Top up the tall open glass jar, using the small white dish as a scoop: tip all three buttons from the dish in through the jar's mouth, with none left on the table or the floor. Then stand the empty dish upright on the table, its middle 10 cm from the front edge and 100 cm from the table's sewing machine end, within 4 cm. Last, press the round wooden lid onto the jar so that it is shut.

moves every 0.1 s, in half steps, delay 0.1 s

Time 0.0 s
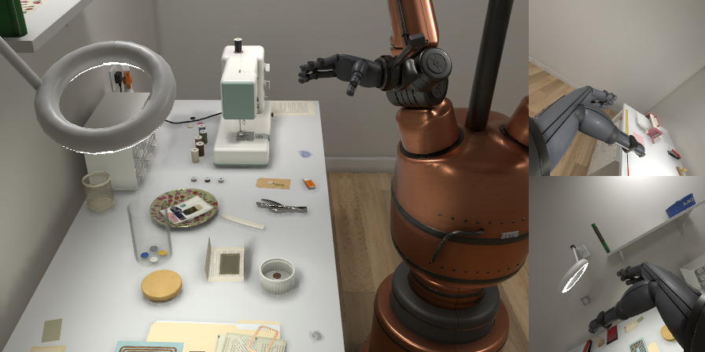C532 R526595483438508422422482560081t513490603i518589604m503590605r489590602e565549560 L626628442408515463460480590081t513510603i518411604m503411605r489410602e698562514

hold
Rt500499500i500502500
Rt500493497i500508496m500505498r500502499
Rt500486493i500514492m500511494r500508496
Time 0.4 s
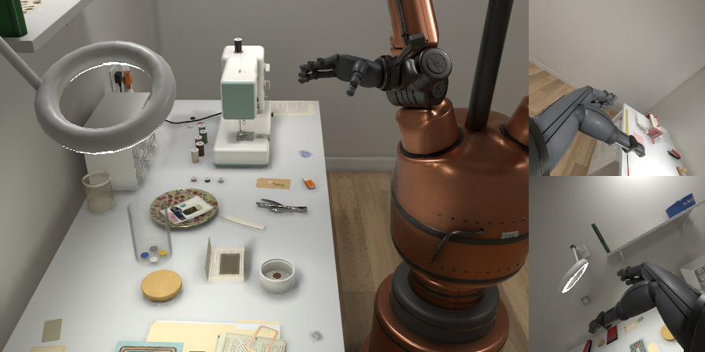C532 R526595483438508422422482560081t512489603i518589604m503590605r489590602e565549560 L626628442408515463460480590081t513510603i518411604m503411605r489410602e698562514

Rt499483489i500518488m500516489r500512493
Rt498486489i500515489m500516488r500518487
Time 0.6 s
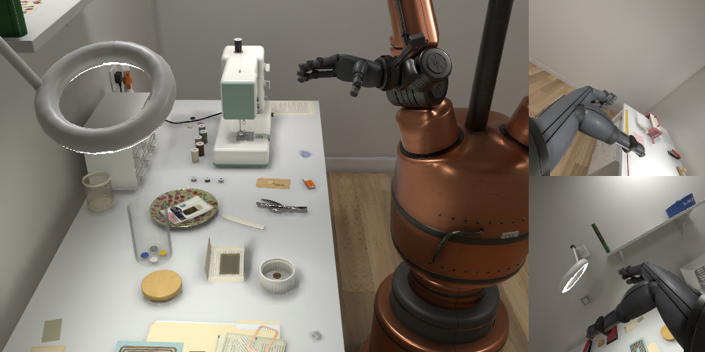C532 R526595483438508422422482560081t513481599i518596601m503597602r489594600e565549560 L626628442408515463460480590081t513510603i518411604m503411605r489410602e698562514

Rt499491492i500511491
Rt501496495i500506493m500506495
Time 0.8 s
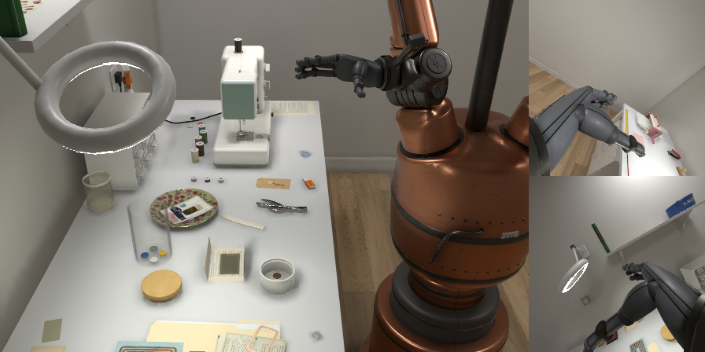C532 R526595483438508422422482560081t511472592i518606595m503607594r489605593e565549560 L626628442408515463460480590081t513510603i518411604m503411605r489410602e698562514

Ri500503496r500504497
Rt501500499i500499500m500499501r500499501
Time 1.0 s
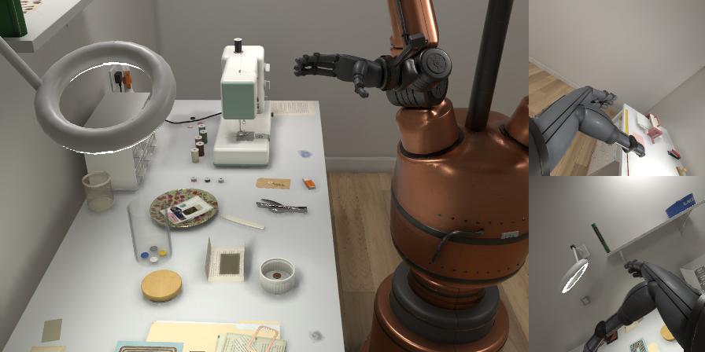C532 R526595483438508422422482560081t512469590i518610591m503610591r489610588e565549560 L626628442408515463460480590081t513510603i518411604m503411605r489410602e698562514

R496504498t500504504i500494504m500495504r500495504
R488510495502500500500i500495504
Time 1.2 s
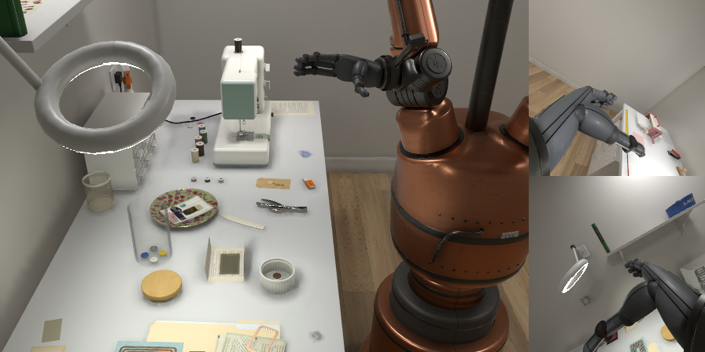C532 R526595483438508422422482560081t513469589i518609590m503610592r489610589e565549560 L626628442408515463460480590081t513510603i518411604m503411605r489410602e698562514

R476520489506498500500t500504504i500495504m500495504r500495504
R465532484508498500500t500503502i500497503m500496503
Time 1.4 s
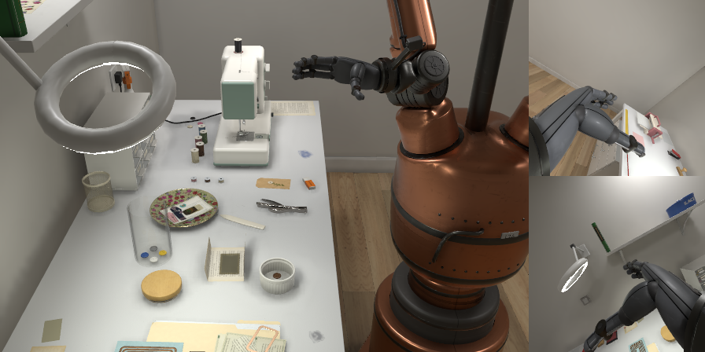C532 R524596483438509422422482560081t512472593i518605594m503606595r489606592e564549559 L626628442408515463460480590081t513510603i518411604m503411605r489410602e698562514

R451548480512496501500r500498502
R441560475516496503500t500501500i500499500m501500500
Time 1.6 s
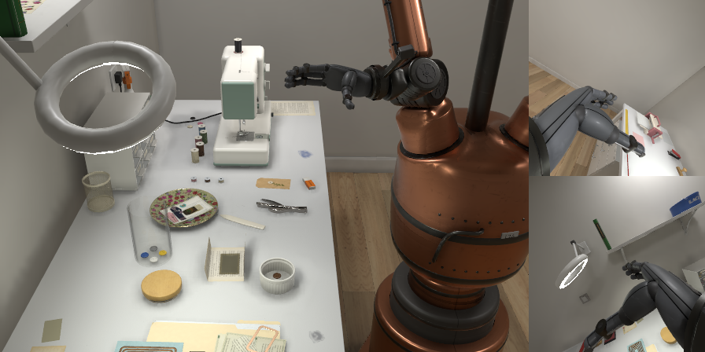C532 R520600481439511422422479559081t513474594i518603595m503604596r489604593e561550556 L626628442408515463460480590081t513510603i518411604m503411605r489410602e698562514

R435572475518494503500t500503502i500496502m500498501
R437580477518492503500t500501501i500499500m500500501
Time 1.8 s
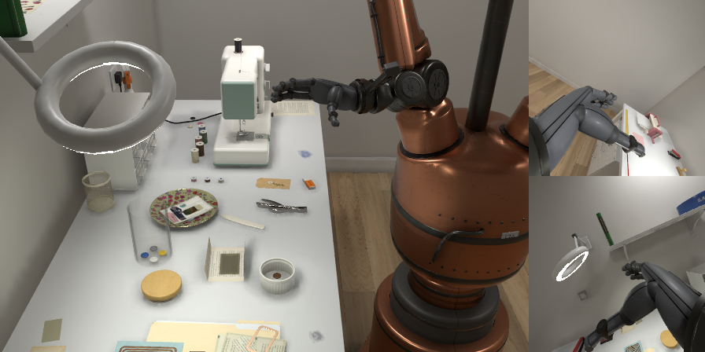C532 R513608478440516422421475556081t513474594i518602596m504603597r489604594e556553550 L626628442408515463460480590081t513510603i518411604m503411605r489410602e698562514

R441586485520492503500t500502501i500498501m500499500
R446590489522490503500t500508504i500495502m500497501
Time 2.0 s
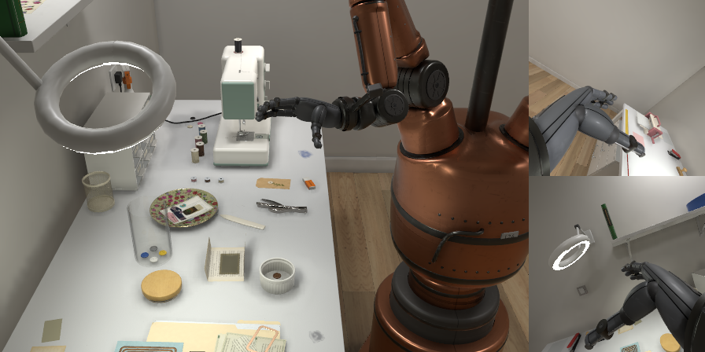C532 R507617475442520421419470551081t513476595i517601596m503603597r489604594e549557545 L626628442408515463460480590081t513510603i518411604m503411605r489410602e698562514

R452592496522488501500t500500501i500501500m500499500
R456594500522488501500t500504503i500499501m500498501
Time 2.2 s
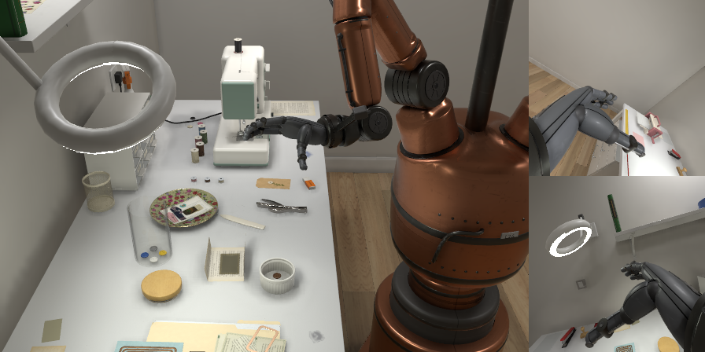C532 R501627474445526421418465545081t513479597i517598598m503601598r489603594e541562540 L626628442408515463460480590081t513510603i518411604m503411605r489410602e698562514

R462598506524488501500t500507504i500497502m500498501
R467598510524486501500t500497498i500502499m500502499e445560483
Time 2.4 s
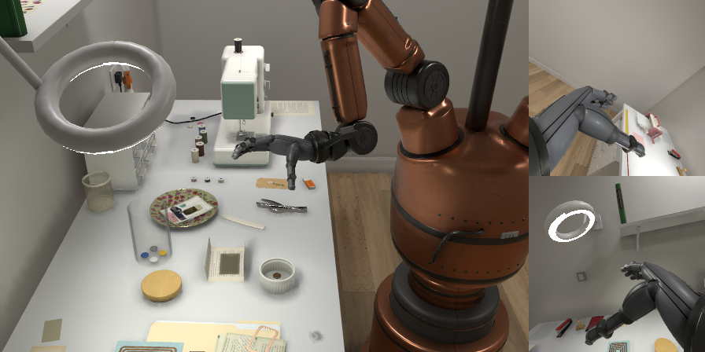C532 R496638474448533421416461538081t513480598i517600597m504601598r489603594e535568537 L626628442408515463460480590081t513510603i518411604m503411605r489410602e698562514

R475598515524484501500m500503499e448560490
R481600521526484499500e454558492
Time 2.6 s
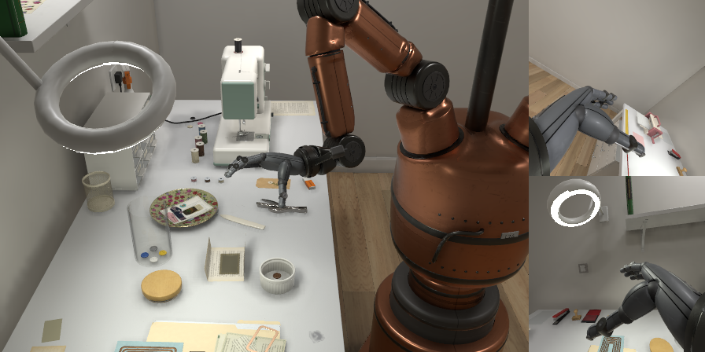C532 R493649475453540421415457530081t513481598i517599598m503601598r489603594e529574535 L626628441408515463460480590081t513510603i518411604m503411605r489410602e698562514

R487600525526482499500i500502499
R491598530526480499500
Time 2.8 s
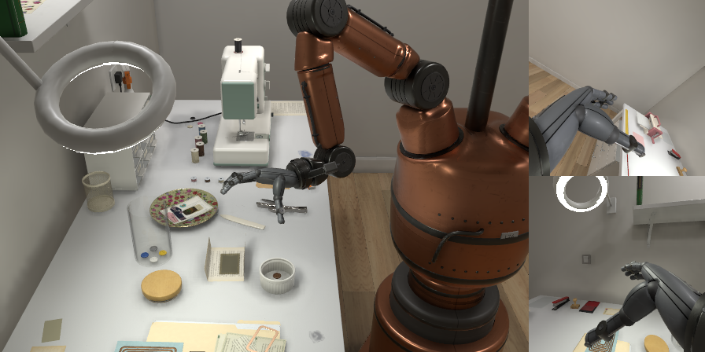C532 R491660477457548423413455520081t513477596i518602596m503603597r489603594e524580534 L626628442408515463460480590081t513510603i518411604m503411605r489410602e698562514

R496598534526480497500
R500596540526480495500
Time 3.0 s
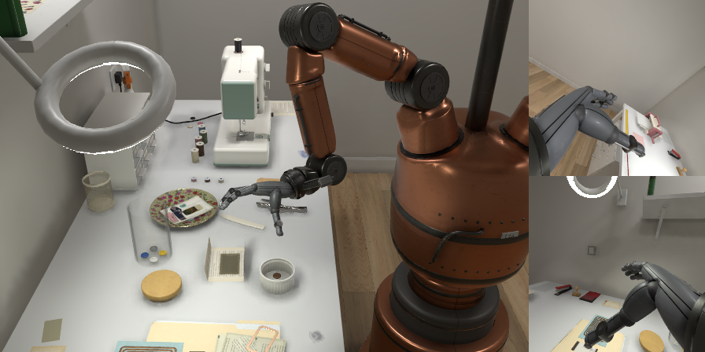C532 R491672481464555425412454509081t513476596i518602596m503603597r489603594e520587533 L626628442408515463460480590081t513510603i518411604m503411605r489410602e698562514

R506592544526480493500
R512590549526478493500
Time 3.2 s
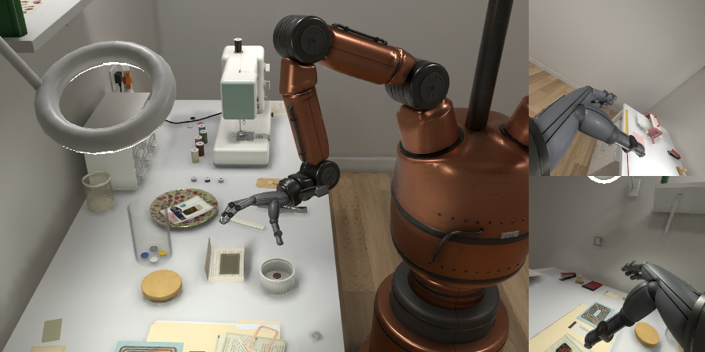C532 R491685487472565429410456495081t513476596i518602596m503603597r489603594e515595534 L626628442408515463460480590081t513510603i518411604m503411605r489410602e698562514

R518588551526478493500
R519584555526478491500
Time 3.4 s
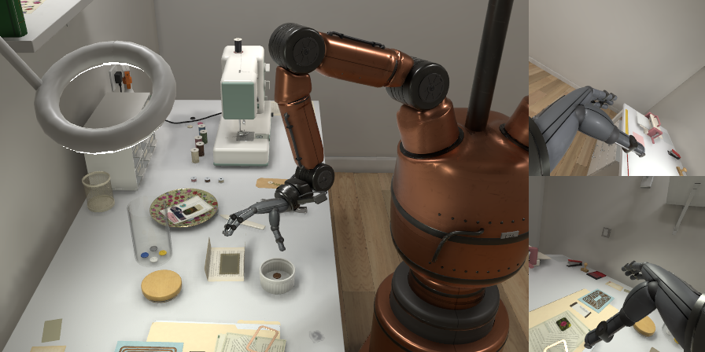C532 R493695492479572434410459483081t513476596i518602596m503603597r489603594e513600535 L626628442408515463460480590081t513510603i518411604m503411605r489410602e698562514

R523580559527476489500
R527578563527476487500
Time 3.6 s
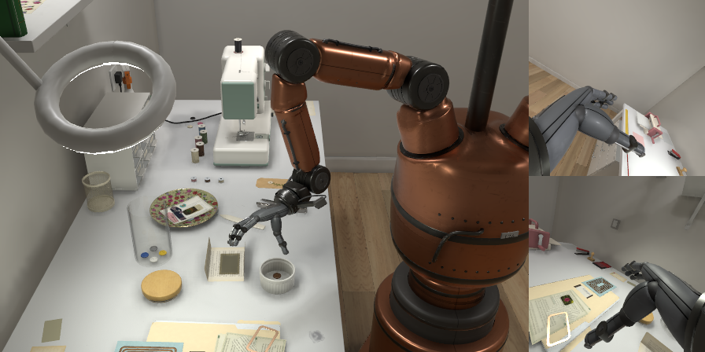C532 R495702497486577438411463474081t513476596i518602596m503603597r489603594e512602535 L626628442408515463460480590081t513510603i518411604m503411605r489410602e698562514

R529572565527478487500
R531566566525478487500
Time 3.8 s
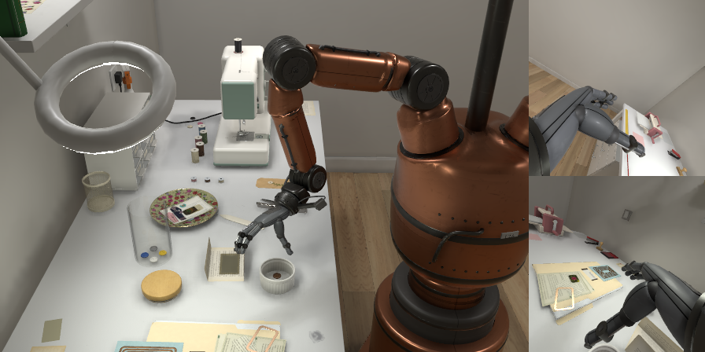C532 R498711504494584446412470463081t513476596i518602596m503603597r489603594e510606537 L626628442408515463460480590081t513510603i518411604m503411605r489410602e698562514

R529556559521480489500
R526544549518482491500
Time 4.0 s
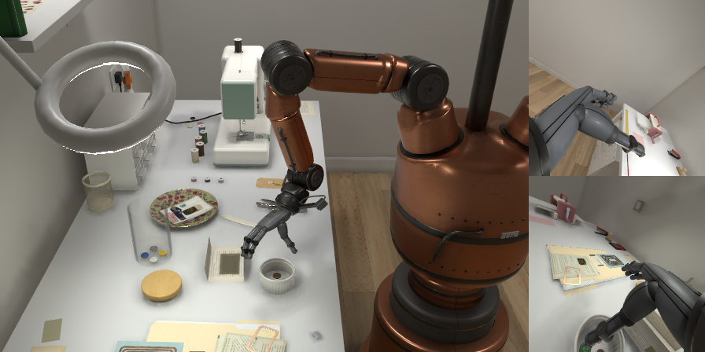C532 R502718511502588453414478453081t513476596i518602596m503603597r489603594e509610538 L626628442408515463460480590081t513510603i518411604m503411605r489410602e698562514

R518530537514488493500
R511518525508492494500
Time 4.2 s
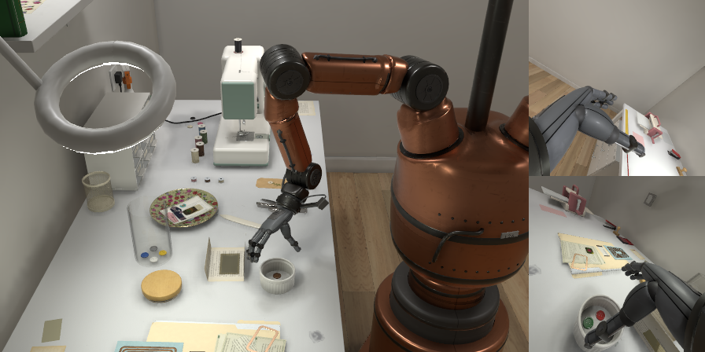C532 R505722517508591459417483447081t513476596i518602596m503603597r489603594e508613539 L626628442408515463460480590081t513510603i518411604m503411605r489410602e698562514

R507510514504496496500
hold
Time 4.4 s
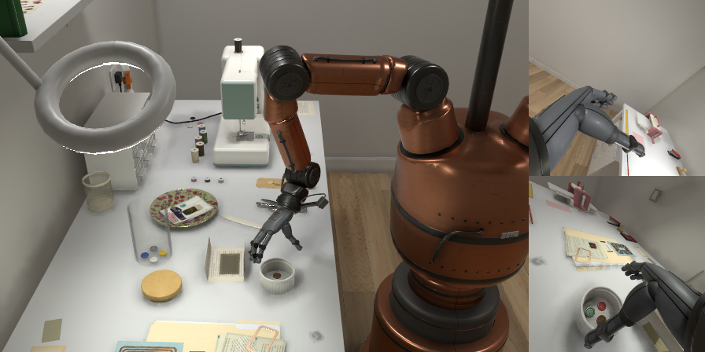C532 R506724519510592461418486445081t513476596i518602596m503603597r489603594e508614540 L626628442408515463460480590081t513510603i518411604m503411605r489410602e698562514

hold
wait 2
R500500500t500501500i500498501m500499501r500498501
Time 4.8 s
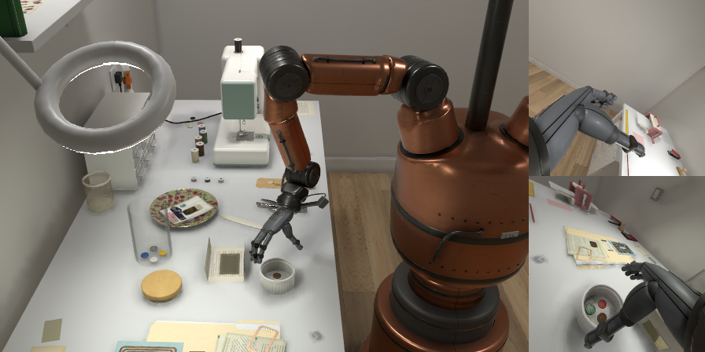C532 R506724519511592462418486445081t513476596i518602596m503603597r489603594e508614540 L626628442408515463460480590081t513510603i518411604m503411605r489410602e698562514

R500506500t500503502i500499500m500499500r500496503
R500516500t500507503i500495502m500497501
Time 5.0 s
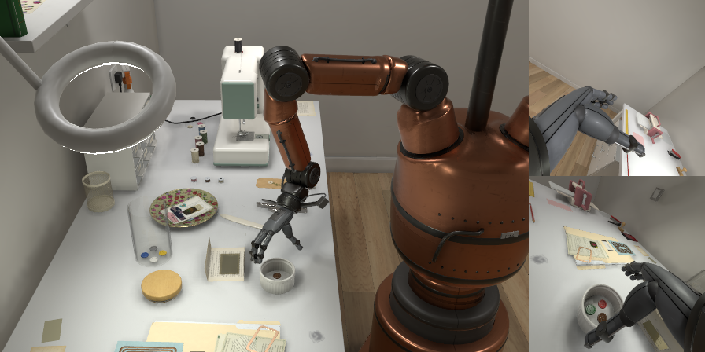C532 R506725519511592462418486445081t513477596i518601597m503603598r489603595e508614540 L626628442408515463460480590081t513510603i518411604m503411605r489410602e698562514

R500530500t500501501i500497502m500497502
R500540498t500504502i500499501m500499501r500499500
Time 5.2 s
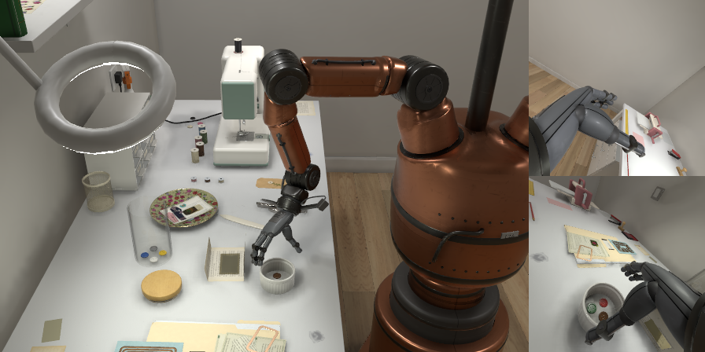C532 R506728519511592462418486445081t513481598i518598598m503601598r490600597e507617540 L626628442408515463460480590081t513510603i518411604m503411605r489410602e698562514

R500548498t500512504i500495502m500496501
R500548498t500499500i500500501m500499501
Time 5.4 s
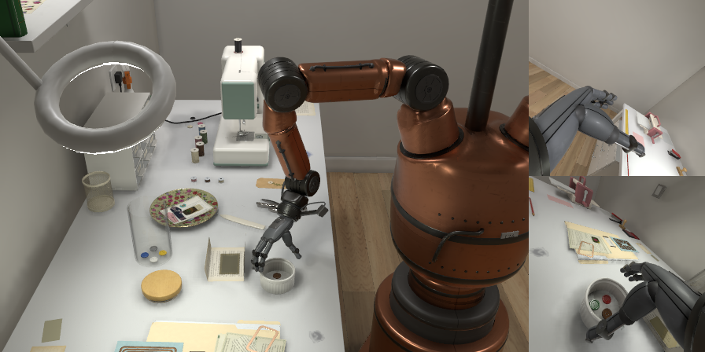C532 R506732519511592462418486445081t513481598i517599598m503600599r490599597e507620539 L626628442408515463460480590081t513510603i518411604m503411605r489410602e698562514

R502538498t500501501i500499501m500499501
R502524500t500507502i500495502m500497501
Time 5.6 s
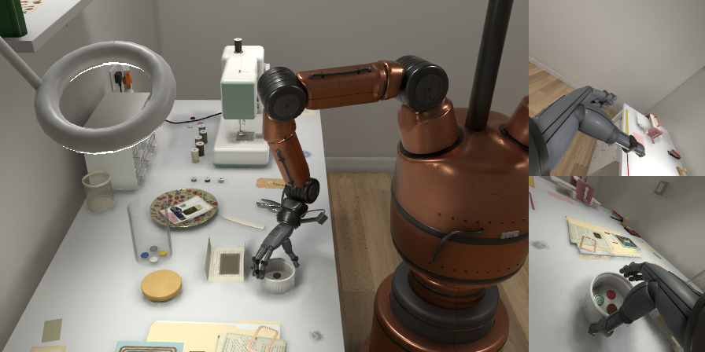C532 R506737519511592462418486445081t513485600i517597599m504598599r490599597e507626539 L626628442408515463460480590081t513510603i518411604m503411605r489410602e698562514

R500512500t500496498i500501499m500501500
Ri500502499m500501500
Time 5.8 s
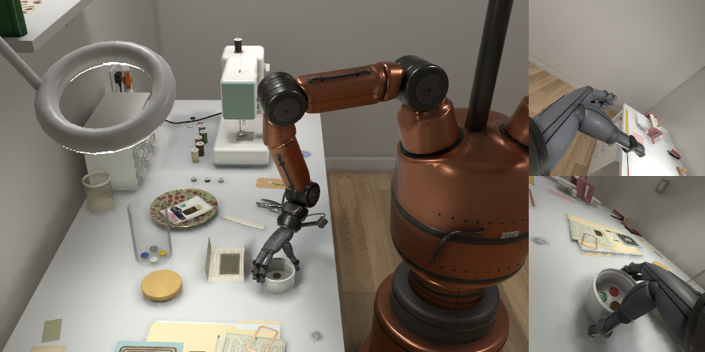C532 R506739518511592461418486445081t513488601i518595600m504597600r490599596e507628539 L626628442408515463460480590081t513510603i518411604m503411605r489410602e698562514

Rt500492497i500504499
hold
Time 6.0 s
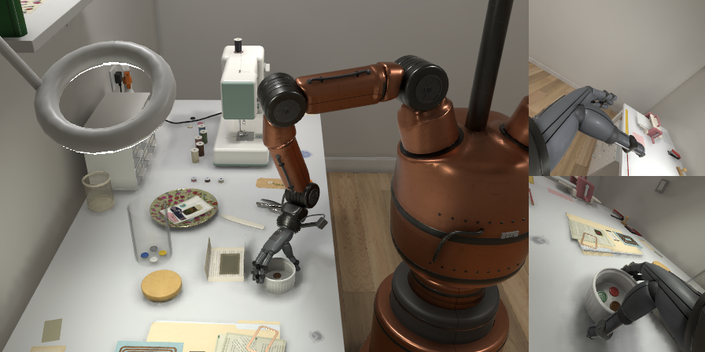C532 R506739518511592462418486445081t513482599i518598599m504599600r490599596e507629539 L626628442408515463460480590081t513510603i518411604m503411605r489410602e698562514

Rt500503502i500495503m500495503r500496503
Rt500504502i500493504
Rt500504502i500493504m500495503r500495503
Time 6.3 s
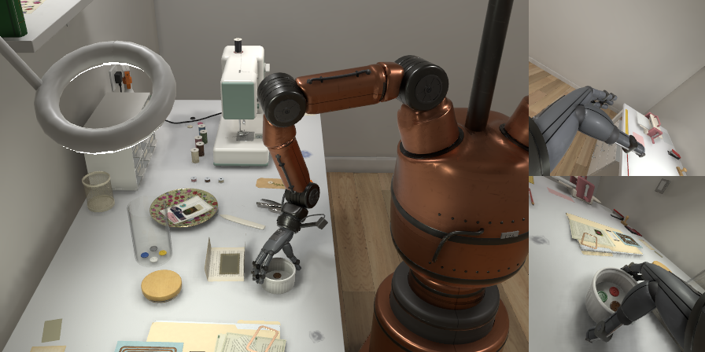C532 R506739518511592462418486445081t513481599i518598599m504598600r490599597e507629539 L626628442408515463460480590081t513510603i518411604m503411605r489410602e698562514

Ri500499500m500495503r500494503
R502500502t500497498i500500499m500495502r500494503
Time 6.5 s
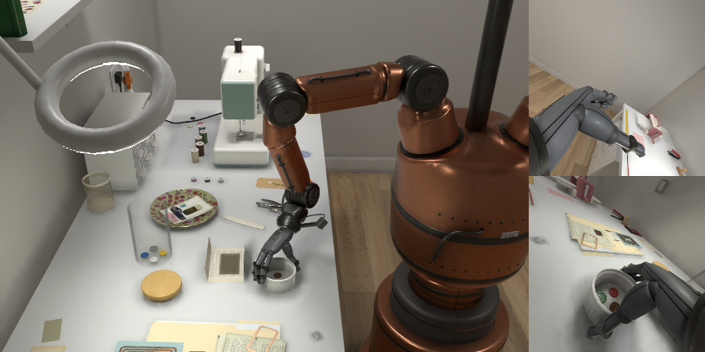C532 R506739518510592462418486445081t513484600i518595601m504594603r490596599e507629539 L626628442408515463460480590081t513510603i518411604m503411605r489410602e698562514

Rm500495502r500495502
Rm500495501r500495501
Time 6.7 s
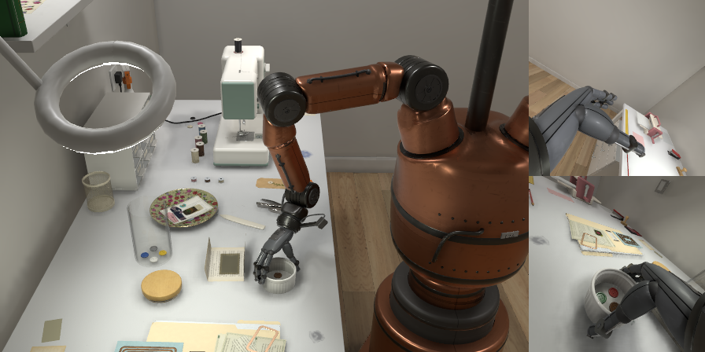C532 R506739518511592462418486445081t513484600i518595601m504591604r490592601e507629539 L626628442408515463460480590081t513510603i518411604m503411605r489410602e698562514

Ri500501499r500495500
Rt500503501i500499500m500498500r500499500
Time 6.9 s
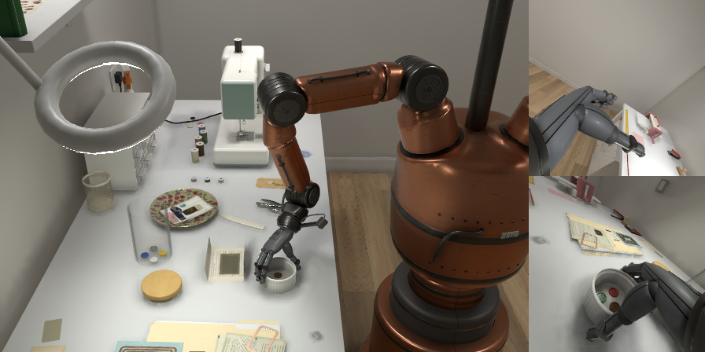C532 R506739519511592462418486445081t513481598i518595600m504589605r490589602e507629539 L626628442408515463460480590081t513510603i518411604m503411605r489410602e698562514

Rt500515506i499492503m500495501
Rt501527507i499486505m500491501
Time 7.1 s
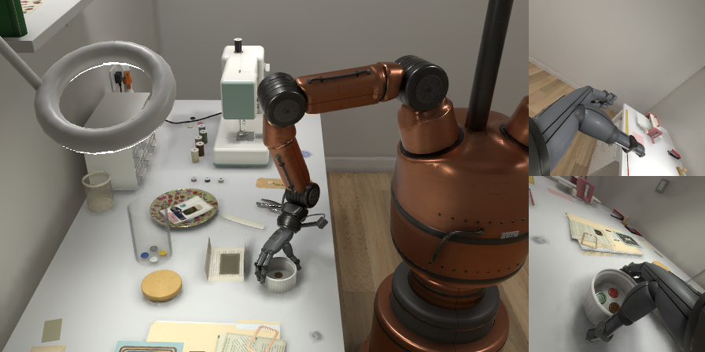C532 R506739519511592462418486445081t513481598i518595600m504588605r490586602e507629539 L626628442408515463460480590081t513510603i518411604m503411605r489410602e698562514

Rt501529505i499484504m500489501
Ri500483504m500485500r500498500
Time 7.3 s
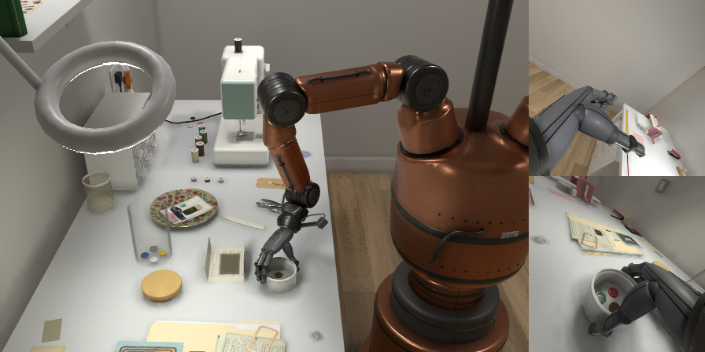C532 R506739519511592462418486445081t513489602i518591602m504587605r490588602e507629539 L626628442408515463460480590081t513510603i518411604m503411605r489410602e698562514

R498492500502500500500t500523502i499481505m500483500r500496500
R496482500t499522502m500483500
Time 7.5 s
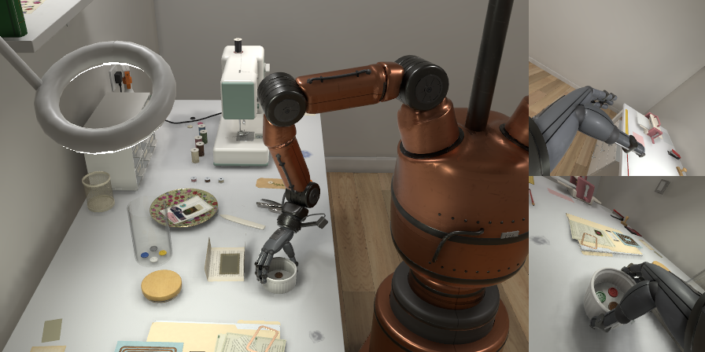C532 R506739519510592461418486445081t514494603i518591602m503587606r490587602e507629539 L626628442408515463460480590081t513510603i518411604m503411605r489410602e698562514

R494466502504500502500
R492448504504502502500
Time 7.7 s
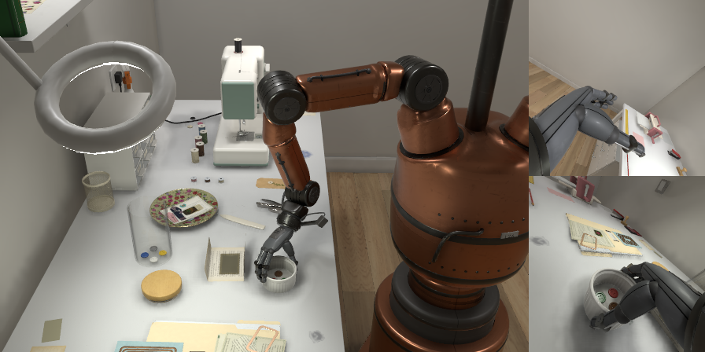C532 R506737519510592463418487445081t513493603i518591603m503587606r490585602e507625539 L626628442408515463460480590081t513510603i518411604m503411605r489410602e698562514

R488432505506504502500i500481504r500494501
R482422509510504504500
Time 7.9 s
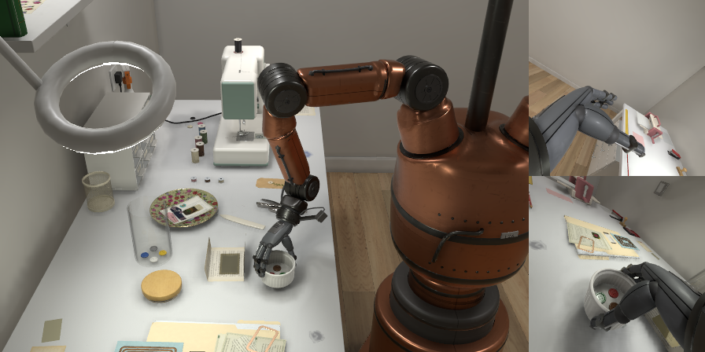C532 R505732519509593464418487445081t513493603i517591602m502587606r490585602e507621539 L626628442408515463460480590081t513510603i518411604m503411605r489410602e698562514

R469422515512504505500
R457426520514504505500
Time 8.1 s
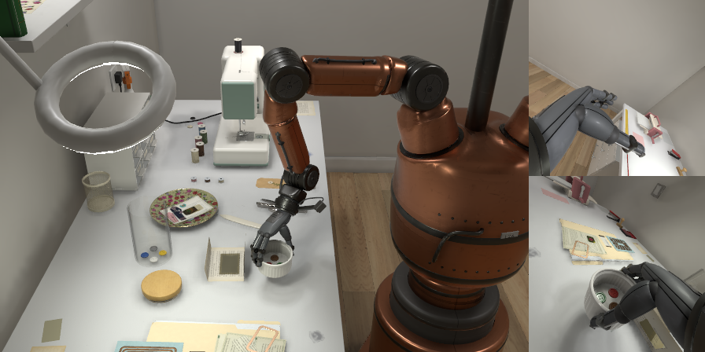C532 R503724520507594467417487446081t513494604i518592602m502587606r489584602e509612539 L626628442408515463460480590081t513510603i518411604m503411605r489410602e698562514

R441432527516506507500t498522501i499480504m502482500r501496501
R428438533520508509500
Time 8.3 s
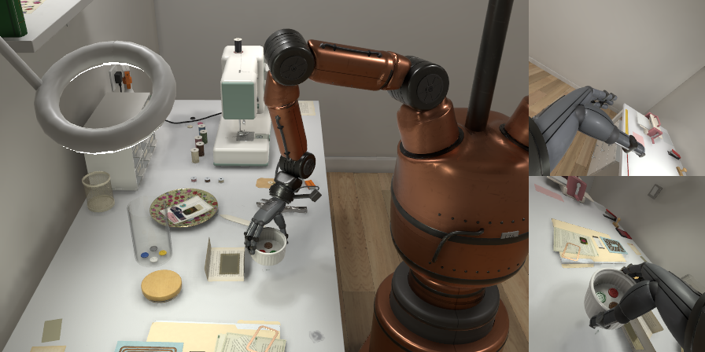C532 R498716522505596472416489446081t514494604i518592602m502587606r489584602e511602539 L626628442408515463460480590081t513510603i518411604m503411605r489410602e698562514

R420442538522508509500t496521501r501495501
R414444540522506511500
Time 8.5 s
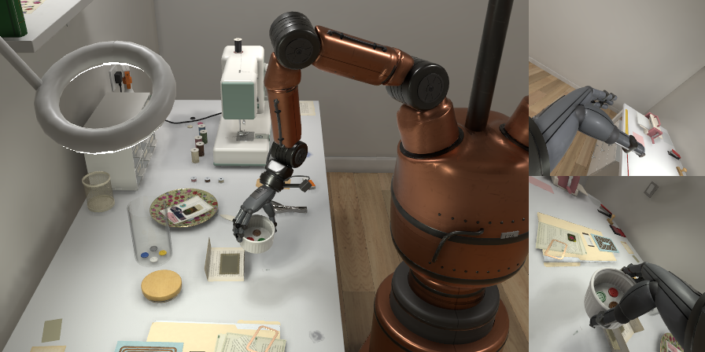C532 R489708527501598480415490448081t514494604i518593602m503588606r490585602e516590541 L626628442408515463460480590081t513510603i518411604m503411605r489410602e698562514

R412446540522508511500
R414446540522508511500
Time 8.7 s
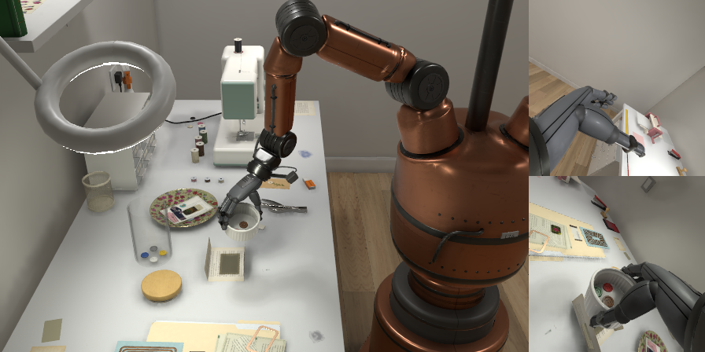C532 R481704530497599486414491449081t514494604i518593602m503588606r490585602e517588541 L626628442408515463460480590081t513510603i518411604m503411605r489410602e698562514

R414448540524508509500
R412452542524508511500t495520501i499478505
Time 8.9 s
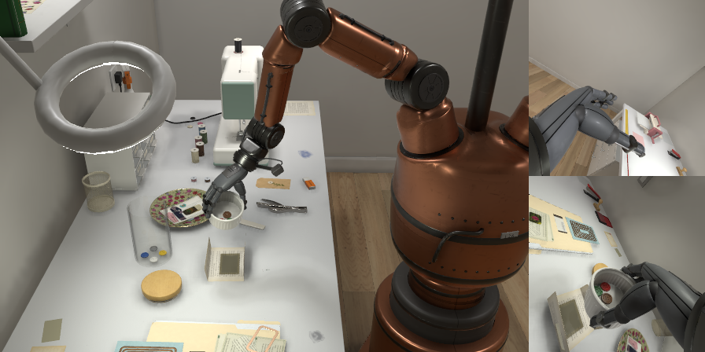C532 R472699535493600494413491451081t514494604i518593602m503588606r490585602e519584542 L626628442408515463460480590081t513510603i518411604m503411605r489410602e698562514

R410460540526510511500
R410470542527510513500
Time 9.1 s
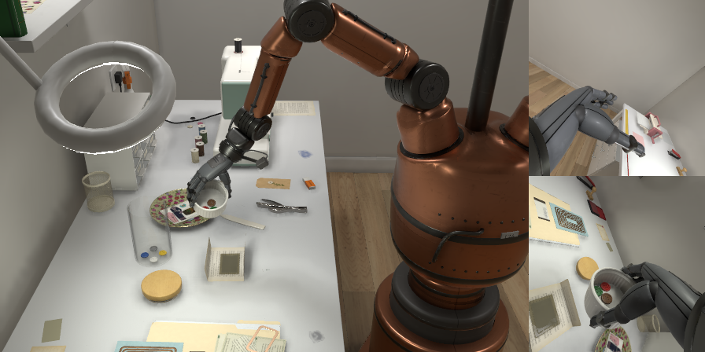C532 R462694540490599503412492453081t514494604i518593602m503588606r490585602e520582543 L626628442408515463460480590081t513510603i518411604m503411605r489410602e698562514

R406482542529510513500
R406492544531512513500
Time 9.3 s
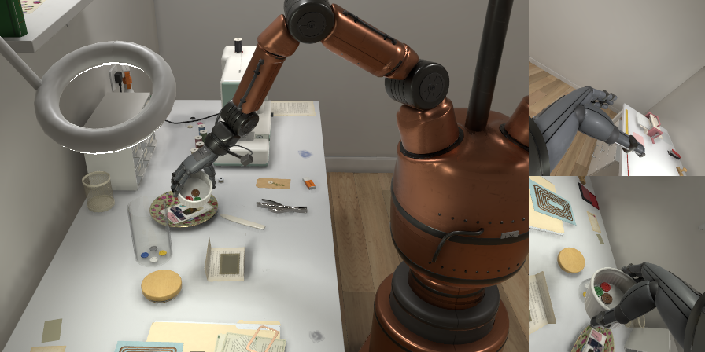C532 R452690544485598514411493456081t513494604i518593602m503588606r490585602e520583541 L626628442408515463460480590081t513510603i518411604m503411605r489410602e698562514

R406498542531512515500t495519501r500494501
R410500540531510515500
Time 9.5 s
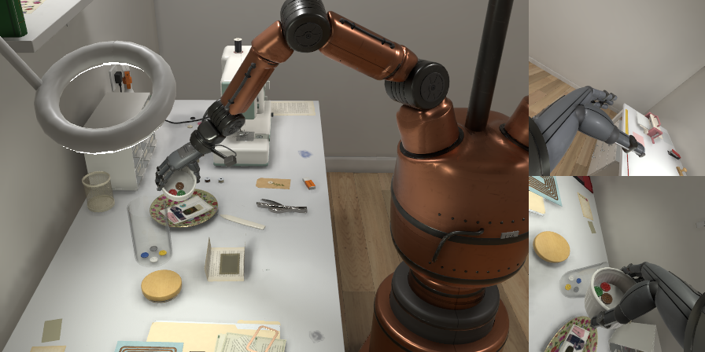C532 R441689549482595526409494459081t513494604i518593602m503588606r490585602e518587538 L626628442408515463460480590081t513510603i518411604m503411605r489410602e698562514

R422502532527508513500
R439502527522508511500
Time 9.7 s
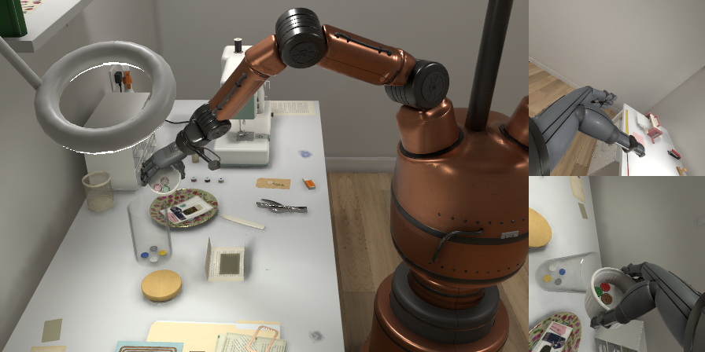C532 R431690554478590537408493462081t513494604i518593602m503588606r489585602e516595534 L626628442408515463460480590081t513510603i518411604m503411605r489410602e698562514

R457502520516506507500
R473500513510502504500
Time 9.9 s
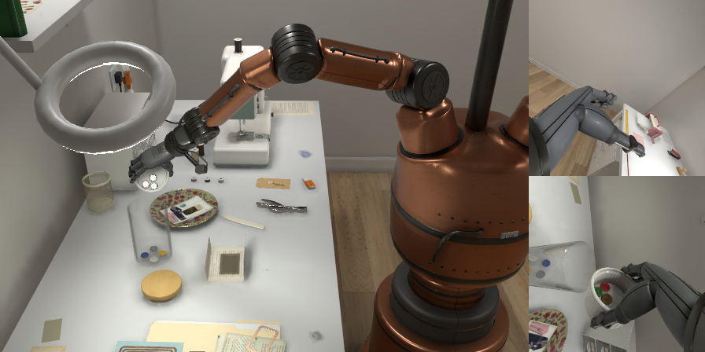C532 R424690557476586545407493464081t513494604i518593602m503588606r489585602e514601531 L626628442408515463460480590081t513510603i518411604m503411605r489410602e698562514

R488498507
R498498502502500502500
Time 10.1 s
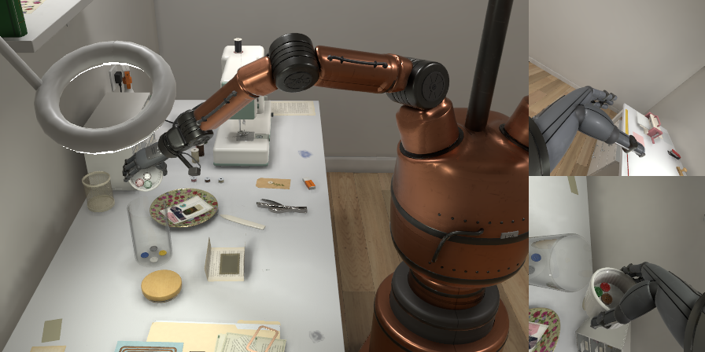C532 R421690559475584548407493465081t513494604i518593602m503588606r489585602e513605531 L626628442408515463460480590081t513510603i518411604m503411605r489410602e698562514

hold
hold
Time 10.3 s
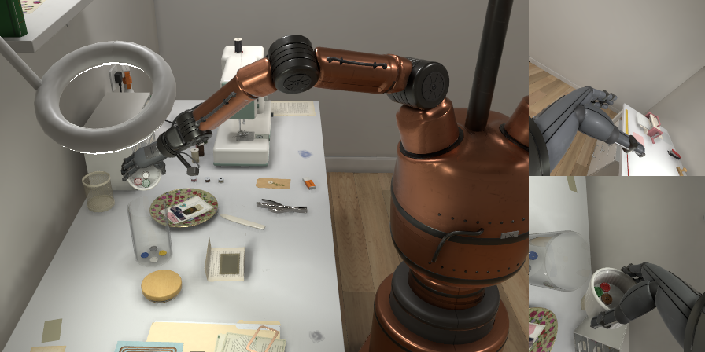C532 R420690559475583549407492465081t512494604i518593602m503588606r489585602e513605530 L626628442408515463460480590081t513510603i518411604m503411605r489410602e698562514

Rt496518501i498477505m502480500r501493501
hold
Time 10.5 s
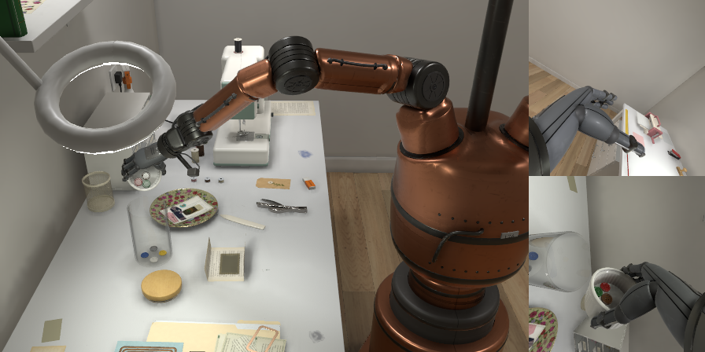C532 R420690559475583549407492465081t513494604i518593602m503588606r490585602e513606530 L626628442408515463460480590081t513510603i518411604m503411605r489410602e698562514

hold
R502498502
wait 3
R500498500506500500500
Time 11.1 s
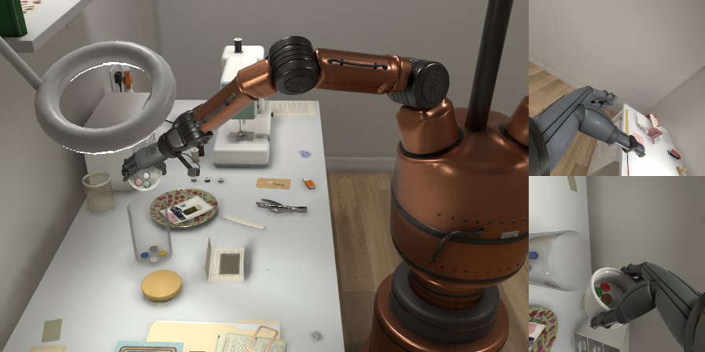C532 R421690559475583549407492465081t513494604i518593602m504588606r490585602e513606530 L626628442408515463460480590081t513510603i518411604m503411605r489410602e698562514

R500500498512500503500
R500502492520500505500t497518501
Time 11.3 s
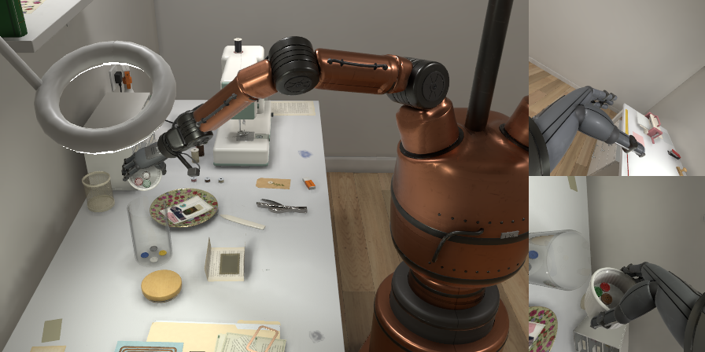C532 R421690560475582551407493465081t513494604i518593602m504588606r490585602e513606529 L626628442408515463460480590081t513510603i518411604m503411605r489410602e698562514

R502502490528500507500
R503502486532500509500
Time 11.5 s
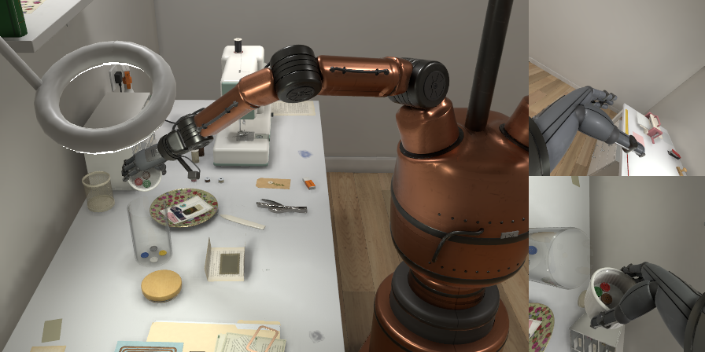C532 R421690559474579556407494465081t513494604i518593602m504588606r490585602e514610524 L626628442408515463460480590081t513510603i518411604m503411605r489410602e698562514

R503504486534500510500
R501504486536500508500
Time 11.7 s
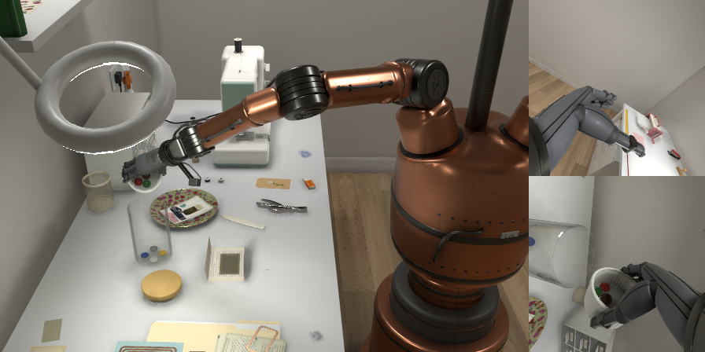C532 R421691558471571565407495464081t513494604i518593602m504588606r490585602e517618515 L626628442408515463460480590081t513510603i518411604m503411605r489410602e698562514

R503506486536500508500
R503506486534500510500
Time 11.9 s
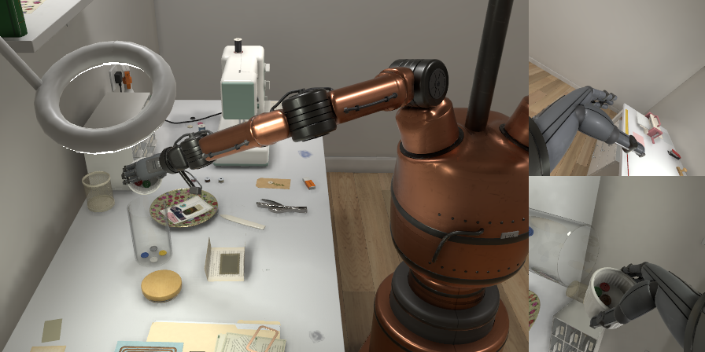C532 R421691557469561573407497464081t513494604i518593602m504588606r490585602e521627509 L626628442408515463460480590081t513510603i518411604m503411605r489410602e698562514

R505506486536500510500
R505504486536500510500
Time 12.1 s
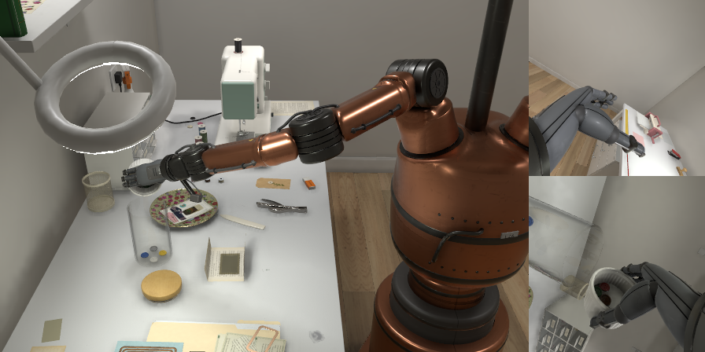C532 R421692556467550580407498463081t513494604i518593602m504588606r490585602e525637505 L626628442408515463460480590081t513510603i518411604m503411605r489410602e698562514

R505502484534500510500
R503500486534500508500
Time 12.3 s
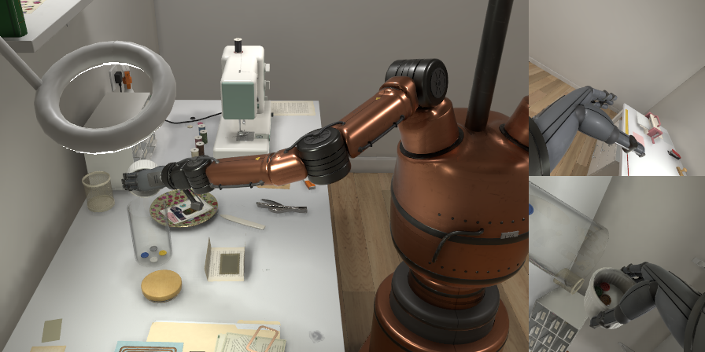C532 R421692555466538586407500463081t513494604i518593602m504588606r490585602e529647504 L626628441408515463460480590081t513510603i518411604m503411605r489410602e698562514

R503500488536500508500
R505500488536500508500
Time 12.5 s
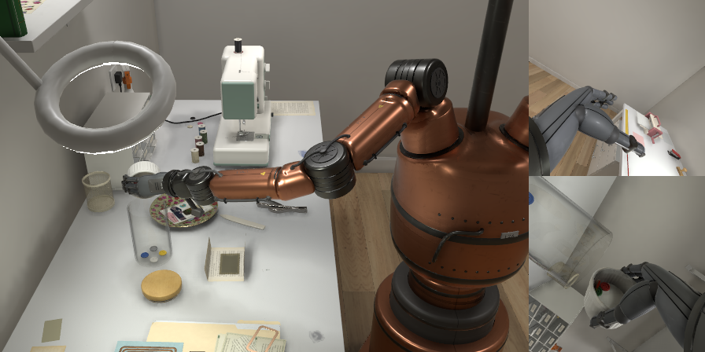C532 R422691553465522591407502464081t513494604i518593602m504588606r490585602e533658505 L626628442408515463460480590081t513510603i518411604m503411605r489410602e698562514

R505500486534500510500
R505502488534500510500
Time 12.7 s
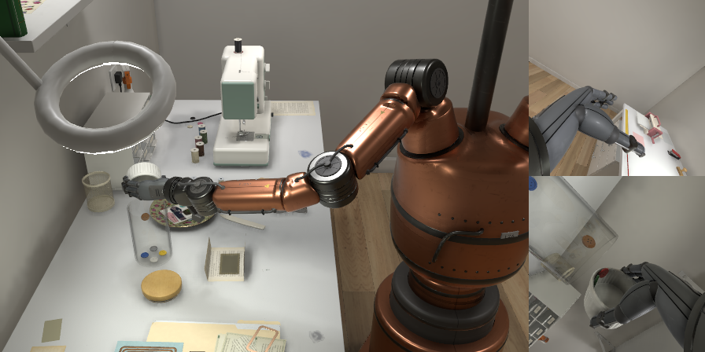C532 R422691552464512593407504464081t513494604i518593602m504588606r490585602e534662506 L626628442408515463460480590081t513510603i518411604m503411605r489410602e698562514

R504504490532500507500
R502502492524500505500
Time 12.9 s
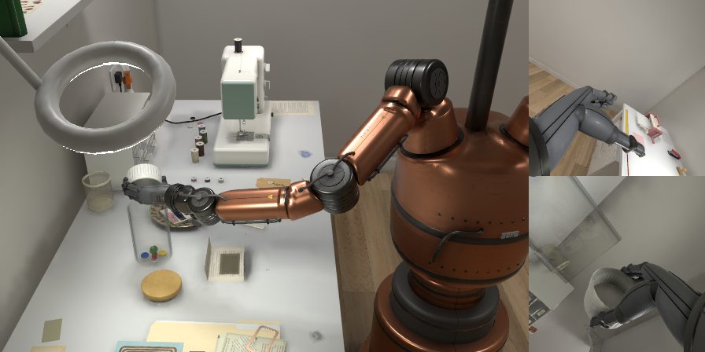C532 R422691551464499593407505464081t513494604i518593602m504588606r490585602e535667508 L626628442408515463460480590081t513510603i518411604m503411605r489410602e698562514

R502500494514500505500
R502500498508500502500t497519501
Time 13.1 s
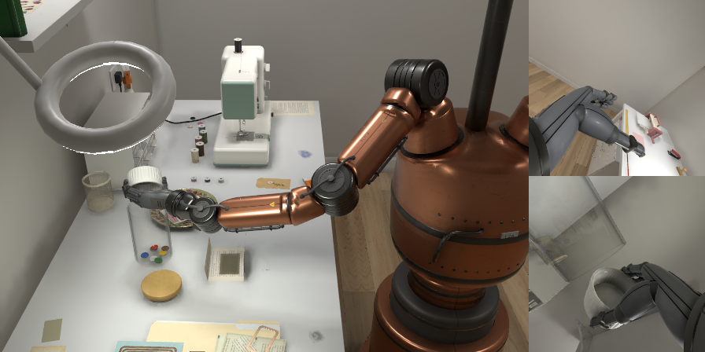C532 R423691550464490593407506465081t513494604i518593602m504588606r490585602e536670511 L626628442408515463460480590081t513510603i518411604m503411605r489410602e698562514

hold
R500498502
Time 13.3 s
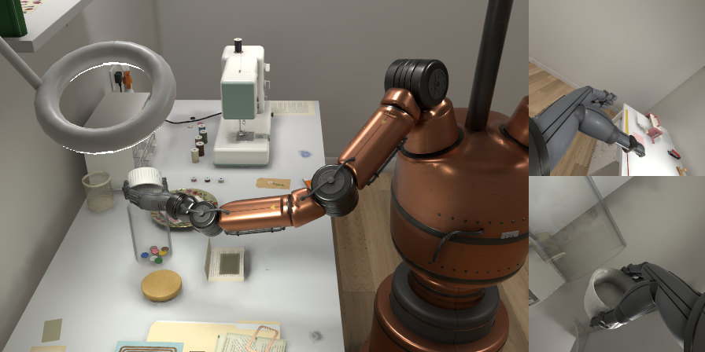C532 R423691549464486592407506465081t513494604i518593602m504588606r490585602e536671511 L626628442408515463460480590081t513510603i518411604m503411605r489410602e698562514

hold
hold
hold
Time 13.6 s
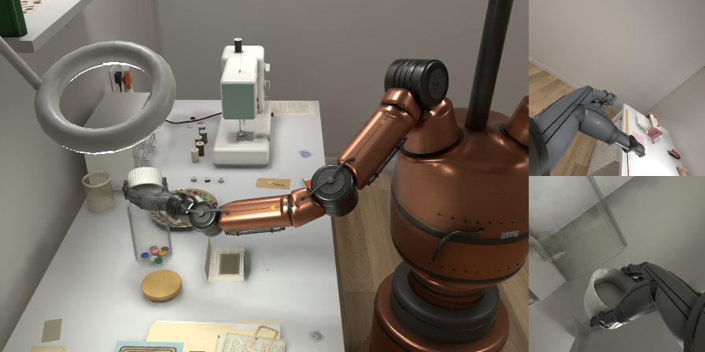C532 R423691549464486592407507465081t514494604i518593602m504588606r490585602e536671512 L626628442408515463460480590081t513510603i518411604m503411605r489410602e698562514

R500496502496500500500
R500496504492500498500
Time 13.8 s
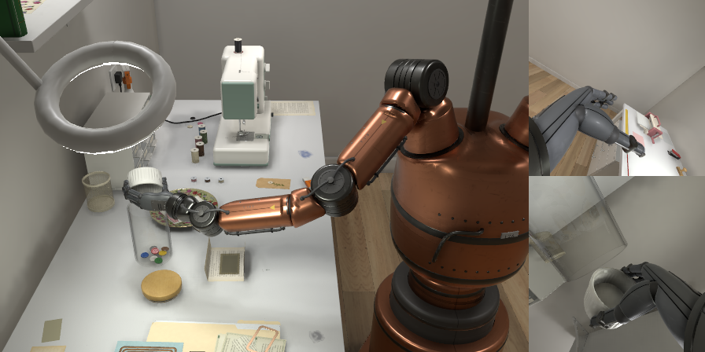C532 R423691549464487592407507465081t514494604i518593602m504588606r490585602e536671512 L626628442408515463460480590081t513510603i518411604m503411605r489410602e698562514

R500494506486500495500
R500492508480500495500
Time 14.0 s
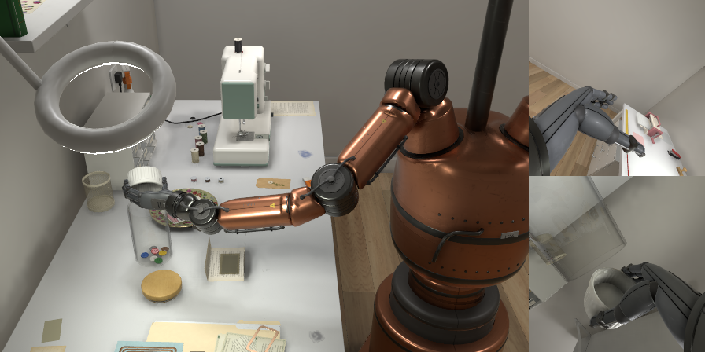C532 R423691550464491593407507465081t514494604i518593602m504588606r490585602e536670511 L626628442408515463460480590081t513510603i518411604m503411605r489410602e698562514

R498492510472500495500
R497490514466500492500
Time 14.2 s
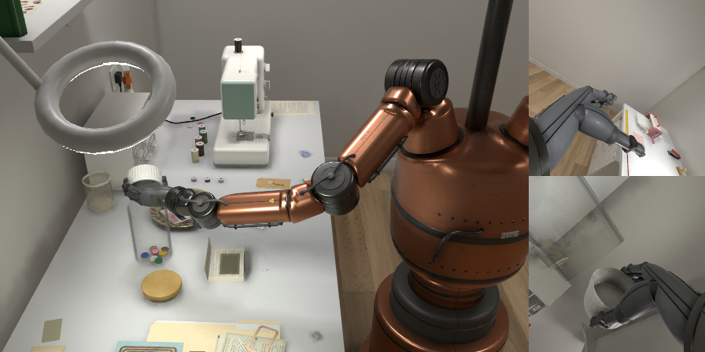C532 R422691551464499593407505464081t514494604i518593602m504588606r490585602e536668509 L626628442408515463460480590081t513510603i518411604m503411605r489410602e698562514

R497488516464500492500
R499488514464500492500
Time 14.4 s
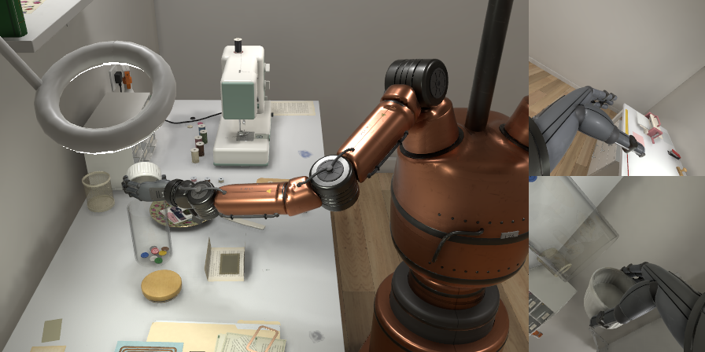C532 R422690552464512593407503464081t514494604i518593602m504588606r490585602e535663506 L626628442408515463460480590081t513510603i518411604m503411605r489410602e698562514

R508490510466502494500
R516492509466506498500
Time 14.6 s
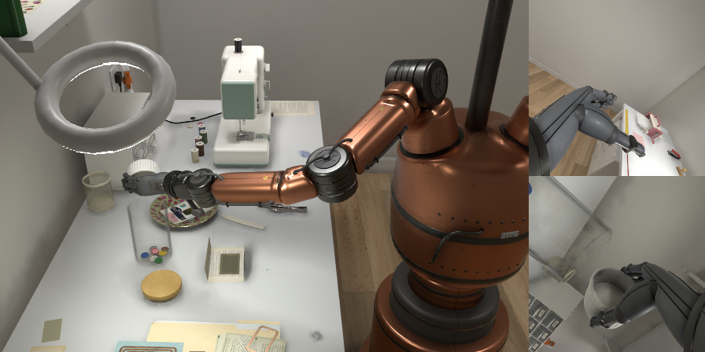C532 R422690553465526590407501463081t514494604i518593602m504588606r490585602e533656504 L626628442408515463460480590081t513510603i518411604m503411605r489410602e698562514

R528492505466510502500
R538492504468514506500
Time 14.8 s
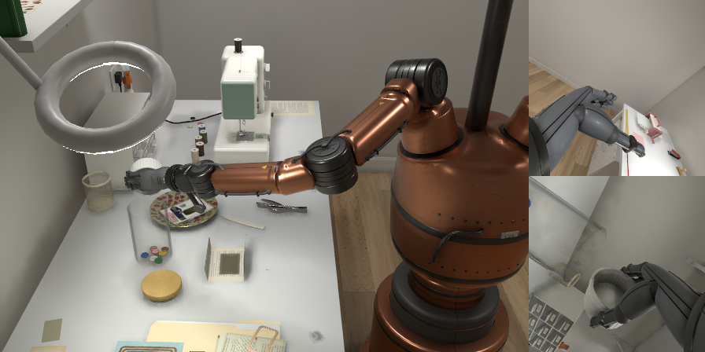C532 R424690554467537587406497466081t514494604i518593602m504588606r490584602e532649501 L626628442408515463460480590081t513510603i518411604m503411605r489410602e698562514

R546494500469516511500
R552496498469520513500t495520500
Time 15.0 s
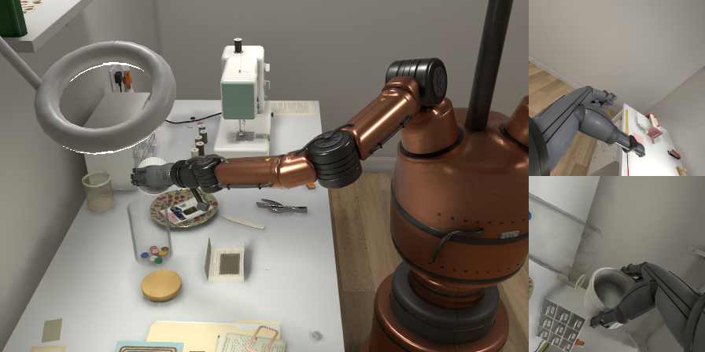C532 R429689554471546584404490472081t514494604i518593602m504588606r490584602e533644499 L626628442408515463460480590081t513510603i518411604m503411605r489410602e698562514

R556496497469520513500
R558496497471520515500
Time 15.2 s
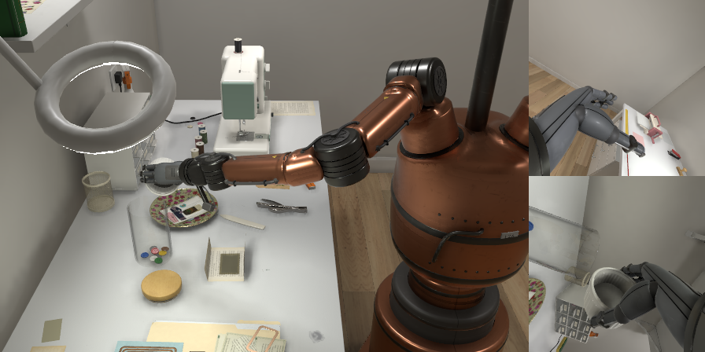C532 R435689554475555580403483481081t514494604i518593602m504588606r490585602e536641495 L626628442408515463460480590081t513510603i518411604m503411605r489410602e698562514

R558494499471520515500
R556496499471520513500
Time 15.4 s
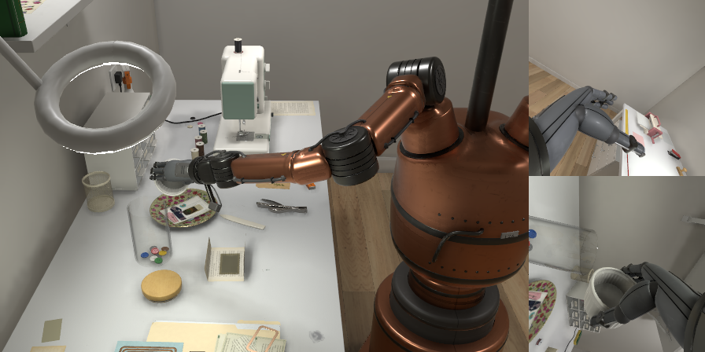C532 R441689553477562575403476490081t514495604i518593602m504588606r490585602e539638492 L626628442408515463460480590081t513510603i518411604m503411605r489410602e698562514

R556496499471520513500
R558498499471520513500
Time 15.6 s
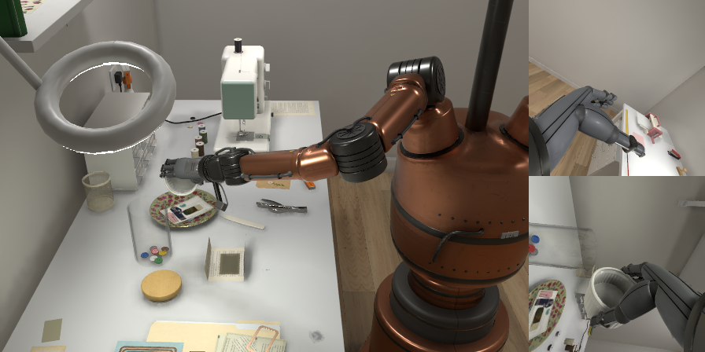C532 R448689553479569570404471500081t514495604i518593602m504588606r490585602e543635490 L626628442408515463460480590081t513510603i518411604m503411605r489410602e698562514

R558502499471520513500
R560506499471520513500
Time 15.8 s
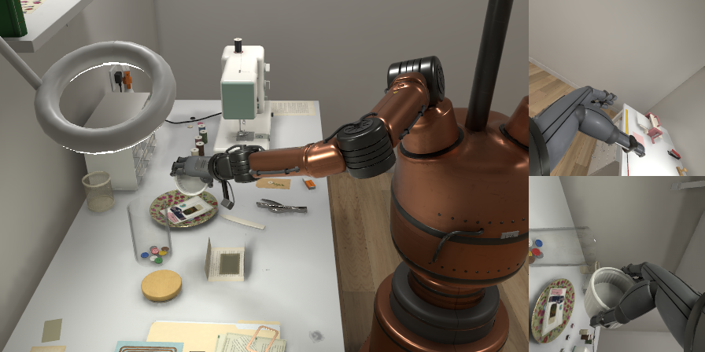C532 R454690553481575563406467511081t514495604i518593602m504588606r490585602e546631487 L626628442408515463460480590081t513510603i518411604m503411605r489410602e698562514

R562512497471520513500
R562518497471520513500
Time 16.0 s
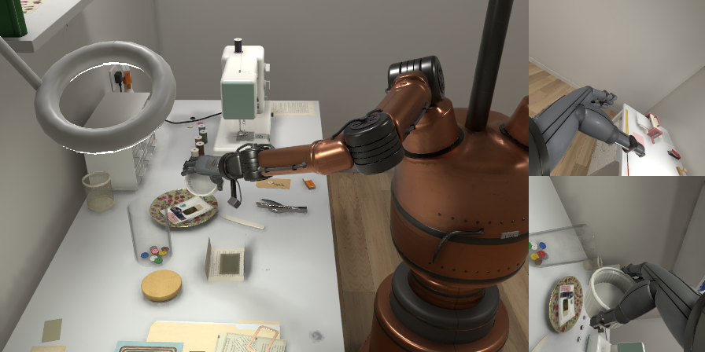C532 R461691552481581556409464522081t514495604i518593602m504588606r490585602e549628486 L626628442408515463460480590081t513510603i518411604m503411605r489410602e698562514

R564522499471522513500
R566526499471520515500
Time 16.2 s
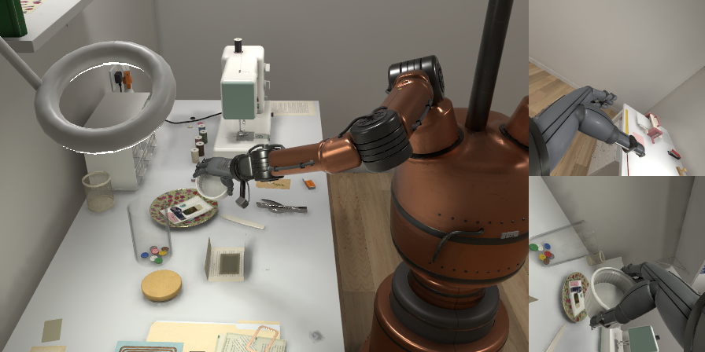C532 R467693552481586548413463533081t514495604i518593602m504588606r490585602e552626484 L626628442408515463460480590081t513510603i518411604m503411605r489410602e698562514

R566530499471520515500
R564528497469520513500
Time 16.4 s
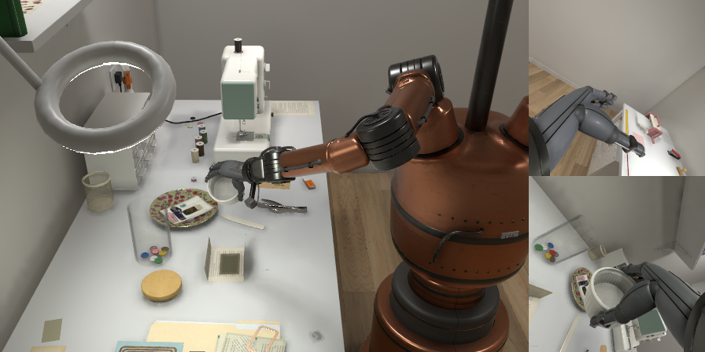C532 R475697551480589540418462543081t514495604i518593602m504588606r490585602e555624483 L626628442408515463460480590081t513510603i518411604m503411605r489410602e698562514

R566528497469520513500
R566530499471520513500
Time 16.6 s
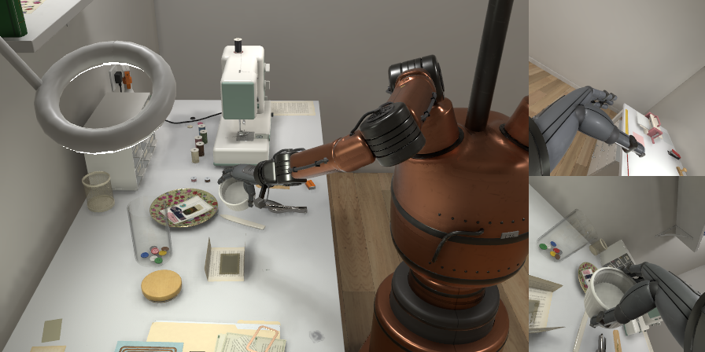C532 R482700550478593531424464554081t514495604i518593602m504588606r490585602e557622483 L626628441408515463460480590081t513510603i518411604m503411605r489410602e698562514

R566530499471520513500e506484500
R566530497471520513500
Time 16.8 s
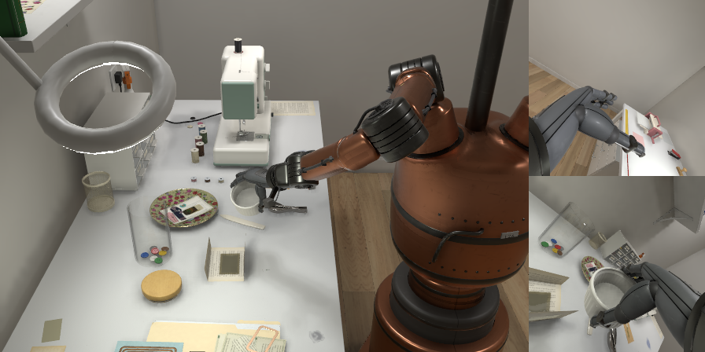C532 R489703550475594523430467563081t514495604i518593602m504588606r490585602e557619483 L626628442408515463460480590081t513510603i518411604m503411605r489410602e698562514

R566534497471520513500
R566538499471520513500
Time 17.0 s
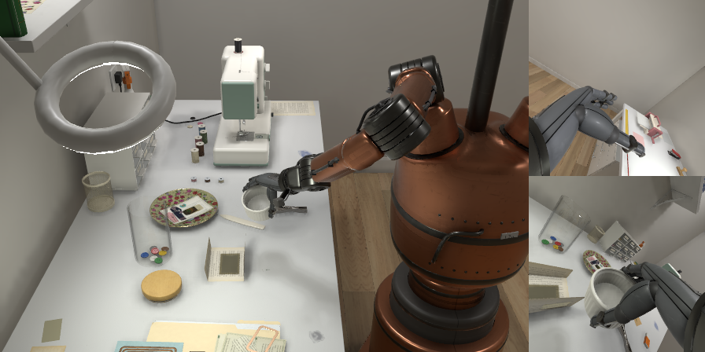C532 R496707550472595514437471572081t514495604i518593602m504588606r490585602e558618483 L626628442408515463460480590081t513510603i518411604m503411605r489410602e698563514

R564546499473516511500
R564558499478514509500
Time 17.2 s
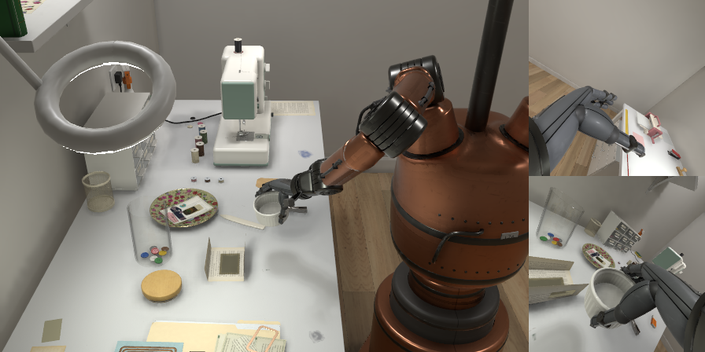C532 R503711549468595506443476579081t513495604i518593602m504588606r490585602e556617483 L626628442408515463460480590081t513510603i518411604m503411605r489410602e698563514

R560568499482514509500
R552572498484512507500
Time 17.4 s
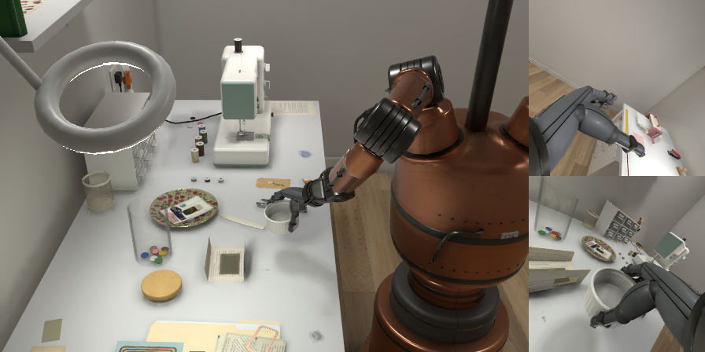C532 R510718549465594501448480583081t513495604i518593602m504588606r490585602e554620484 L626628442408515463460480590081t513510603i518411604m503411605r489410602e698563514

R542572498486508505500
R532566498490506504500
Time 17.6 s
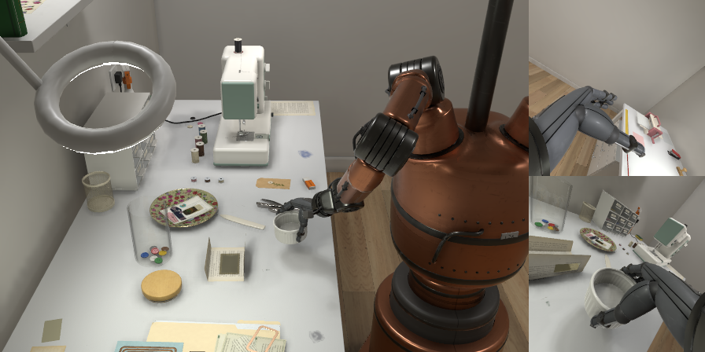C532 R515726548462593496452484586081t513495604i518593602m504588606r490585602e554627483 L626628441408515463460480590081t513510603i518411604m503411605r489410602e698563514

R520556499e512552499
R510542500498502500500e512542501
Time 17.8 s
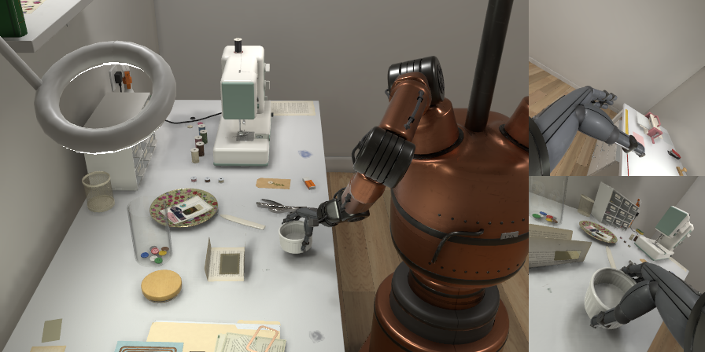C532 R518733548461592494454486588081t513495604i518593602m504588606r490585602e554634484 L626628442408515463460480590081t513510603i518411604m503411605r489410602e698563514

R504530500
R500518500
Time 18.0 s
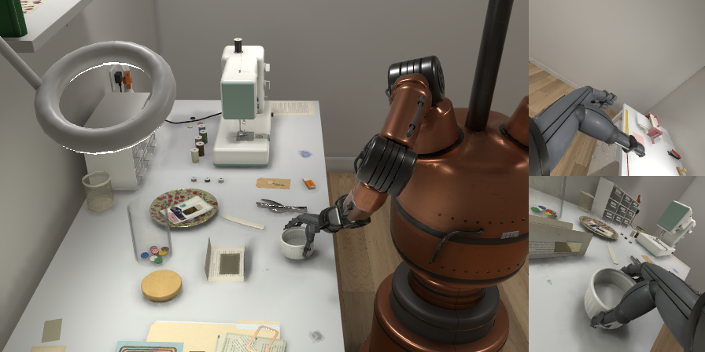C532 R519738548461592494455487588081t513495604i518593602m504588606r490585602e556639484 L626628441408515463460480590081t513510603i518411604m503411605r489410602e698562514

R500510500
R500506500
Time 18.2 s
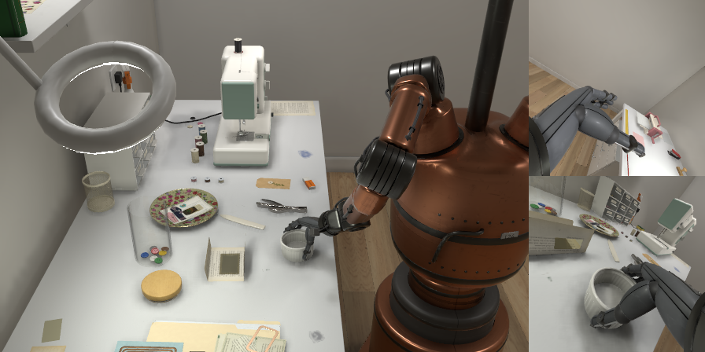C532 R519739548461592494455486588081t513495604i518593602m504588606r490585602e556641484 L626628442408515463460480590081t513510603i518411604m503411605r489410602e698562514

Rt496519501i498475505
hold
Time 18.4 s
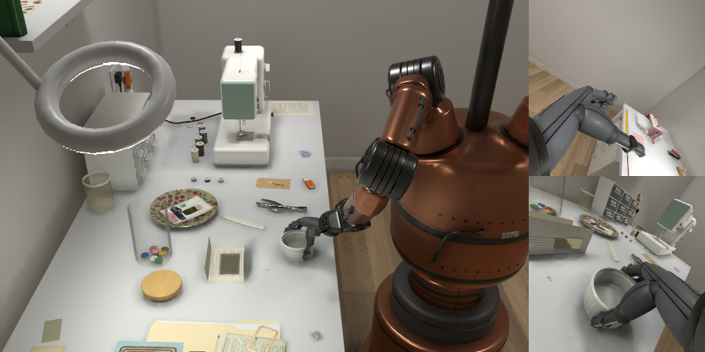C532 R519739548460592495455486588081t513495604i518593602m504588606r490585602e556642484 L626628442408515463460480590081t513510603i518411604m503411605r489410602e698562514

hold
R500502500t498509502i499488504m501490501r500497501
R500500500t500501500i500500501m500500501r500501500
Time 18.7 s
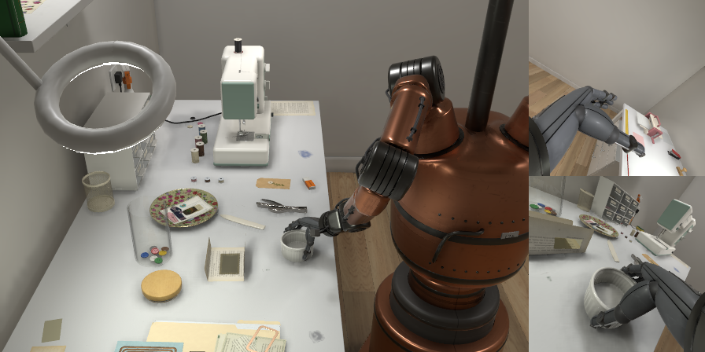C532 R519739548460592495455486588081t513494604i518593602m504588606r490585602e557642484 L626628442408515463460480590081t513510603i518411604m503411605r489410602e698562514

R500498500t500499500i500502499m500502499r500502500
R500494500t500498500i500503498m500504498r500504500
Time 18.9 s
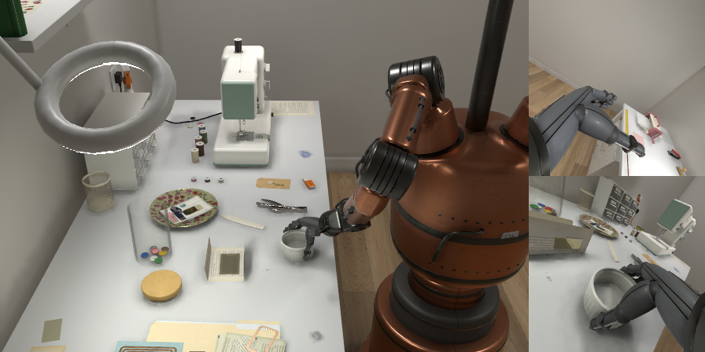C532 R519739548461592495455486588081t513493604i519596601m504590606r490586602e557642484 L626628442408515463460480590081t513510603i518411604m503411605r489410602e698563514

R500490500t500491497i499507494m500506495r500511496
R498484498t500482490i499512489m500516488r500513493
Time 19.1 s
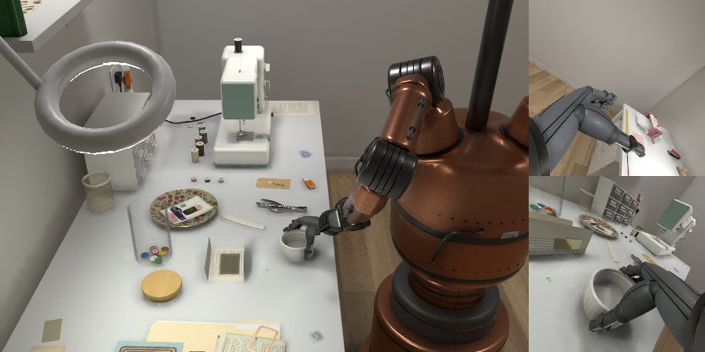C532 R519739548461592494455486588081t513489603i519597601m504592605r490588602e556641484 L626628442408515463460480590081t513510603i518411604m503411605r489410602e698562514

R496472498500498500500t501481486i499516484m500512491r500514491
R492458498t500490492i500507492m500508495
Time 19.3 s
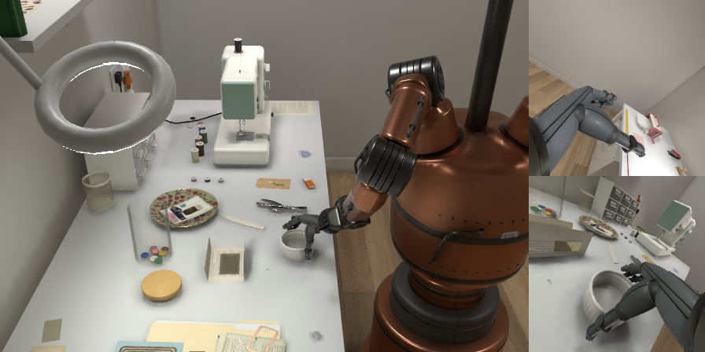C532 R518737548461592494455486588081t513479598i518605596m504600598r490597598e556640484 L626628442408515463460480590081t513510603i518411604m503411605r489410602e698562514

R482442493500496498500t497498498i500498501
R471430489502492496500t499503503i500493507m500500501r500502499
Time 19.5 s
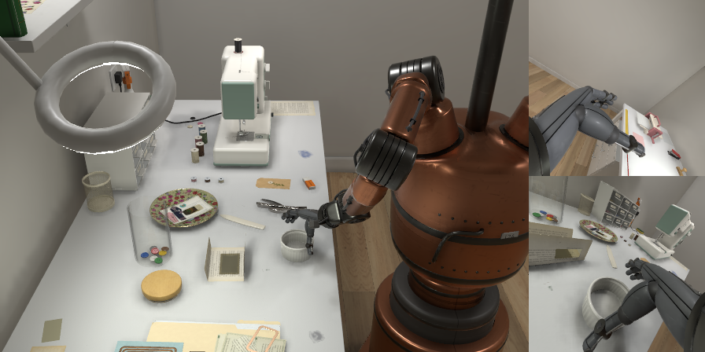C532 R517731548461592494454486588081t513472592i518610589m504605595r490603593e555636483 L626628442408515463460480590081t513510603i518411604m503411605r489410602e698562514

R457430482504486496500t500502502
R443436477504482496500
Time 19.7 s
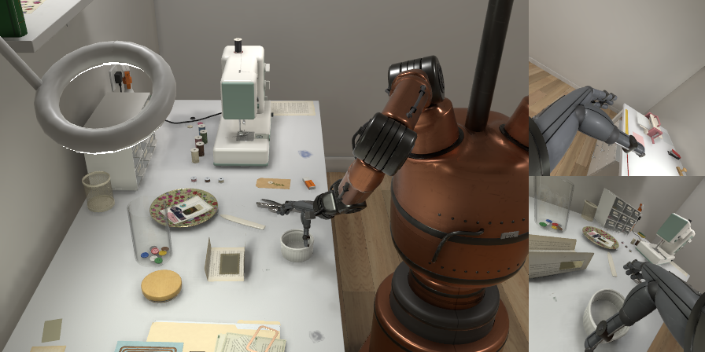C532 R514724546463593493450486586081t512474594i518606594m504605596r489604593e554627484 L626628442408515463460480590081t513510603i518411604m503411605r489410602e698562514

R429448473506478494500
R419462468508474492500
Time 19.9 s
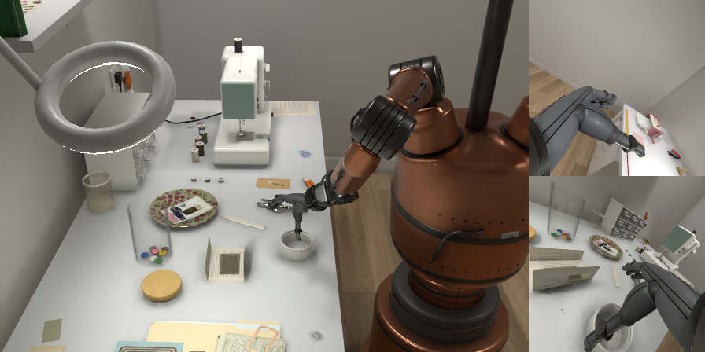C532 R507717543465593492444486582081t513474594i518604595m504604596r489605593e552619485 L626628442408515463460480590081t513510603i518411604m503411605r489410602e698562514

R412480464508470492500
R406492464508468492500
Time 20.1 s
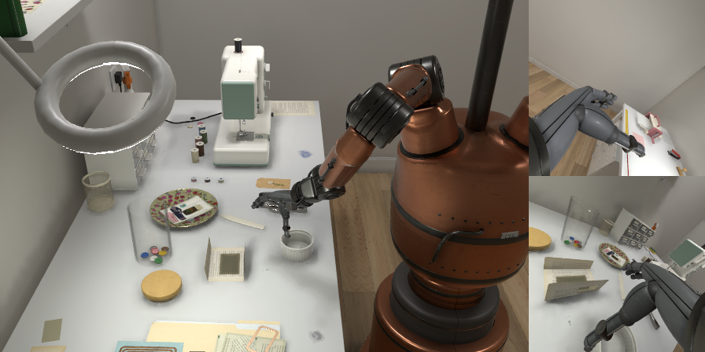C532 R496714538470595492433485573081t513474594i518604595m504604596r489605593e549612487 L626628442408515463460480590081t513510603i518411604m503411605r489410602e698562514

R404500461508466490500
R404502461508466490500
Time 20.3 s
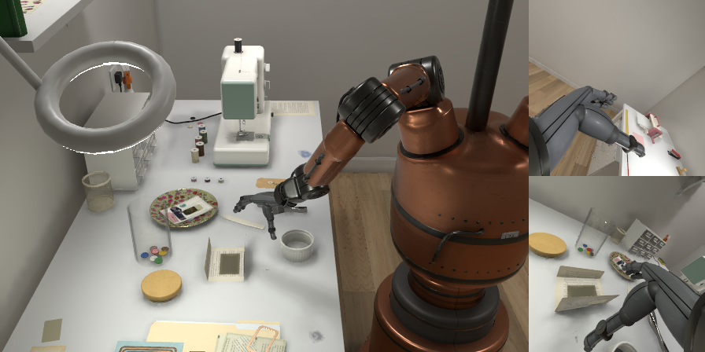C532 R488714535473596492426485566081t513474594i518604595m504604596r489605593e547612489 L626628442408515463460480590081t513510603i518411604m503411605r489410602e698562514

R402502459510466490500e459504526
R402504461510466490500e459506528
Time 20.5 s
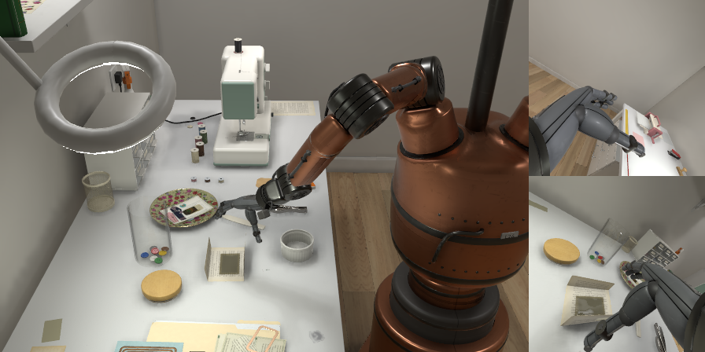C532 R477714531478597492418486555081t513474594i518604595m504604596r489605593e542611492 L626628442408515463460480590081t513510603i518411604m503411605r489410602e698562514

R404506459508464490500e450506538
R406508462508466490500
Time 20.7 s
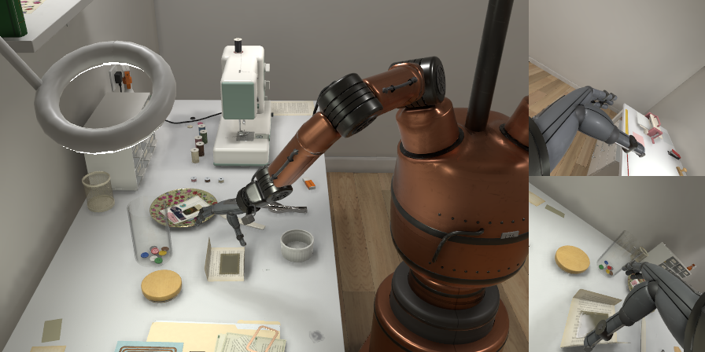C532 R467715526483598493411487543081t513474594i518604595m504604596r489605593e538612494 L626628441408515463460480590081t513510603i518411604m503411605r489410602e698562514

R408514462508466490500
R412526464508466492500
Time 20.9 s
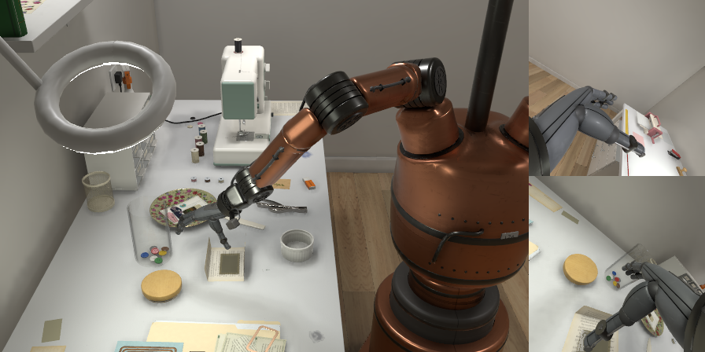C532 R457716522487599495405489531081t513474594i518604595m504604596r489605593e532613499 L626628442408515463460480590081t513510603i518411604m503411605r489410602e698563514

R417538466506468492500
R425548468506470492500
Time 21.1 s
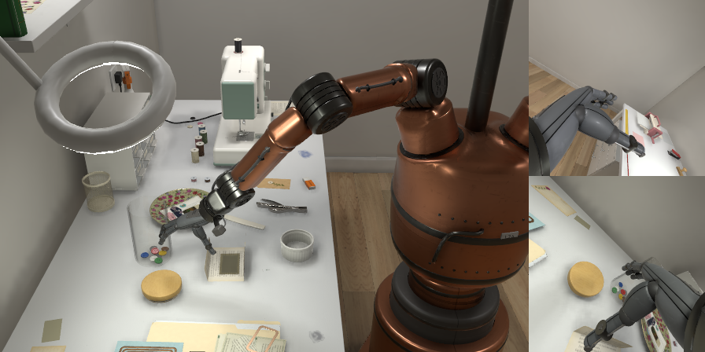C532 R447719518491599496402492518081t513474594i518604595m504604596r489605593e526616505 L626628442408515463460480590081t513510603i518411604m503411605r489410602e698563514

R441548475506474494500
R457544480504480494500
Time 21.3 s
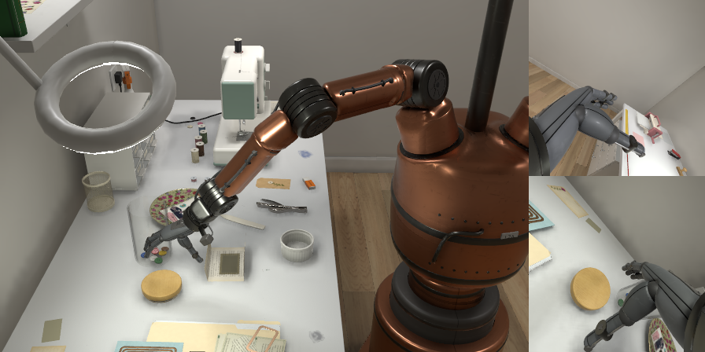C532 R440725515494600498400494507081t513474594i518604595m504604596r489605593e519621512 L626628442408515463460480590081t513510603i518411604m503411605r489410602e698563514

R471532485502486496500
R480520493502492498500
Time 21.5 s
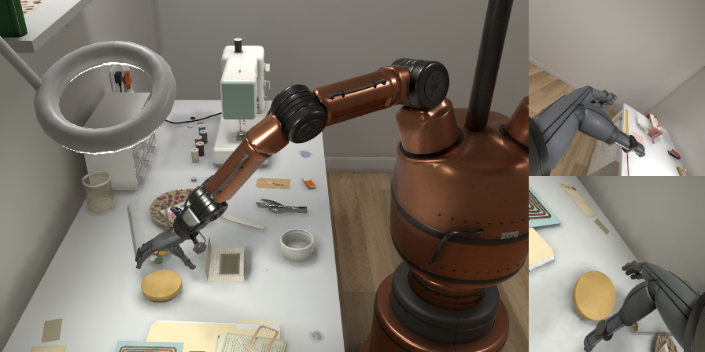C532 R436729513496600500400496501081t513474594i518604595m504604596r489605593e515627518 L626628442408515463460480590081t513510603i518411604m503411605r489410602e698563514

R490510496
hold
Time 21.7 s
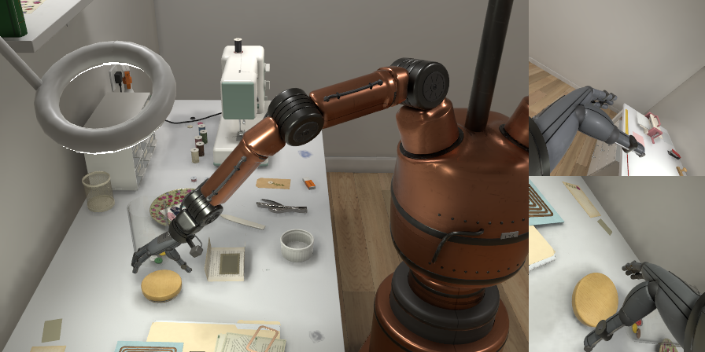C532 R434731512497600500400497498081t513474594i518604595m504604596r489605593e514631521 L626628442408515463460480590081t513510603i518411604m503411605r489410602e698563514

hold
hold
hold
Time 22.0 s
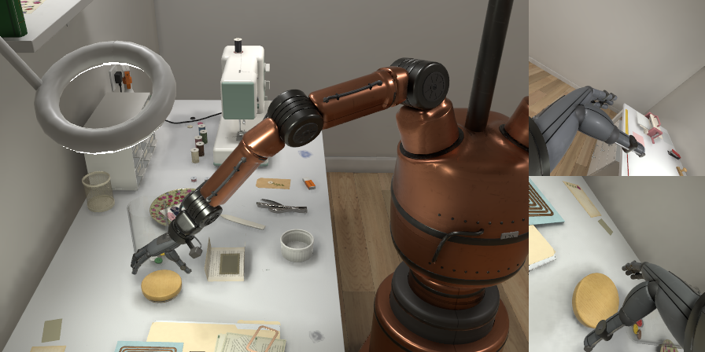C532 R434731512497600500400497498081t513474594i518604595m504604596r489605593e514632521 L626628442408515463460480590081t513510603i518411604m503411605r489410602e698563514

R500498500
hold
R500498498
hold
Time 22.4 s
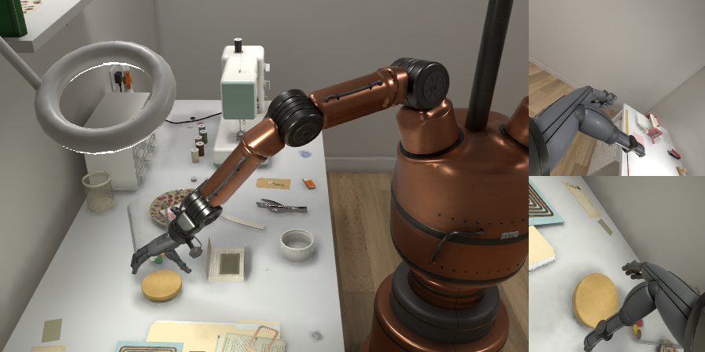C532 R434731512497600500400497498081t513474594i518604595m504604596r489605593e514631521 L626628442408515463460480590081t513510603i518411604m503411605r489410602e698563514

hold
hold
R500506502
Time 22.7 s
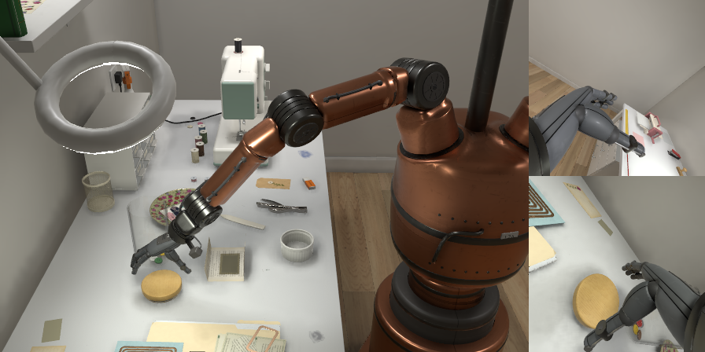C532 R434731512497600500400497498081t513474594i518604595m504604596r489605593e514631521 L626628442408515463460480590081t513510603i518411604m503411605r489410602e698563514

R500514500
R500526500
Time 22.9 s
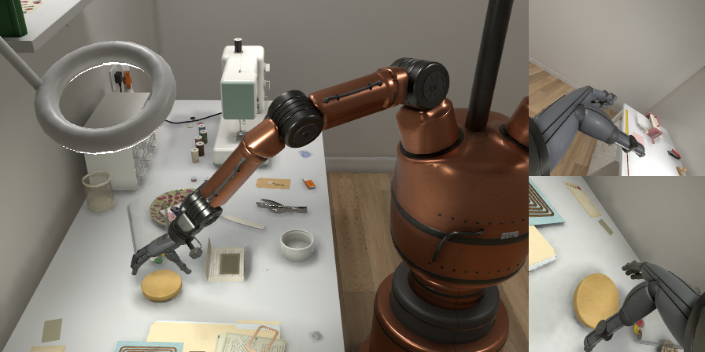C532 R434732512497600500400497498081t513474594i518604595m504604596r489605593e514632521 L626628442408515463460480590081t513510603i518411604m503411605r489410602e698563514

R500534500
R500540500
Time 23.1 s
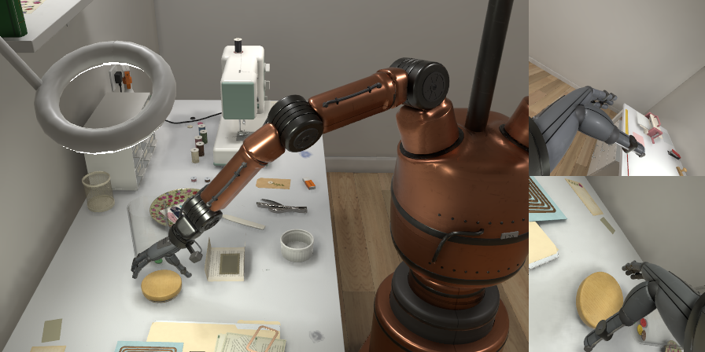C532 R434735512497600500400497498081t513474594i518604595m504604596r489605593e514635521 L626628442408515463460480590081t513510603i518411604m503411605r489410602e698563514

R500540500
R500530500
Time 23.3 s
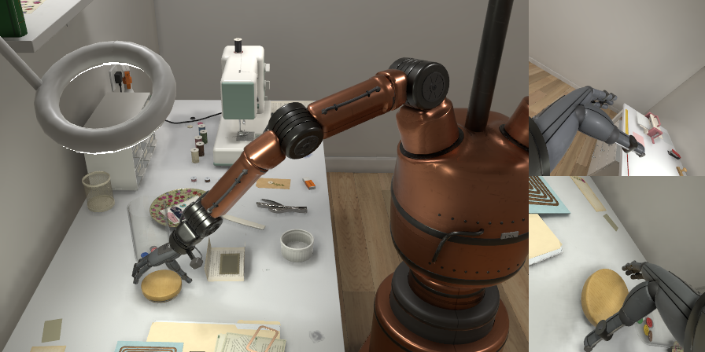C532 R434740512497600500400497498081t513474594i518604595m504604596r489605593e514639522 L626628442408515463460480590081t513510603i518411604m503411605r489410602e698563514

R500518500
hold
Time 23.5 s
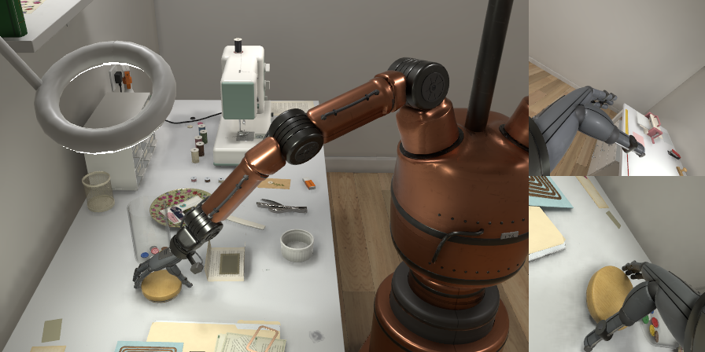C532 R434743511497600500400497498081t513474594i518604595m504604596r489605593e514643523 L626628442408515463460480590081t513510603i518411604m503411605r489410602e698563514

hold
hold
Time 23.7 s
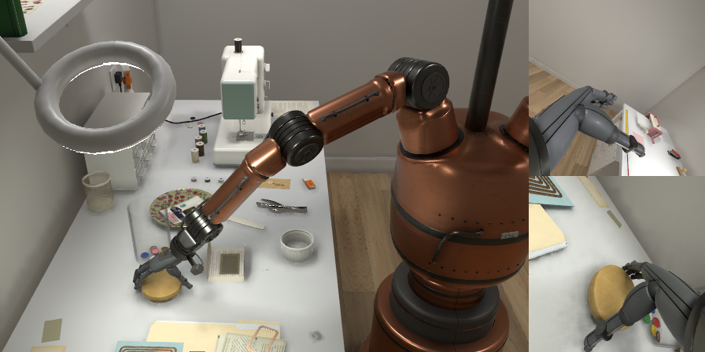C532 R434743512497600500400497498081t513474594i518604595m504604596r489605593e514645523 L626628442408515463460480590081t513510603i518411604m503411605r489410602e698563514

R500500500t500504502i500494504m500495504r500495504
hold
Rt500503502i500494504m500494504r500495504
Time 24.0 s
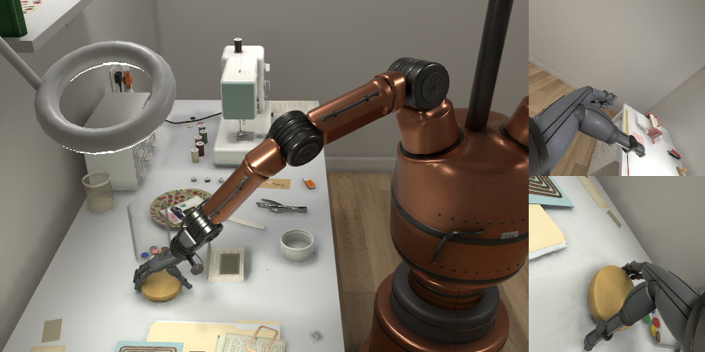C532 R434743511497600500400497498081t513476595i518601597m504602598r490602595e514645523 L626628442408515463460480590081t513510603i518411604m503411605r489410602e698563514

Rt500502502i500494504m500494504r500494504
Rt500502501i500494503m500494503r500494503
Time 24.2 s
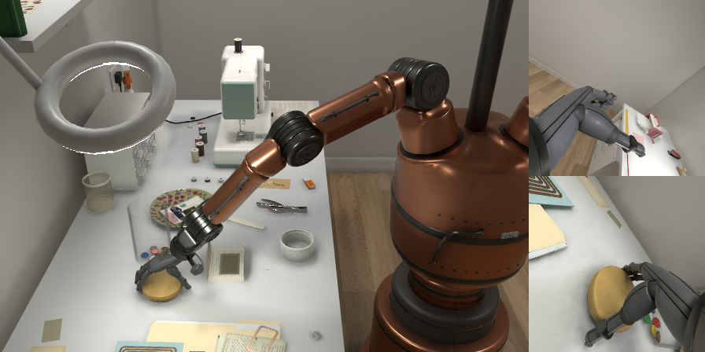C532 R434743511497600500400497498081t513478597i517598599m504599600r490600597e514645523 L626628442408515463460480590081t513510603i518411604m503411605r489410602e698563514

Rt500503502i500499500m500494503r500494503
Rt500504502i500501499m500494503r500494503
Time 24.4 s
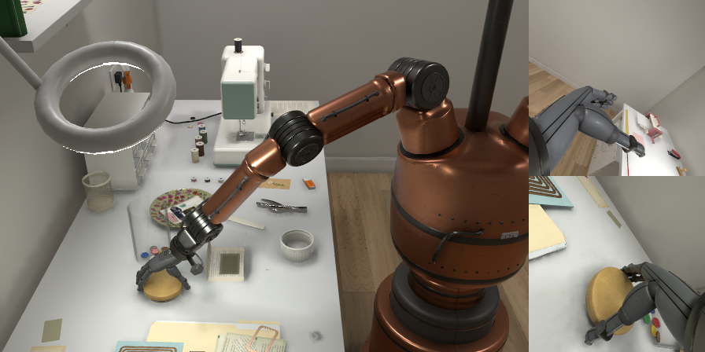C532 R434743511497600500400497498081t513479597i517595601m504595603r490595599e514645523 L626628442408515463460480590081t513510603i518411604m503411605r489410602e698563514

Rt500504502m500495502
Rt500501501i500499501m500499500r500496502
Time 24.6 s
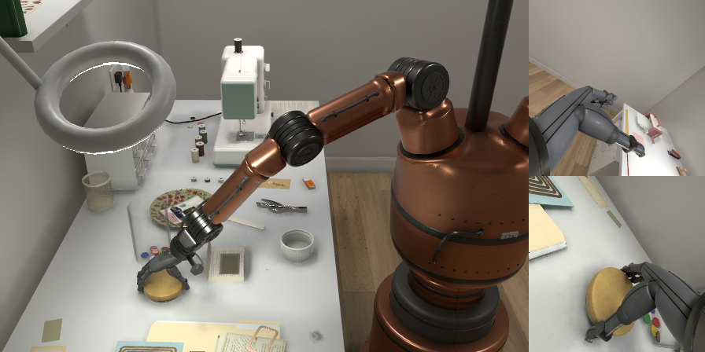C532 R434743511497600500400497498081t513481599i518596600m504593604r490592601e514645523 L626628442408515463460480590081t513510603i518411604m503411605r489410602e698563514

Rt500506502i500495502m500498499
Rt500512504i500491503m500495500
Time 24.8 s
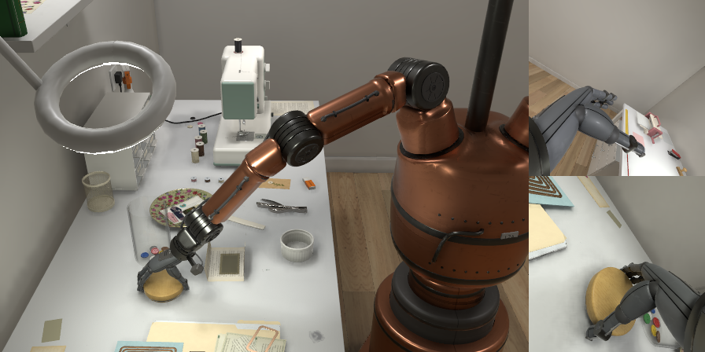C532 R434743511497600500400497498081t513482599i518596600m504593604r490590602e514645523 L626628442408515463460480590081t513510603i518411604m503411605r489410602e698563514

Rt500514504i500491503m500494501r500497501
R500494500i500491503m500491502r500496501
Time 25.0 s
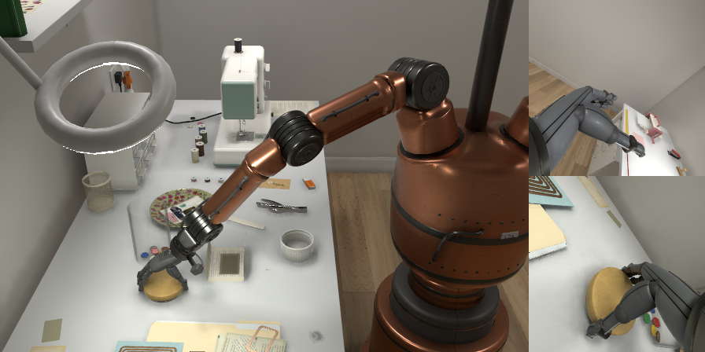C532 R434743511497600500400497498081t513485600i518593601m504593603r490590602e514645523 L626628442408515463460480590081t513510603i518411604m503411605r489410602e698563514

R500486500t499512503
R500472500500498500500t498511503
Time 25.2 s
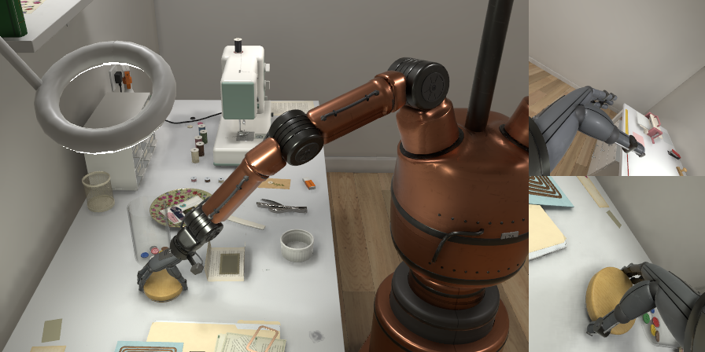C532 R434742512497600500400497498081t514486601i518593601m504593604r489590602e514644523 L626628442408515463460480590081t513510603i518411604m503411605r489410602e698563514

R500456500t497511503r501495501
R500438500
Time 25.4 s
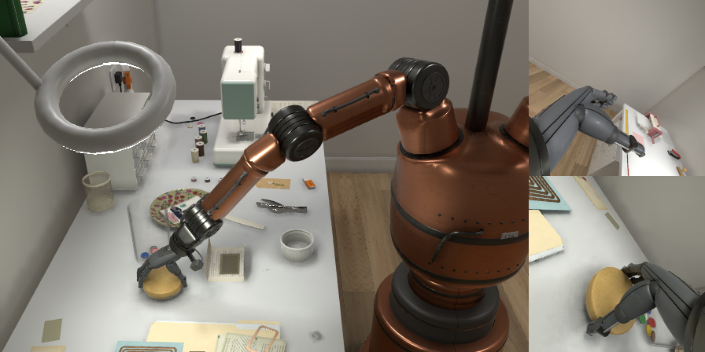C532 R434739512497600500400497498081t514486601i518593602m503593604r489590602e514641522 L626628442408515463460480590081t513510603i518411604m503411605r489410602e698563514

R500422500
R500410500
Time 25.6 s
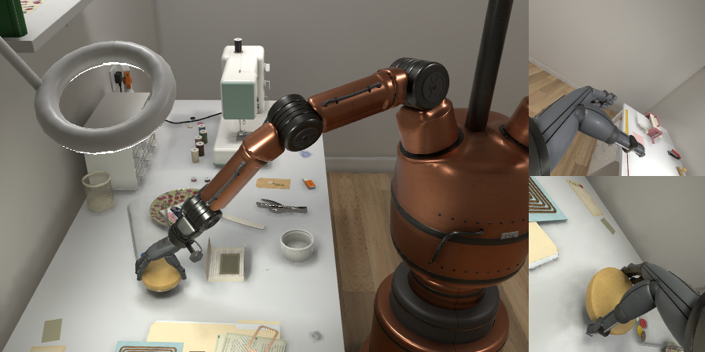C532 R434732512497600500400497497081t514486601i518592602m503593604r489590602e514634521 L626628442408515463460480590081t513510603i518411604m503411605r489410602e698563514

R500406500500498500500t497511502
R500406502
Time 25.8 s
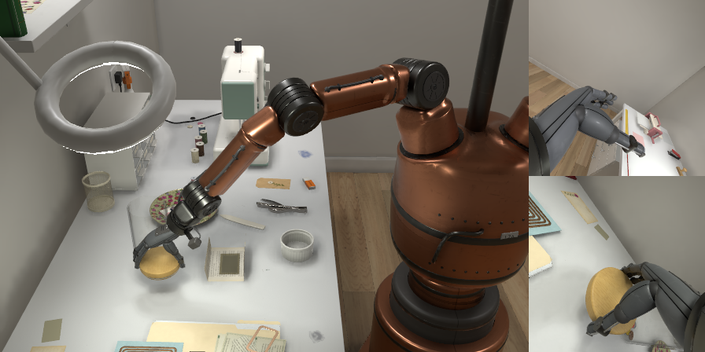C532 R434722511497600500400497497081t514486601i518593602m503593604r489590602e514625521 L626628442408515463460480590081t513510603i518411604m503411605r489410602e698563514

R500410504t496510502m500490502r501494502
R497418512500498500500
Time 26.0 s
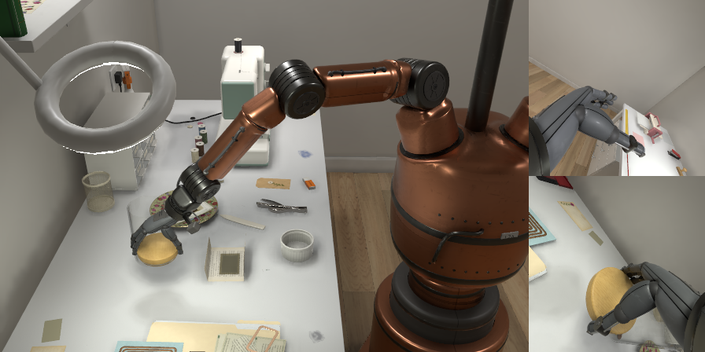C532 R434712512496600500400496496081t514487602i518593601m503593604r489591602e514615522 L626628442408515463460480590081t513510603i518411604m503411605r489410602e698563514

R493428526
R486446545t496508501i499491503
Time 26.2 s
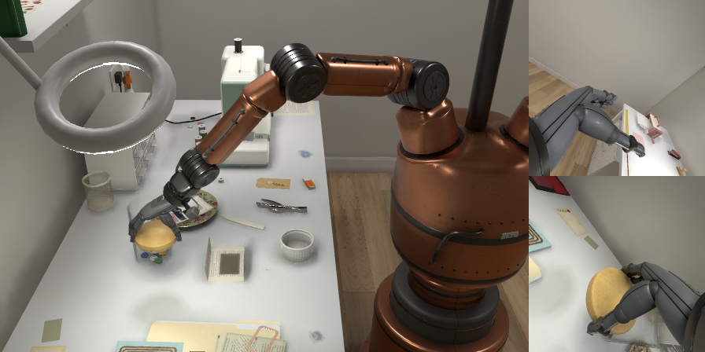C532 R433703513496600500400496495081t514487601i518593602m503593604r489591602e515607524 L626628441408515463460480590081t513510603i518411604m503411605r489410602e698563514

R479464561500498498500 L500498502
R474480577
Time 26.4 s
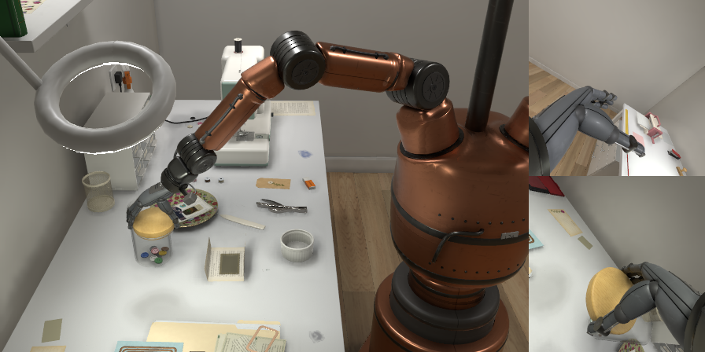C532 R431698519496600500400496495081t513487601i518593602m503593604r489591602e514602529 L626628442408515463460480590081t513510603i518411604m503411605r489410602e698563514

R470492589500498500500
R472500585
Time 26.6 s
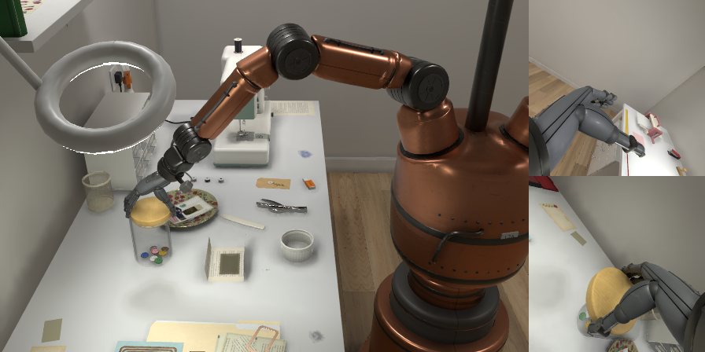C532 R428697527497600500400497494081t513487601i518593602m503593604r489590602e512601537 L626628442408515463460480590081t513510603i518411604m503411605r489410602e698562514

R476506577
R481508557498498500500
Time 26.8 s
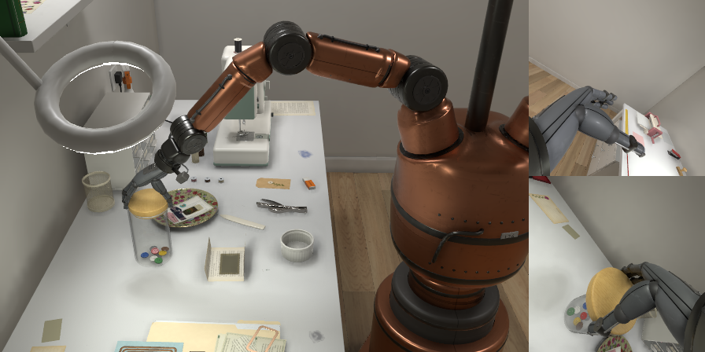C532 R425697536497600500400497494081t513486601i518593602m503593604r489590602e510602546 L626628442408515463460480590081t513510603i518411604m503411605r489410602e698562514

R486510541t495508501m501490501
R493510526
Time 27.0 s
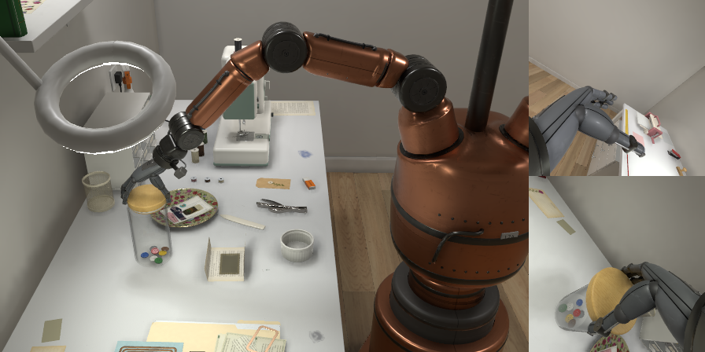C532 R423698542497600499400497493081t513486601i518593602m503593604r489590602e508604553 L626628442408515463460480590081t513510603i518411604m503411605r489410602e698562514

R497508514
hold
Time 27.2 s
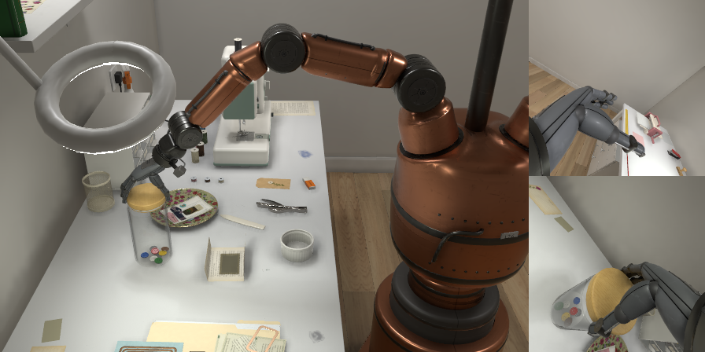C532 R422699544497600499400497493081t512486601i518592602m504593604r489590602e508605556 L626628442408515463460480590081t513510603i518411604m503411605r489410602e698562514

hold
R500500500t497508502r502493502
R500500500
hold
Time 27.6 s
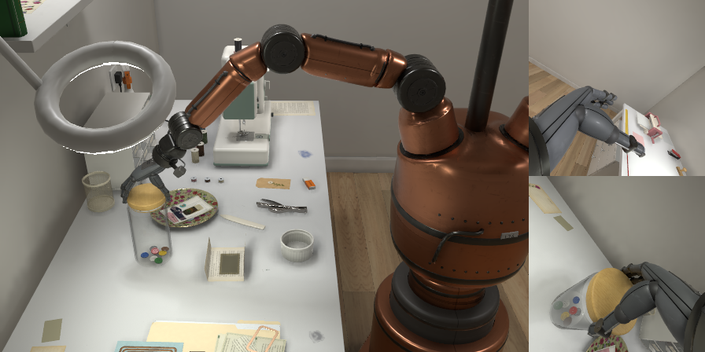C532 R422699545497600499400497493081t512486601i518592602m504592604r490590602e508606557 L626628442408515463460480590081t513510603i518411604m503411605r489410602e698562514

R500500498502500500500
R498502498
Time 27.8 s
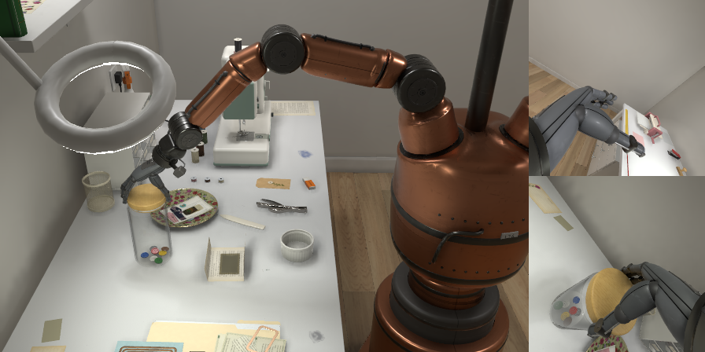C532 R422699545497600500400497493081t512485601i518592602m504592604r490590603e508606557 L626628442408515463460480590081t513510603i518411604m503411605r489410602e698562514

R496504496500500498500
R496506498500500498500t498509502r501493501
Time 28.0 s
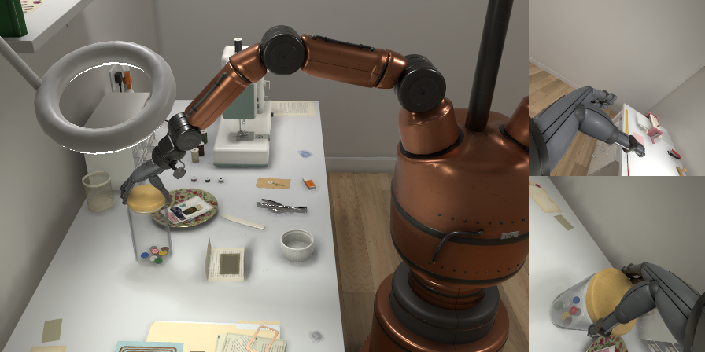C532 R422700544497600500400497493081t512485601i518592602m504592604r490590602e507606556 L626628442408515463460480590081t513510603i518411604m503411605r489410602e698562514

R498510500
R500514498
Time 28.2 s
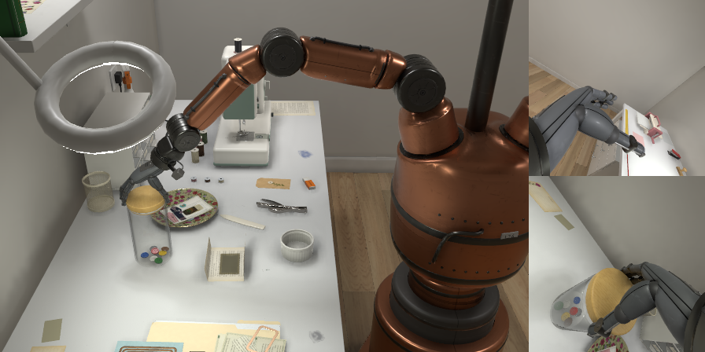C532 R422701544498600500400498493081t513485601i518592602m504592604r490590602e507607556 L626628442408515463460480590081t513510603i518411604m503411605r489410602e698562514

R500516498
R500516500
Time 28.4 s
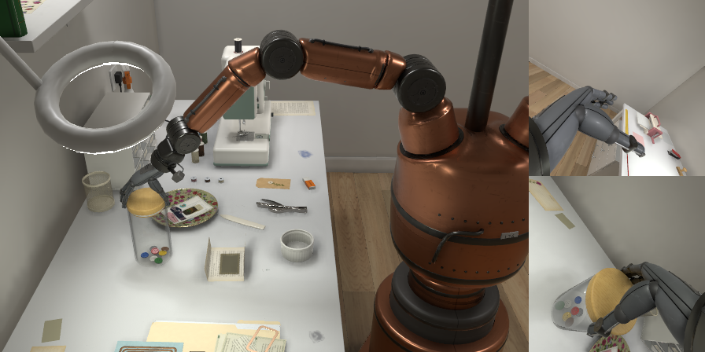C532 R422703544498600500400498493081t513485601i518592602m504592604r490590602e507609556 L626628442408515463460480590081t513510603i518411604m503411605r489410602e698562514

R500516502
R502520500
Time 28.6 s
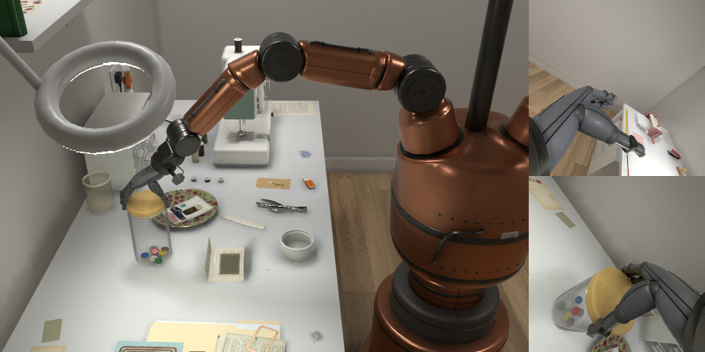C532 R421704544497600500400497493081t513485601i517592602m504592604r490590602e506611556 L626628442408515463460480590081t513510603i518411604m503411605r489410602e698562514

R502524500
R502526500
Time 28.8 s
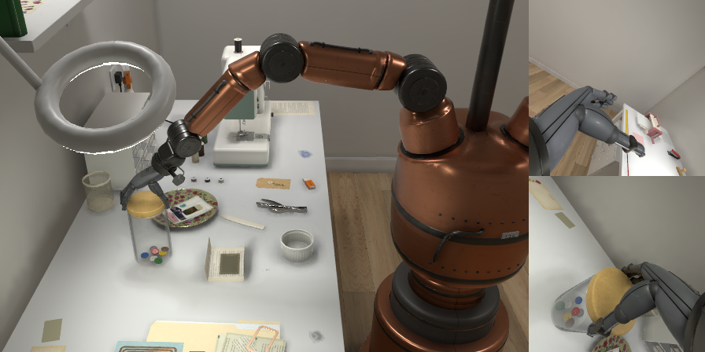C532 R421704544496600500400496493081t513485601i517592602m504592604r490590602e506611556 L626628442408515463460480590081t513510603i518411604m503411605r489410602e698562514

R502526500
Rt500514503m500493501r500497501
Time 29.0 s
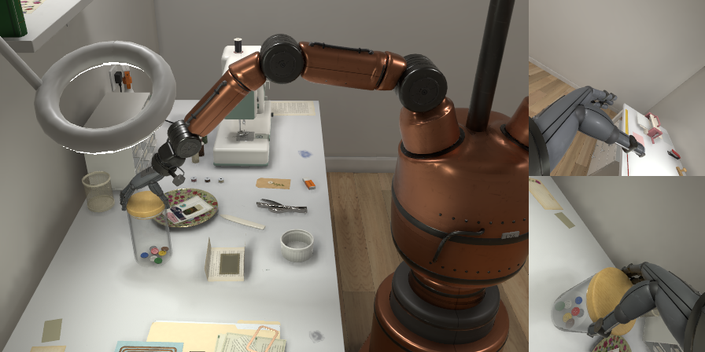C532 R421704544496600500400496493081t513485601i517592602m504592604r490590602e506611556 L626628442408515463460480590081t513510603i518411604m503411605r489410602e698562514

hold
hold
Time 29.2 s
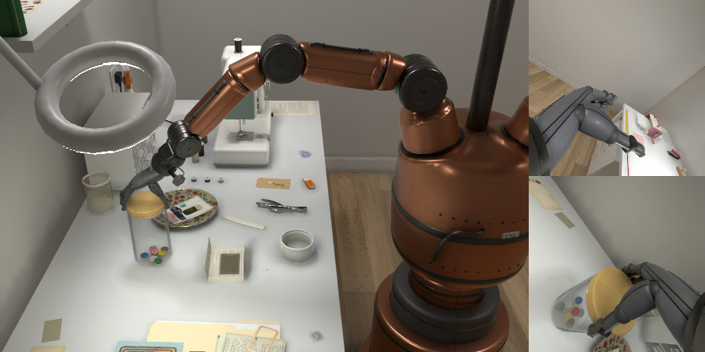C532 R421704544496600500400496493081t513486601i517593602m504593604r489590602e506612556 L626628442408515463460480590081t513510603i518411604m503411605r489410602e698562514

R502522500i500491503r500498501
R502516500
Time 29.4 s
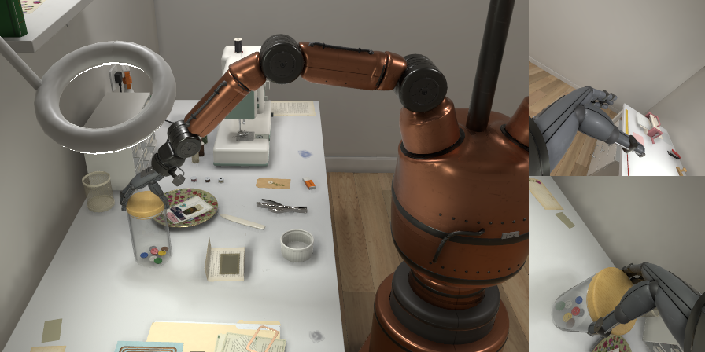C532 R421704544496600500400496493081t513486601i517593602m504593604r489590602e506612556 L626628442408515463460480590081t513510603i518411604m503411605r489410602e698562514

R502510500
R502502500r501496501
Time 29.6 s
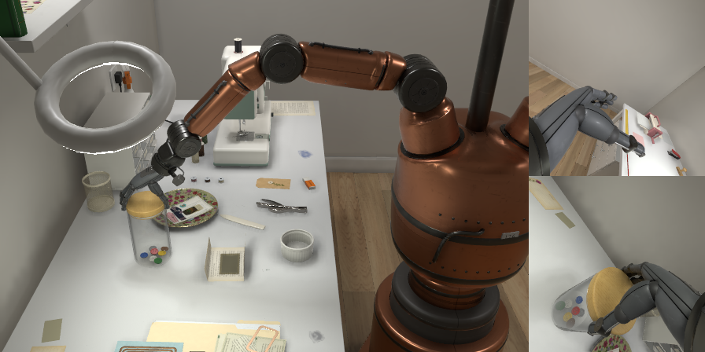C532 R421704544497600500400497493081t513487601i517593602m504593604r489591602e506611556 L626628442408515463460480590081t513510603i518411604m503411605r489410602e698563514

R502496500
R502494500
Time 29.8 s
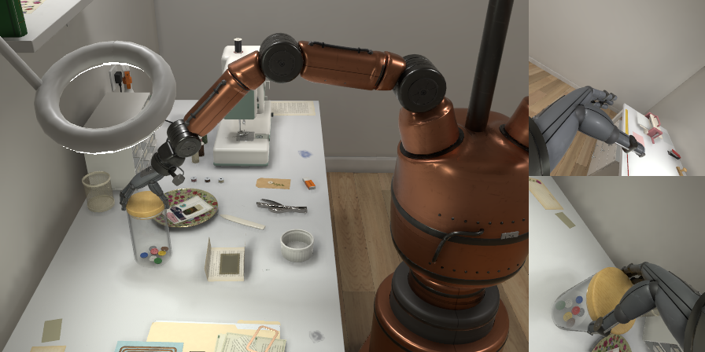C532 R421704544497600500400497493081t514487601i518593602m504593604r489591602e506611556 L626628442408515463460480590081t513510603i518411604m503411605r489410602e698563514

R502494500
hold
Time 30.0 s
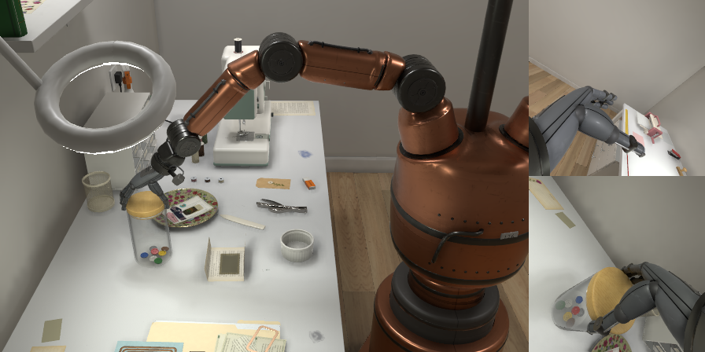C532 R421704544497600500400497493081t514487601i518593602m504593604r489591602e507610556 L625628442408515463460480590081t513510603i518411604m503411605r489410602e698562514

Rt497512502
hold
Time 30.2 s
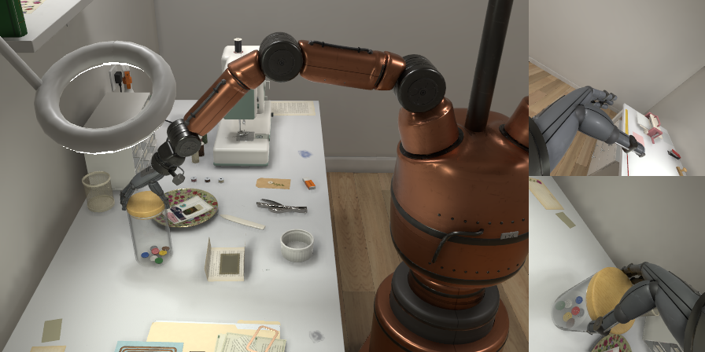C532 R422704544498600500400498493081t514487601i518593602m504593604r489591602e507610556 L626628442408515463460480590081t513510603i518411604m503411605r489410602e698562514

Rt498509502i500493502m500494501r501497501
R500498500t499503501i500498501m500498501r500499500
R500502500t500499499i500501499m500501499r500501499
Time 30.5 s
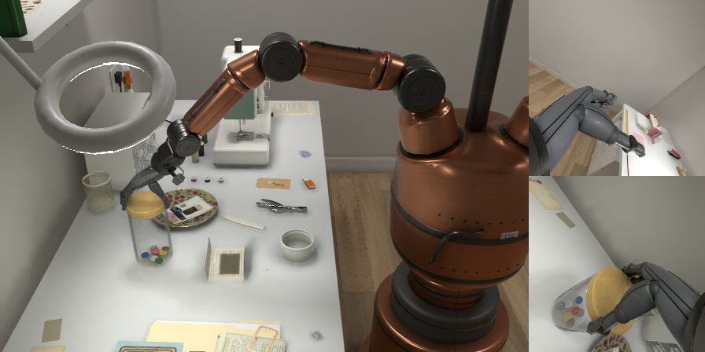C532 R422704544498600500400498493081t514487601i518593601m504593604r489591602e507610556 L626628442408515463460480590081t513510603i518411604m503411605r489410602e698562514

Rt499497498i500503498m500503498r500503498
R502498500t505494497i500505497m500505496r500504498
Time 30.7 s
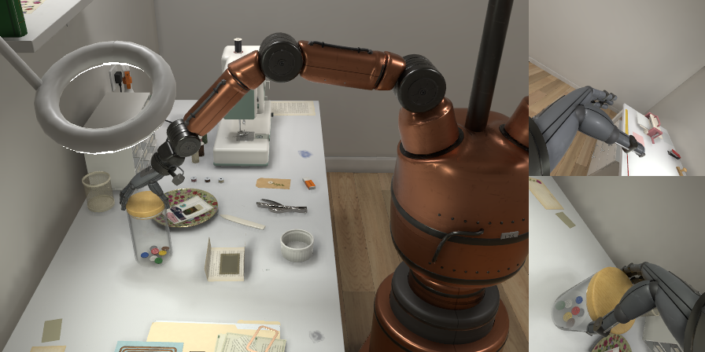C532 R421704544498600500400498493081t515486601i518595601m504595603r489592601e506610556 L626628442408515463460480590081t513510603i518411604m503411605r489410602e698562514

R500492500t499488492i500514490m500513490r500517489
R502484500t498487490i500510493r500515490
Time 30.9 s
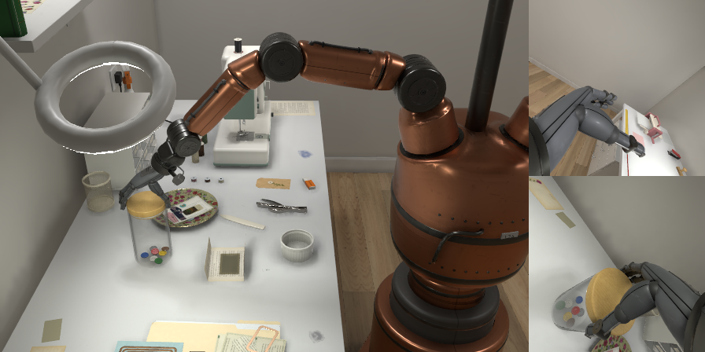C532 R422704544497600500400498493081t516482599i518598599m504598601r489595600e507610556 L626628442408515463460480590081t513510603i518411604m503411605r489410602e698562514

R506470502t496492493m500508494r500510492
R512458503500500502500t498497497
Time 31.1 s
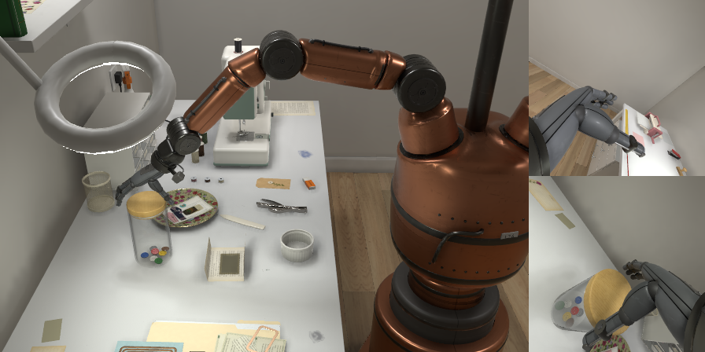C532 R422702544498600500400498493081t514473593i518606593m504606594r489607592e507609556 L626628442408515463460480590081t513510603i518411604m503411605r489410602e698562514

R526450501500500506500
R544446500499500512500
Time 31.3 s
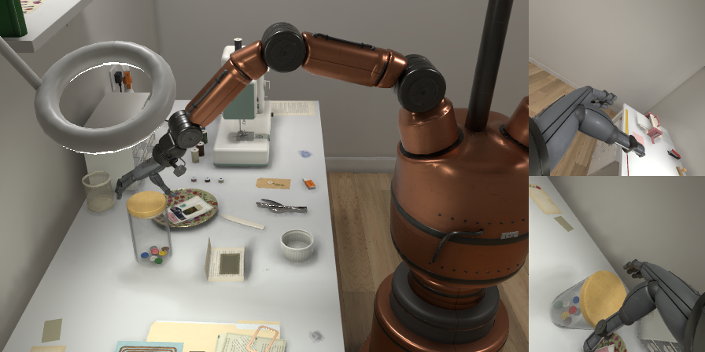C532 R423697544496600500400496493081t513471591i518606593m504608593r489607591e508604556 L626628442408515463460480590081t513510603i518411604m503411605r489410602e698562514

R566450503499500518500e541418440
R582456506497500520500e547426432
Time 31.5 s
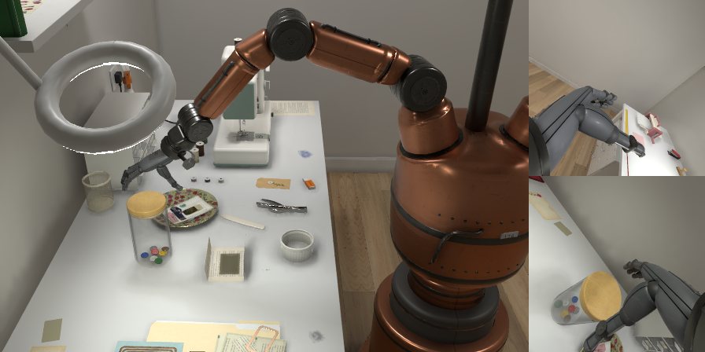C532 R429691544491600500401491493081t513472592i518606593m504608593r489607590e511596552 L626628442408515463460480590081t513510603i518411604m503411605r489410602e698562514

R592458508497500524500e549434444
R600464511497500526500
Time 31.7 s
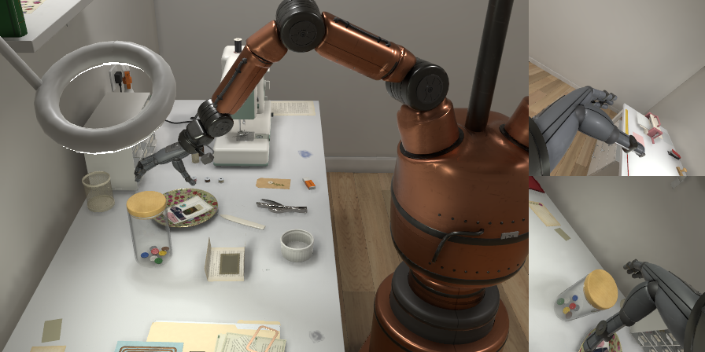C532 R438686545483598498402482493081t513472592i518606593m504608593r489607590e516588545 L626628442408515463460480590081t513510603i518411604m503411605r489410602e698562514

R594470512499500524500
R578478510499500520500
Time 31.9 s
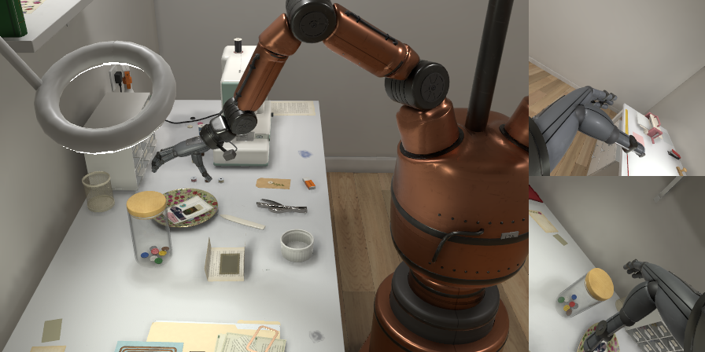C532 R448682546473596497404472493081t513472592i518606593m504608593r489607590e521581541 L626628442408515463460480590081t513510603i518411604m503411605r489410602e698562514

R556486505499500514500
R538490504500500510500
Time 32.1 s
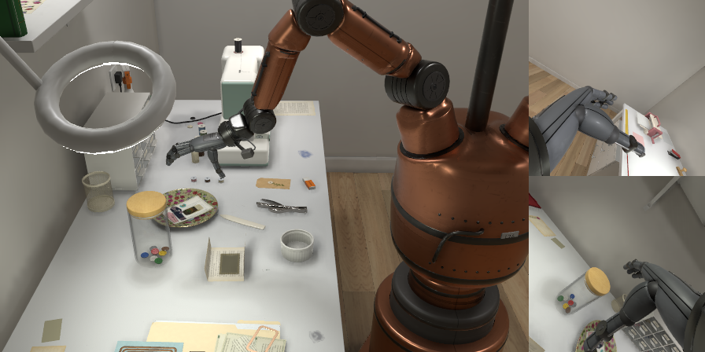C532 R456680547466594497406466494081t513472592i518606593m504608593r489607590e524578540 L626628442408515463460480590081t513510603i518411604m503411605r489410602e698562514

R520494501
hold
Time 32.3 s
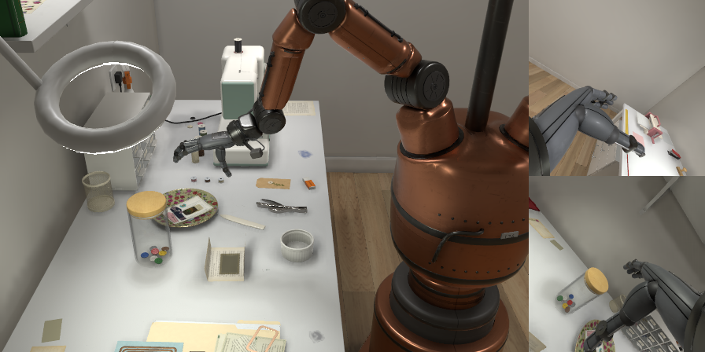C532 R459679547463593497407463494081t513472592i518606593m504608593r489607590e525576540 L626628442408515463460480590081t513510603i518411604m503411605r489410602e698562514

hold
hold
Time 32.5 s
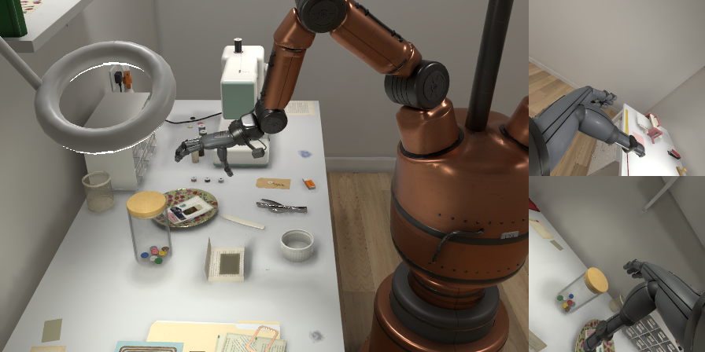C532 R459679547463593497407463494081t513472592i518606593m504608593r489607590e526576540 L626628442408515463460480590081t513510603i518411604m503411605r489410602e698562514

hold
hold
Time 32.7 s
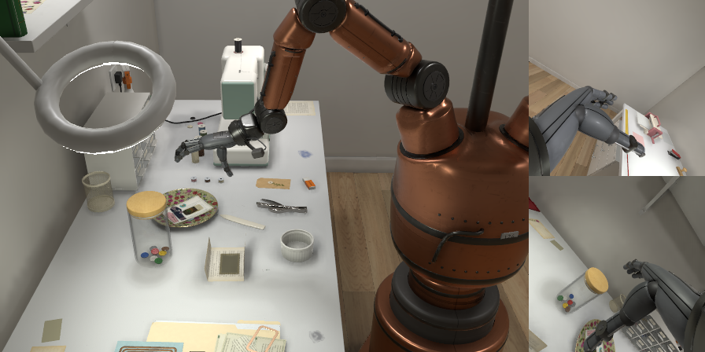C532 R459679547463593497407463494081t513472592i518606593m504608593r489607590e526576540 L626628442408515463460480590081t513510603i518411604m503411605r489410602e698562514

hold
hold
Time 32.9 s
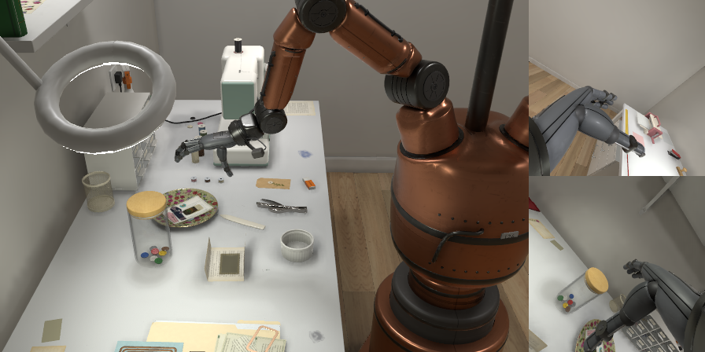C532 R459679547463593497407463494081t513472592i518606593m504608593r489607590e526576540 L626628442408515463460480590081t513510603i518411604m503411605r489410602e698562514

hold
hold
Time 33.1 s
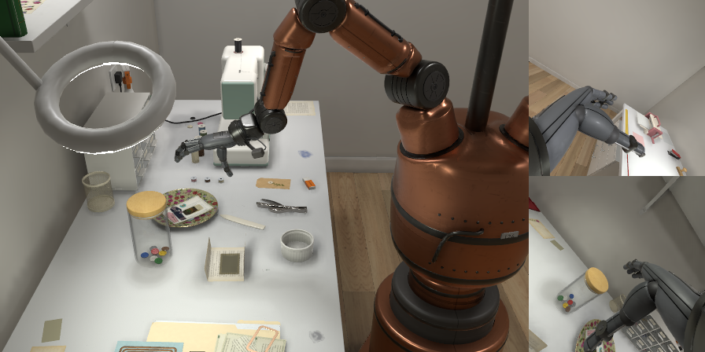C532 R459679547463593497407463494081t513472592i518606593m504608593r489607590e526576540 L626628442408515463460480590081t513510603i518411604m503411605r489410602e698562514

done
